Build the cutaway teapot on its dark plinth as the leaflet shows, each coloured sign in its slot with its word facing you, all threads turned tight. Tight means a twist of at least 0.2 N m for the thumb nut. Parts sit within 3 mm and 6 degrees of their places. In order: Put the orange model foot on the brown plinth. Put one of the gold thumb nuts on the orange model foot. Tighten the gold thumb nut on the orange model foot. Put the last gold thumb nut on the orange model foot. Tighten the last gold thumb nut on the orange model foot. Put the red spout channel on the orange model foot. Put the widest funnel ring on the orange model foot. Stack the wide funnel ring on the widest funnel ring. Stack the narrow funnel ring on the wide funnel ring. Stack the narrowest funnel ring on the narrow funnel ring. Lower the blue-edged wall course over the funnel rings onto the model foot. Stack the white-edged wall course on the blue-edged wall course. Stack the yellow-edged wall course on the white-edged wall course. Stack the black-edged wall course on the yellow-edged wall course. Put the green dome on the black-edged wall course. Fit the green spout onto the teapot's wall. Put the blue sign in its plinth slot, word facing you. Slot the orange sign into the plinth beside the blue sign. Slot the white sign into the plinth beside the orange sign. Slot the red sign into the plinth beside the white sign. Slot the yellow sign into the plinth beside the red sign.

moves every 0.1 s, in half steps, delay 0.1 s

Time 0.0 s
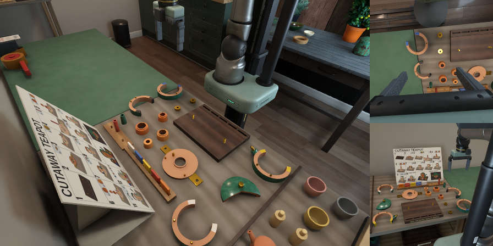C543 R486578434500600500564500423110e558506486

hold
R500504500
R500518500e500518500
R500534500e500536500
R500546500e500544500
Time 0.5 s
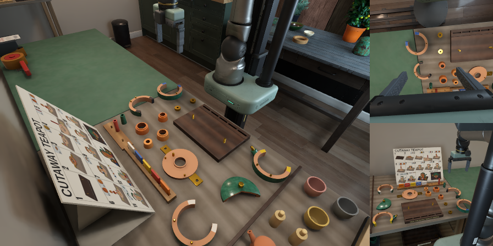C543 R486583434500600500564500423110e558509486

R500552500e499542498
R500548500e500540500
R500540500e500540500
R500536500e500540500
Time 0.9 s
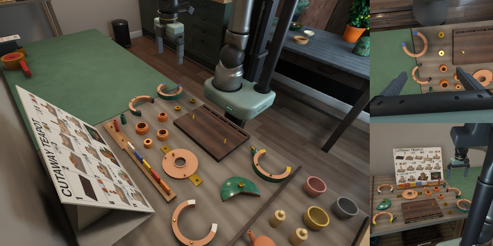C543 R486593434500600500564500423110e558519486

R500536500e500540500
R500528500e501540502
R500514500e501526502
hold
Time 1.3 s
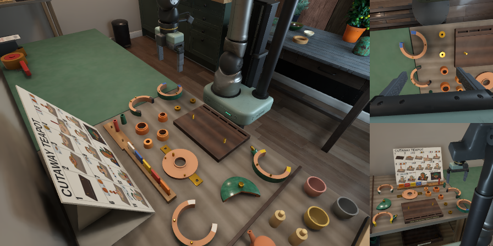C543 R486599433500600500564500423110e558526486

hold
hold
hold
R505514465500480500494
R509528429500460500488
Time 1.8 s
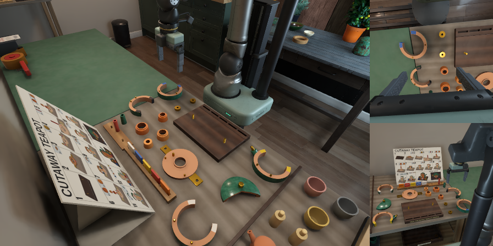C543 R486599433500600500566500424110e557526485

R510534414500454500500
R513532417500454500494
R512532418500454500500
R512534418500456500495
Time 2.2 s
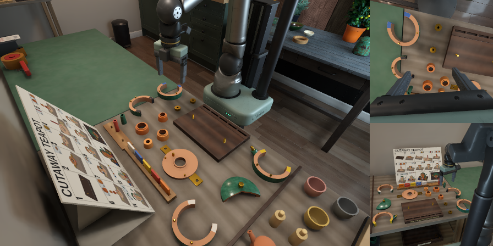C543 R488606414500600501588500452092e549527475

R512534418498456501500
R512534418498454501494
R512534418498454501500
R512534418500456500494
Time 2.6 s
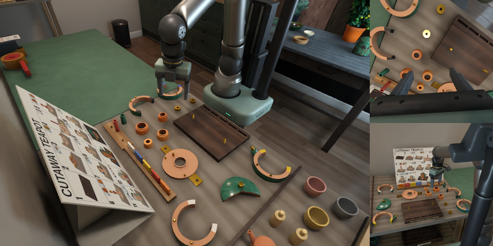C543 R491614396500600500599500485081e542530464

R512536418500454500500
R510538418498454501494
R510536418498456501500
R512538418500456500494
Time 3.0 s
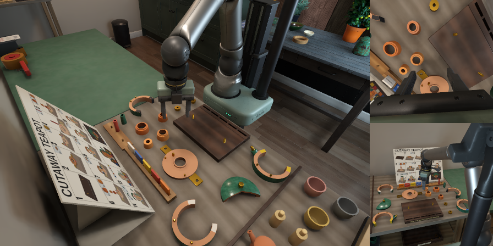C543 R493622378500600500598500520069e534536451

R512542418500454500500
R512544419498454501495
R511548424498458501500
R510550433498464501500
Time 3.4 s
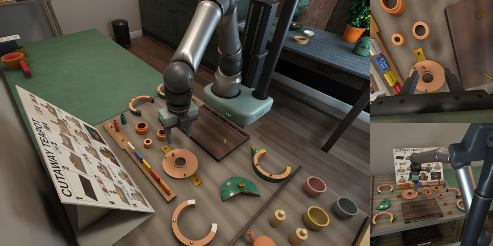C543 R495631360500600500585500552058e528545437

R504534457500478500500
R501512483500490500500
hold
hold
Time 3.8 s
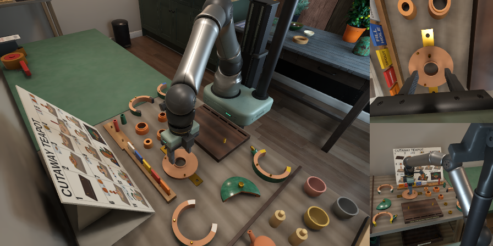C543 R496637352500600501576500565058e526550432

R500522500
R501540498498500501496
R501536496
R501520498
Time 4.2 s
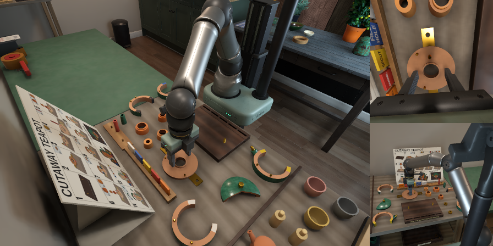C543 R496642351500600500576500565054e525551431

R500510500
hold
hold
R500500500500500500460
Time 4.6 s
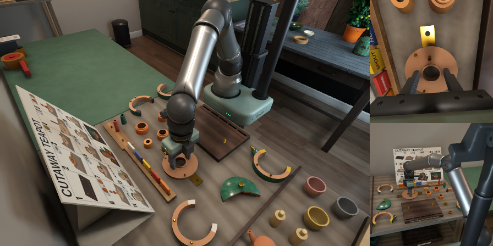C543 R496644351500600500576500564054e525551430

R500500500500500500460
R500500500500500500460
R500500500499500498490
R500500500500500500490
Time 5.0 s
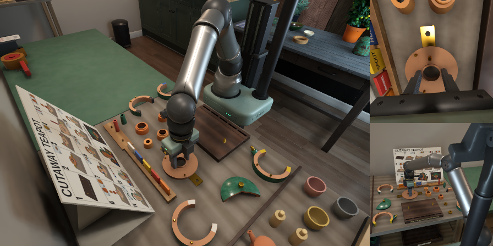C543 R496644351500600500576500564045e525551431

R500500500500500500490
hold
hold
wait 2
R508462512
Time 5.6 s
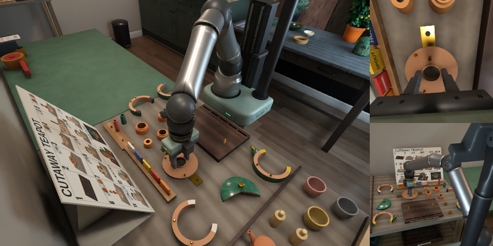C543 R496644351500600499576500564045e525551431

R520426525
R534424546
R546450564
R553470576
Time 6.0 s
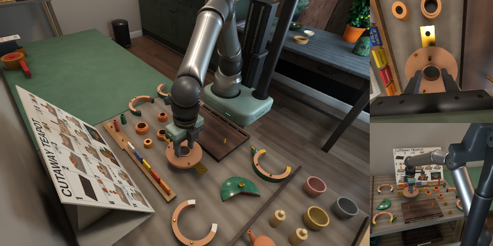C543 R502632359500600499576501564045e531541442

R556486578
R556496578
R556500579
R553510576
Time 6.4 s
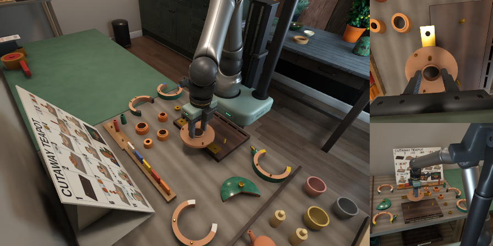C543 R514629376500600499576501565045e541532457

R547518568
R531512541
R513502515
R502500501
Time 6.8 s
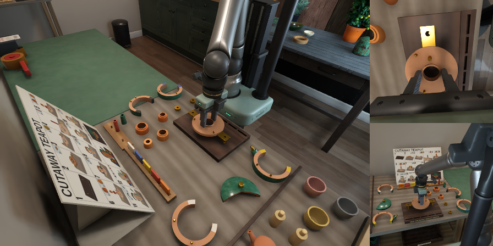C543 R523632388500600499576501564045e546529464

hold
hold
R499504502
R499510502
R499514502
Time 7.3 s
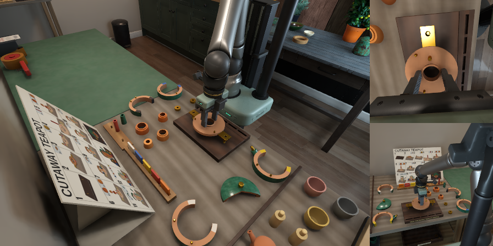C543 R523633388500600500576500564045e546530463

R500516500
R500516500
R500518500
R500518500
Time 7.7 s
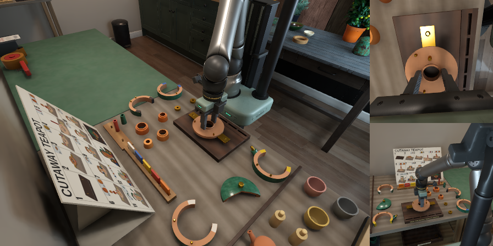C543 R523637388500600500576500565045e545530462

R500516500
R500508500
hold
hold
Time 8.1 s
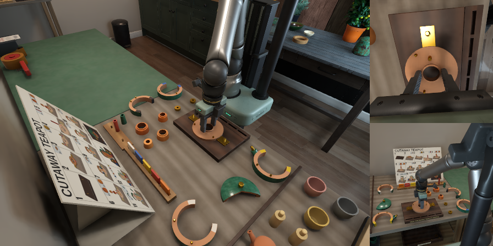C543 R523639388500600500576500564045e544531461

R500502500500500500510
hold
hold
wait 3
R495474506
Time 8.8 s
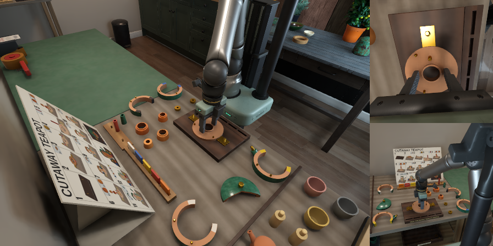C543 R523639388500600500576500565055e544531461

R487448514500498500496
R467456539500496500500
R444480564500492500493
R432494580500490500500
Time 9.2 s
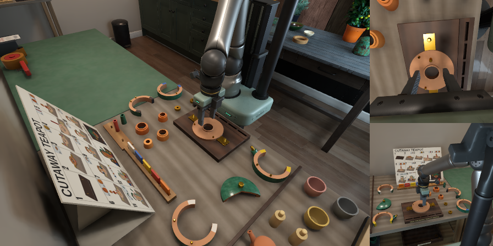C543 R518632394500600500575500566047e548528469

R430498583500490500496
R428504583501490502500
R430514581502490501497
R440534572502492499500
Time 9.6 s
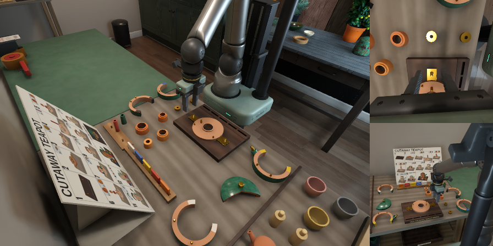C543 R502632413500600499569501572040e549527475

R450550558500492500500
R473536535
R491514511
hold
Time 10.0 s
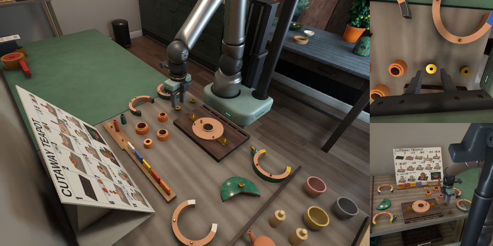C543 R493640423500600499566500575040e546528474

hold
hold
hold
R500514500
R501526502502500499496
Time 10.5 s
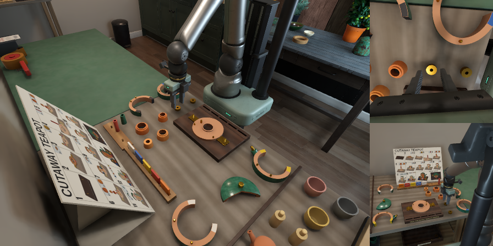C543 R493640423500600500566500575040e545528474

R501526502
R500518500
hold
R500502500
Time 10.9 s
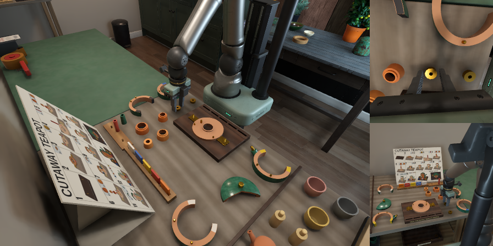C543 R493645423500600501566499575036e543529472

R501500502498500501464
R500500500
hold
hold
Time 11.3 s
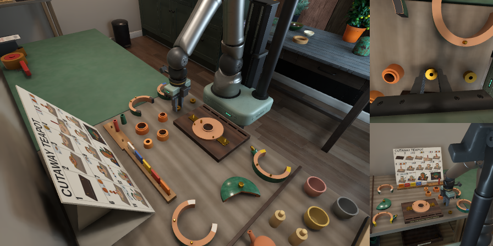C543 R493645423500600500566500575026e543528472

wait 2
R508456491500492500500
R517418480500480500500
R530424466500468500500
R537456454502458499500
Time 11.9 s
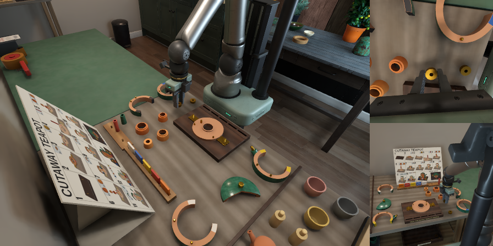C543 R496634420500600499558501581026e549527476

R542480450502452499500
R544496450500452500500
R542512450499452498500
R539520455499456498500
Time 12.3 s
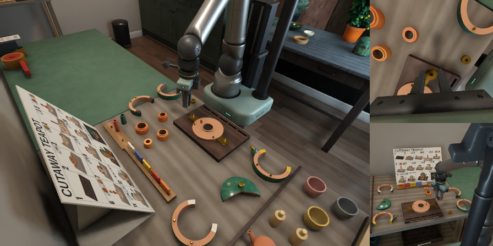C543 R505630409500600501525500597026e549527473

R523514472498474501500
R507504490498492501500
hold
R500500500
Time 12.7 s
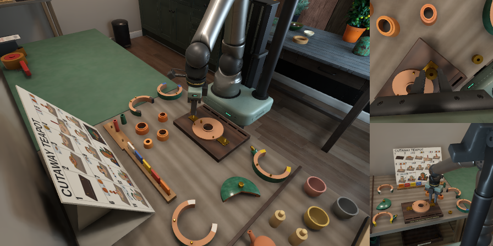C543 R509633404500600500509500600026e548528472

hold
R500504500
R500510500
R500514500
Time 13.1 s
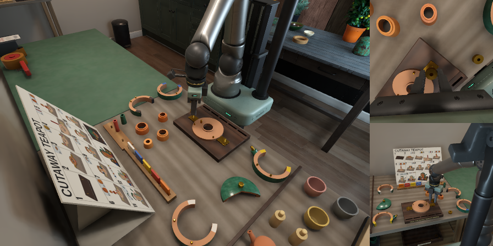C543 R509633404500600500509500600026e548528471

R500516500
R500518500
R501516502
R500510500
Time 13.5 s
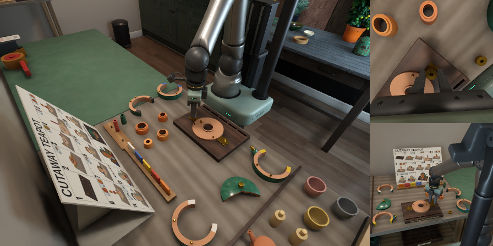C543 R509637404500600500509500600026e546528470

hold
R500502500500498500500
hold
hold
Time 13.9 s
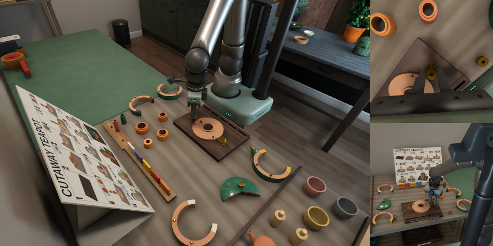C543 R509638404500600500509500600026e546528470

R500502500500546500500
R500502500500594500500
R500502500500610500500
R500502500500610500500
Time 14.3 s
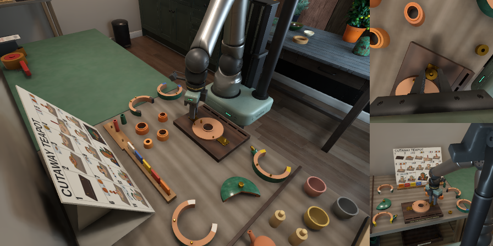C543 R509638404500600500551500586026e546528469

R500502500500610500500
R500502500500612500500
R500502500500612500500
R498502501500610500500
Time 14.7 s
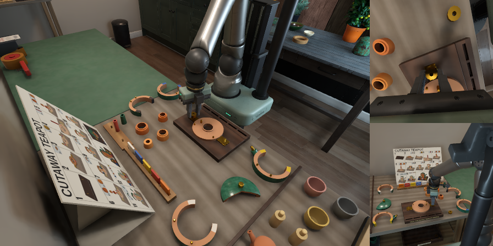C543 R509638404500600500598500520026e547528469

R498502501500610500500
R500502500500612500500
R500502500500612500500
R500502500500610500500
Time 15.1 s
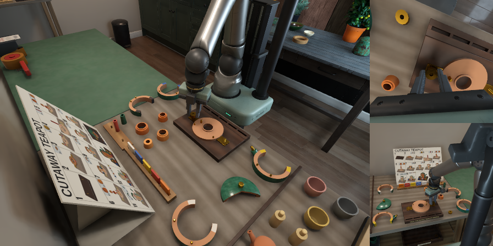C543 R509638404500600500580500440026e547528469

R500502500500610500500
R500502500500612500500
R500502500500610500500
R500502500500610500500
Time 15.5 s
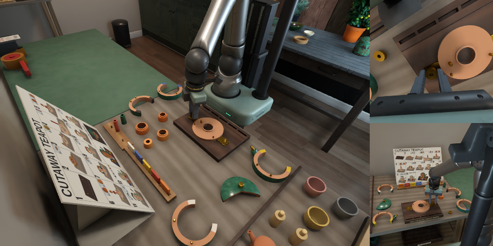C543 R509638404500600500510500400026e548528468

R500502500500612500500
R500502500500612500500
R500502500500610500500
R500502500500610500500
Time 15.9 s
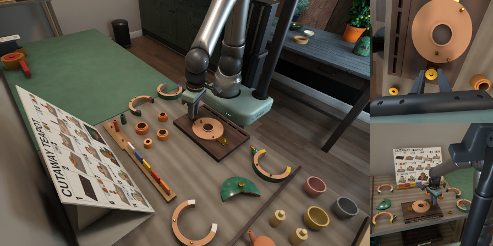C543 R509638404500600500432500426026e548528468

R500502500500612500500
R500502500500612500500
R500502500500610500500
R500502500500602500500
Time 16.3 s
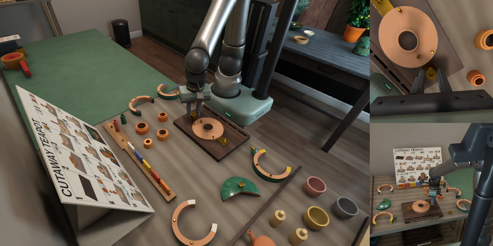C543 R509638404500600500400500501026e549528468

R500502500500566500500
hold
hold
hold
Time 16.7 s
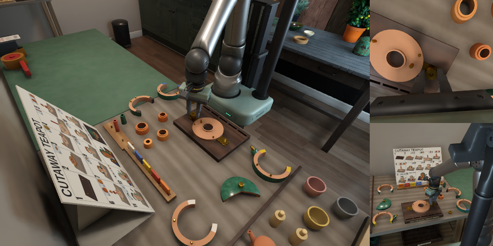C543 R509638404500600500408500539026e549528468

R500502500500504500512
R500502500500498500500
R500502500500456500500
R500502500500412500500
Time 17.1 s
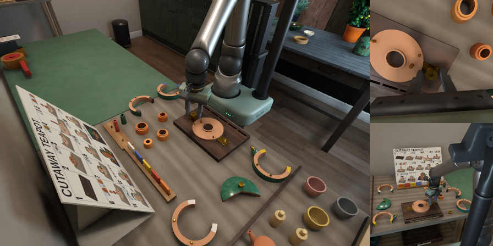C543 R509638404500600500404500527038e549528468

R500500500500394500500
R498500501500392500500
R500500500500390500500
R500500500500390500500
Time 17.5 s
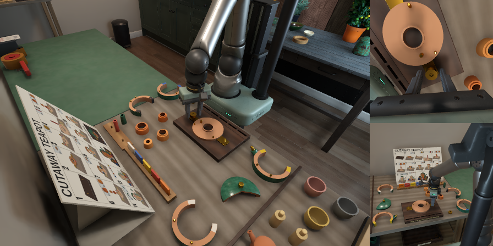C543 R509638404500600500415500447038e548528468

R499500498500390500500
R500500500500390500500
R500500500500390500500
R500500500500392500500
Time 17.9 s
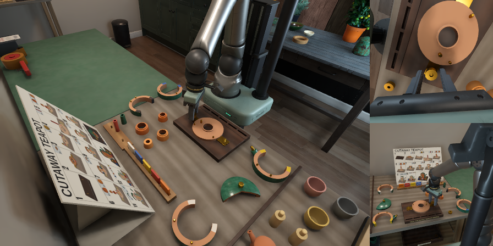C543 R509638404500600500482500402038e548528468

R500500500500392500500
R500500500500390500500
R500500500500390500500
R500500500502390499500
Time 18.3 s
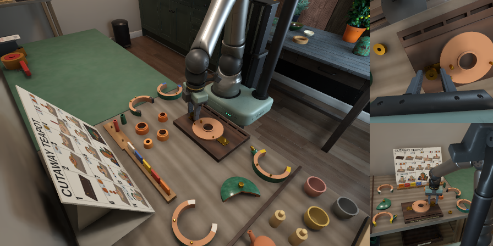C543 R509638404500600500561500421038e547528469

R500500500502390499500
R500500500500390500500
R500500500500392500500
R500500500500392500500
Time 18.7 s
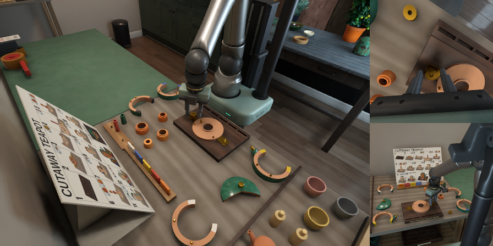C543 R509638404500600500600500493038e547528469

R500500500500390500500
R500500500500390500500
R500500500500392500500
R500500500500392500500
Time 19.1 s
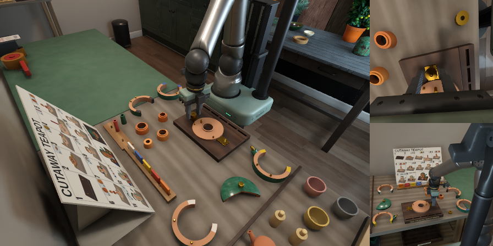C543 R509638404500600500572500569038e546528469

R500500500500390500500
R500500500500390500500
R500500500500392500500
R498500501500400500462
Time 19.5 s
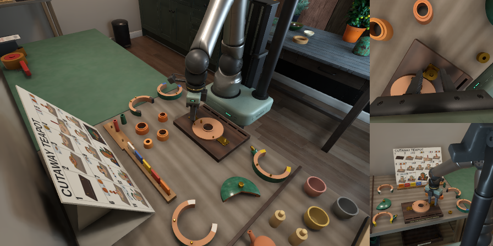C543 R509638404500600500497500600038e545528469

R500500500500434500500
R500500500500482500500
R500500500500540500500
R500500500500586500500
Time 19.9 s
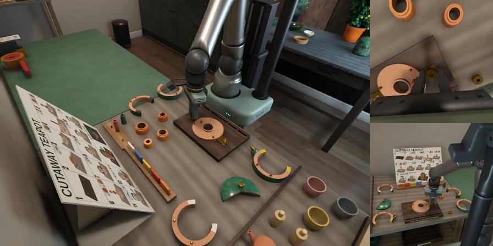C543 R509638404500600500482500598026e545529469

R500500500500606500500
R500500500500610500500
R500500500500610500500
R500500500500610500500
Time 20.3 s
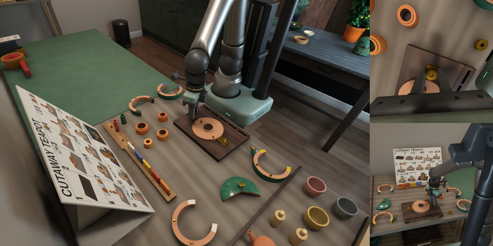C543 R509638404500600500560500580026e546528469

R500500500500610500500
R500500500500610500500
R500500500500610500500
R500500500500608500500
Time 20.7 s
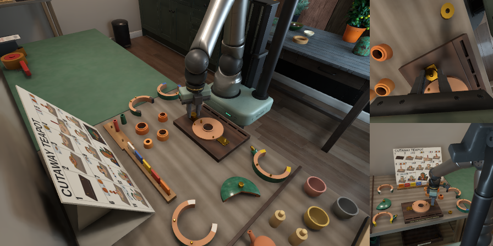C543 R509638404500600500600500509026e546528469

R500500500500608500500
R500500500500610500500
R500500500500610500500
R500500500500610500500
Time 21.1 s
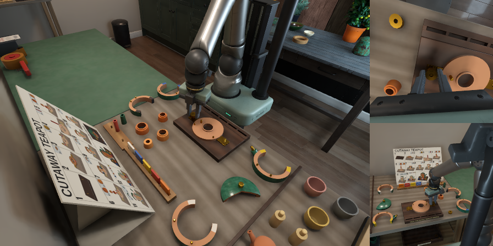C543 R509638404500600500573500432026e547528469

R500500500500610500500
R500500500500610500500
R500500500500610500500
R500500500500610500500
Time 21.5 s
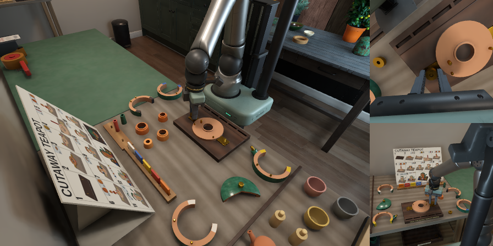C543 R509638404500600500498500400026e548528468

R500500500500608500500
R500500500500610500500
R500500500500610500500
R500500500500608500500
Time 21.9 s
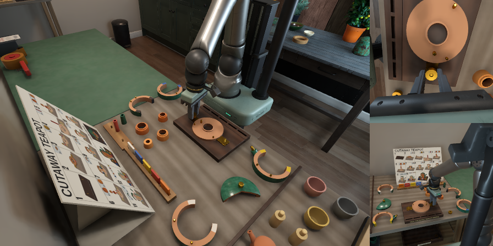C543 R509638404500600500425500434026e548528468

R500500500500610500500
R500500500500610500500
R500500500500610500500
R500500500500602500500
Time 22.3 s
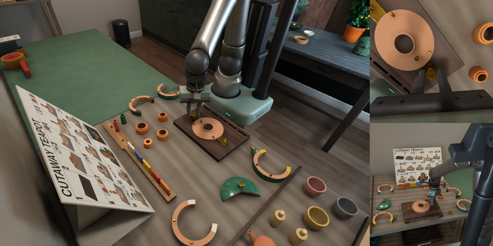C543 R509638404500600500401500512026e549528468

R500500500500562500500
R500500500500522500500
hold
hold
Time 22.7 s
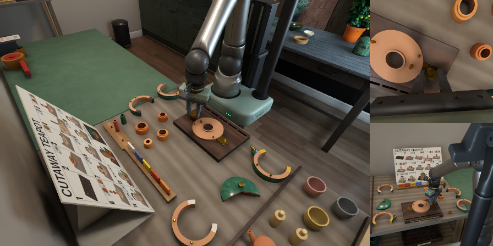C543 R509638404500600500408500539026e549528467

R500500500500502500512
R500500500500496500500
R500500500500456500500
R500500500500412500500
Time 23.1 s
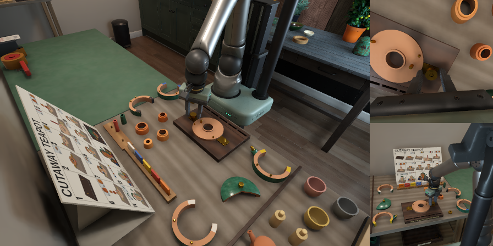C543 R509638404500600500404500527038e549528467

R500500500500394500500
R500500500500392500500
R500500500500390500500
R500500500500390500500
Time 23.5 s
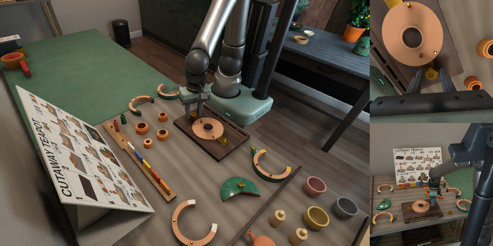C543 R509638404500600500415500447038e548528468

R500500500500392500500
R500500500500390500500
R500500500502390499500
R500500500502390499500
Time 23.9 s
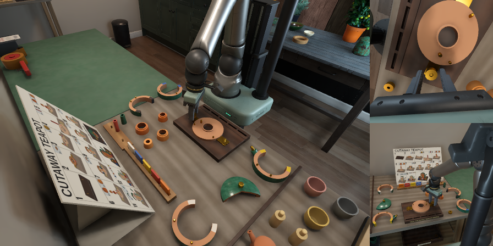C543 R509638404500600500482500402038e548528468

R500500500500390500500
R500500500500390500500
R500500500500392500500
R500500500500392500500
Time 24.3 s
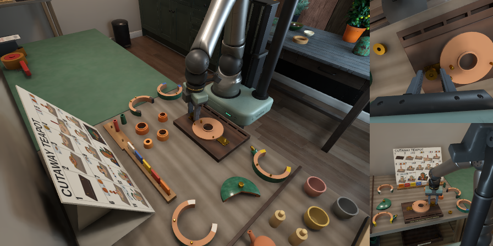C543 R509638404500600500561500421038e547528468

R500500500500390500500
R500500500500390500500
R500500500500392500500
R500500500500390500500
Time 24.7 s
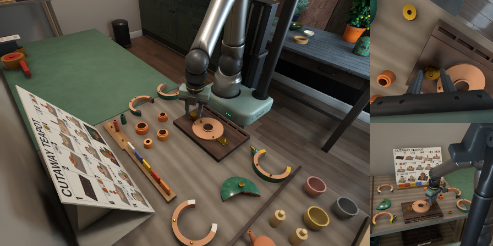C543 R509638404500600500600500492038e546528469

R500500500500390500500
R500500500500392500500
R500500500500390500500
R500500500500390500500
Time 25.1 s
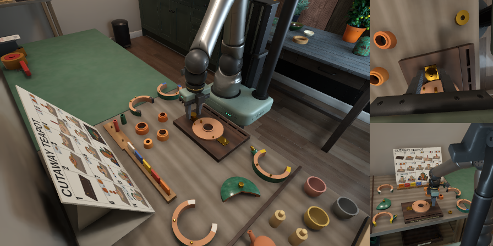C543 R509638404500600500572500569038e546528469

R500500500500392500500
R500500500500392500500
R498500501500390500500
R500498500500398500462
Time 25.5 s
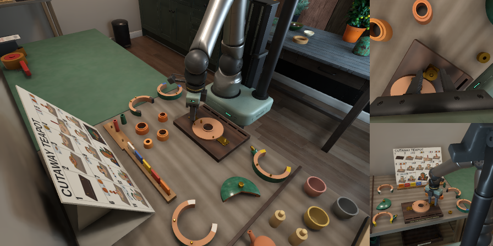C543 R509638404500600500497500600038e545529469

R500500500500434500500
R500500500498482501500
R500500500500540500500
R500500500500588500500
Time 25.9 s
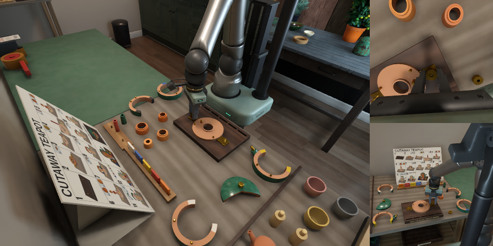C543 R509638404500600500482500598024e545529469

R500500500500606500500
R500500500500610500500
R500500500500610500500
R500500500500608500500
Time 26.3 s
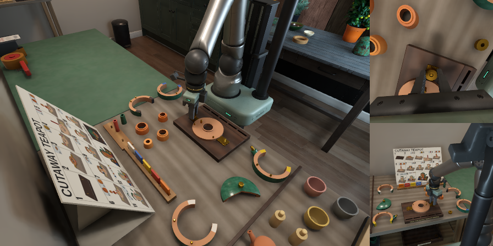C543 R509638404500600500560500580024e546528469

R500500500500610500500
R500500500500610500500
R500500500500608500500
R500500500500610500500
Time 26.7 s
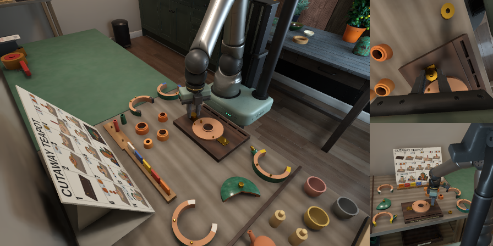C543 R509638404500600500600500509024e546528469

R500500500500610500500
R499500498500610500500
R499500498500608500500
R500500500500608500500
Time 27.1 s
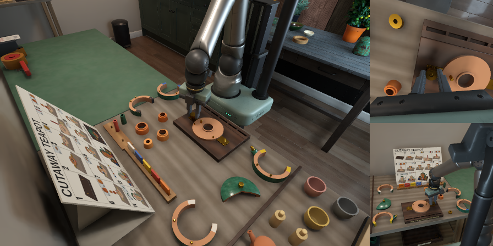C543 R509638404500600500573500432024e547528469

R500500500500610500500
R498500501500610500500
R498500501500610500500
R498500501500610500500
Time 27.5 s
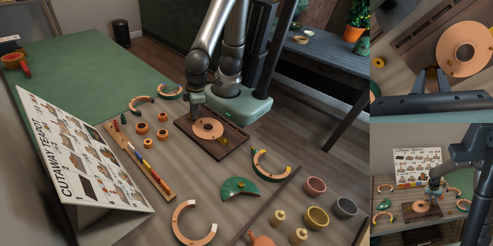C543 R509639404500600500498500400024e547528468

R498500501500608500500
R498500501500608500500
R498500501500610500500
R498500501500610500500
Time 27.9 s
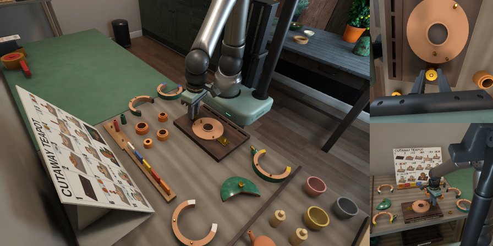C543 R509639404500600500425500434024e548528468

R498500501500610500500
R498500501500610500500
R500500500500610500500
R500500500500602500500
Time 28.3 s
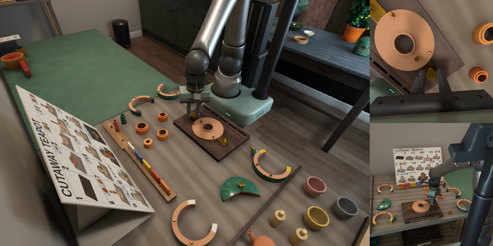C543 R509639404500600500401500512024e548528467

R500500500500564500500
R501500502500522500500
hold
hold
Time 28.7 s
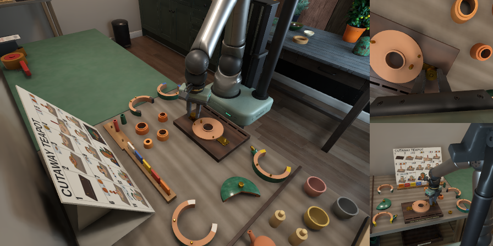C543 R509639404500600500408500539024e549528467

R500500500500502500514
R500500500500496500500
R500500500500456500500
R500500500500414500500
R500500500500394500500
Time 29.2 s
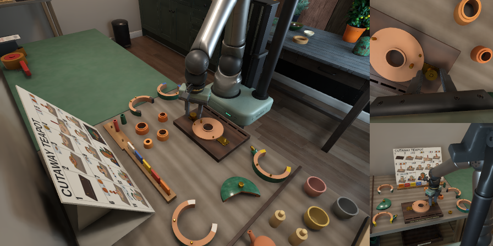C543 R509639404500600500402500518038e548529467

R500500500500390500500
R500500500500390500500
R500500500500390500500
R500500500499390498500
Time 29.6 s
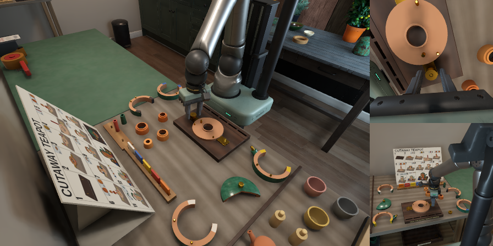C543 R509639404500600500421500439038e548528468

R500500500500392500500
R500500500500392500500
R500500500500392500500
R500500500500390500500
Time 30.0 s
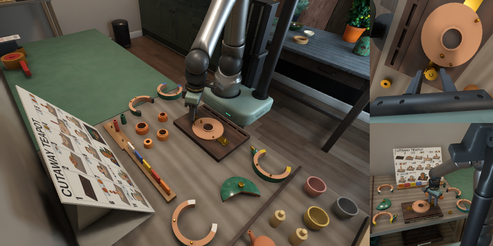C543 R509639404500600500492500400038e547528468

R500500500500390500500
R500500500500390500500
R500500500500390500500
R500500500500390500500
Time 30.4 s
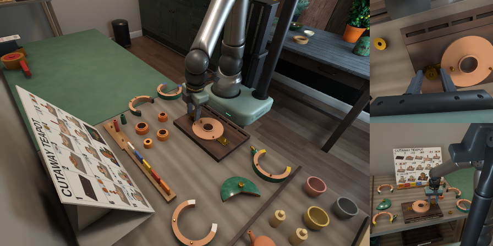C543 R509639404500600500569500428038e547528469

R500500500500392500500
R500500500500392500500
R500500500500390500500
R500500500501390502500
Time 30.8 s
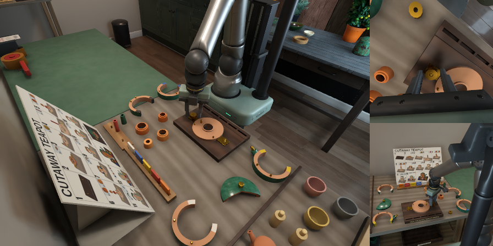C543 R509639404500600500600500503038e546529469

R500500500501390502500
R500500500500392500500
R500500500500390500500
R500500500500390500500
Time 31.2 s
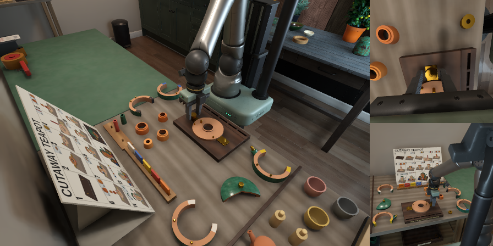C543 R509639404500600500565500576038e545529469

R500500500500390500500
R500500500500390500500
R500500500500400500462
R500500500500436500500
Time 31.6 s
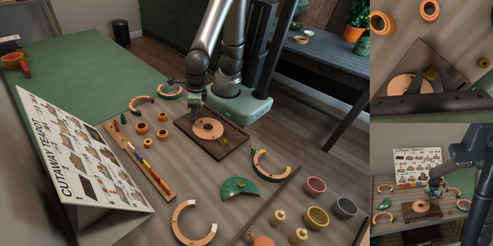C543 R509639404500600500487500599038e545529470

R498500501500482500500
R500500500500540500500
R500500500500588500500
R500500500500606500500
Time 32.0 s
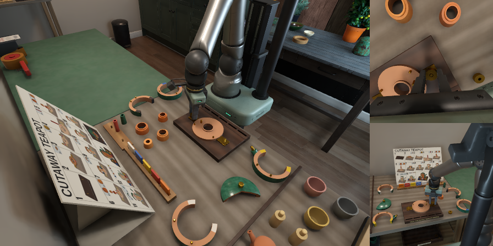C543 R509639404500600500491500600025e545529469

R500500500500610500500
R500500500500610500500
R500500500500610500500
R500500500500608500500
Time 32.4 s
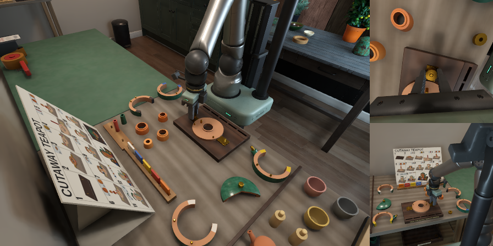C543 R509639404500600500568500573024e545529469

R500500500500608500500
R500500500500610500500
R500500500500610500500
R500500500500610500500
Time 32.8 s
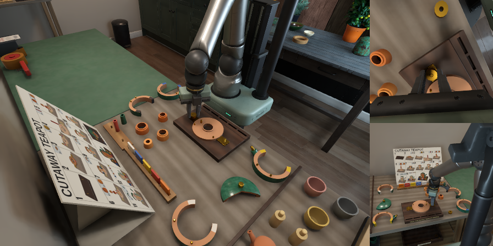C543 R509639404500600500600500499024e546529469

R500500500500610500500
R500500500500610500500
R500500500500610500500
R500500500500608500500
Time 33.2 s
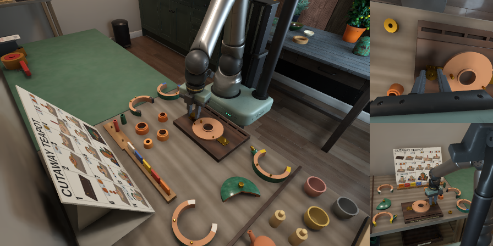C543 R509639404500600500566500425024e547528468

R500500500500610500500
R498500501500610500500
R498500501500608500500
R498500501500610500500
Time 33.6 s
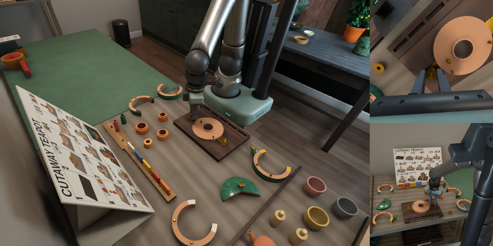C543 R509639404500600500488500401024e547528468

R498500501500610500500
R498500501500610500500
R498500501500610500500
R498500501500610500500
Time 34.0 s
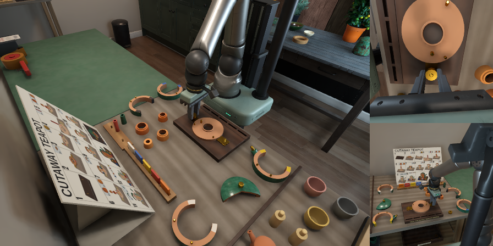C543 R509639404500600500418500443024e548528468

R500500500500610500500
R500500500500610500500
R500500500500602500500
R500500500500562500500
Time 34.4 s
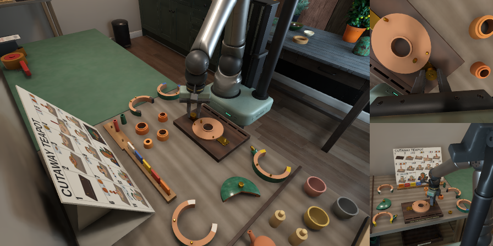C543 R509639404500600500402500522024e548529467

R500500500500522500500
hold
hold
R500500500500500500514
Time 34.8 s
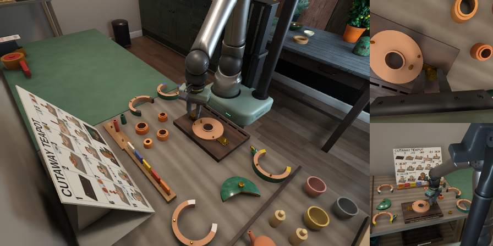C543 R509639404500600500408500540024e549529467

R500500500500496500500
R500500500500456500500
R500500500500412500500
R500500500500394500500
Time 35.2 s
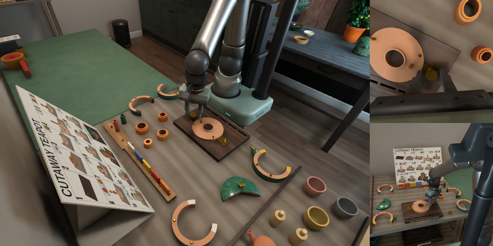C543 R509639404500600500401500517038e548529467

R500500500500392500500
R500500500500390500500
R500500500500390500500
R500500500500392500500
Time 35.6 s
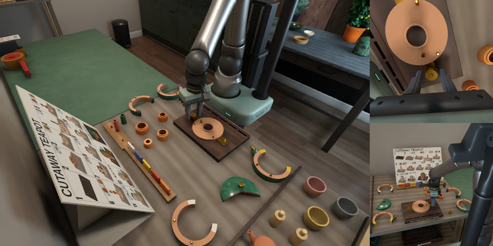C543 R509639404500600500421500438038e548528468

R501500502502392499500
R501500502502390499500
R500500500500390500500
R499500498500392500500
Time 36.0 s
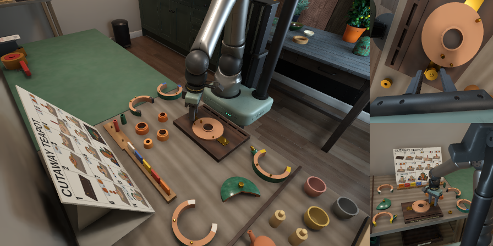C543 R509639404500600500493500400038e547528468

R500500500500392500500
R500500500500390500500
R500500500500390500500
R500500500500390500500
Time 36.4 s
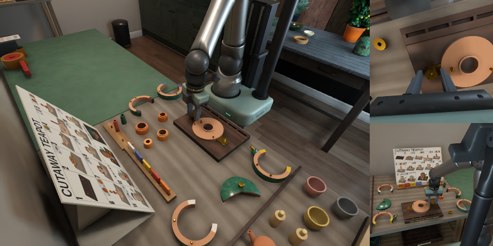C543 R509639404500600500569500428038e547528468

R500500500500390500500
R500500500500392500500
R500500500500392500500
R500500500500390500500
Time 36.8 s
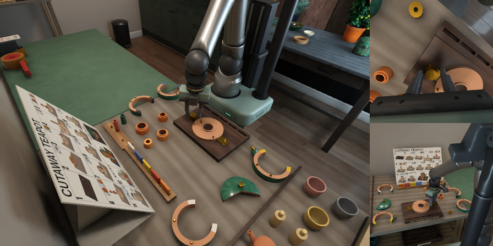C543 R509639404500600500600500503038e546529469

R500500500500390500500
R500500500500392500500
R500500500500392500500
R500500500500390500500
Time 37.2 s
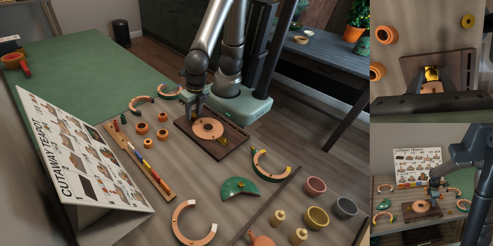C543 R509639404500600500565500576038e545529469

R498500501500390500500
R500500500500390500500
R500500500498398501462
R500500500498436501500
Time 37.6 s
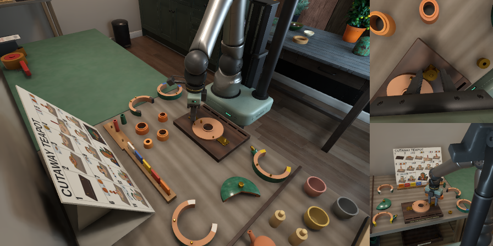C543 R509639404500600500487500599038e544529470

R500500500500482500500
R500500500500538500500
R500500500500584500500
R500500500500604500500
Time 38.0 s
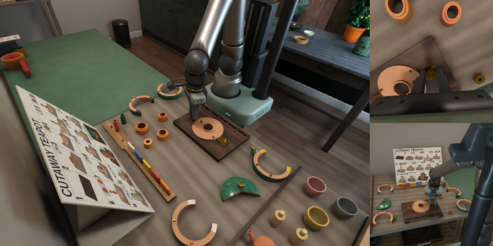C543 R509639404500600500490500600025e545529469

R500500500500608500500
R500500500500606500500
R500500500500606500500
R500500500502606499500
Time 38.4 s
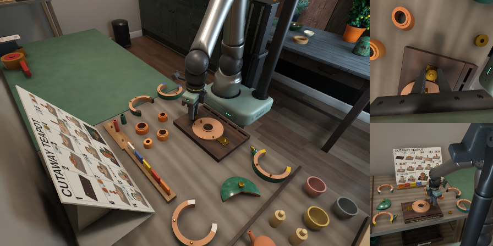C543 R509639404500600500566500575024e545529469

R500500500502606499500
R500500500500606500500
R500500500500606500500
R500500500500606500500
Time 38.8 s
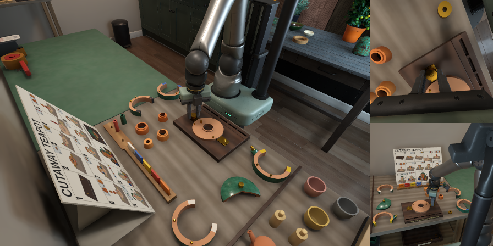C543 R509639404500600500600500505024e546529469

R500500500500606500500
R500500500500606500500
R500500500500606500500
R500500500500606500500
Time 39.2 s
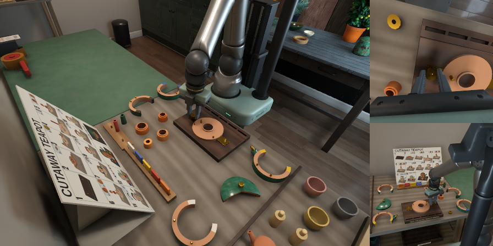C543 R509639404500600500572500431024e547529468

R500500500500606500500
R500500500500606500500
R500500500500606500500
R500500500500606500500
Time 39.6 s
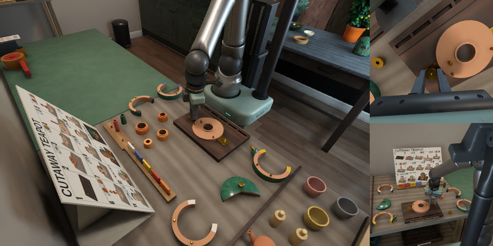C543 R509639404500600500499500400024e547529468

R500500500500604500500
R500500500500592500500
R500500500500578500500
R500500500500562500500
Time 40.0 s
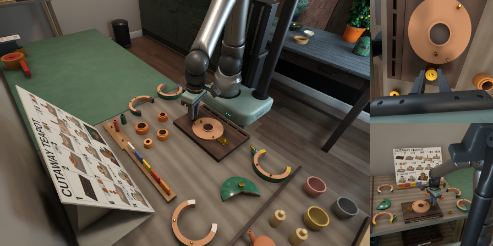C543 R509639404500600500433500426024e548529467

R500500500500548500500
R498500501500530500500
hold
R500500500
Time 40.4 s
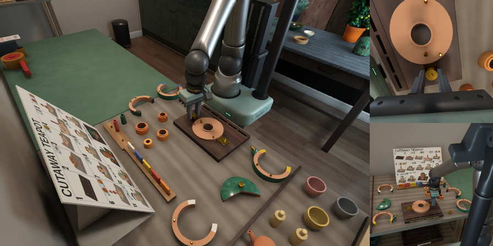C543 R509639404500600500414500449026e548529467

hold
R500500500500504500500
R500500500500518500500
R500500500500532500500
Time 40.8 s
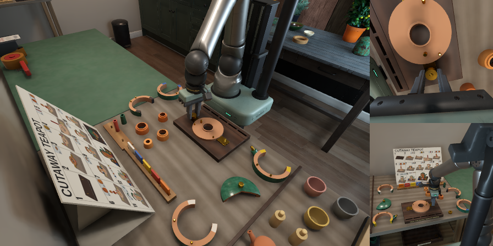C543 R509639404500600500411500454026e548529467

R500500500500534500500
R500500500500528500500
R500500500500516500500
hold
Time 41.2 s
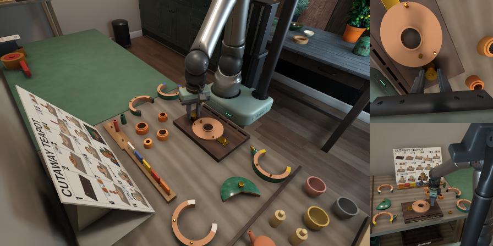C543 R509639404500600500404500471026e548529467

hold
R500500500500502500512
hold
R500500500500500500500
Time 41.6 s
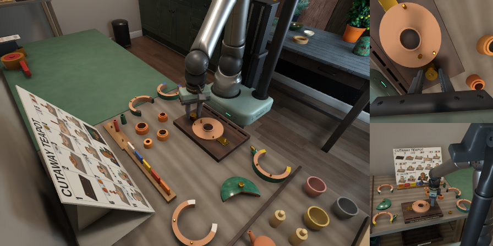C543 R509639404500600500404500472038e548529467

hold
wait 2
R501464516500480500500
R501432533500456500500
R502446551500434500500
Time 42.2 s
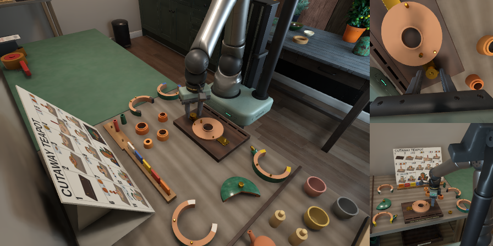C543 R509634407500600500408500462038e551527474

R501482560500416500500
R503500568500410500500
R503506568502410499500
R502514566502408499500e515500544
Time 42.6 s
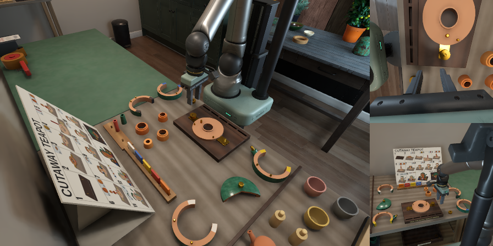C543 R510630420500600500448500415038e557526485

R503522568500410500500e510500543
R504540563500416500500e506500527
R500552552502428501500
R500538529502458501500
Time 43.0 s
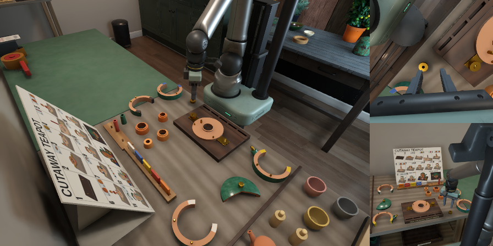C543 R511636434500600500510500401038e559526491

R501512510500486500500
hold
hold
R500514500
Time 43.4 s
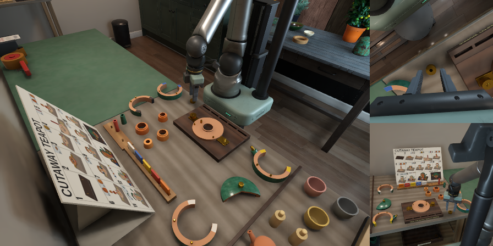C543 R511640437500600500523500403038e558526491

R499528502500500500497
R498528501
R500518500
hold
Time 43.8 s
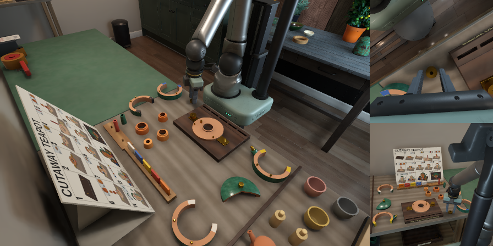C543 R510644437500600500523500403035e556526487

hold
R500500500500500500465
hold
hold
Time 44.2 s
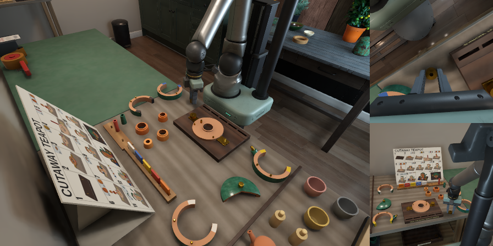C543 R510645437500600500523500403025e556526487

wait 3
R505458488500486500500
R511418472500468500500
R521418450500442500500
R527444428502420499500
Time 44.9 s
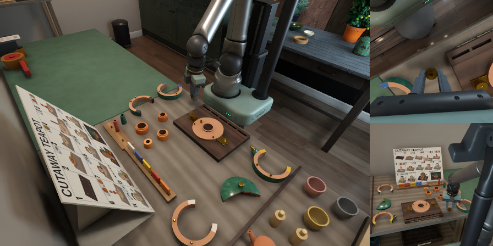C543 R512634433500600500539500408025e559526493

R533468420502410499500
R533484420499410498500
R533494420499410498500
R532498418498408501500
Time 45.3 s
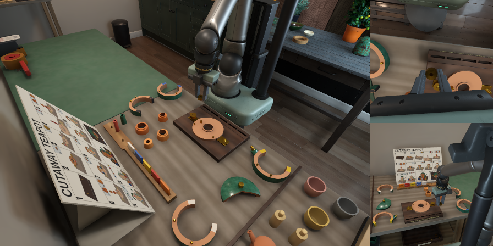C543 R519627415500600501588500453025e556526484

R532500418498408501500
R533500420500408500500
R533500420499408498500
R533500420499408498500
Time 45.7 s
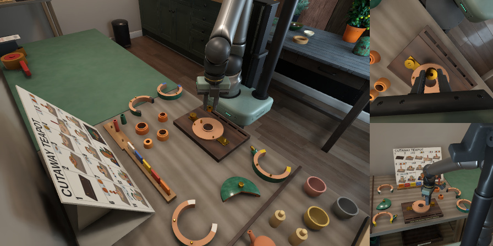C543 R526627397500600501598500522025e554527470

R531504420498408501500
R531510420498408501500
R532522422498412501500
R528532431499422498500
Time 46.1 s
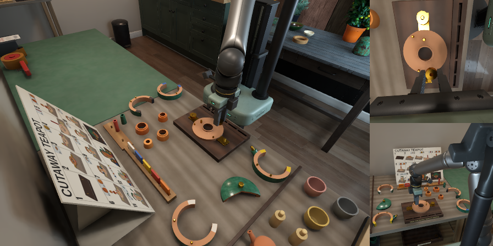C543 R533629379500600501560500580025e552531456

R517524460499452498500
hold
hold
hold
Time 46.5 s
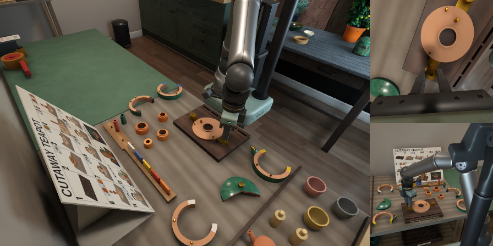C543 R536633372500600500534500594025e551533451

R500504500
R500508500
R500514500
R500516500e506502492
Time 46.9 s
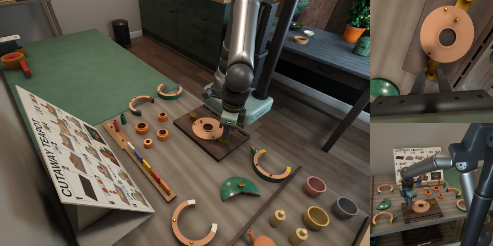C543 R536634372500600500535499594025e551533450

R498516501
R500516500
hold
R500504500
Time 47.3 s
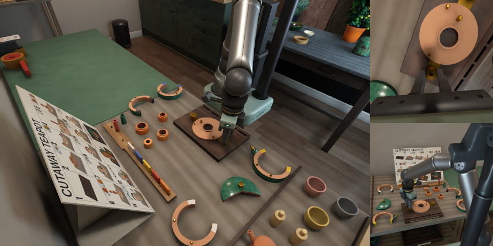C543 R536637372501600500535499594025e551534449

hold
hold
R500502500500546500500
R500502500500592500500
R500502500501608502500
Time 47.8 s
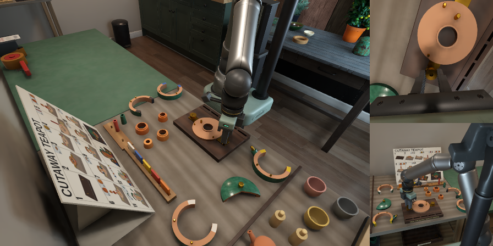C543 R536638372501600500556500583025e552534449

R500502500500610500500
R500502500500610500500
R500502500500608500500
R500502500500610500500
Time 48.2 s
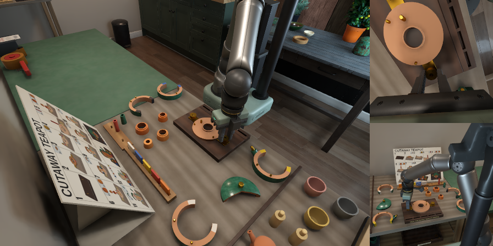C543 R536638372500600500599500514024e555534448

R500502500500610500500
R500502500500610500500e521504494
R500502500500608500500
R498502501500608500500
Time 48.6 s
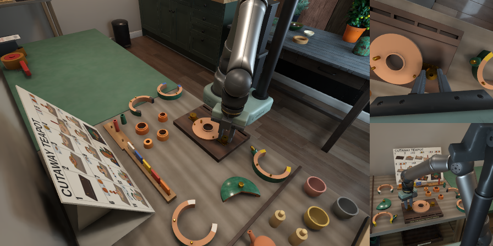C543 R536638372500600500577500436024e559534447

R498502501500610500500
R498502501500610500500
R498502501500610500500
R498502501500610500500
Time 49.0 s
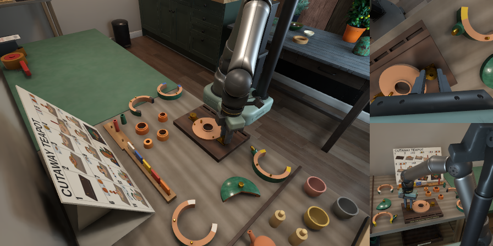C543 R536638372500600500503500400024e562535447

R498502501500608500500e524506491
R498502501500610500500
R498502501500610500500
R498502501500608500500
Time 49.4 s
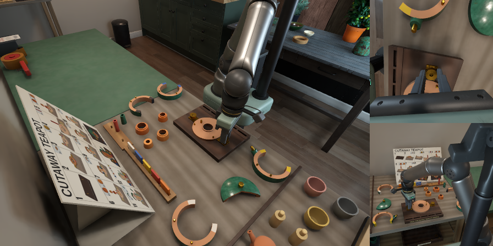C543 R536638372500600500428500431024e567536445

R498502501500602500500
R499502502500564500500
hold
hold
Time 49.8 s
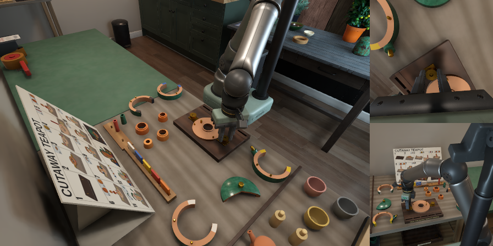C543 R536638372500600500402500483024e570536444

hold
R501502502502502499514
R501502502502496499500
R501502502500456500500
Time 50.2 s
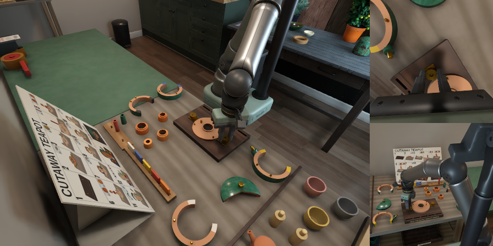C543 R536638372500600500402500482038e570536444

R498500501500414500500
R498500499500394500500
R499500498500390500500
R500500500500390500500
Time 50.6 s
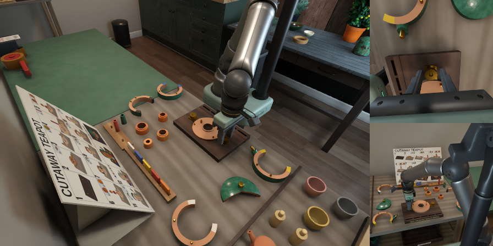C543 R536638372500600500439500421038e565535445

R500500500500390500500e485496504
R500498500500392500500
R502500499500392500500
R500500500500390500500
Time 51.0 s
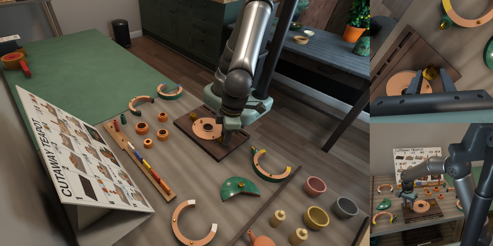C543 R536638372500600500518500402038e561534447

R500500500500390500500
R500500500500390500500
R500500500502392499500
R500500500502392499500
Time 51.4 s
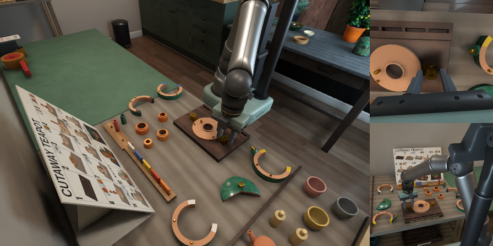C543 R536638372500600500585500448038e557534447

R500500500500390500500
R500500500500390500500e493498504
R500500500500392500500
R502500499500392500500
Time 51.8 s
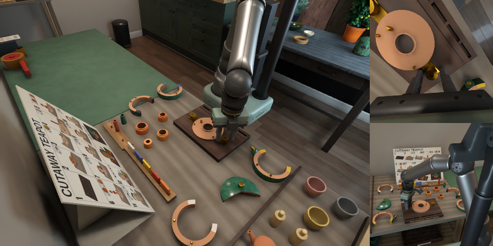C543 R536638372500600500596500529038e555534448

R498500501500390500500
R500500500500390500500
R500500500500392500500
R500500500500392500500
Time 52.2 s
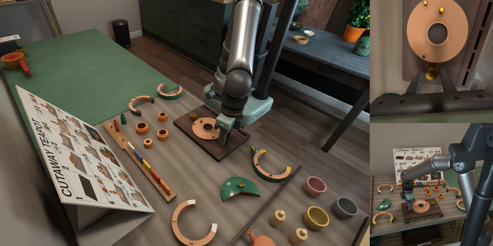C543 R536638372500600500543500590038e551534449

R500500500500390500500
R500500500500390500500
R501500502500392500500e492500502
R500500500500392500500
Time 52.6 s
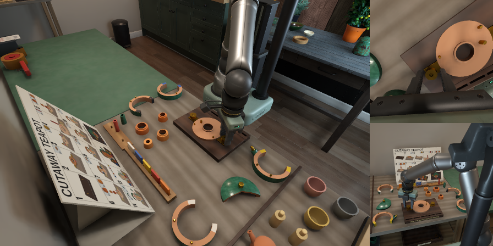C543 R536638372500600500462500592038e548534449

R502500499500398500462
R498500501500434500500
R500500500500482500500
R500500500500540500500
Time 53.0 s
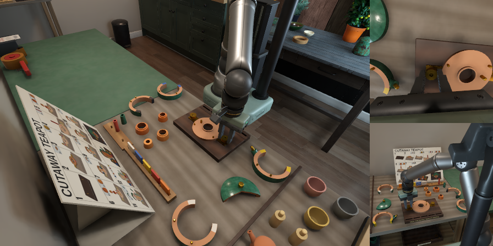C543 R536638372500600500423500564025e546534450

R500500500500588500500
R500500500500606500500
R500500500500610500500
R500500500500610500500
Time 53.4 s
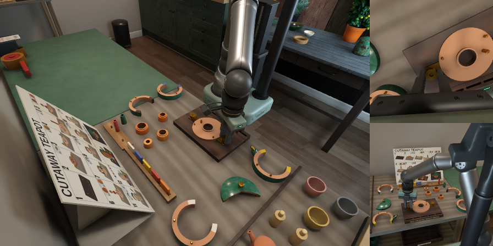C543 R536638372500600500486500599025e549534449

R500500500500608500500
R500500500500610500500
R500500500500610500500e520500496
R500500500500610500500
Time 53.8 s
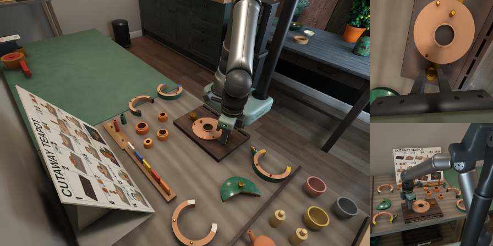C543 R536638372500600500564500577025e552534449

R500500500500610500500
R500500500500608500500
R500500500500608500500
R500500500500610500500
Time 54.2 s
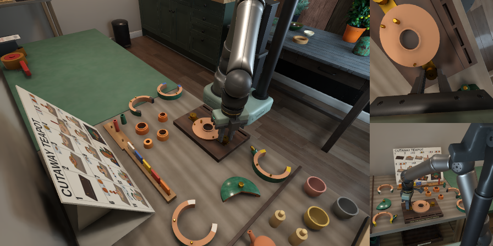C543 R536638372500600500600500504025e555534448

R500500500500610500500
R500500500500610500500
R500500500500610500500e521502494
R500500500500610500500
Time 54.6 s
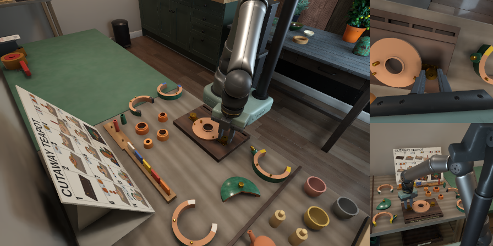C543 R536638372500600500569500428025e559534447

R500500500500608500500
R500500500500608500500
R500500500500610500500
R500500500500610500500
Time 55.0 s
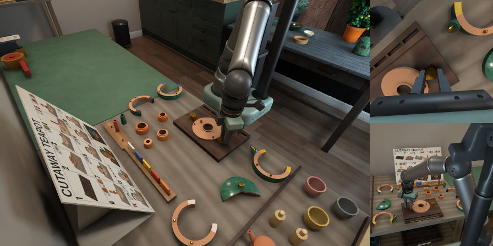C543 R536638372500600500493500400025e562535446

R500500500500610500500
R500500500500608500500e526506495
R500500500500610500500
R500500500500610500500
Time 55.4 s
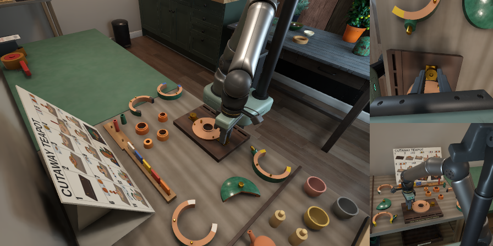C543 R536638372500600500421500439025e567536445

R500500500500602500500
R500500500500562500500
R500500500500520500500
hold
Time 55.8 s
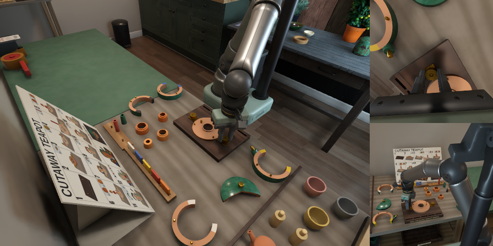C543 R536638372500600500402500483025e570537444

R500500500500500500500
R500500500500500500513
R500500500500502500500
R500500500500496500500
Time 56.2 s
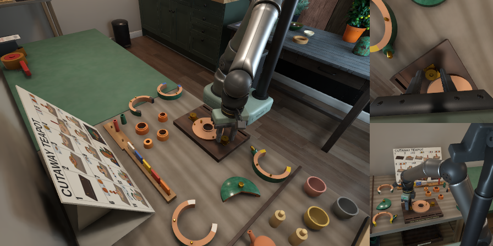C543 R536638372500600500401500483038e570537444

R500500500500456500500
R498500501500414500500
R500500500500394500500
R500500500500390500500
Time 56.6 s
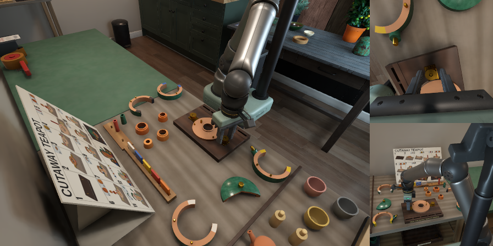C543 R536638372500600500424500435038e566536445

R500500500500390500500
R500500500500392500500
R500500500500392500500e487498504
R500500500500390500500
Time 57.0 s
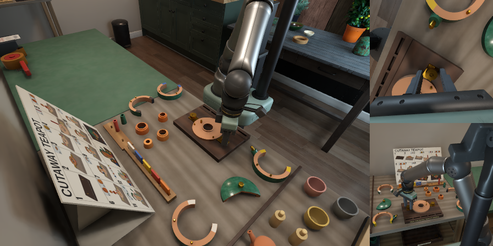C543 R536638372500600500497500400038e562535446

R500500500500390500500
R500500500500392500500
R500500500500390500500
R500500500500390500500
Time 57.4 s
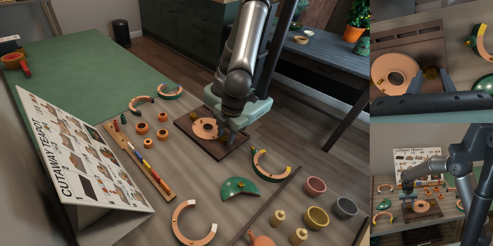C543 R536638372500600500573500432038e558534447

R500500500502392499500
R500500500500392500500
R500500500500390500500
R501498502500390500500e492498502
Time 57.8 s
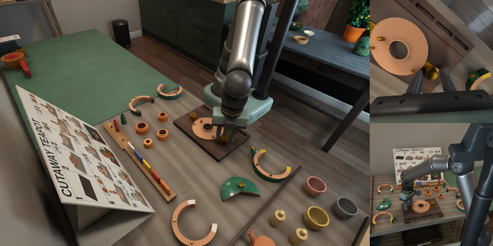C543 R536638372500600500600500508038e554534448

R500500500500392500500
R500500500500392500500
R500500500500392500500
R500500500500390500500
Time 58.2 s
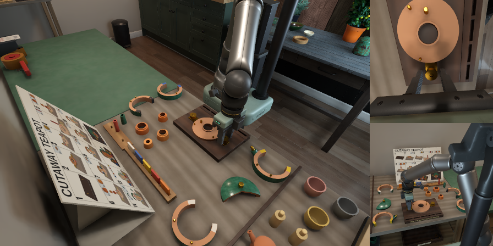C543 R536638372500600500561500579038e552534448

R500500500500390500500
R500500500500390500500
R500500500500390500500
R500500500500392500500
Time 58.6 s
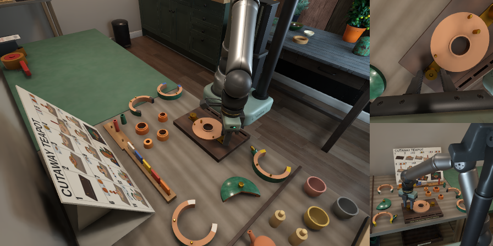C543 R536638372500600500481500598038e548534449

R500500500500392500500
R500500500500398500462e492500502
R500500500500434500500
R502500499500482500500
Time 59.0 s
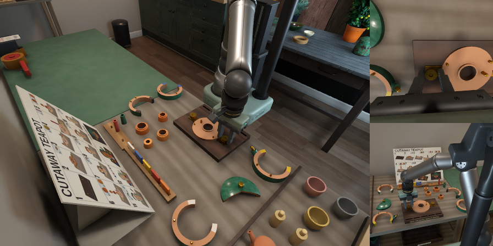C543 R536638372500600500423499564026e546534449

R501500502499542498500
R501500502500588500500
R501500502500606500500
R500500500500610500500
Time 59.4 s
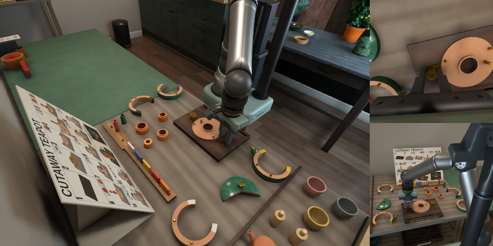C543 R536638372500600500465500594026e548534449

R500500500500610500500
R500500500500610500500
R500500500500610500500
R500500500500610500500
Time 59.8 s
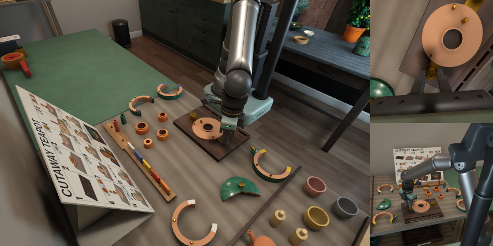C543 R536638372500600500547500588026e551534449

R500500500500610500500e519500494
R500500500500608500500
R500500500500608500500
R500500500500610500500
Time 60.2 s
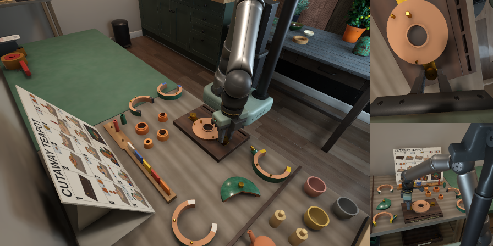C543 R536638372500600500597500524026e554534448

R500500500500610500500
R500500500500610500500
R500500500500610500500
R500500500500608500500e519504494
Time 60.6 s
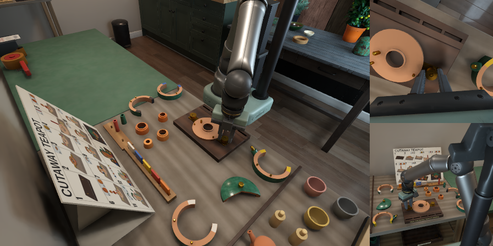C543 R536638372500600500583500444026e557534447

R500500500500608500500
R500500500500610500500
R498500501500610500500
R498500501500610500500
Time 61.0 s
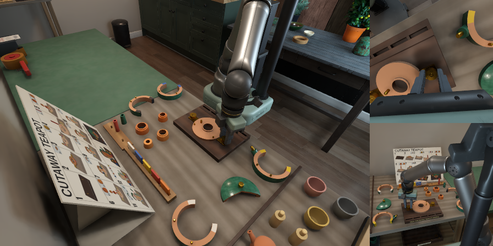C543 R536638372500600500514500401026e561535446

R498500501500608500500
R498500501500608500500e526504495
R498500501500610500500
R498500501500610500500
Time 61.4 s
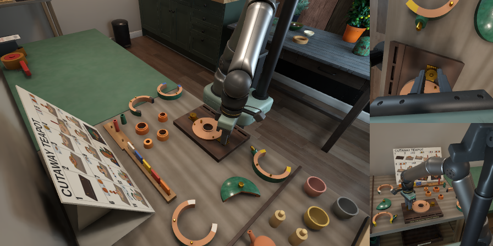C543 R536638372500600500436500423026e566536445

R498500501501610502500
R498500501501602502500
R498500501500562500500
R498500501500522500500
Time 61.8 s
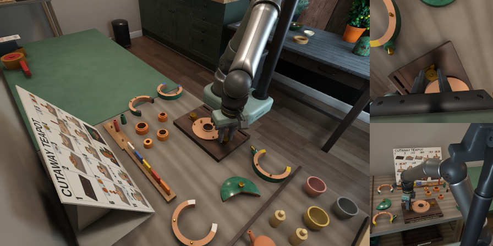C543 R536638372500600500402500481026e570537444

hold
hold
R500500500500500500512
R500500500500494500500
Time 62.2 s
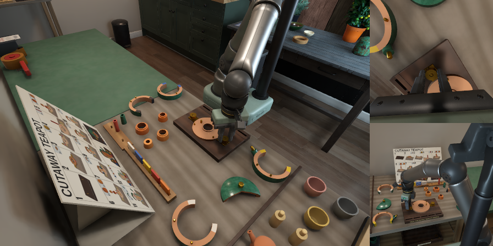C543 R536638372500600500401500484027e570537444

R499500502500456500500
R501500502500414500500
R500500500500394500500
R499500498500390500500
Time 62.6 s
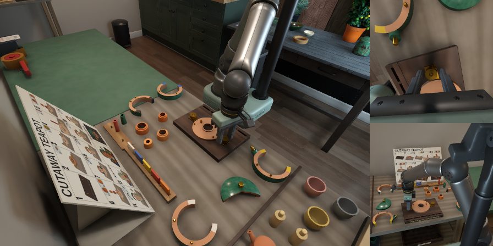C543 R536639372500600500424500435038e566536445

R500500500500390500500
R502500499500390500500
R502500499500392500500
R500500500500392500500e488498503
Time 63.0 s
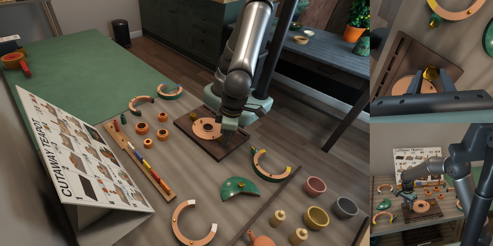C543 R536639372500600500498500400038e562535446

R500500500500390500500
R500500500500390500500
R498500501500392500500
R500500500500392500500
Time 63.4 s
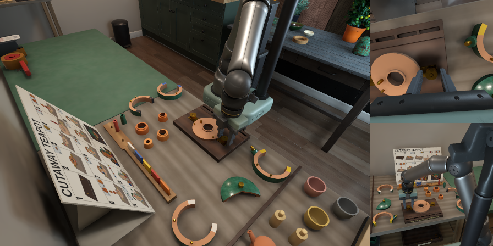C543 R536639372500600500573500431038e558534447

R500500500500390500500
R500500500500390500500
R500500500500392500500
R500500500500392500500
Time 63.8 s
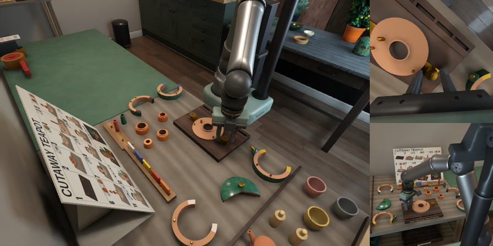C543 R536639372500600500600500508038e554534448

R500500500500390500500
R500500500500390500500e492500500
R500500500500392500500
R502500499500390500500
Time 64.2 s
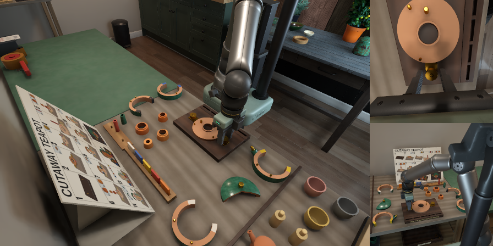C543 R536639372500600500561500579038e552534448

R500500500500390500500
R500500500500392500500
R500500500500392500500
R500500500500390500500
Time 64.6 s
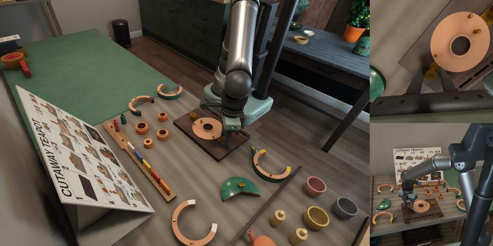C543 R536639372500600500482500598038e548534449

R500500500500390500500
R500500500500398500462
R500500500500436500500
R500500500500484500500
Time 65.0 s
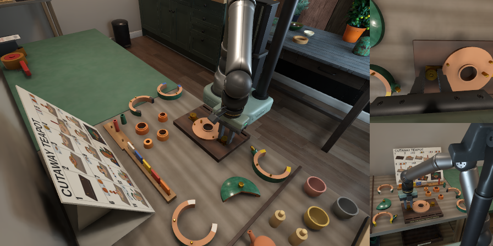C543 R536639372500600500423500564026e545534449

R500500500500540500500e513498501
R500500500500586500500
R500500500500608500500
R500500500500610500500
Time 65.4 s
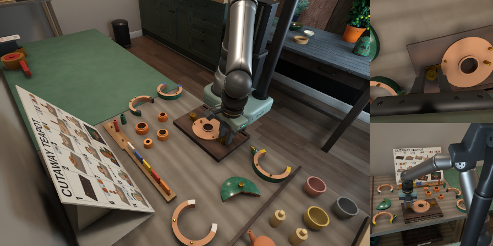C543 R536639372500600500466500594026e548534449

R500500500500608500500
R500500500500610500500
R500500500500610500500
R500500500500610500500
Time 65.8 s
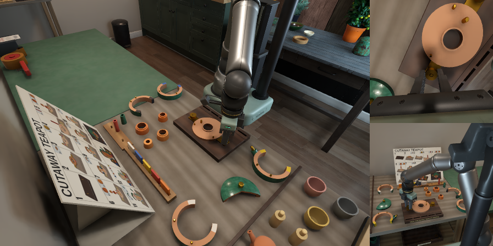C543 R536639372500600500547500588026e551534448

R500500500500610500500
R500500500500610500500e522500496
R500500500500608500500
R500500500501608502500
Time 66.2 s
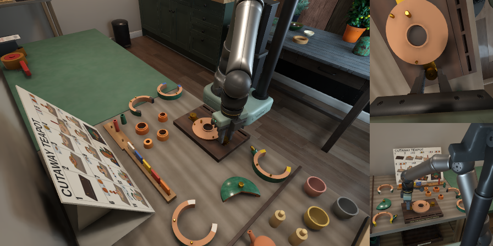C543 R536639372500600500597500524026e555534448

R500500500500610500500
R500500500500610500500
R500500500500610500500
R500500500500610500500
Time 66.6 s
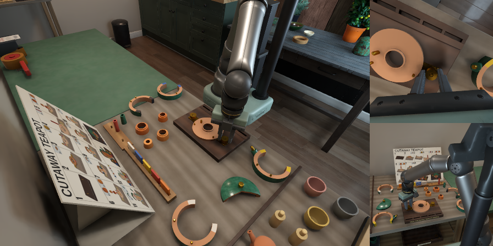C543 R536639372500600500583500444026e558534447

R500500500500610500500
R500500500500610500500
R500500500500608500500
R500500500500608500500e523504493
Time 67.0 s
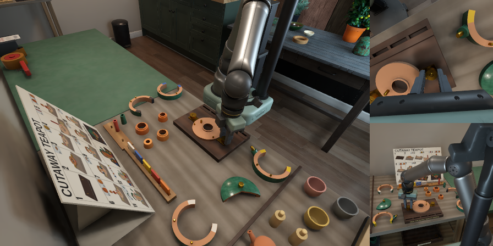C543 R536639372500600500514500401026e561535446

R498500501500610500500
R498500501500610500500
R498500501500610500500
R500500500500608500500
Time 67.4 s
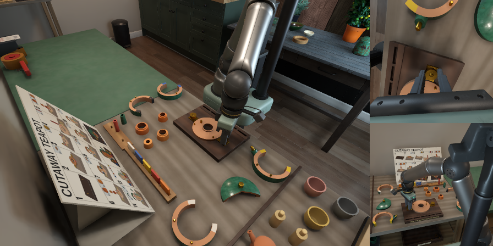C543 R536639372500600500435500424026e566535445

R500500500500608500500
R500500500500602500500e529508492
R498500501500564500500
hold
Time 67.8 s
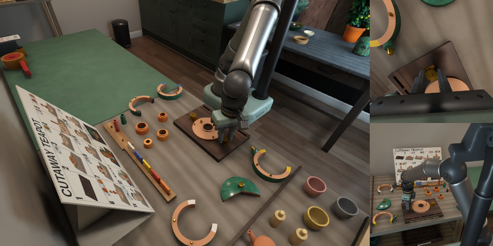C543 R536639372500600500402500482026e570537444

hold
R500500500500500500500
hold
R500500500500500500512
R500500500500502500500
R500500500500496500500
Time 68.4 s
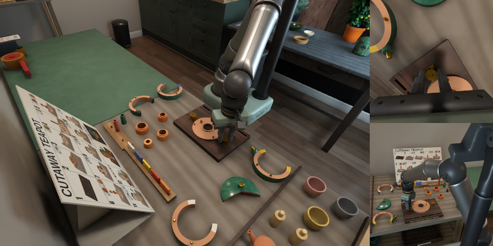C543 R536639372500600500401500483038e571537444

R500500500500456500500
R500500500500414500500
R500500500500394500500
R500500500500390500500
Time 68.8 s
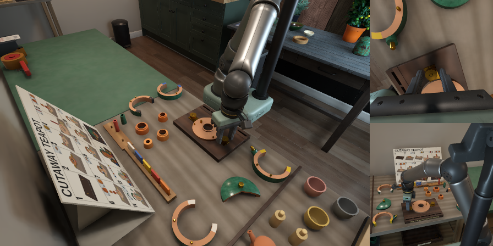C543 R536639372500600500418500443038e567536445

R500500500500390500500
R500500500500390500500
R500500500500392500500
R500498500500392500500
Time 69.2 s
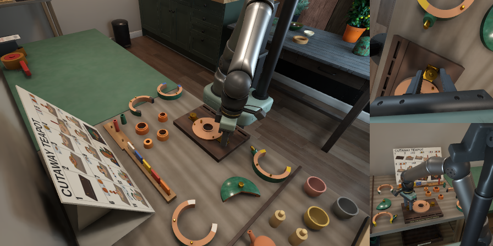C543 R536639372500600500487500401038e562535446

R500500500500390500500
R500500500500390500500
R500500500500392500500e490498503
R500500500500392500500
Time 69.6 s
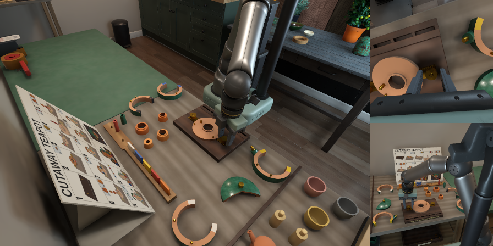C543 R536639372500600500565500424038e558534447

R501500502500390500500
R498500501500390500500
R500500500500390500500
R500500500500390500500
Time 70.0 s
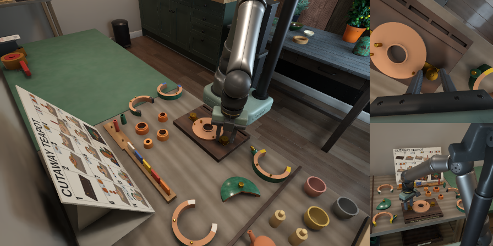C543 R536639372500600500600500498038e555534448

R500500500500392500500
R500500500500392500500
R500500500500392500500
R500500500500390500500
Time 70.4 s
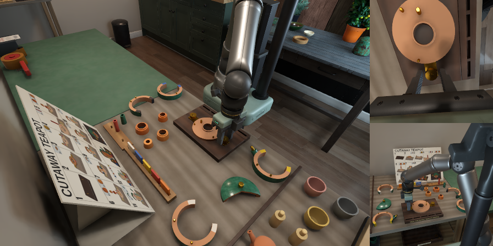C543 R536639372500600500569500573038e551534448

R500500500500390500500e492500502
R500500500500392500500
R500500500500392500500
R500500500500390500500
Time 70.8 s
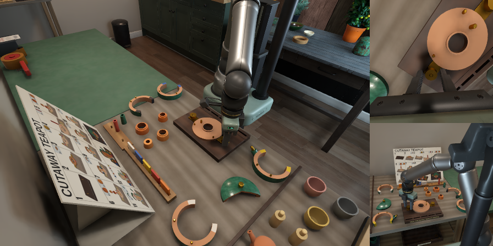C543 R536639372500600500492500600038e549534449

R502500499500390500500
R500500500500398500462
R498500501500436500500
R500500500499482498500
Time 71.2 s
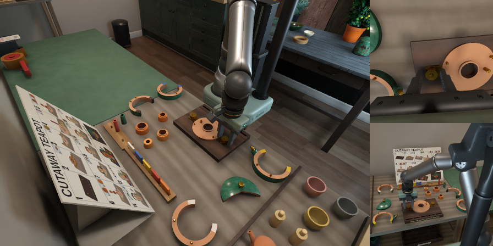C543 R536639372500600501425499566026e546534449

R501500502499538498500
R500500500500582500500
R500500500500600500500
R498500501500602500500
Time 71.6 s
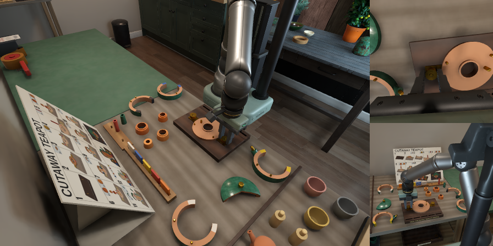C543 R536639372500600500453500589025e547534449

R498500501500602500500e520498498
R498500501501602502500
R498500501501602502500
R498500501500602500500
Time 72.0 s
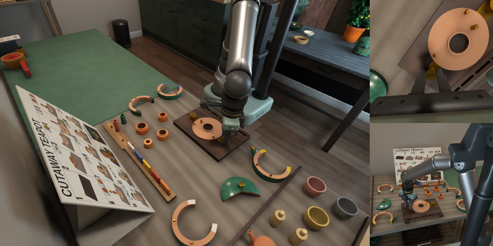C543 R536639372500600500529500596024e551534448

R498500501500602500500
R498500501500602500500
R498500501500602500500
R499500502500602500500
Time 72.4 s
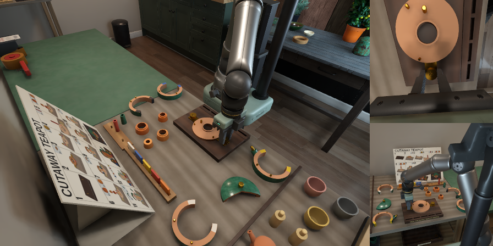C543 R536639372500600500588500547024e553534448

R499500502500602500500
R501500502502602499500
R501500502502602499500e519502494
R501500502500602500500
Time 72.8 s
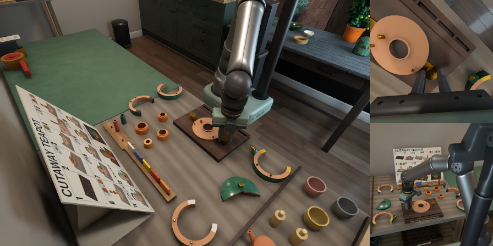C543 R536639372500600500596500471024e557534447

R501500502500602500500
R501500502500602500500
R501500502500602500500
R501500502500602500500
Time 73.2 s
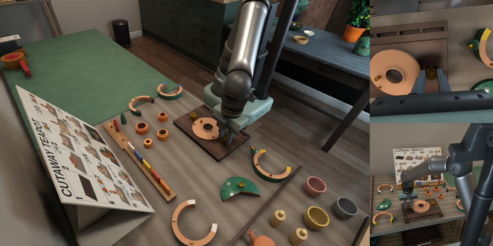C543 R536639372500600500548500412024e560535446

R500500500500602500500
R500500500500602500500e523504493
R500500500500602500500
R500500500500602500500
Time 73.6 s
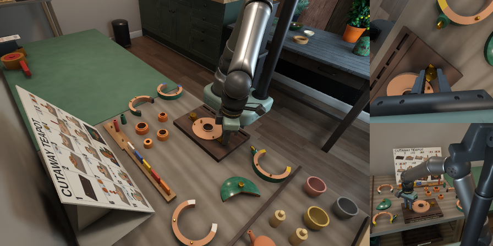C543 R536639372500600500472500404024e564535445

R500500500500600500500
R500500500500598500500
R500500500500590500500
R500500500500578500500
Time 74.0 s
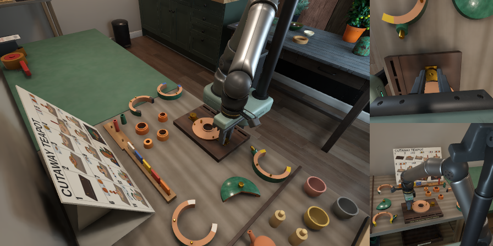C543 R536639372500600500414500449024e568536444

R500500500500562500500
R500500500500546500500
R500500500500526500500
hold
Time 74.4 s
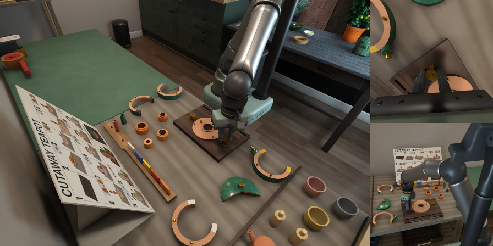C543 R536639372500600500401500489024e570537443

hold
R500500500500504500514
R500500500500498500500
R500500500500460500500
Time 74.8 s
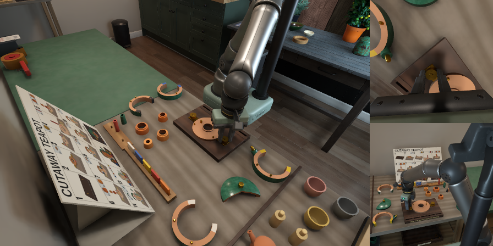C543 R536639372500600500400500492039e570537443

R500500500500420500500e487496504
R500500500500402500500
R500500500500406500462
R500498500499440498500
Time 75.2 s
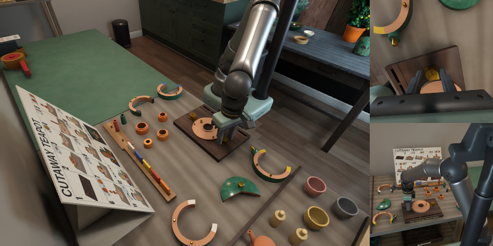C543 R536639372500600500422500437038e566536445

R500500500
R500500500500516500500
R500500500500538500500
R500500500500540500500
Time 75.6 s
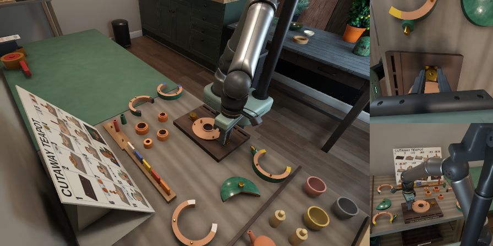C543 R536639372500600500428500431025e566536445

R500500500500534500500
R500500500500522500500
hold
hold
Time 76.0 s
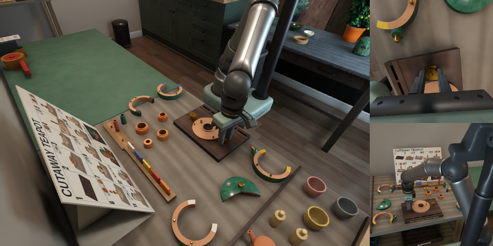C543 R536639372500600500416500446025e567536444

R500500500500518500500
R500500500500534500500
R500500500500536500500
R500500500500528500500
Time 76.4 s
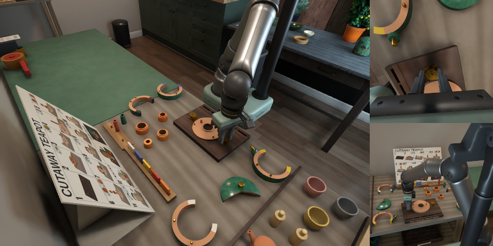C543 R536639372500600500408500460026e568536444

R500500500500516500500
hold
hold
R500500500500500500512
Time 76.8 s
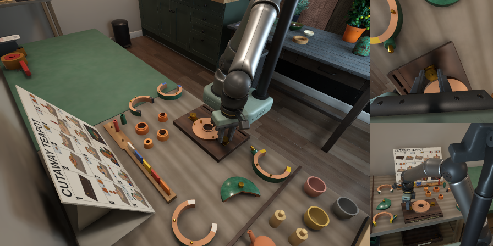C543 R536639372500600500405500469026e569536444

hold
hold
hold
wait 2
R490458501
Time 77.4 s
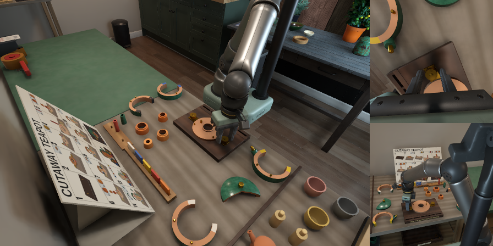C543 R536639372500600500405500469038e569536444

R476422503
R448430509500498500500
R420460513500498500497
R404482515500498500500
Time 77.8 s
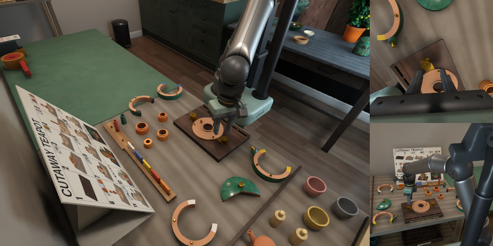C543 R528626373500600500405500468038e564534449

R401494516e478510475
R400500514502498501500
R401500516501496502500
R401500516500496500500
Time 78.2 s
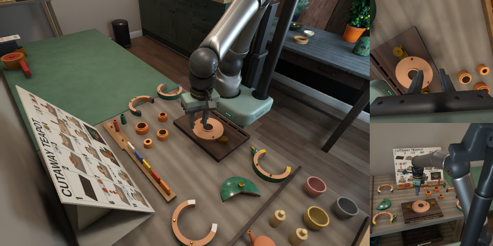C543 R506625377500600500406500467035e558536443

R399500517
R400502514500498500500
R401500516500498500497
R401500516501498502500
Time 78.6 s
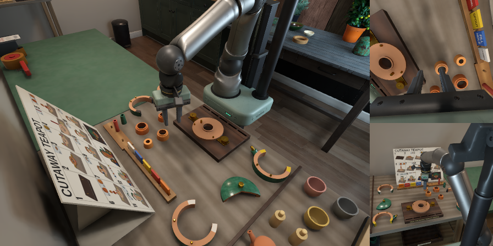C543 R484625381501600500406501465035e548541436

R401500516499496502500
R401500516
R401502516500498500500
R400502514
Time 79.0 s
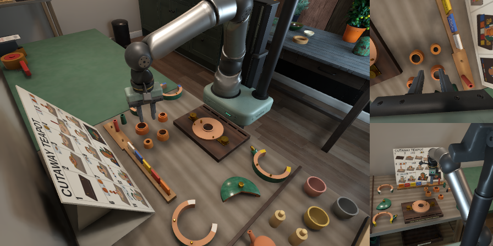C543 R462625384500600500407500463032e535547430

R402504514500498500497
R404512515500496500500
R417518514
R448514509
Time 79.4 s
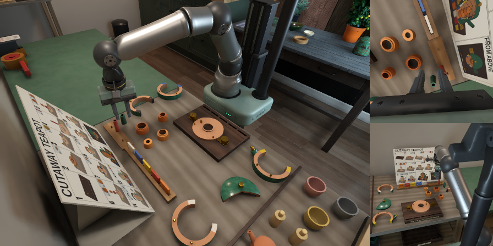C543 R440627388501600501408501461029e519557427

R480506504
hold
hold
hold
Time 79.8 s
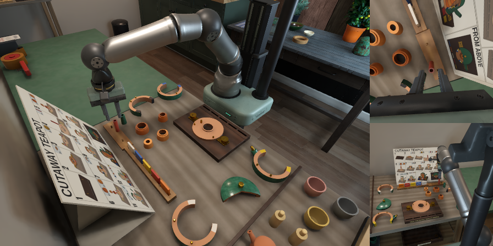C543 R436628389500600501408501461029e517559427

R500526500
R500552500498500501497
R500546500
R501522502
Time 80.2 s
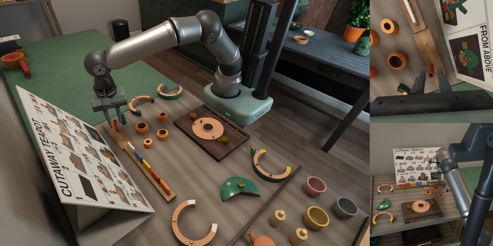C543 R436636389500600500408500461026e517560426

R500510500
R500504500
hold
R500500500501500502474
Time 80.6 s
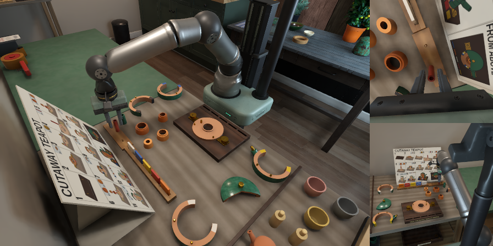C543 R436637389500600500408500461026e516560426

R500500500
hold
hold
hold
hold
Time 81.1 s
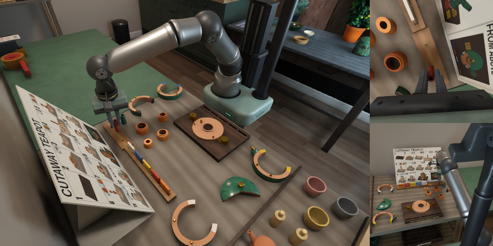C543 R436637389499600500408499461014e517560426

R502454499
R511412501500498500500
R545418506500490500500e540460517
R579452506501484498500
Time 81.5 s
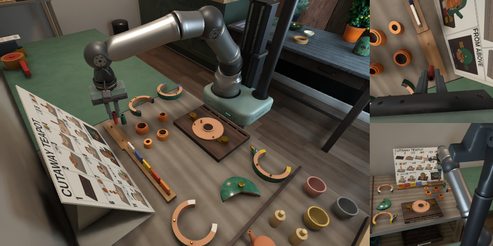C543 R440624389499600500409499458014e522555429

R600476507502480499500
R605492511500480500500
R609500510500480500500
R609500510501480498500
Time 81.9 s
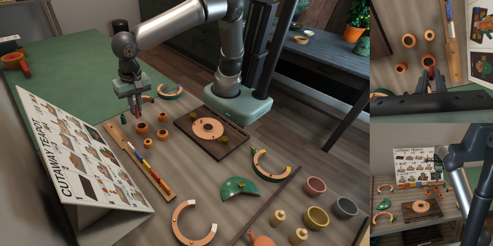C543 R463621391499600499417499444014e539542437

R609500508501478498500
R607500509500478500500
R609500510500480500500
R609500510502480499500
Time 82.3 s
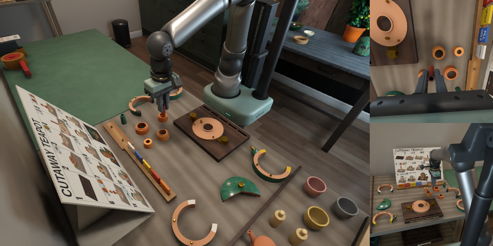C543 R487621393499600499427499432014e550533451

R607502509502478499500
R605506509499478498500
R600520508499480498500
R590532507500484500500
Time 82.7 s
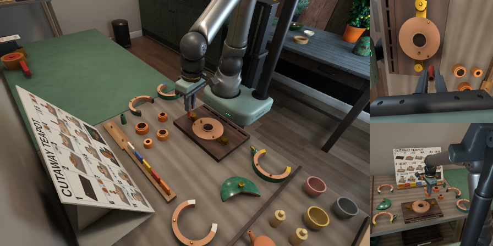C543 R510623395499600499439499421014e555529465

R553524503502490499500
R515508502
R499502498499500498500
hold
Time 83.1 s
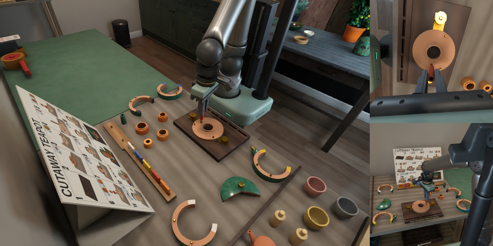C543 R517626395500600500443500418014e556528467

R500500500
R500504500
R500510500502500499500
R500516500
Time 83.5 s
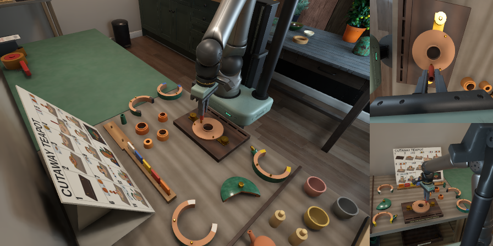C543 R517627395500600500443500418014e556528466

R500518500
R501518502
R500518500
hold
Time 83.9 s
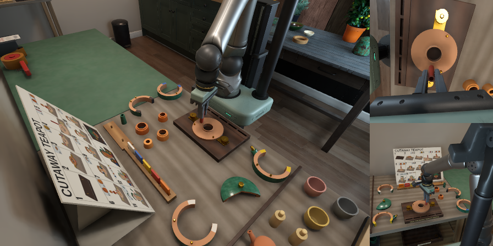C543 R517631395500600500443500418014e556529464

R500504500
hold
hold
R500502500500500500513
hold
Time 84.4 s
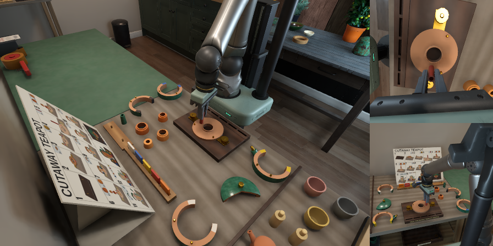C543 R517632395500600500443500418014e556529464

hold
hold
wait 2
R494458500
R483420499500498500507
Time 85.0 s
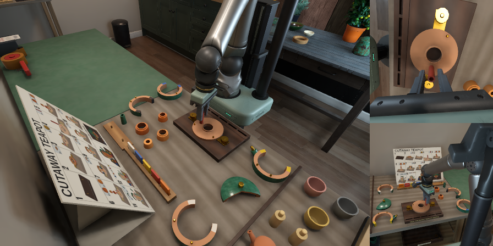C543 R517631395500600501443501418027e556529465

R456428498500496500500
R427456494500494500515
R410482493500492500500
R405502494500492500522
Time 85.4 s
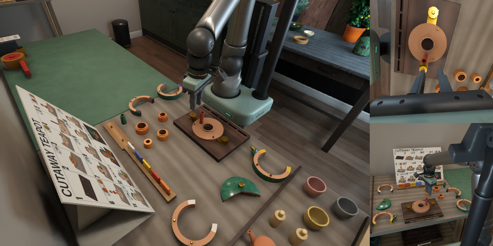C543 R505617394500600500446500416027e554529463

R402514493500492500500e481522428
R404518492500490500507e475526428
R406524492501490502500
R405530494501492502507
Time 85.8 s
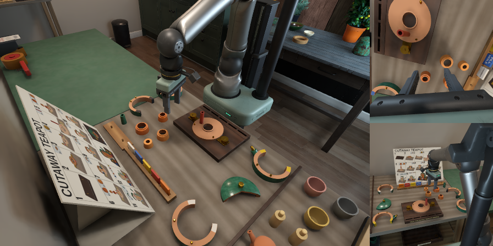C543 R484620393501600500452501412056e547535447

R408536493500492500500
R415544493498492501504
R427558494498494501500
R447566497499496502500
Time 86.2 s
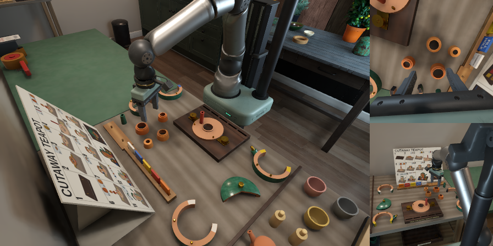C543 R464629392501600500457500410067e535543436

R472544498
R494514500500498500500
hold
hold
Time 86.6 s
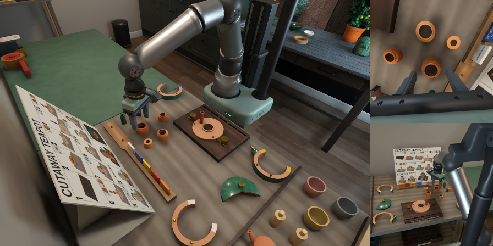C543 R459637391500600500459500409067e532546433

R500522500
R499544502501500502496
R499540502
R500520500
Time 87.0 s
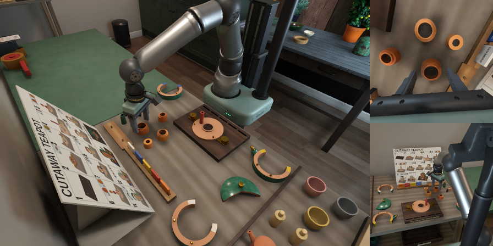C543 R459643392500600501459501409063e531548431

R500510500
hold
hold
R500500500500500500460
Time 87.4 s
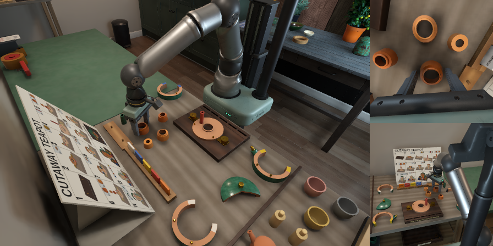C543 R459645392500600501459500409063e531548431

R500500500500500500460
R500500500500500500460
R500500500500500500490
R500498500500500500490
R500498500500500500490
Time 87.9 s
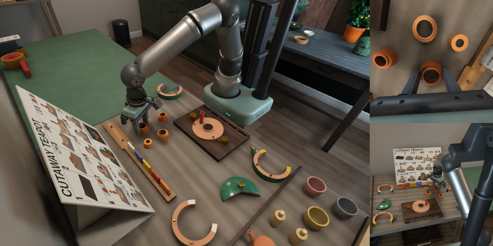C543 R459645392500600501459500409050e531548431

hold
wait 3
R512460499
R526420497
R545410497
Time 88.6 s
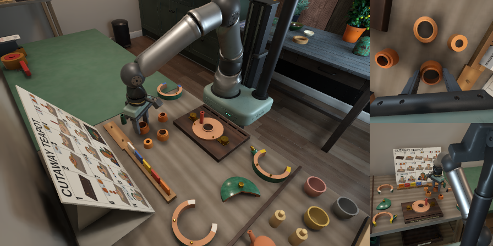C543 R461639391500600500459500409050e534545435

R560426497499498498500
R574434497
R580442496500496500500
R586452494502496499500
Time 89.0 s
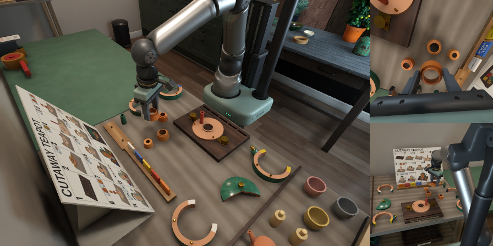C543 R475622391500600500460499408050e545536445

R588456495
R592462494500498500500
R594468496500496500500
R596474493
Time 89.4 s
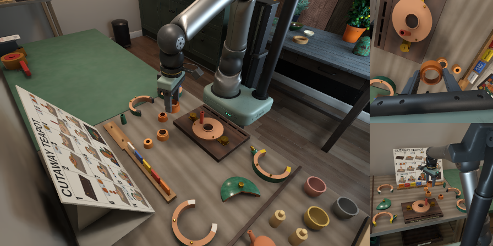C543 R494613389499600500462499407050e552531457

R596482493501496498500
R594502496
R588524495500498500500
R565554496500498500500
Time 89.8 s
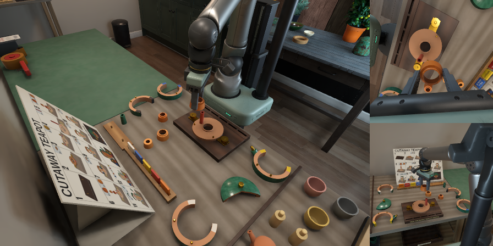C543 R515612388500600500464500407050e556528466

R541580497
R518596497
R506592500e511510457
R501556502
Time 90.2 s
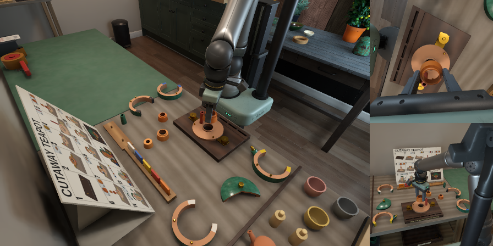C543 R523630387500600501465501406050e558530459

hold
hold
R499500498500498500500
hold
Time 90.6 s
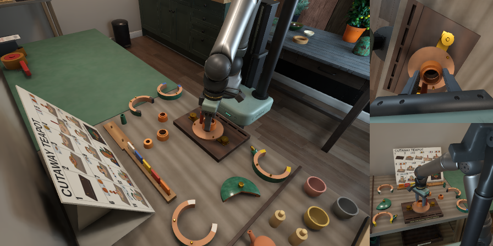C543 R523634388500600500465500406050e558530458

hold
R497500503
R493504506
R495506506
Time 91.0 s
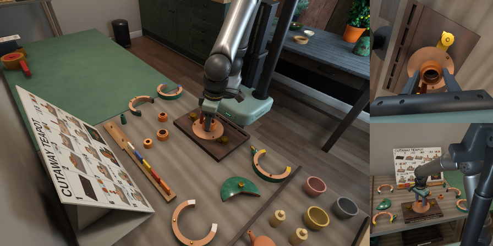C543 R523634388500600501466500406050e558530458

R499508502
R500512500501500502500
R500514500
R502510499
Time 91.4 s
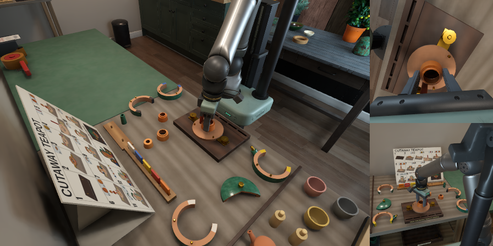C543 R522637388499600501466500406050e558531456

hold
hold
R500502500500500500511
hold
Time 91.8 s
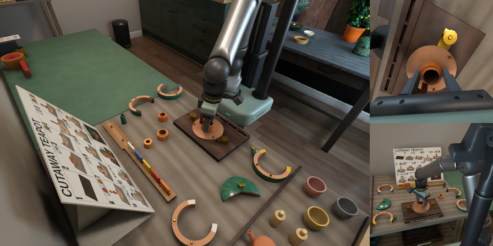C543 R523637388499600501466500406054e558531456

hold
hold
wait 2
R496458499
R487416498
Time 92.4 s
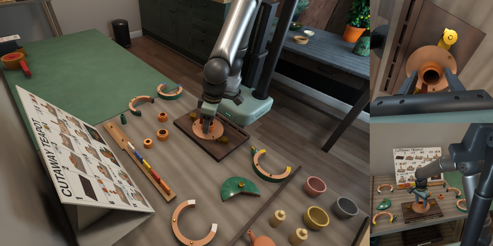C543 R522634388499600501466500406061e558530458

R470408496
R450426494
R428454490
R411484488499500498500
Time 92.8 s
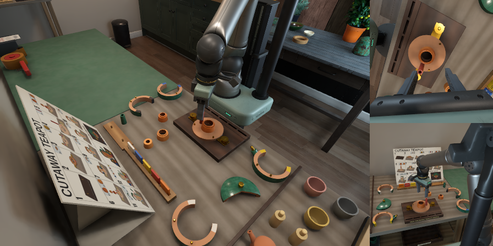C543 R512618387499600500466500406061e556530460

R407514487
R409532489
R415548487
R419558488
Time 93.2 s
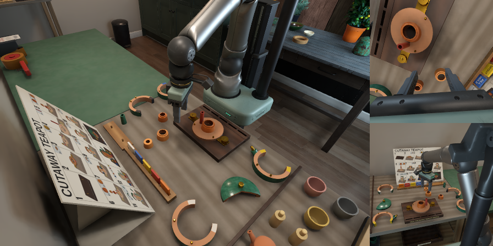C543 R492624384500600501466501406061e550535447

R431566491e470536438
R444568493
R470544496
R489514499
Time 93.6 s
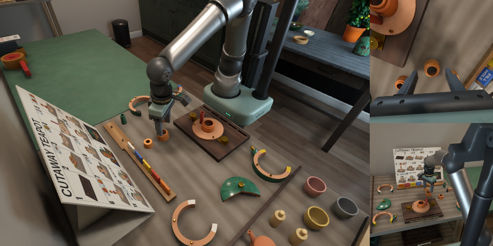C543 R480637383500600501466501406061e543542436

hold
hold
R501524502
R501544502500500500495
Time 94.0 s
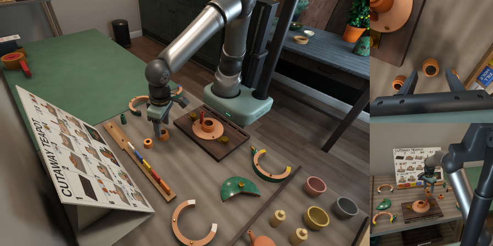C543 R480639383500600500466500406061e543542435

R500540500
R498520501
R500508500
R500504500
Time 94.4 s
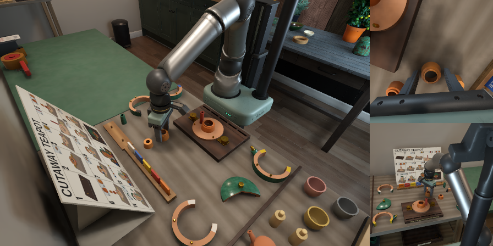C543 R480644383500600500466500406056e542544433

hold
R500500500500500500460
R500498500500500500460
R500498500500500500460
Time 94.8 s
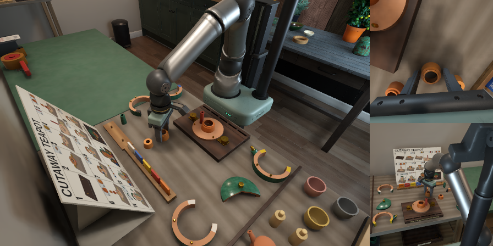C543 R480644383500600500466500406045e542544433

R500500500500500500490
R500500500500500500490
R500500500500500500490
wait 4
R515456502
R533414505
R552404508
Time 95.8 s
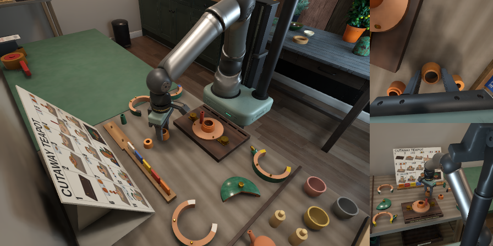C543 R482638383500600500466500406045e545540438

R567420508
R580430510
R587436512
R593446513
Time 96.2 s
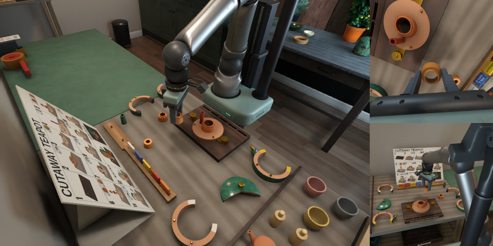C543 R497620385499600500466500406044e553532453

R597458511
R595490510
R584526509
R552566506
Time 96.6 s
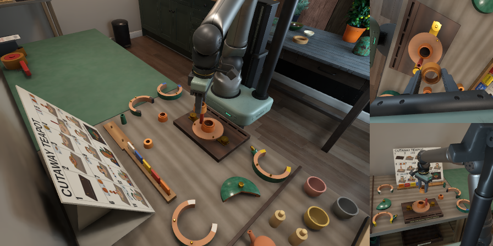C543 R518615387500600500466500406044e557528465

R520588503
R502562501
hold
R500500500
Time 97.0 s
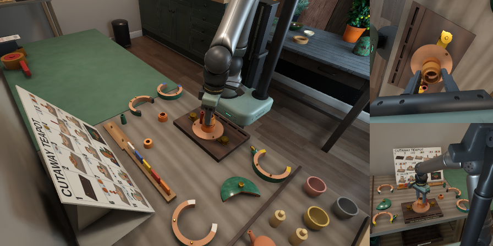C543 R523629388500600501466501406044e557529461

hold
hold
hold
R500504500
R500510500
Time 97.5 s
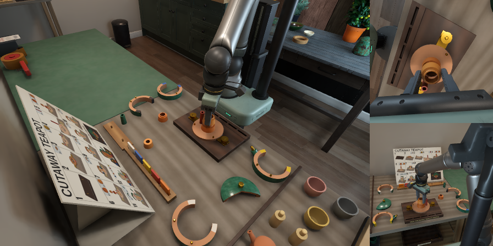C543 R523629388500600500466500406044e557529461

R500516500
R500516500
R500510500
hold
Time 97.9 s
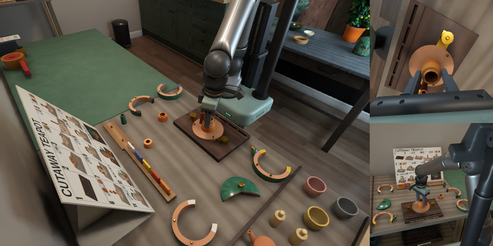C543 R523632388500600500466500406044e557530459

hold
R500502500500502500511
hold
hold
hold
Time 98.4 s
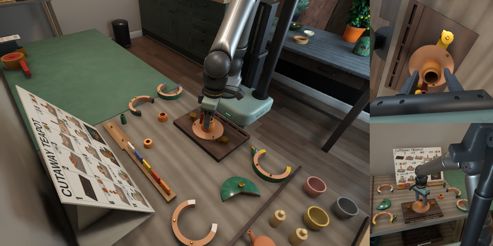C543 R523632388500600500465500406055e557530459

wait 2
R491458505
R478420511
R448426523
R424458532
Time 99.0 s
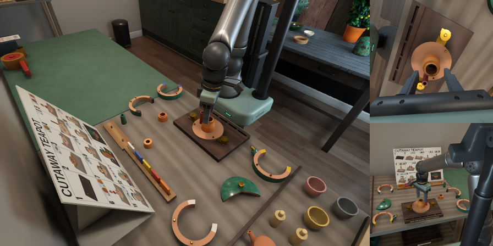C543 R519621390500600500465500406055e556528465

R409484539
R405498540
R406512542e487506477
R408520541e487508468
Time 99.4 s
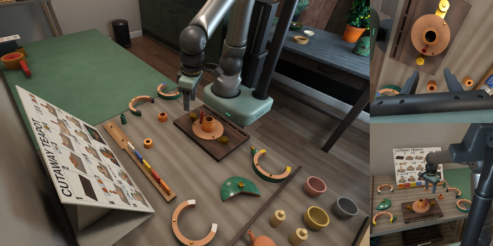C543 R499618398500600500465500406055e552529464

R413534538
R419548536
R441570525
R465582514
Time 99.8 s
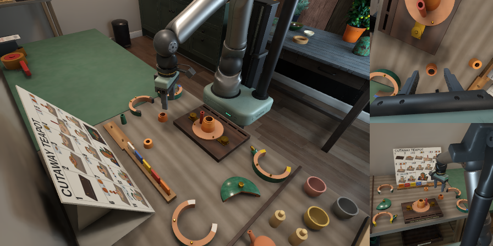C543 R481627407500600500465500406055e547532454

R485556506
hold
hold
hold
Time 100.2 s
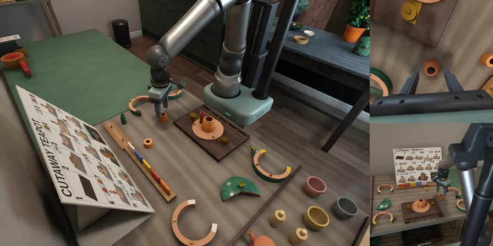C543 R478637408500600500465500406055e545534450

R500524500
R501544502498500501495
R501540502
R500520500
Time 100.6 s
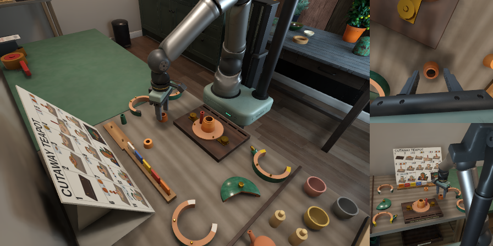C543 R478643408500600500465500406051e544535447

hold
R500502500
R501500502500500500460
R500500500500500500460
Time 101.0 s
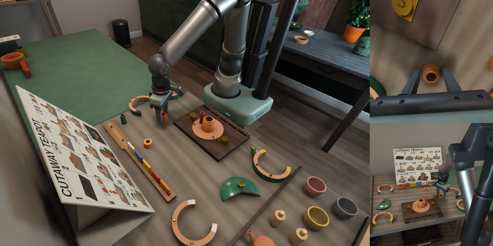C543 R478644408500600500465499406039e543536447

R500500500500500500490
R500500500500500500490
R500500500500500500490
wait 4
R509458495
R520418490
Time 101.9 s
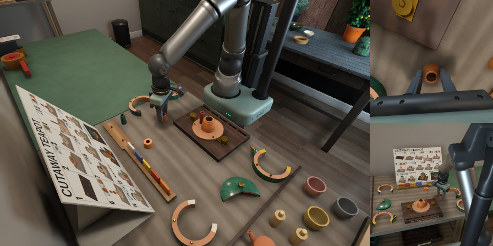C543 R479641408500600500465500406038e544535449

R541412484
R559428473
R575442466
R583454463
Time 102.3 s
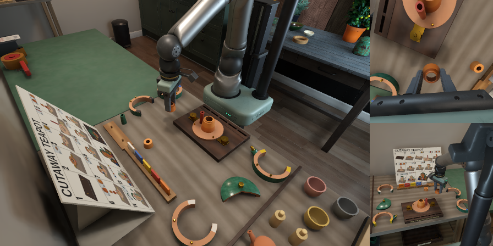C543 R491624402499600499465499406038e551530461

R587464462
R588470460
R590476459
R588488460500498500500
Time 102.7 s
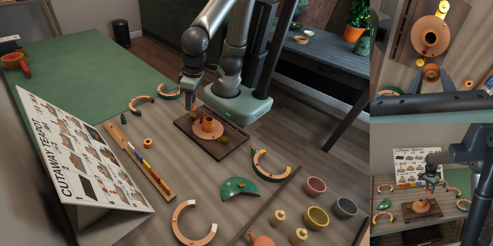C543 R511617394499600500465499406038e555528467

R574520466
R553546476
R530536487
hold
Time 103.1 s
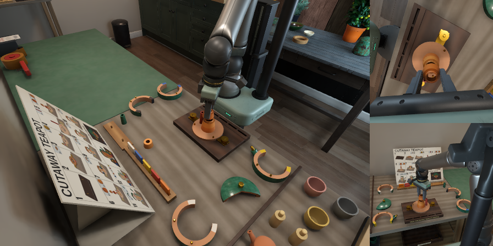C543 R523623388499600500466500406038e557529464

hold
hold
R500506500
R500510500
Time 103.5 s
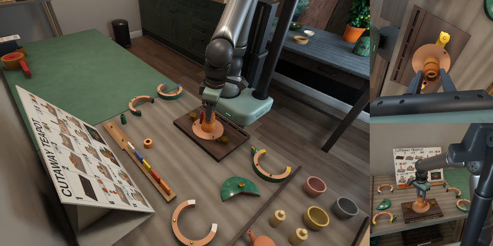C543 R523624388499600500466499406038e557529464

R500514500
R500516500
R500512500
hold
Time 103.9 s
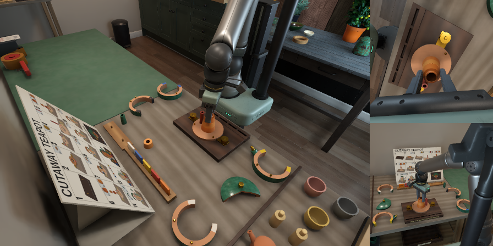C543 R523627388499600500466499406038e557529463

hold
R500502500500500500511
hold
hold
hold
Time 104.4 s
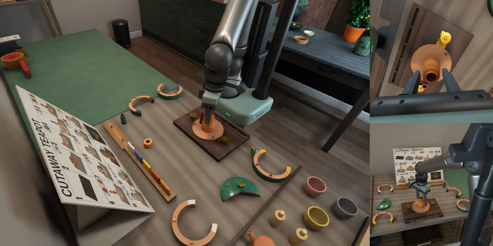C543 R523627388499600500466499406049e557529462

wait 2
R489460497
R472426491
R444438485500502500500e499504484
R418470476500504500500
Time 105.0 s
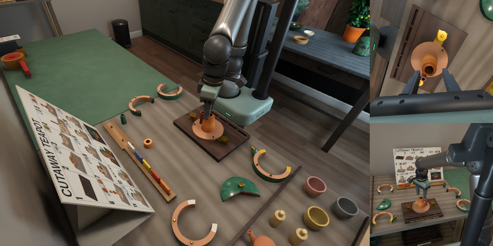C543 R519617387499600499466499406049e557529463

R406492471
R403504474500504500500
R404514471
R404520471500502500500
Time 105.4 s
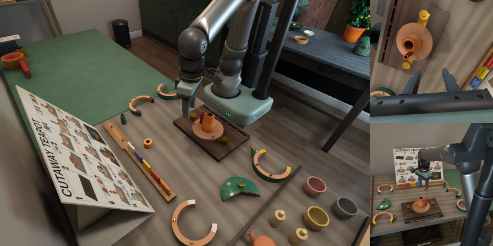C543 R498615381500600500463499407049e552534447

R407526473500504500500
R411532474
R416544474500502500500
R423558479500502500500
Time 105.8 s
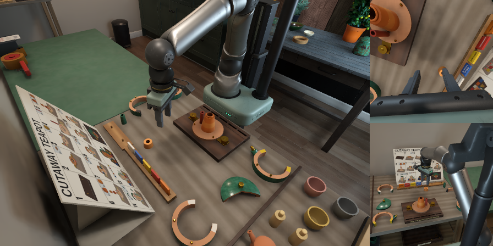C543 R478622375500600500461500408049e541544433

R446574485
R468580490
R486554496
hold
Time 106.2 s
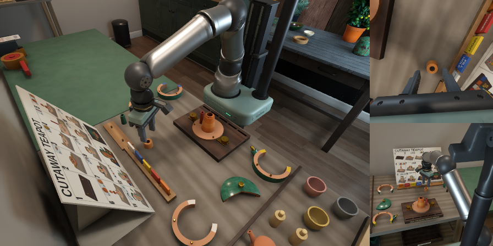C543 R467637372501600501461501408049e534552425

hold
hold
R501518502
R501534502500502500495
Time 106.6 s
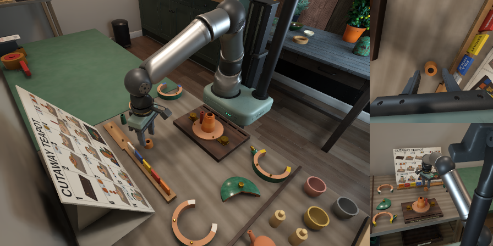C543 R467638372500600500461500408049e534552425

R501534502
R501520502
R500508500
hold
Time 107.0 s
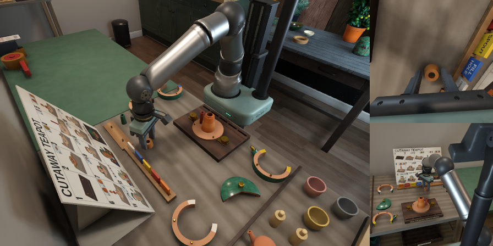C543 R467644372500600500460500408044e534553424

R500500500
R500500500500500500460
R500500500500500500460
R500500500500500500466
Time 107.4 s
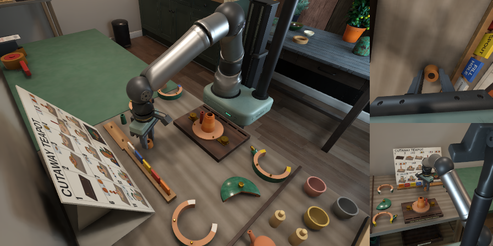C543 R467645372500600500460500408032e534553424

hold
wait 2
R518460505e523480514
R541422511500498500500
R564416519
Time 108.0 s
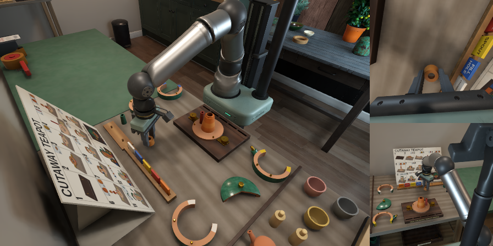C543 R472636373500600500460500408032e538548427

R575432522500498500500
R586440525500496500500
R591446526502496499500
R593454527
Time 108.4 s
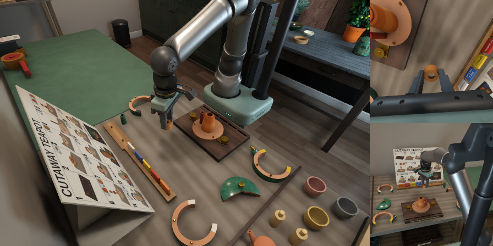C543 R490622379500600499462499407032e550537442

R596462529502498499500
R598470530500496500500
R600478527
R595500527501498498500
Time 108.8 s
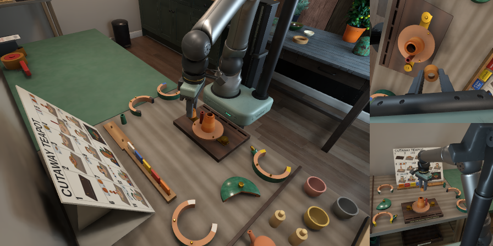C543 R511615385499600499464499407032e556530459

R584522524501496498500
R550520515
hold
hold
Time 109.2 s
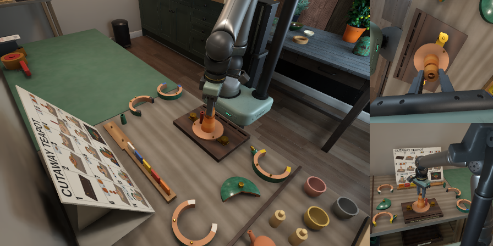C543 R523618388500600500466500406032e557528466

hold
R500504500
R500510500
R499514498
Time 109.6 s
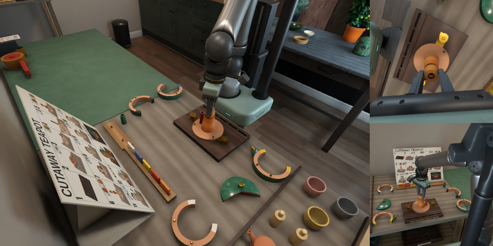C543 R523620388500600500466500406032e557528465

R500514500
R500510500
hold
hold
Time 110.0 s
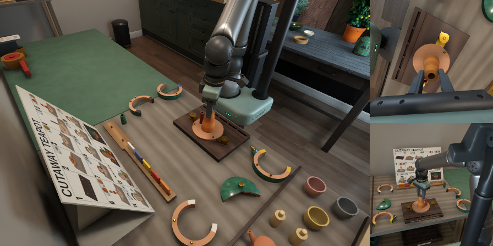C543 R523621388500600500466500406032e557528464

R500502500501500502511
hold
hold
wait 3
R495460506
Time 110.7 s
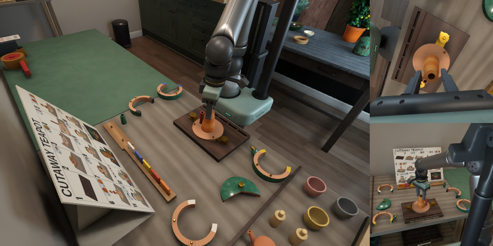C543 R523622388499600500466500406043e557529464

R488424516500500500497
R469434542499498498500
R449470563
R440494574502496499500
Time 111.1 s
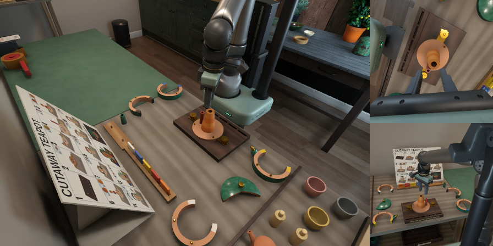C543 R518610394500600500467500406040e555527475

R441510575500494500497
R441518575500496500500
R441522575501496502500
R440526574501496502500
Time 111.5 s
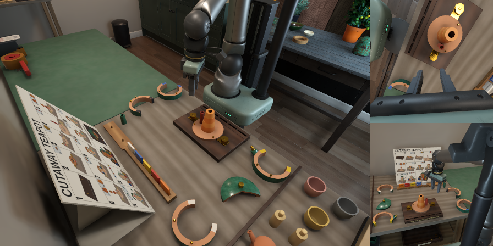C543 R505612411500600500470500405037e553526484

R443528575500496500496
R442532573500496500500e492502515
R444536572502496499500e491502505
R447542567502496499500e495500489
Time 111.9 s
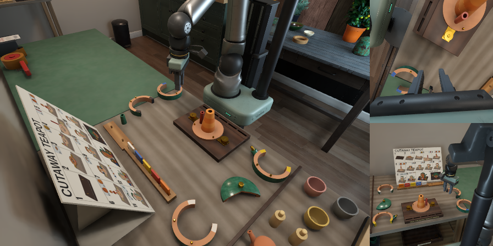C543 R492619428500600499473500404033e551527487

R448550565501496502497e497500470
R455564555e497502447
R466570541501498502500e492504429
R483546521e494504452
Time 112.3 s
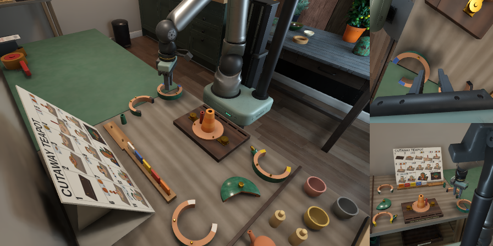C543 R482632441500600500475500403030e550527476

Re496502487
hold
hold
hold
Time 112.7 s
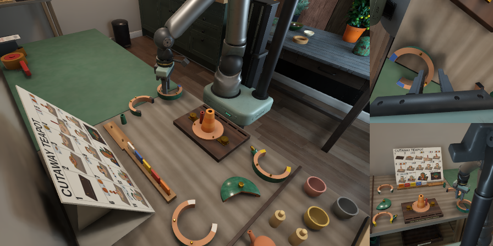C543 R480635443500600500476500403030e550527474

hold
R500530500
R500554500500500500496
R500546500
R501524502
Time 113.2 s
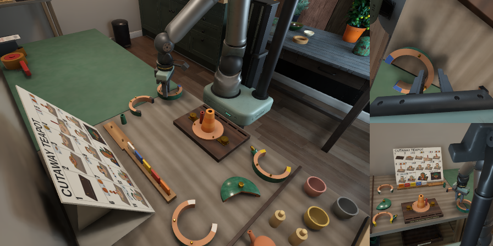C543 R480643443500600500476500403026e548529466

R500510500
hold
hold
R500500500499500498474
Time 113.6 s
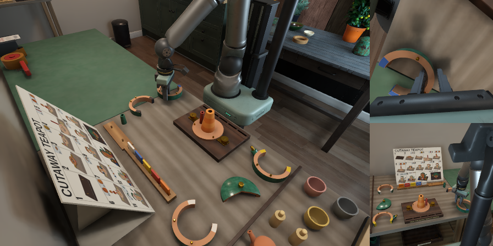C543 R480645443500600500476500403026e547529465

hold
R500500500500500500500
hold
hold
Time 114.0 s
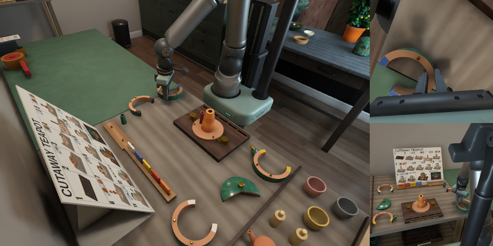C543 R480645443500600500476500403014e547529464

hold
R509458481500506500500
R519418459500512500500
R530410446500516500500
R533422434500518500500
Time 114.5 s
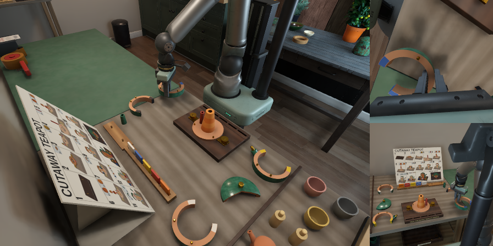C543 R483633437500600500470500405014e551527476

R537430427500520500500
R540436422500522500500
R543442417500522500500
R544446416499522498500
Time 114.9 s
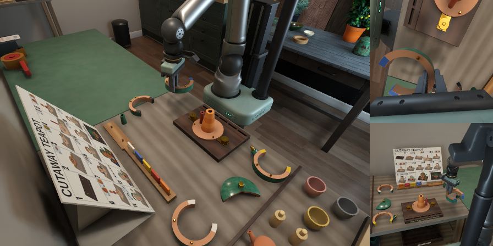C543 R492618420500600500455500411014e552527479

R544452414499524498500
R545456412500526500500
R547464409500526500500
R548476407499526498500
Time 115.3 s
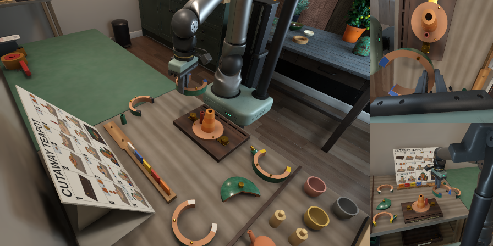C543 R501608401500600500439500421014e554527470

R545504412499524498500e525516428
R542532421500522500500e529518427
R530566446500514500500
R513594473498508501500
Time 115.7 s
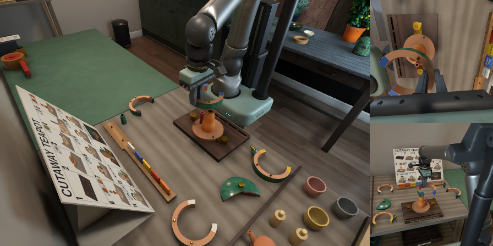C543 R511611383500600500426500433014e560531454

R504606491
R501600498
R499562502
R499520502
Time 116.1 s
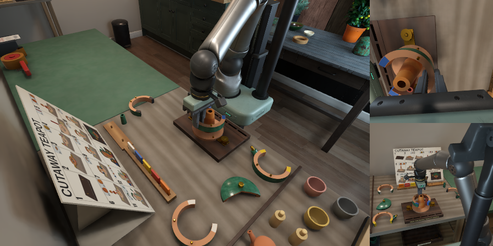C543 R512633380500600500424500435014e560535446

hold
hold
R504500499502500499500
R505502496
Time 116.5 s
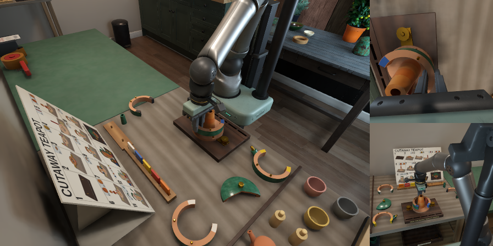C543 R512634380500600499424500435014e560535446

R503504495
R501506498
R500508500
R501510502
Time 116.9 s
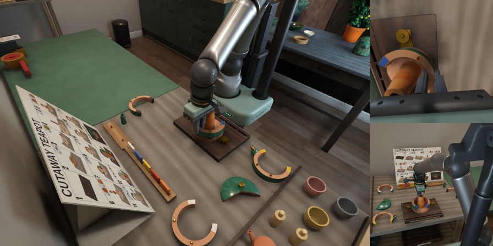C543 R513635379500600500424500435014e561535445

R501512502
R500512500
R500506500499502498500
hold
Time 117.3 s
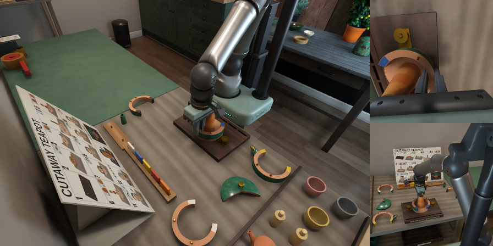C543 R513637380500600500424500435014e560536444

R500502500500500500500
hold
R500502500500500500510
hold
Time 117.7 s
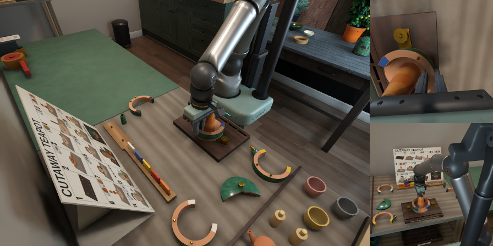C543 R513637380500600500424500435015e561536443

hold
hold
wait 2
R499472498
R500448494498500499500
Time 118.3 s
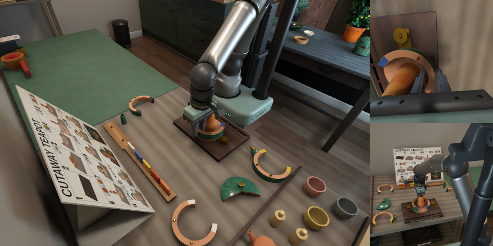C543 R513637380500600500424500435024e560535444

R493450469493502496500
R486464437490506495500
R481482414485508492500
R480494402481510491503
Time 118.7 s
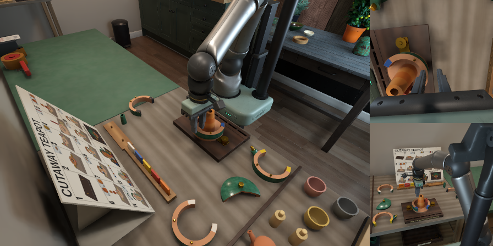C543 R511627370503600494422499437024e558537440

R479500398480510489500
R480500395480510489500e478542440
R478500396480510489500
R478500396480510489500
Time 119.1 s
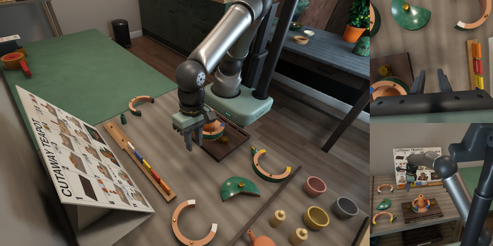C543 R506626347510597479417497444027e553547427

R476498397478510490500
R478498396478510488500
R478500396480510487500
R476500397480510487503
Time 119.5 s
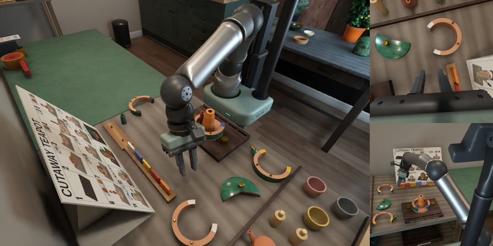C543 R501626325517592464413497451027e543558416

R478504396480510487500
R477512400482510487500
R480534410484508488500
R483548428485506490500
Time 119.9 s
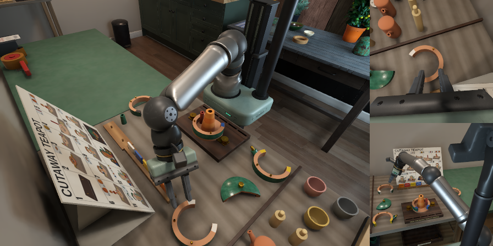C543 R496628303522585452410499457030e531577406

R492536457490504495500
R496512485495502497500
hold
hold
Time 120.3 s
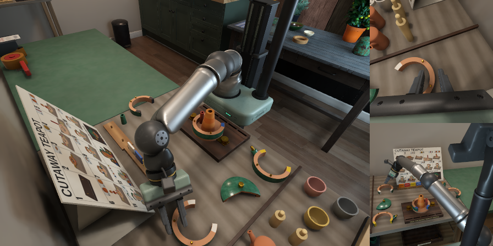C543 R495634295524581447409500459030e528583404

R500530500
R501556502500500500496
R500548500
R500522500
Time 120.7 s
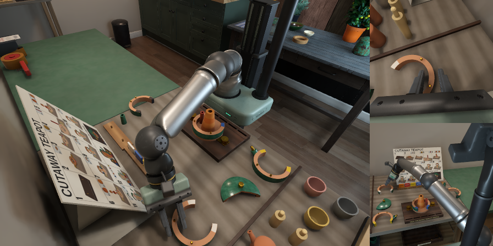C543 R494641296525581447409501459026e528585403

R498510501
hold
hold
R500500500501500502474
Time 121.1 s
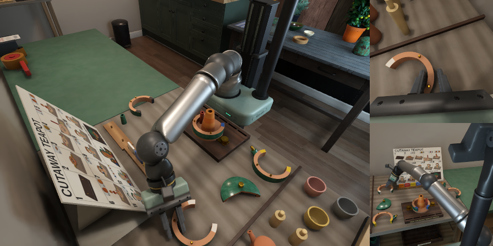C543 R494643295525581447409501459026e528585403

hold
hold
hold
hold
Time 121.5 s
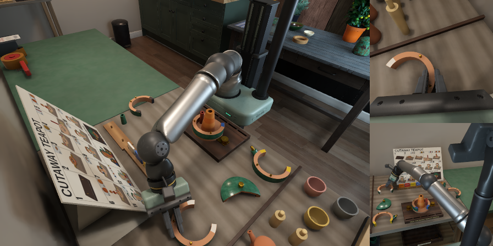C543 R494643295524581447409500459014e528585403

hold
R503456510
R504412522
R508398543e525426530
R511416561e537412541
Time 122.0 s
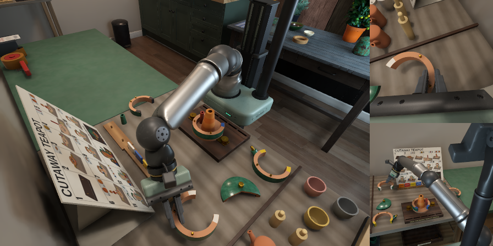C543 R495629300524581447409500459014e531575407

R516428579e539402555
R515440589e538404566
R517452595e535412571
R518460599e532420576
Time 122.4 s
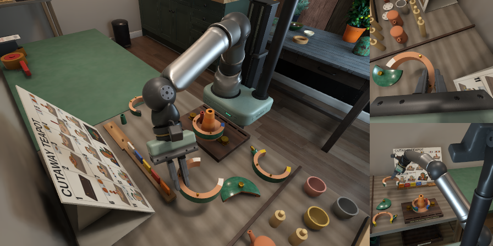C543 R499615319524581446409499459014e540554421

R519466603e529428579
R519470603e526436582
R519474603e524442585
R518478605e521450588
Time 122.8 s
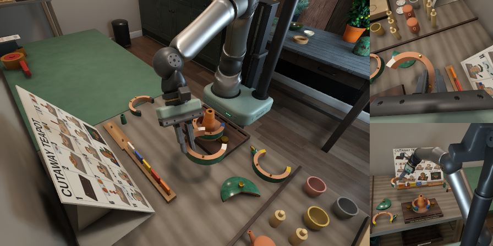C543 R503609342524581446409499459014e547539440

R520484607e518456591
R520488607
R518496605
R518508605
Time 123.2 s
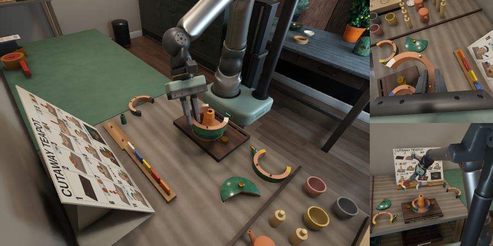C543 R508606365524581446409499459014e550530461

R517532595
R514556577
R510580547
R504588522
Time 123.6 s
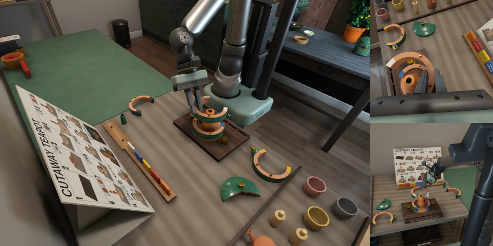C543 R511618381524581446409500459014e551528471

R500560506
R501522502
hold
hold
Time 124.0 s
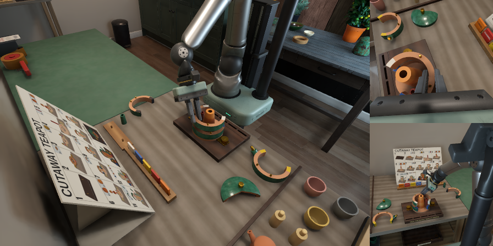C543 R511626382524581447409500459014e550528467

hold
R501500498
R503502495
R503504495
R502506499
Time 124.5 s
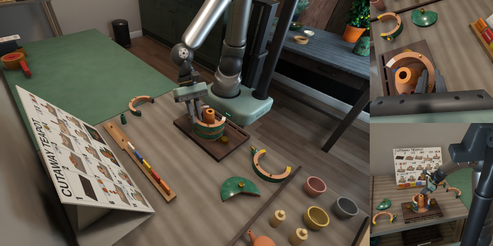C543 R511626382524581447409500459014e550529466

R500508500
R500510500
R500512500
R501512502
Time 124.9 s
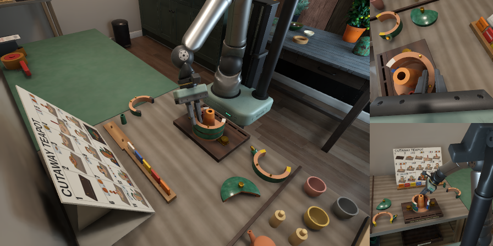C543 R511628381524581447409500459014e550529465

hold
R500502500
hold
hold
R500502500502500499510
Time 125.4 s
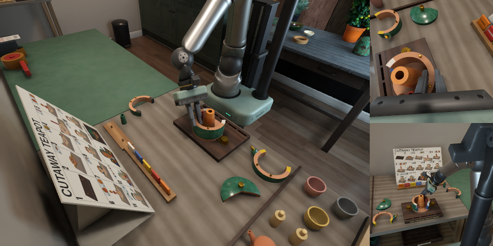C543 R511630382524581447409500459014e550529464

hold
hold
hold
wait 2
R503452497
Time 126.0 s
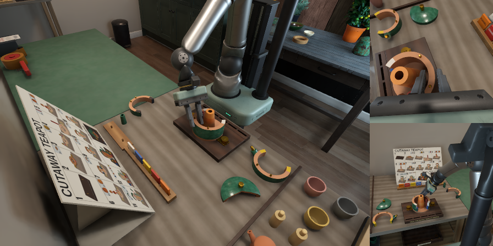C543 R511630382524582447409500459024e550529464

R508408493501498502500
R525402480506496507500
R545424462513494511503
R564452448518492513500
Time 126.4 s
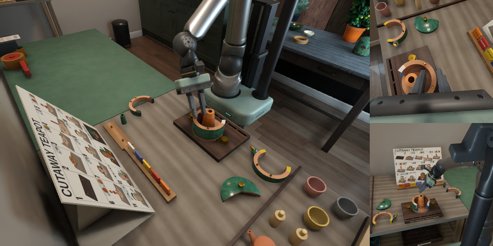C543 R515613378522584451410499457024e553527474

R574478439521490515500
R581500433523488516500
R583508434523488516500
R581516435523488516500e533520420
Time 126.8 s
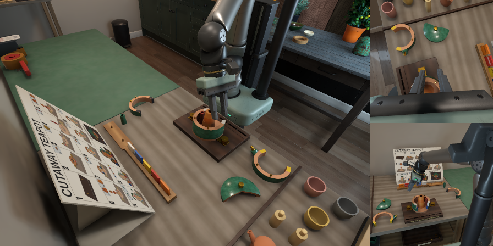C543 R532609365515593467414496449027e556529463

R579524435523488514503
R580530437522488512500
R574536439522488512500
R573550442522488512500
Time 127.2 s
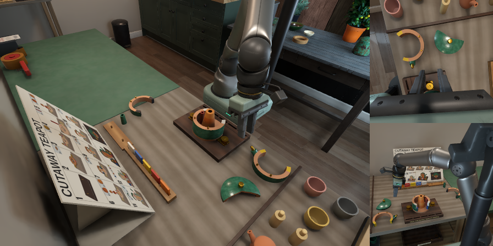C543 R549614351507599486419497441027e565537443

R564564448520490511500
R547582461512494507500
R531588477507496504500
R512558490
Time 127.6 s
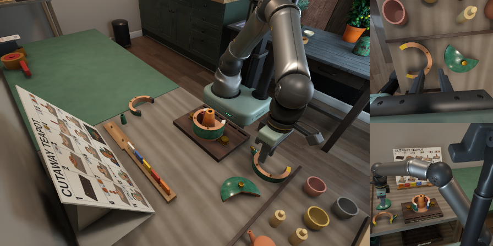C543 R562630341500600499423500436030e571548427

hold
hold
R500500500
R500506500
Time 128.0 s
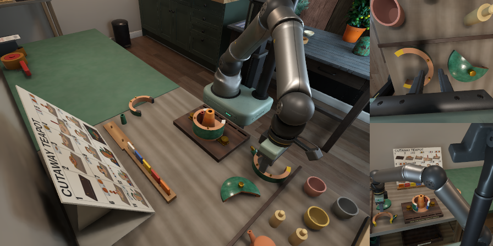C543 R562634340500600500424500435030e572548426

R501532502
R501556502502498499496
R498548501
R498526501
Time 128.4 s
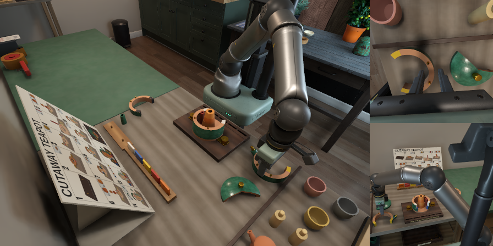C543 R563643340500600501424501435026e572551423

R500508500
hold
R500500500
R500500500498500501474
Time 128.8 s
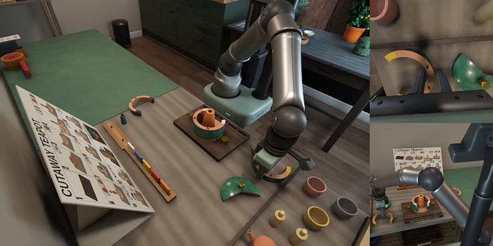C543 R562644340500600501424501435026e572551423

R500500500
hold
hold
hold
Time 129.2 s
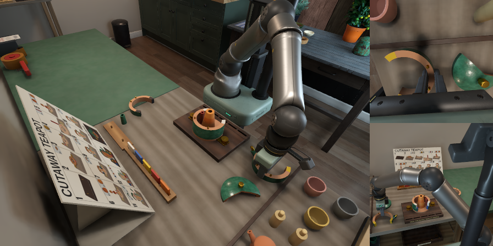C543 R562644340500600500424500435013e572551423

hold
R490460507
R478422517
R463412530
R451428539
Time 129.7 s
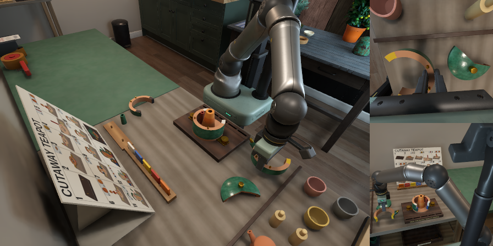C543 R558632344500600499424499435013e569545430

R441438546
R435446550
R432454553502502499500
R431458555
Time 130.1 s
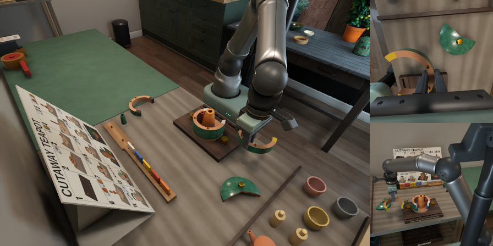C543 R544620355500600500424500435013e564538440

R429462556
R427466558
R427470558
R425474557
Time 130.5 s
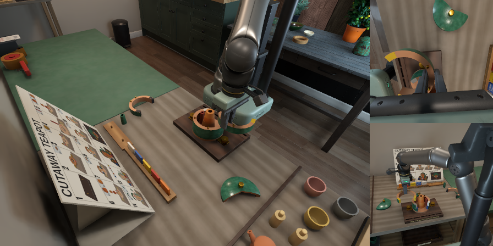C543 R528612368500600500424500435013e558533451

R425486557
R431506555
R453544539
R476570519
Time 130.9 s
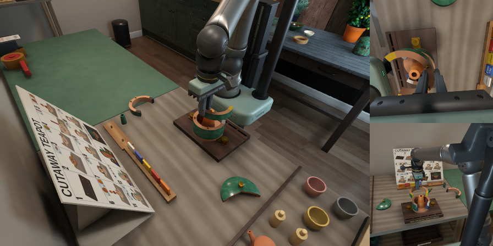C543 R514615379500600500424500435013e555531456

R492552507
hold
hold
hold
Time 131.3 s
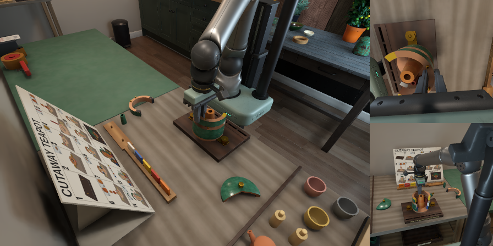C543 R513621380500600500424500435013e554532454

R499504498
R499510498
R502512499
R502510499
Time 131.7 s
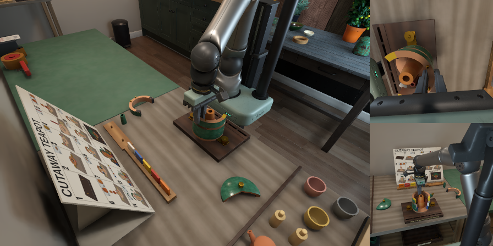C543 R513623380500600500424500435013e554532453

R500512500
R498512501
R501506502
hold
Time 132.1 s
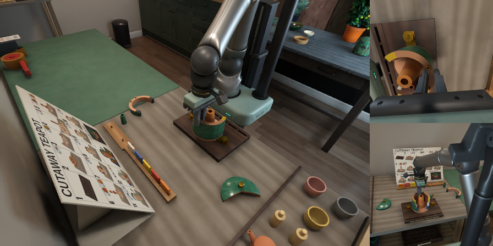C543 R513625380500600500424500435013e554532453

hold
hold
R500502500500502500511
hold
hold
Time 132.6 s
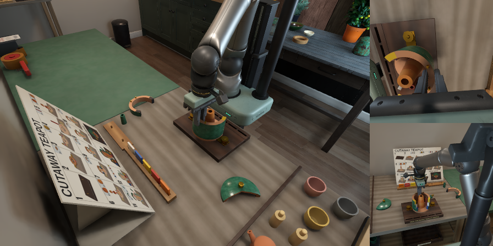C543 R513625380500600500423500436024e554532453

hold
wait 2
R491456505
R477418513
R446432530500502500500
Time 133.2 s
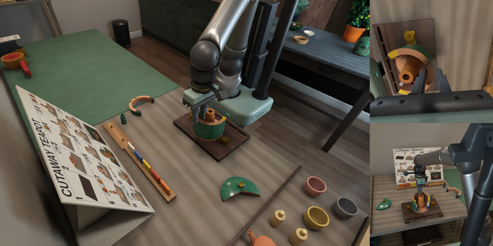C543 R510616381500600500423500436024e554531456

R421468544
R409492551500504500500e485502500
R407504552500504500503
R409514551500504500500
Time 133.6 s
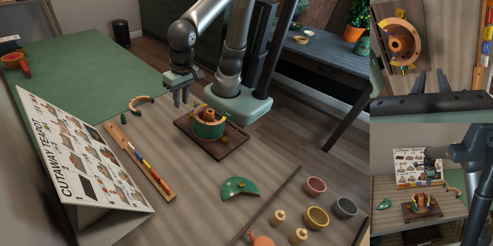C543 R492613391500600500422500438027e550531457

R405518554500504500500
R407522552500504500500
R408526549
R411528551501504502500
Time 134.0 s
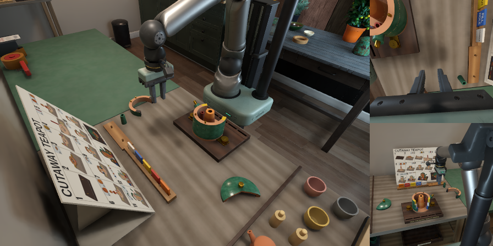C543 R471617403501600500420500440027e543534453

R411532551501504502503
R412538548500504500500
R414544548500504500500
R427560542
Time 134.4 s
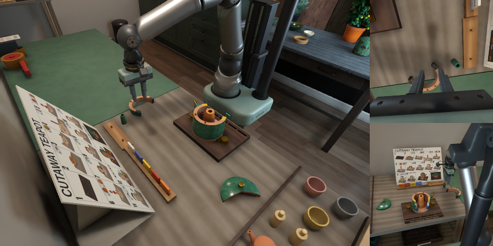C543 R452626414501600500418500443030e531539447

R445570533501502502500
R470548517
hold
hold
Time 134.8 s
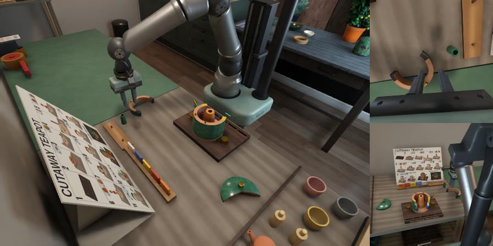C543 R444635419500600500418500443030e524543444

hold
R501528502
R499554502500500500496
R498546501
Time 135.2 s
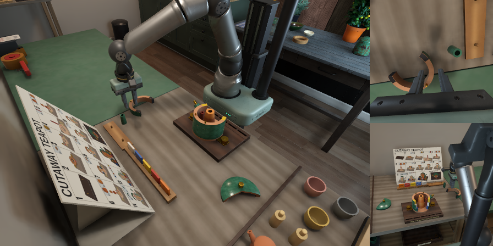C543 R444641419500600500418500443026e523545442

R500524500
R502510499
hold
hold
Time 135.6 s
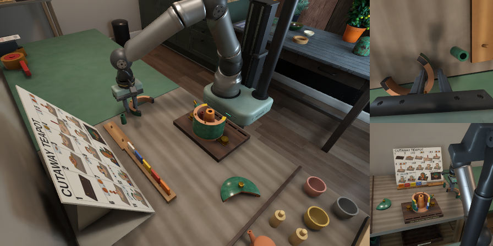C543 R444645419500600500418500443026e522545441

R500498500500500500474
hold
hold
hold
R500500500
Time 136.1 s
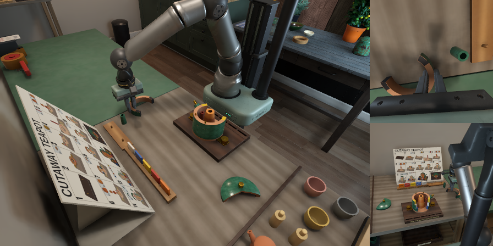C543 R444645419500600500418500443012e522545441

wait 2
R518460491500492500500
R539422478500484500500
R563418467500476500500
R576440459502470499500
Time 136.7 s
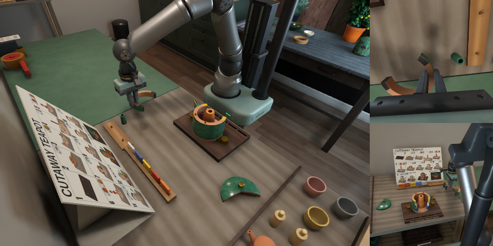C543 R452632415500600500425500434012e530539446

R585452455502466499500
R589458454499464498500
R590464453499464498500
R590466453500464500500
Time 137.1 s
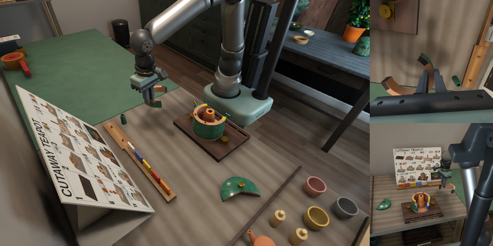C543 R471623404500600500445500417012e541533454

R590470451502462499500
R590472451501462498500
R590474451499464498500
R590474453500464500500
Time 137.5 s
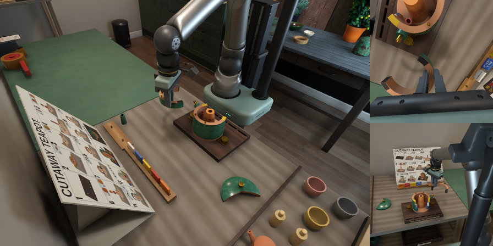C543 R491616393500600500471500404012e548531459

R590476453500464500500
R592478451500464500500
R590480451500464500500
R588486452500464500500
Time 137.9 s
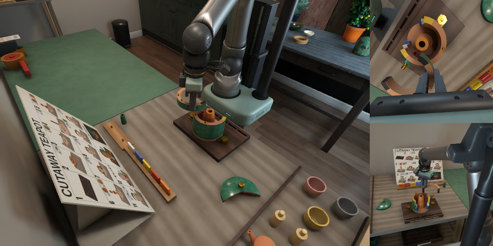C543 R511611383499600500498500400012e552530460

R578510459501468498500
R563530467501474498500
R538526479500484500500
hold
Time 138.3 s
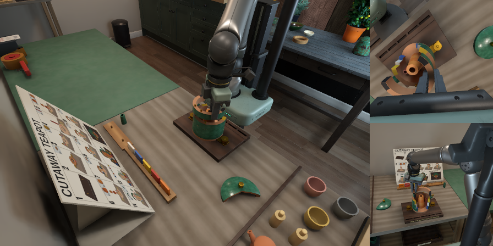C543 R525615375500600501518501402012e554531457

hold
hold
R501504502
R501510502
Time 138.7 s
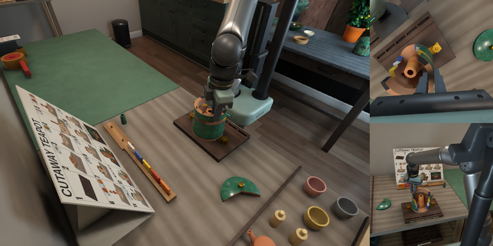C543 R525616375500600500518500402012e554531457

R500512500
R500512500e506502492
R500510500
R500510500
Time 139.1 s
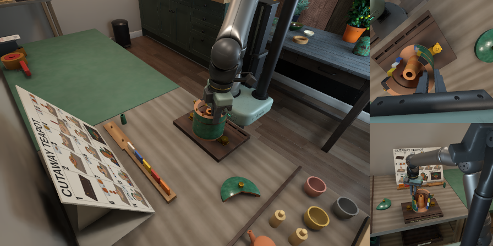C543 R525618375500600500518500402012e555531456

hold
hold
hold
R500502500500500500512
hold
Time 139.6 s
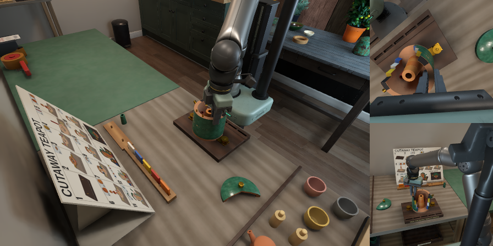C543 R525619375500600500518500402013e555531456

hold
hold
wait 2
R502456491
R506418477500500500503
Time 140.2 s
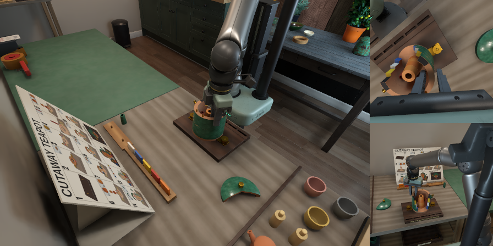C543 R525616375500600500518500402024e555531456

R518436447500502500500
R530480416
R536512400502502499500
R534526403500502500500
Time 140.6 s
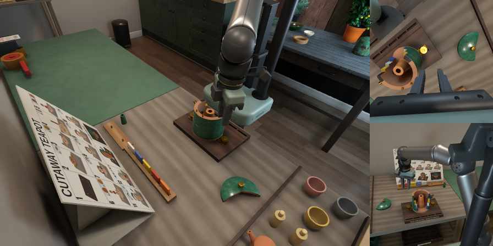C543 R531608359500600501517501401027e556536444

R532536403
R533542405498502499503
R532552408
R529560414498502501500
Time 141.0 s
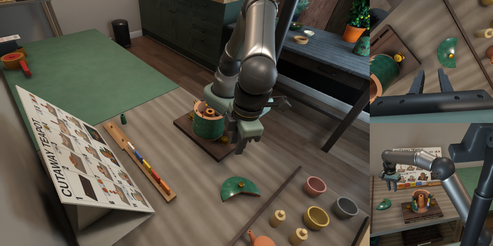C543 R537617338501600501515500401030e557548425

R524576431
R517582451498502501500
R509554472
R504518491
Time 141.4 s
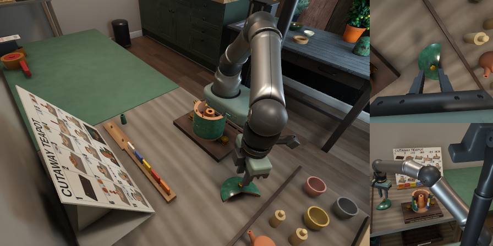C543 R541632327500600500514500401030e557558414

R500500500
hold
R500504500
R499520502
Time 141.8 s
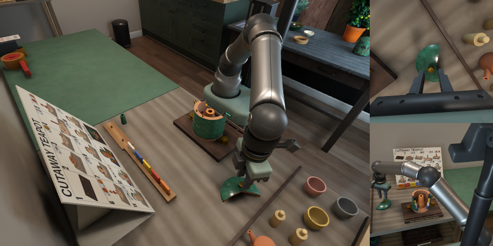C543 R541633326500600500514500401030e557558414

R499538502500500500497
R499534502
R498520501
R500508500
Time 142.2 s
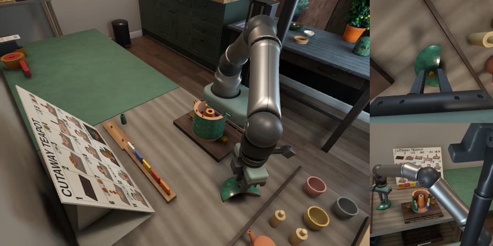C543 R541639327500600500514500401027e557559413

R500504500
hold
R500500500500500500473
hold
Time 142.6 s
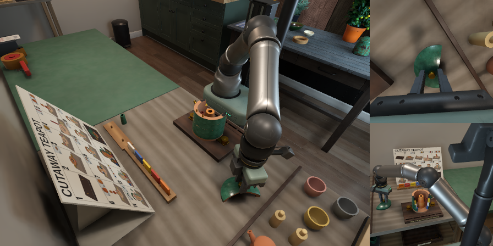C543 R541639327500600500514500401020e557559413

hold
hold
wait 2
R498456507502492499500
R494412516502484499500
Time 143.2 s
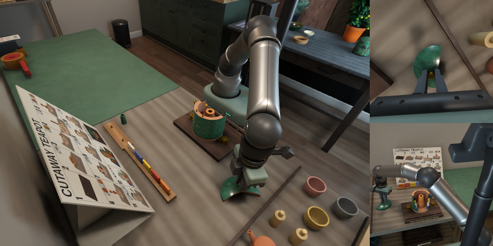C543 R541636327500600500516500401015e557558414

R488394531500470500500
R485406542500456500500
R479416558500440500500e492448559
R474426570500428500500
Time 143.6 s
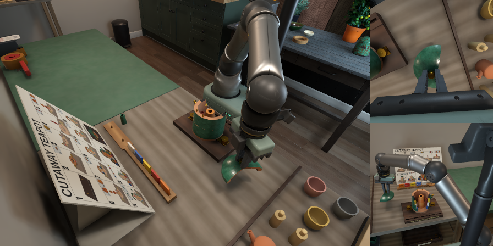C543 R537615337500600500547500412015e555548425

R472440577500422500500
R471452579502418499500
R471464579502416499500
R471472579502416499500
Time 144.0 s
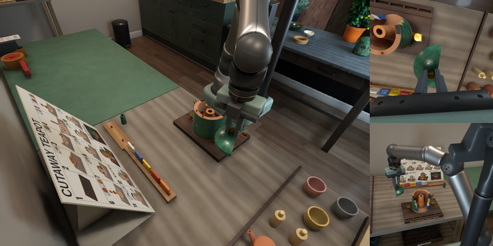C543 R531604354500600500590499456015e552537442

R471478579500418500500
R473484581500418500500
R471492581500416500500
R471498579500416500500
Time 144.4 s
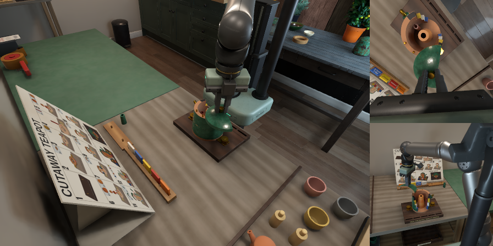C543 R525601372501600500598499518015e551531458

R472512577500418500500
R474522570501426502500
R483516542502454501500
R494504514
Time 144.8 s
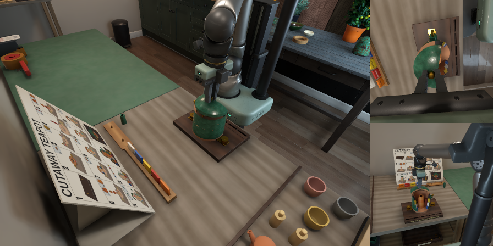C543 R520604386500600500577500564015e552528468

hold
hold
R502504499
R502510499
R502512499
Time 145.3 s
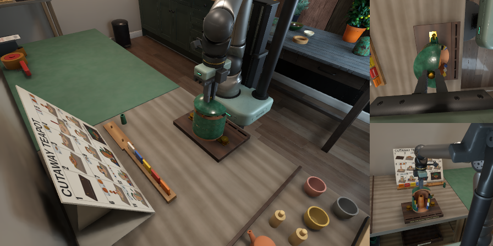C543 R520605386500600501576499564015e552528468

R499512498
R500512500
R500512500
hold
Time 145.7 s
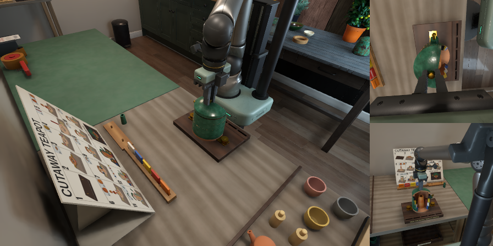C543 R520608386500600501577499564015e552528468

hold
R500502500499500498512
hold
R500500500500500500500
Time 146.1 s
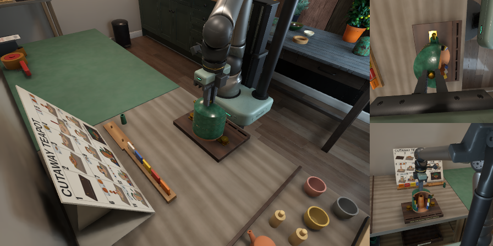C543 R520608386501600500577499564027e551528467

R500500500
hold
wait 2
R488460501
R470426504
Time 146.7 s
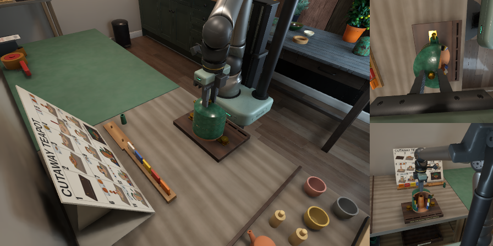C543 R520607386501600501576499564027e552528468

R439446513500502500500
R413488517500502500503
R401512518500502500500
R402520520
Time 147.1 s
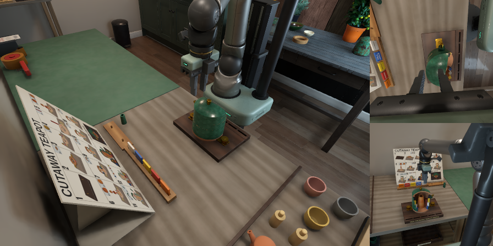C543 R505599389501600500577499564030e548529466

R402526520501502502500
R403528518
R405530517500502500500
R404532520500504500503
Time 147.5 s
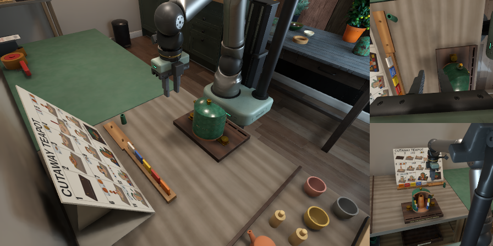C543 R483604393501600500578499563030e540532460

R406536519e459520466
R407538518499502502500
R407540517499502502500
R407544518
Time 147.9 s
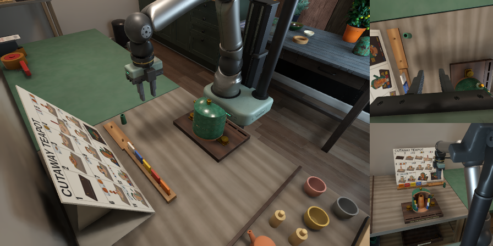C543 R463612397501600500579500561033e529537453

R413552517500502500500
R421558515500502500503
R433568513501502502500
R451572510
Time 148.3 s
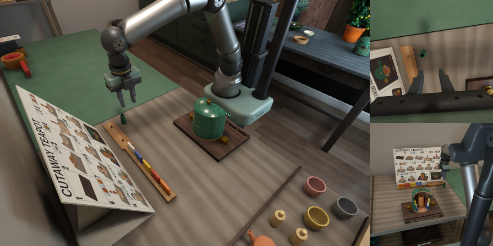C543 R444624401501600500580499560036e516545447

R473548506
R490518501
R500502500
hold
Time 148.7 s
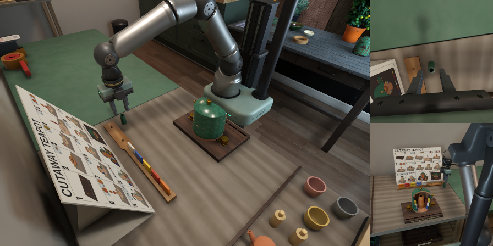C543 R439633402500600500580500560036e513548446

hold
hold
R500532500
R500562500500502500495
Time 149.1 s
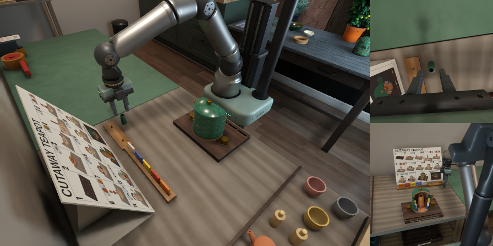C543 R439635402500600500580500560036e513548446

R500554500
R500524500
R501508502
hold
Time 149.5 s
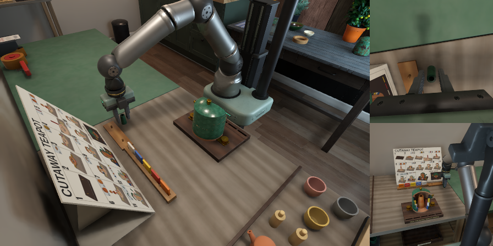C543 R439643402500600501581500559031e511550444

R500500500
R500500500500500500469
hold
hold
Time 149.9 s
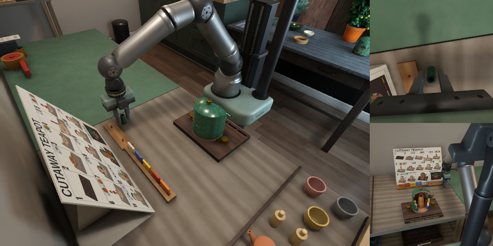C543 R439643402500600500581500559020e511550444

hold
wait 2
R515458500495498497500
R532420501490498493500
R560418506483498486500
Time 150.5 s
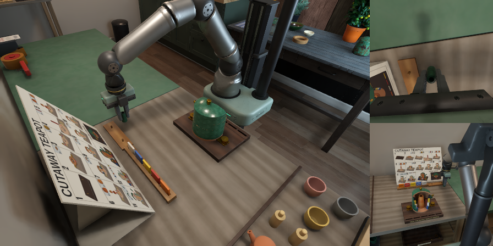C543 R442634402502600496580500560020e514546448

R581440506479498479500e545454549
R594452508475498478500e550456552
R600462508472498477500
R600470508472498477500
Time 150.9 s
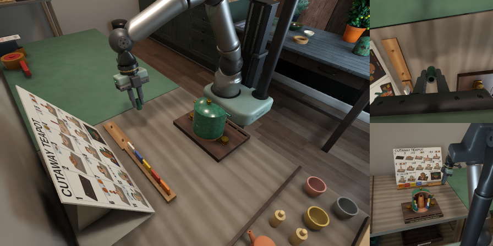C543 R462623404517596478579499561020e525536460

R600472508472496477500
R602474508472496475500
R600476508472498475500
R600478508472498477500
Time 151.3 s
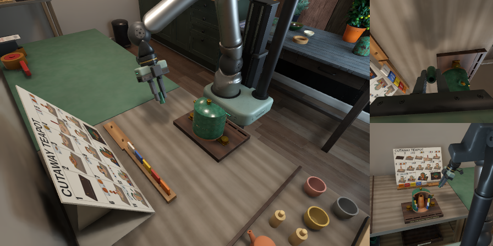C543 R484617405533585459578499562020e536530471

R598482509472496477500
R592492509473496479500
R581502508476498482500
R552504506486500487500
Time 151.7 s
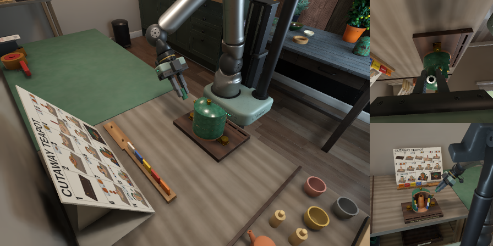C543 R504615407546569445577500564020e545527477

R520502503
R502500501499498498500
hold
hold
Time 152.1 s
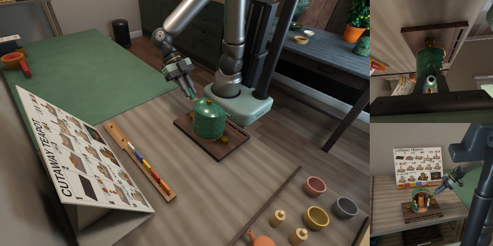C543 R507615407548567443576500564020e545527478

hold
R501504498
R505508494
R508512491
R510512491
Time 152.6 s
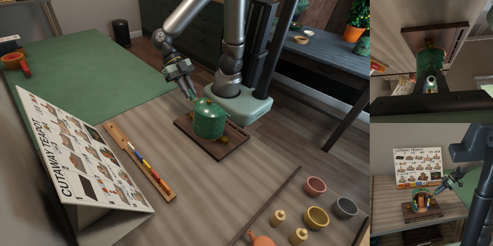C543 R507616407548567443576500564020e545528477

R509514489
R509514487
hold
hold
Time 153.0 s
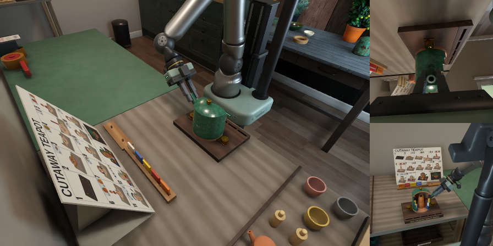C543 R509619404548567444576500564020e544528476

hold
R500500500500502500513
hold
hold
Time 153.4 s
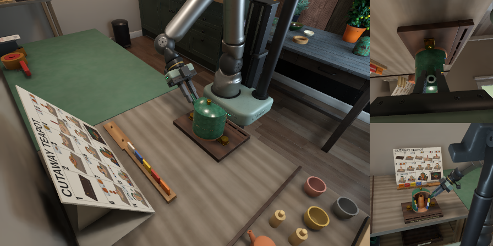C543 R509619404548567443577500564033e544528476

hold
hold
hold
R497456497501500502500
R491414490503500503497
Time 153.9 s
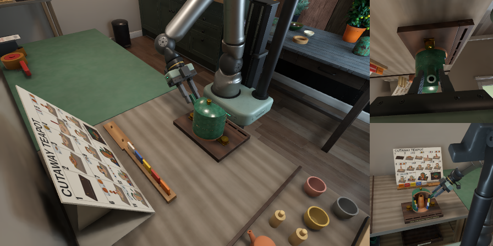C543 R509616404547567443577500564033e546527478

R477416471511498509500
R456444448517498514500
R441478432522500519500
R435504425525502522500
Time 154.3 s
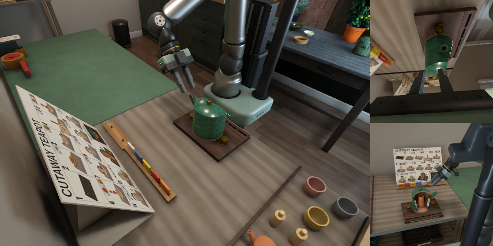C543 R500603394540578452577500564030e544528475

R432520422528500523500
R432528424528500523496
R432534422526500524500
R434538423525500522500
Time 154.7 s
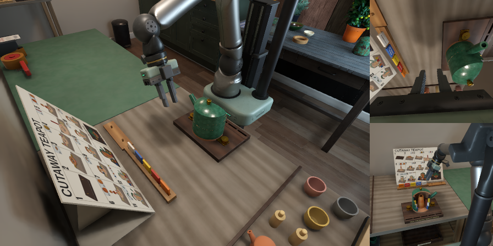C543 R485608377525592471577499564026e531534459

R433542428525502522500
R434546430525502522497e463560402
R439552432523500522500e469570401
R444560435523500521500
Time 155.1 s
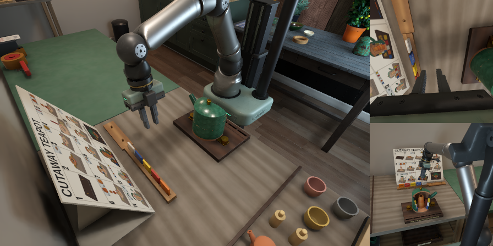C543 R471617362510599489577499564023e522548438

R452572449520500517500
R464578462514500513500
R479554479507500508500
R491522492
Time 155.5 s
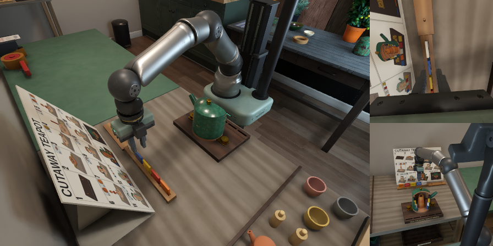C543 R462632353501600500577500564023e517561424

hold
hold
R501522502
R499540502500498500496
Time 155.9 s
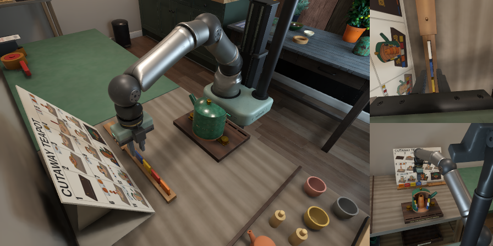C543 R462634353500600500577500564023e517562424

R498536501
R500520500
R500510500
R500504500
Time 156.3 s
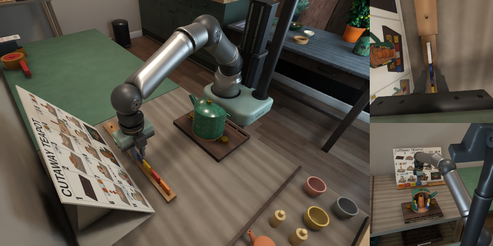C543 R462639353500600500577500564019e516563424

hold
R500500500500500500482
hold
R500500500
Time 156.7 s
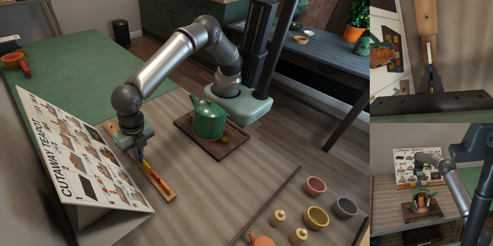C543 R462639353500600500577500564005e516563424

hold
hold
hold
R502454501
R505406503
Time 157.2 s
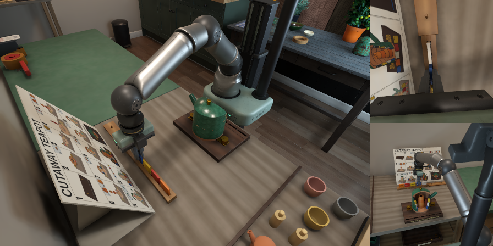C543 R462636353500600500577500564005e517562424

R511388503
R516396506
R528398509
R539402514
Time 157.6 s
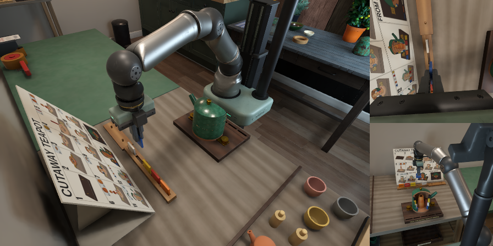C543 R466612354500600500577500564005e520556428

R557418519
R574434526
R590458530
R599482534
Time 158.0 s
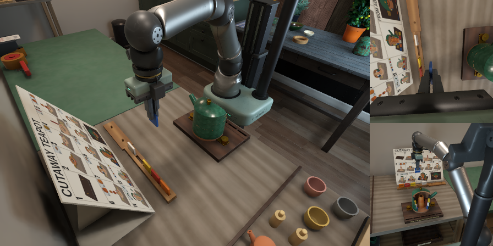C543 R482597360500600499577501564005e530545436

R602496535
R602498535
R602498535
R604498535
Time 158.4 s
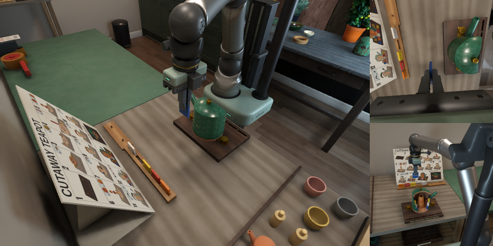C543 R505596367500600500577501564005e543535450

R603500533
R602500535
R602500535
R602502535
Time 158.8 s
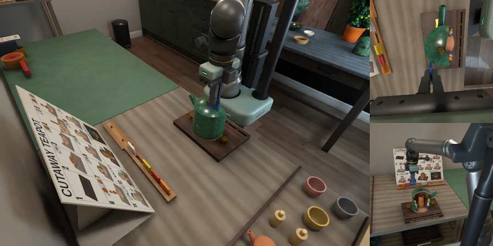C543 R528597375500600500577501564005e551530462

R599516532
R592534532
R579558527
R562578521
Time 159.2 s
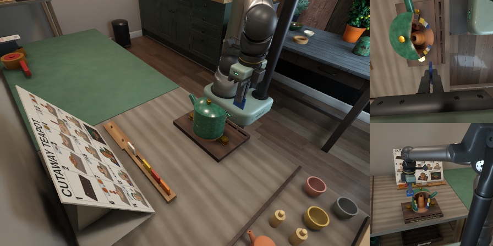C543 R548604382500600500577500564005e556528470

R541594513
R528600509
R516604506
R509598504
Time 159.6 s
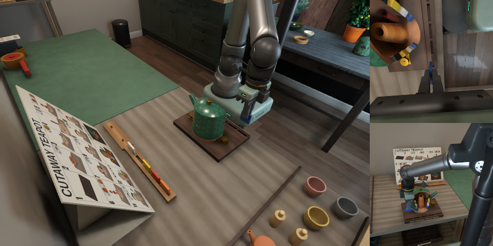C543 R555626384500600500577500564005e556528466

R504560501
R502520501
R501500502
hold
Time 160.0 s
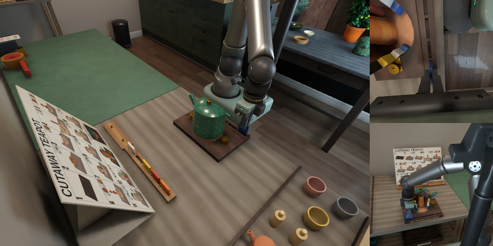C543 R555634384500600500577500564005e556529462

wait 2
R500506500
R500510500
R499514498
R500514500
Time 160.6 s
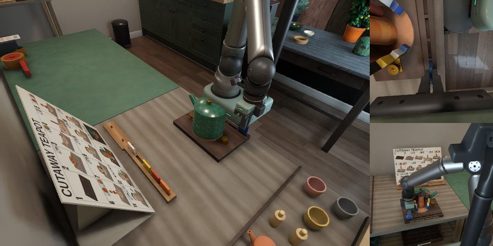C543 R555635384500600500577500564005e556530461

R500516500e506500492
R500514500
R500510500
hold
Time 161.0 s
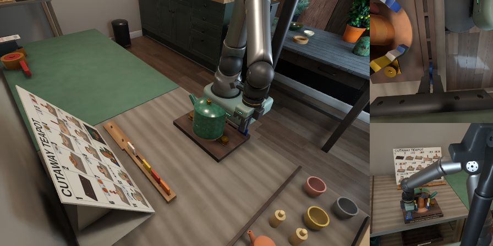C543 R555638384500600500577500564005e556530460

hold
R500502500500500500513
hold
hold
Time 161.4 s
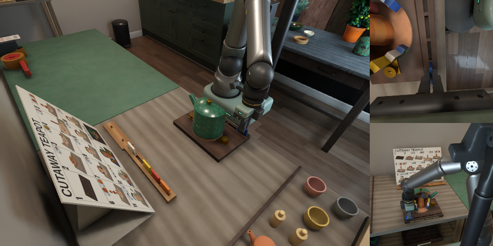C543 R555639384500600500577500564019e556530459

hold
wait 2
R498472501
R492446494
R469452473
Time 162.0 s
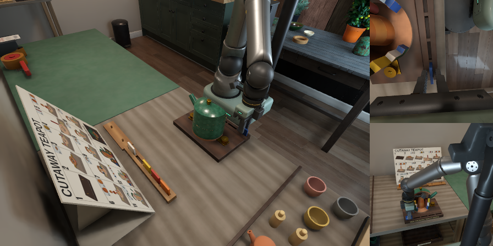C543 R555635384500600500577500564018e556529462

R444472450
R426488438
R421496435
R420502432
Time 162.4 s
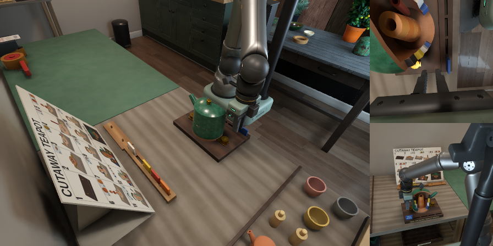C543 R542629373500600500577500564018e552532453

R420500432500502500503
R418500432
R420502432
R420502432
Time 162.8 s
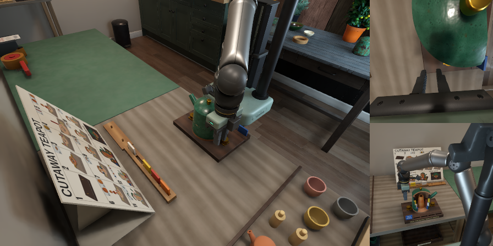C543 R524629358501600500577499564021e544540438

R420500432
R420500432
R420502432
R420502434
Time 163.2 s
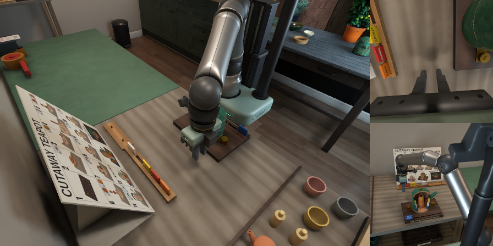C543 R506629343501600500577499564021e534553424

R422504433
R428512438
R436518444
R455514461
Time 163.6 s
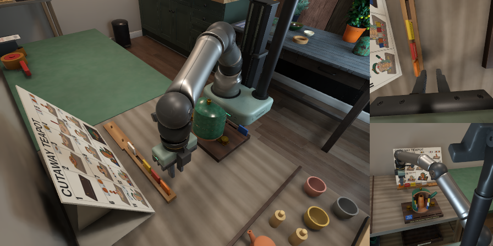C543 R490630329501600500577499564021e524574410

R480508483
R498500494
hold
hold
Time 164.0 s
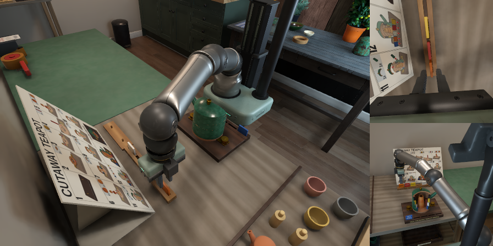C543 R485632325500600500577500564021e522580408

hold
R501520502
R501540502500498500497
R500536500
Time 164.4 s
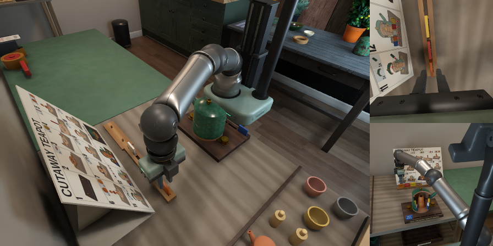C543 R486635326500600500577500564021e522579408

R500520500
R500508500
hold
R500500500
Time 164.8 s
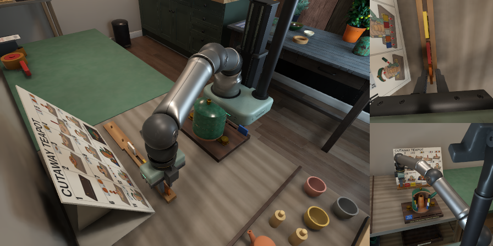C543 R485639326500600500577500564018e522579408

R500500500500500500482
hold
hold
hold
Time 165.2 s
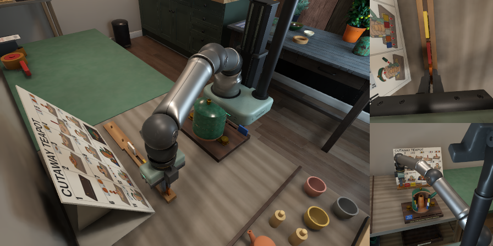C543 R485639326500600500577500564005e522579408

hold
hold
R501452502
R503406503
R510390512
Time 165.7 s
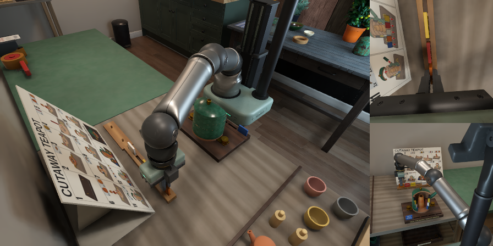C543 R485632326500600500577500564005e522579408

R518398520
R530402533
R540412545
R552426558e546394564
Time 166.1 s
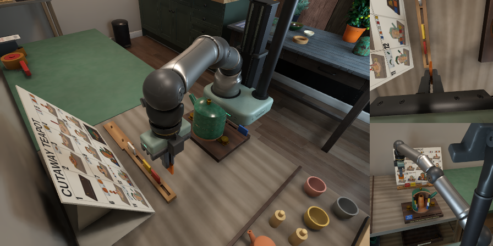C543 R491610331500600500577500564005e527566414

R561442568
R567456574
R568468578
R571478579
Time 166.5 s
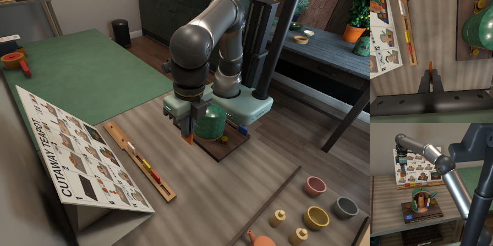C543 R504598346500600499577500564005e538544433

R573486579
R573492581
R573498581
R573506581
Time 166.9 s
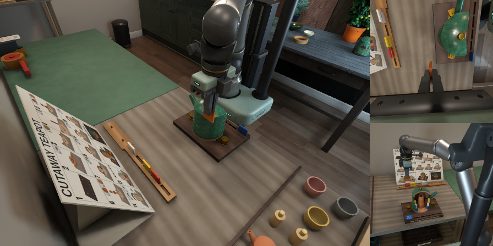C543 R521595364500600499577500564005e548532453

R571514579
R570524578
R567536574
R561554566
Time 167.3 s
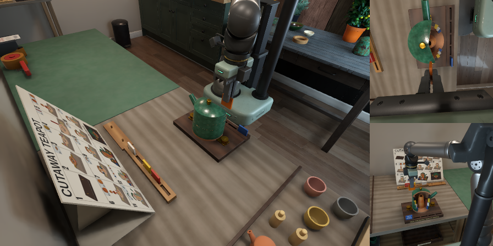C543 R536600381500600500577500564005e555527471

R552572556
R536588539
R524600524
R512606513
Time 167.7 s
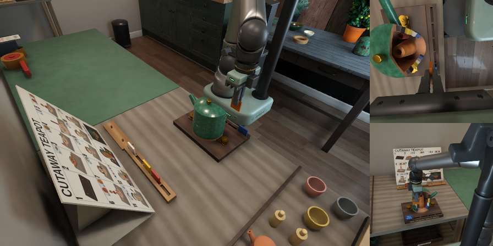C543 R547617392500600500577500564005e557527475

R504600507
R501560502
R500518500
hold
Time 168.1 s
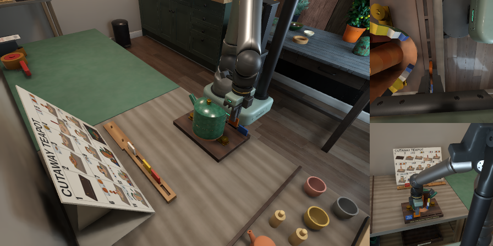C543 R548634393500600500577500564005e556527470

hold
R500504500
R500510500
R500514500
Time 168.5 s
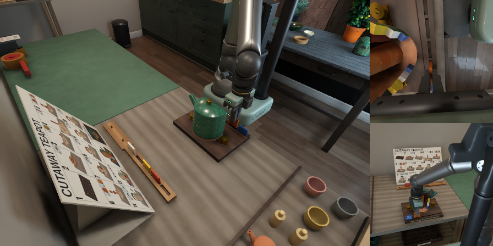C543 R548635393500600500577500564005e556528469

R500516500
R500516500
R500514500
R500508500
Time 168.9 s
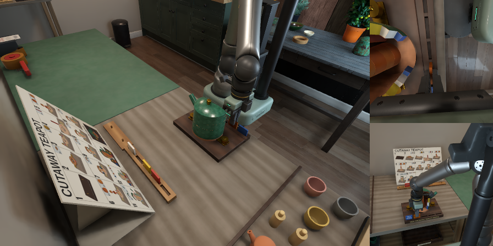C543 R548638393500600500577500564005e555528467

hold
hold
R500502500500500500513
hold
hold
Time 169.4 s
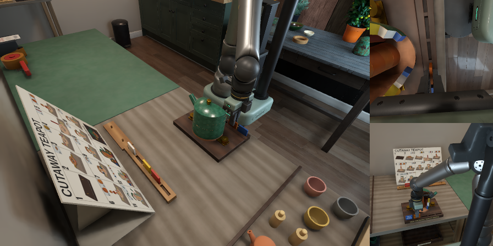C543 R548639393500600500577500564018e555528467

hold
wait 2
R499452498
R497406497
R491388498
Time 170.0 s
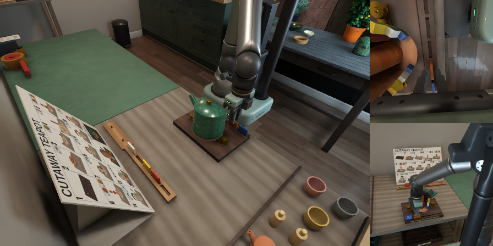C543 R547628393500600500577500564018e556527472

R484394494
R468398490
R449408483
R429426477
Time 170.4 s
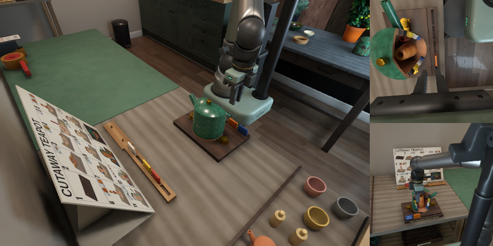C543 R540606391500600499577500564018e557526478

R414446471
R403464466
R398480465
R394490464
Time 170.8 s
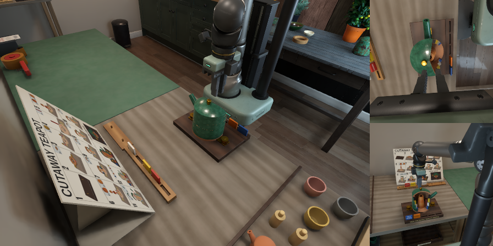C543 R520597384501600500577499564018e552528468

R394498464
R396506465
R396510465499500502503e461526436
R396514465
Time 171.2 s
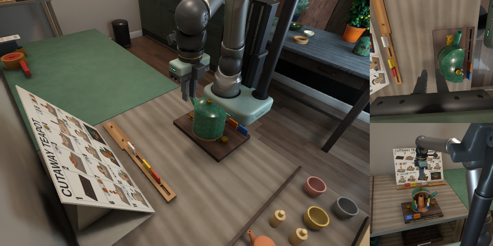C543 R497597376500600500577500564021e542533454

R400520464
R398528465
R400536464
R405544467
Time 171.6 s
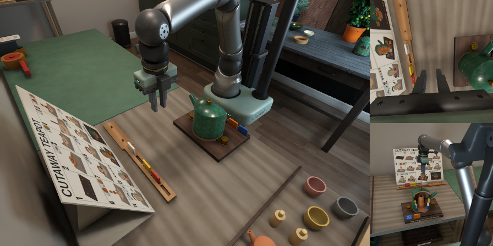C543 R474603369500600500576500564021e529543440

R411556472
R424572474500500500500
R439584478
R462594484
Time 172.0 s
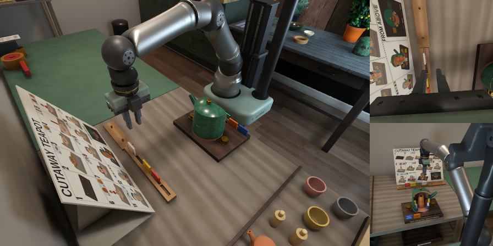C543 R457618363501600501576499564021e517556431

R481592493
R493560498
R498524499
hold
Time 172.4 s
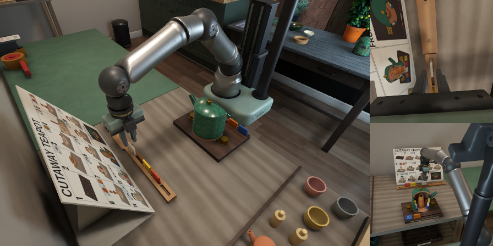C543 R454632362500600500577500564021e514559429

hold
hold
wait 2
R502520501
R501540502500500500497
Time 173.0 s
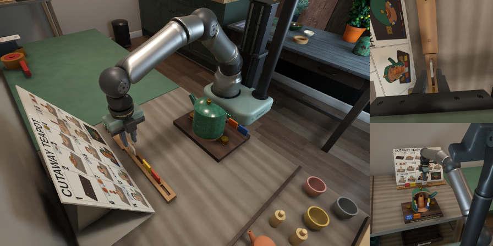C543 R455632362500600500577500564021e514559429

R500536500
R500522500
hold
hold
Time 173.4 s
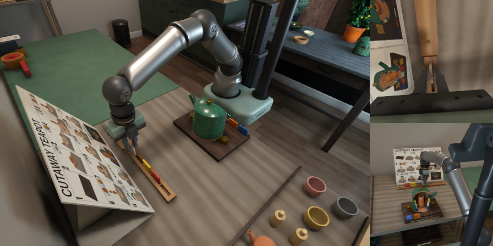C543 R455639362500600500577500564018e513560428

R500500500500500500482
hold
hold
hold
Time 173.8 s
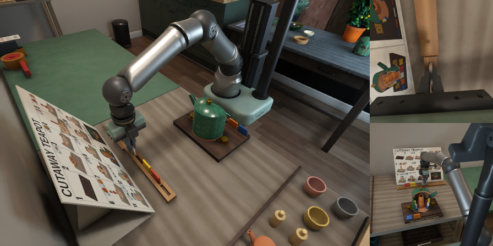C543 R455639362500600500577500564005e513560428

hold
hold
R502456501
R507412502
R517394508
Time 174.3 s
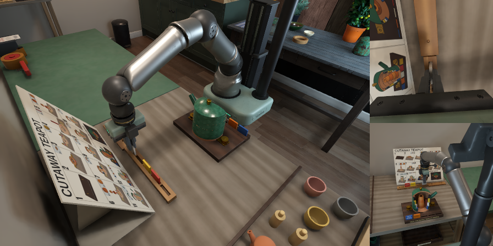C543 R455633362500600500577500564005e515558430

R527402513
R542410521e541456526
R555420526e549450534
R570432532e552446543
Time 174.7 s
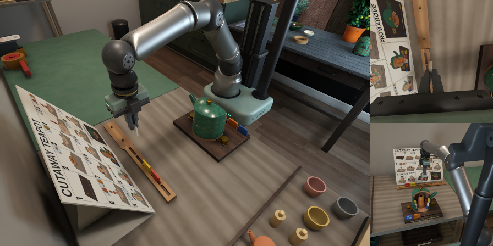C543 R462612366500600500577500564005e523548436

R575442537
R582450539
R585460542
R589468543
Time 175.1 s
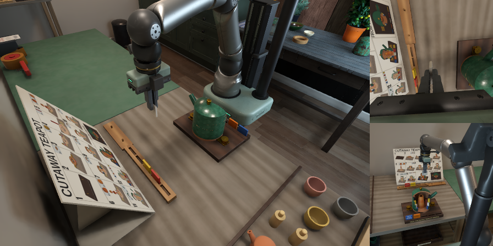C543 R480599374500600500577500564005e536537448

R591474542
R592480544
R592484544
R592490544
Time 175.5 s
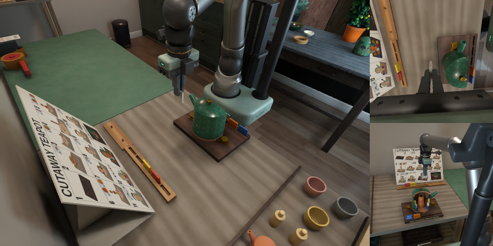C543 R500594384500600500577500564005e547529463

R592498544
R594506544
R592516544
R587530541
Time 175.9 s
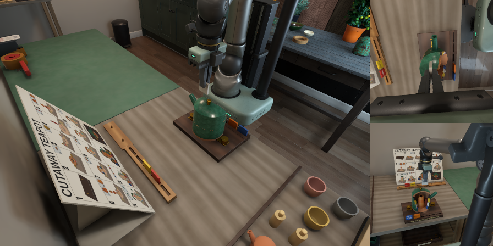C543 R521594393500600500577500564005e556526478

R580548537
R565568529
R548584522
R529594513
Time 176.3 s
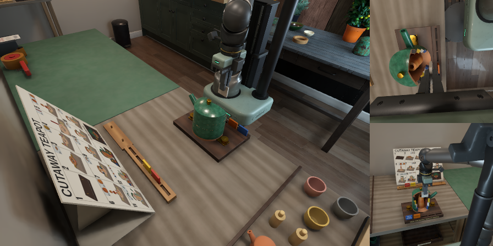C543 R537607401500600500577500564005e559526485

R517598508
R507602504
R503596503
R501558502
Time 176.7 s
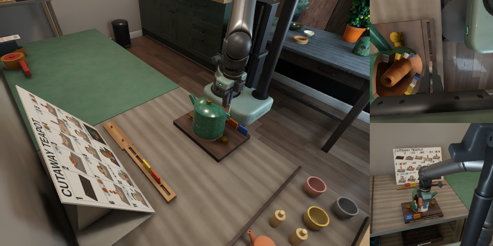C543 R540629402500600501576499564005e557526478

R500516500
hold
hold
R500504500
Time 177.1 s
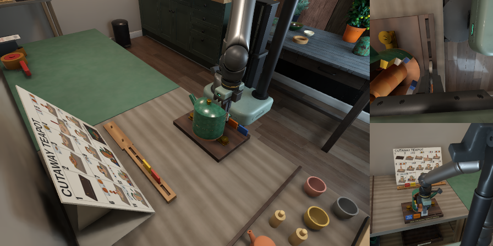C543 R540634402500600500576500564005e557526477

R500510500
R500514500
R500514500
R500516500
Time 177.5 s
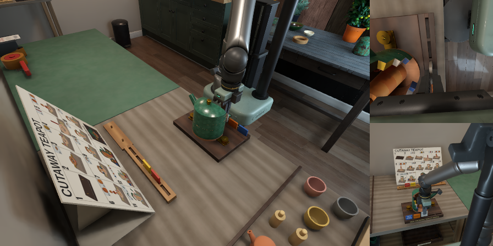C543 R540636402500600500576500564005e556527475

R500516500
R500510500
hold
hold
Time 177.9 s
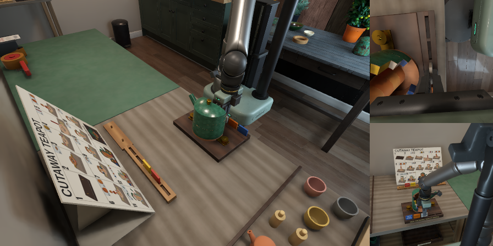C543 R540638402500600500577500564005e556527474

R500502500500500500513
hold
hold
hold
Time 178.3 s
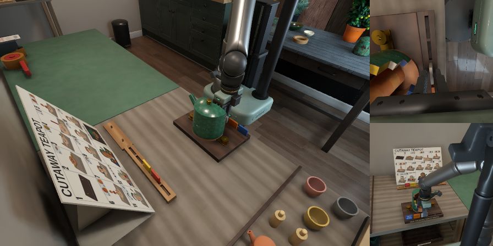C543 R540639402500600500577500564018e556527474

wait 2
R500454500
R499408498
R496394495
R490398486
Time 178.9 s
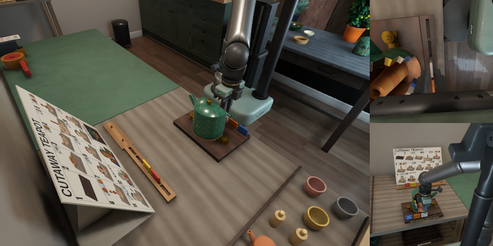C543 R540626402500600500576500564018e558526482

R479400479
R468408468
R455424451
R442442438
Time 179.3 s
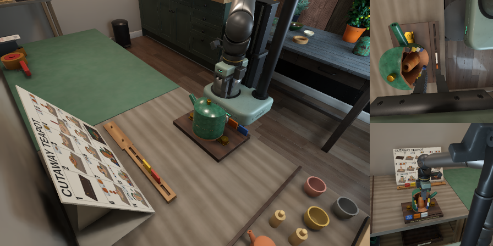C543 R535605396500600500577500564018e557526480

R433462428501502502500
R430476422
R429490421500500500500
R427498421
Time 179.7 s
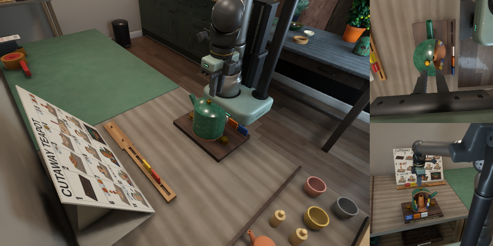C543 R520596381500600500577500564018e549529463

R427506421e462534411
R429510421498500501503
R429516421
R428522423
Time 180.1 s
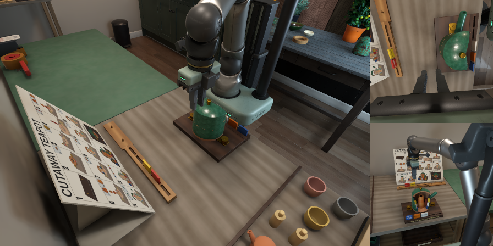C543 R504598363500600500577500564021e540538443

R432530424
R433536426
R436546431500502500500
R441558434
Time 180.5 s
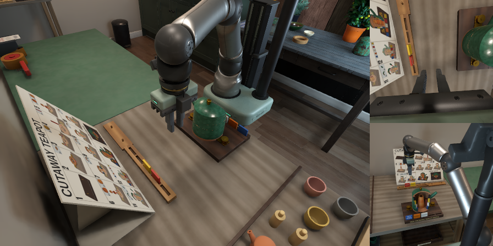C543 R489604347500600500577500564021e528554425

R448574444
R461586457
R475592472
R487590485
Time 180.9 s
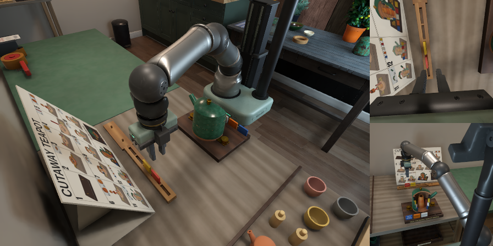C543 R479621336501600501577499563021e521570415

R494558495
R498520499
R500502500
hold
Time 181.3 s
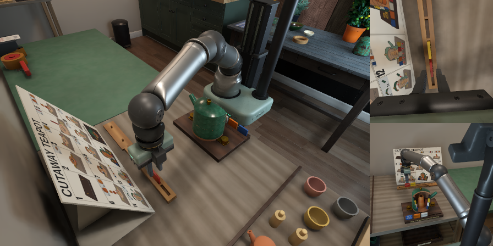C543 R478632335500600500577500563021e520571414

hold
R501520502
R499540502500498500497
R498536501
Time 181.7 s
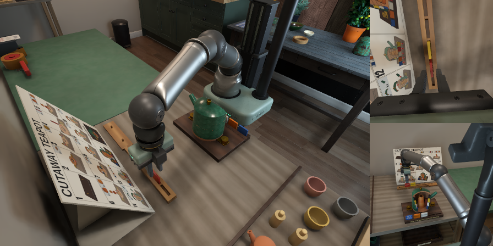C543 R478635335500600500577500563019e520571414

R500520500
R502508499
hold
hold
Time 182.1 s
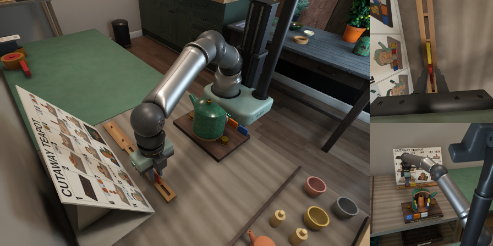C543 R478639335500600500577500564018e520571414

R500500500500500500482
hold
hold
hold
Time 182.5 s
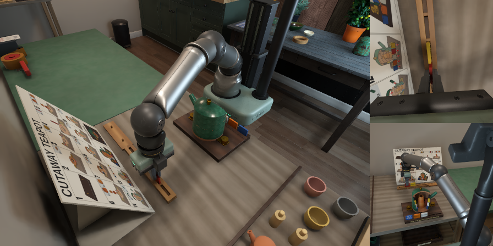C543 R478639335500600500577500564005e520571414

hold
hold
R501456502
R504412505
R511394516
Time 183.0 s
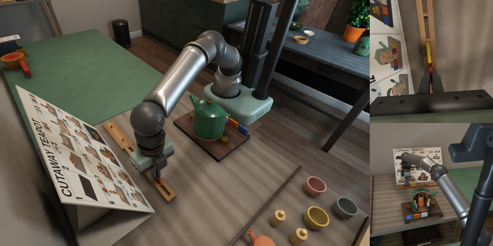C543 R478632335500600500577500564005e521569415

R517404524
R526410538
R535420550
R545432562e545420562
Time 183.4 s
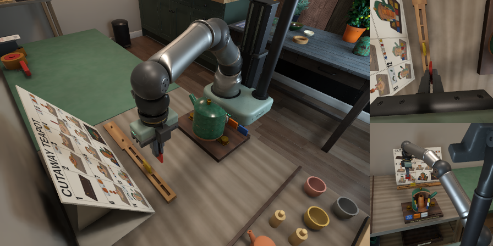C543 R483612342500600500577500564005e526557423

R549442569
R551450575
R554460578
R557468581
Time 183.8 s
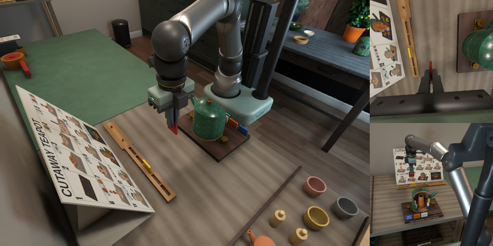C543 R494599357500600500577500564005e536540440

R557474581
R559478583
R559484583
R559490583
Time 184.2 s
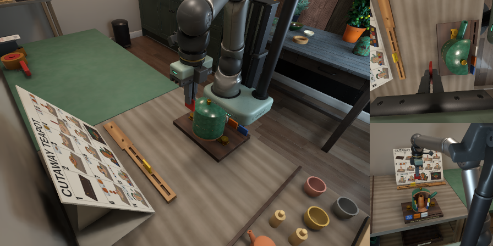C543 R507594376500600500577500564005e547530460

R560498585
R560506585
R557514581
R554530578
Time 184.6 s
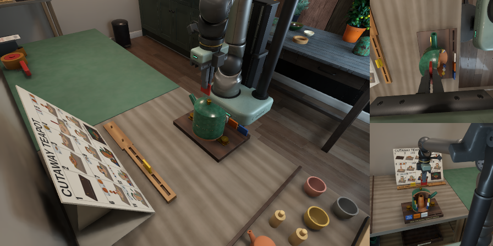C543 R520595394500600500577500564005e556526479

R550548573
R541568557500500500500
R531582541
R518594526
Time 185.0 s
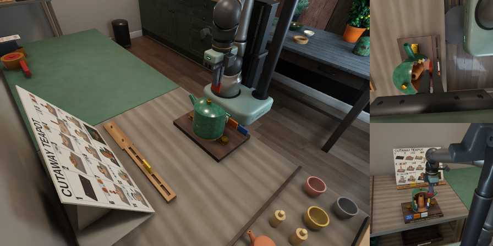C543 R530607408500600500577500564005e561526491

R511600516
R504602507
R503594503
R501556502
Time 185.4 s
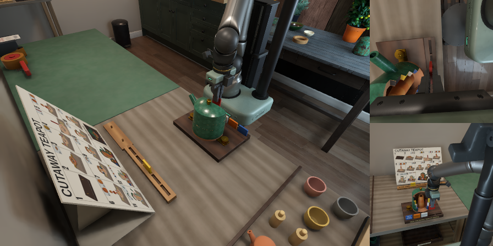C543 R532629411500600500577500564005e559526484

R501518502
hold
hold
R500504500
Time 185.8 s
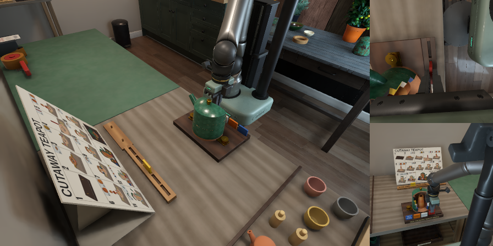C543 R532634412500600500577500564005e558526483

R499508498
R499514498
R500516500
R501516502
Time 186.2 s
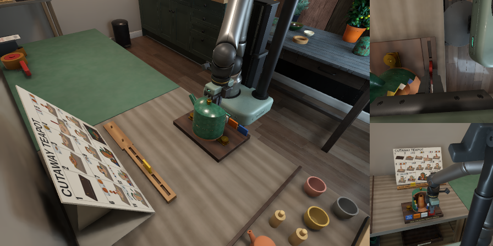C543 R532636412500600500577500564005e557526482

R500516500
hold
hold
R500502500500500500513
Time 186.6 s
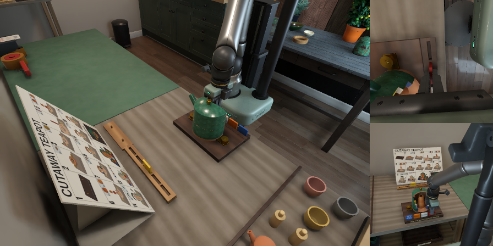C543 R532638412500600500577500564005e557526480

hold
hold
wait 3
R499452498
R497406497
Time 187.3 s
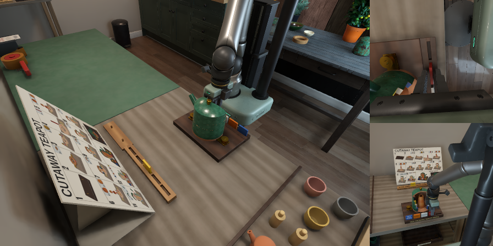C543 R532638412500600500577500564018e558526483

R494390495
R487394485
R475402472
R461414457
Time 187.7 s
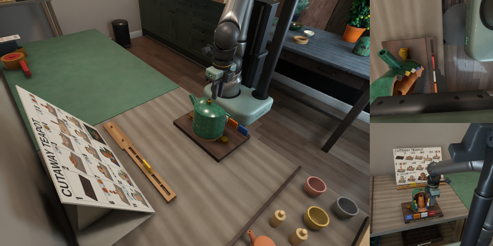C543 R530614409500600499577501564018e561526489

R445436441
R433460428
R427480421
R427492419
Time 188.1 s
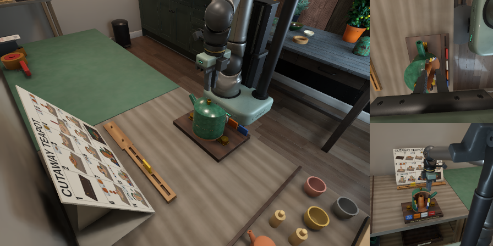C543 R518601396500600500577500564018e553527474

R426502417
R424512418500500500503
R427518419e455534409
R427522419
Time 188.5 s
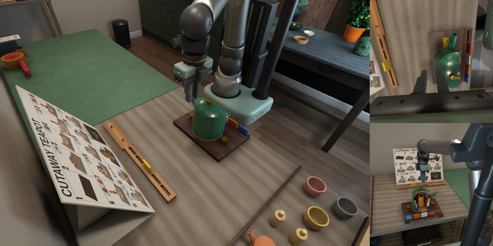C543 R501602378501600501577499564021e542533454

R429526419
R427532421
R432538424
R433546426
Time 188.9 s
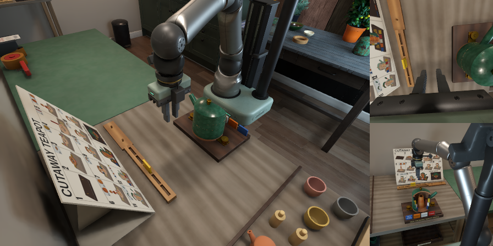C543 R485608360500600501577499564021e530545435

R438558430
R445570439
R460584455
R475588472
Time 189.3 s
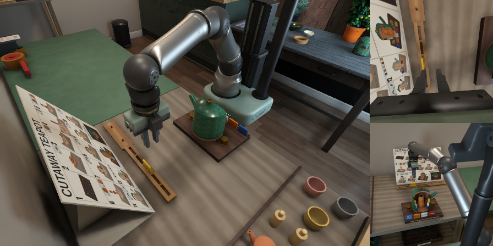C543 R472622347500600501577499564021e520562421

R490558486
R496524495
hold
hold
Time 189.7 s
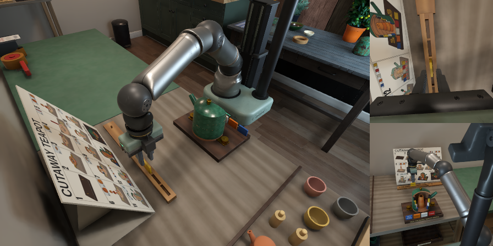C543 R470632344500600500577500564021e519565419

R498520501
R498538501500500500497
R500536500
R501520502
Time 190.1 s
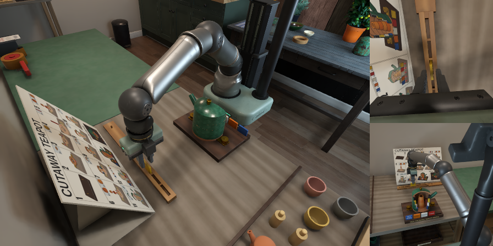C543 R470637344500600501577499564018e518566419

R500510500
R500504500
hold
R500500500500500500482
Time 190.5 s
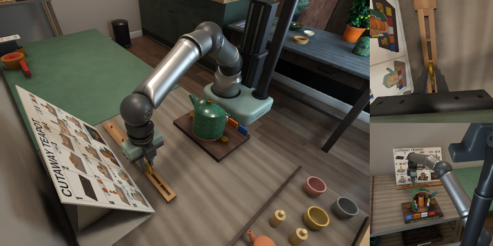C543 R470639344500600500577500564018e518566419

R500500500
hold
hold
hold
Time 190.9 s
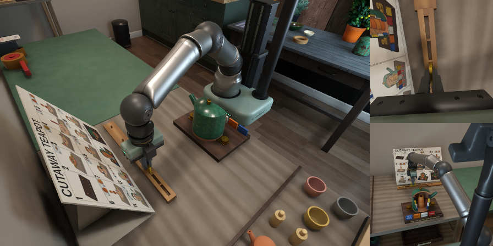C543 R470639344500600500577500564005e518566419

hold
R501454502
R504410505
R507392508
R508398512500500500500
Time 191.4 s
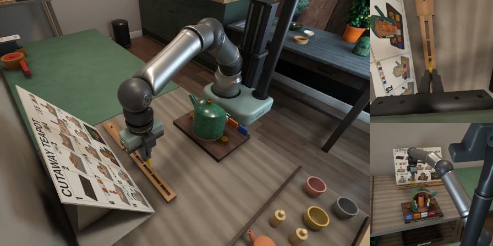C543 R471624345500600500577500564005e519563421

R515398523
R522402533
R532418547
R543434561e545432556
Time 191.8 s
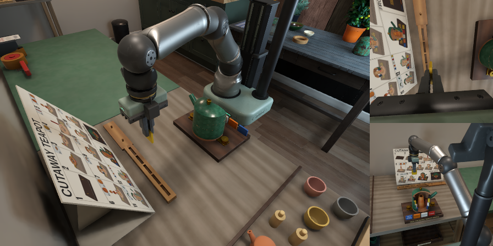C543 R476603352500600500577500564005e524553429

R552456572
R559478581
R559492587
R560496587
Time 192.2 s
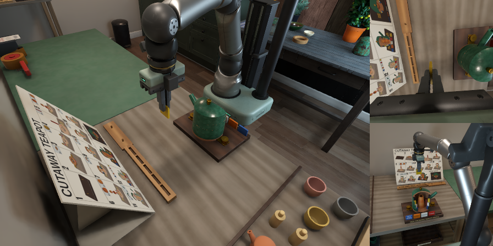C543 R488596370500600500577501564005e536537446

R560498585
R560500585
R560500587
R560498587
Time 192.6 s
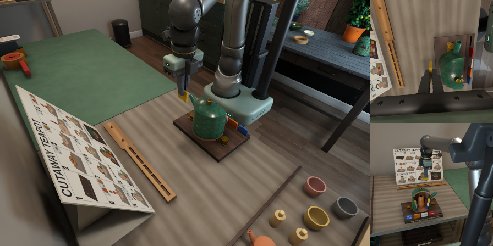C543 R502597389500600500577501564005e548529466

R560500587
R560504585
R557516583
R554534578
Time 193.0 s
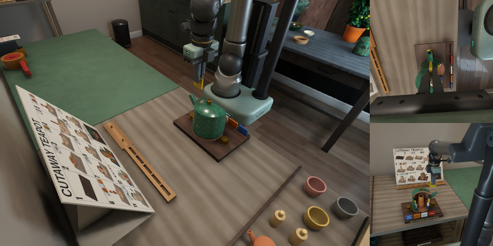C543 R515598407500600499577501564005e558526486

R546560564
R535580548
R525592535
R517598522
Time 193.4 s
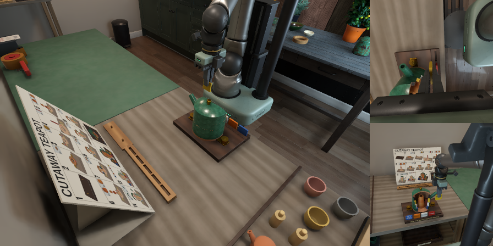C543 R523615419500600500577500564005e563527495

R510602512
R504596507
R501558504
R501518502
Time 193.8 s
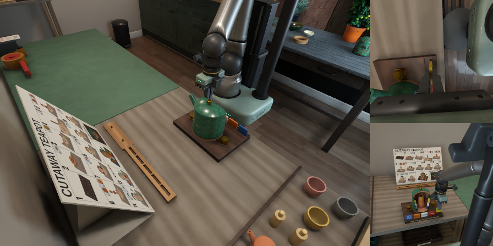C543 R524634421500600500577500564005e560526488

hold
hold
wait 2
R499504498
R499510498
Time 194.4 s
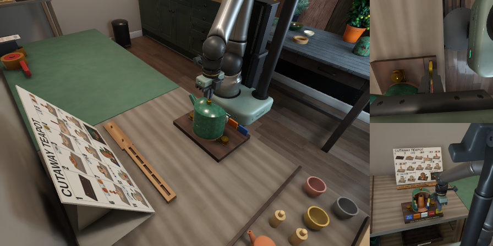C543 R525634421500600500577500564005e560526488

R500514500
R500514500
R500516500
R500516500501500502500
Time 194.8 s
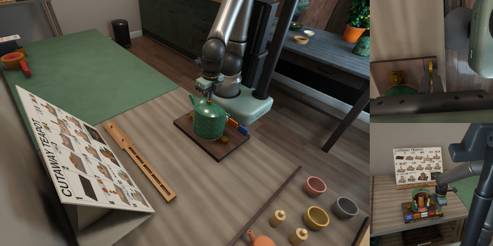C543 R524637421500600500577500564005e559526486

hold
hold
hold
R500502500500500500513
hold
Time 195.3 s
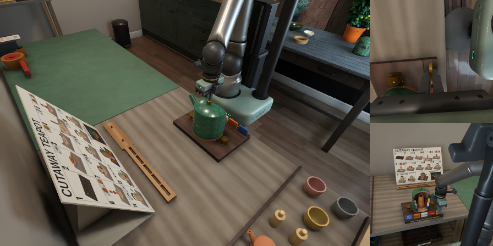C543 R525638421499600500577500564005e558526485

hold
hold
hold
hold
R498458501
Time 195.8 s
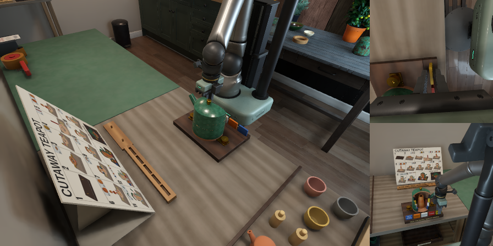C543 R525639421499600500577500564018e558526485

R497418503
R489406512
R475414520
R459424533
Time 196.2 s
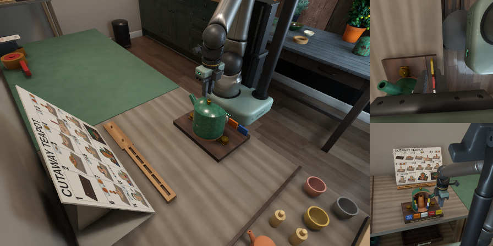C543 R522620423499600500577501564018e564527496

R446438543499500498540
R435456550499500498540
R431470557502500499540
R429480558502500499540
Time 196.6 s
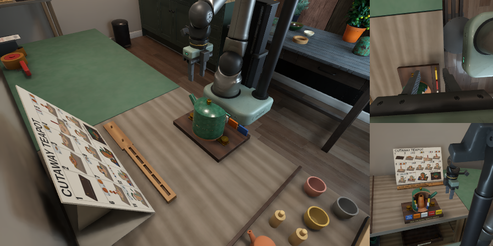C543 R508609434500600500577500564059e566528500

R433486555500500500540
R458494535501500502522
R486498510
hold
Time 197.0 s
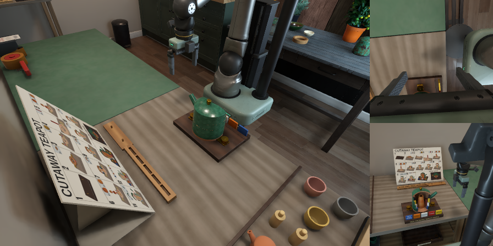C543 R499607442500600500577500564110e565527500

R500500500
hold
hold
hold
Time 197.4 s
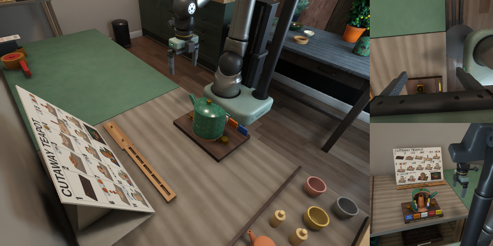C543 R499607442500600500577500564110e565527500

hold
hold
hold
hold
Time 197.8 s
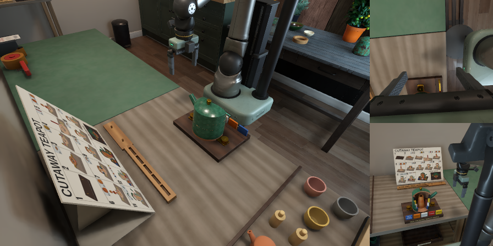C543 R499607442500600500577500564110e565527500

done
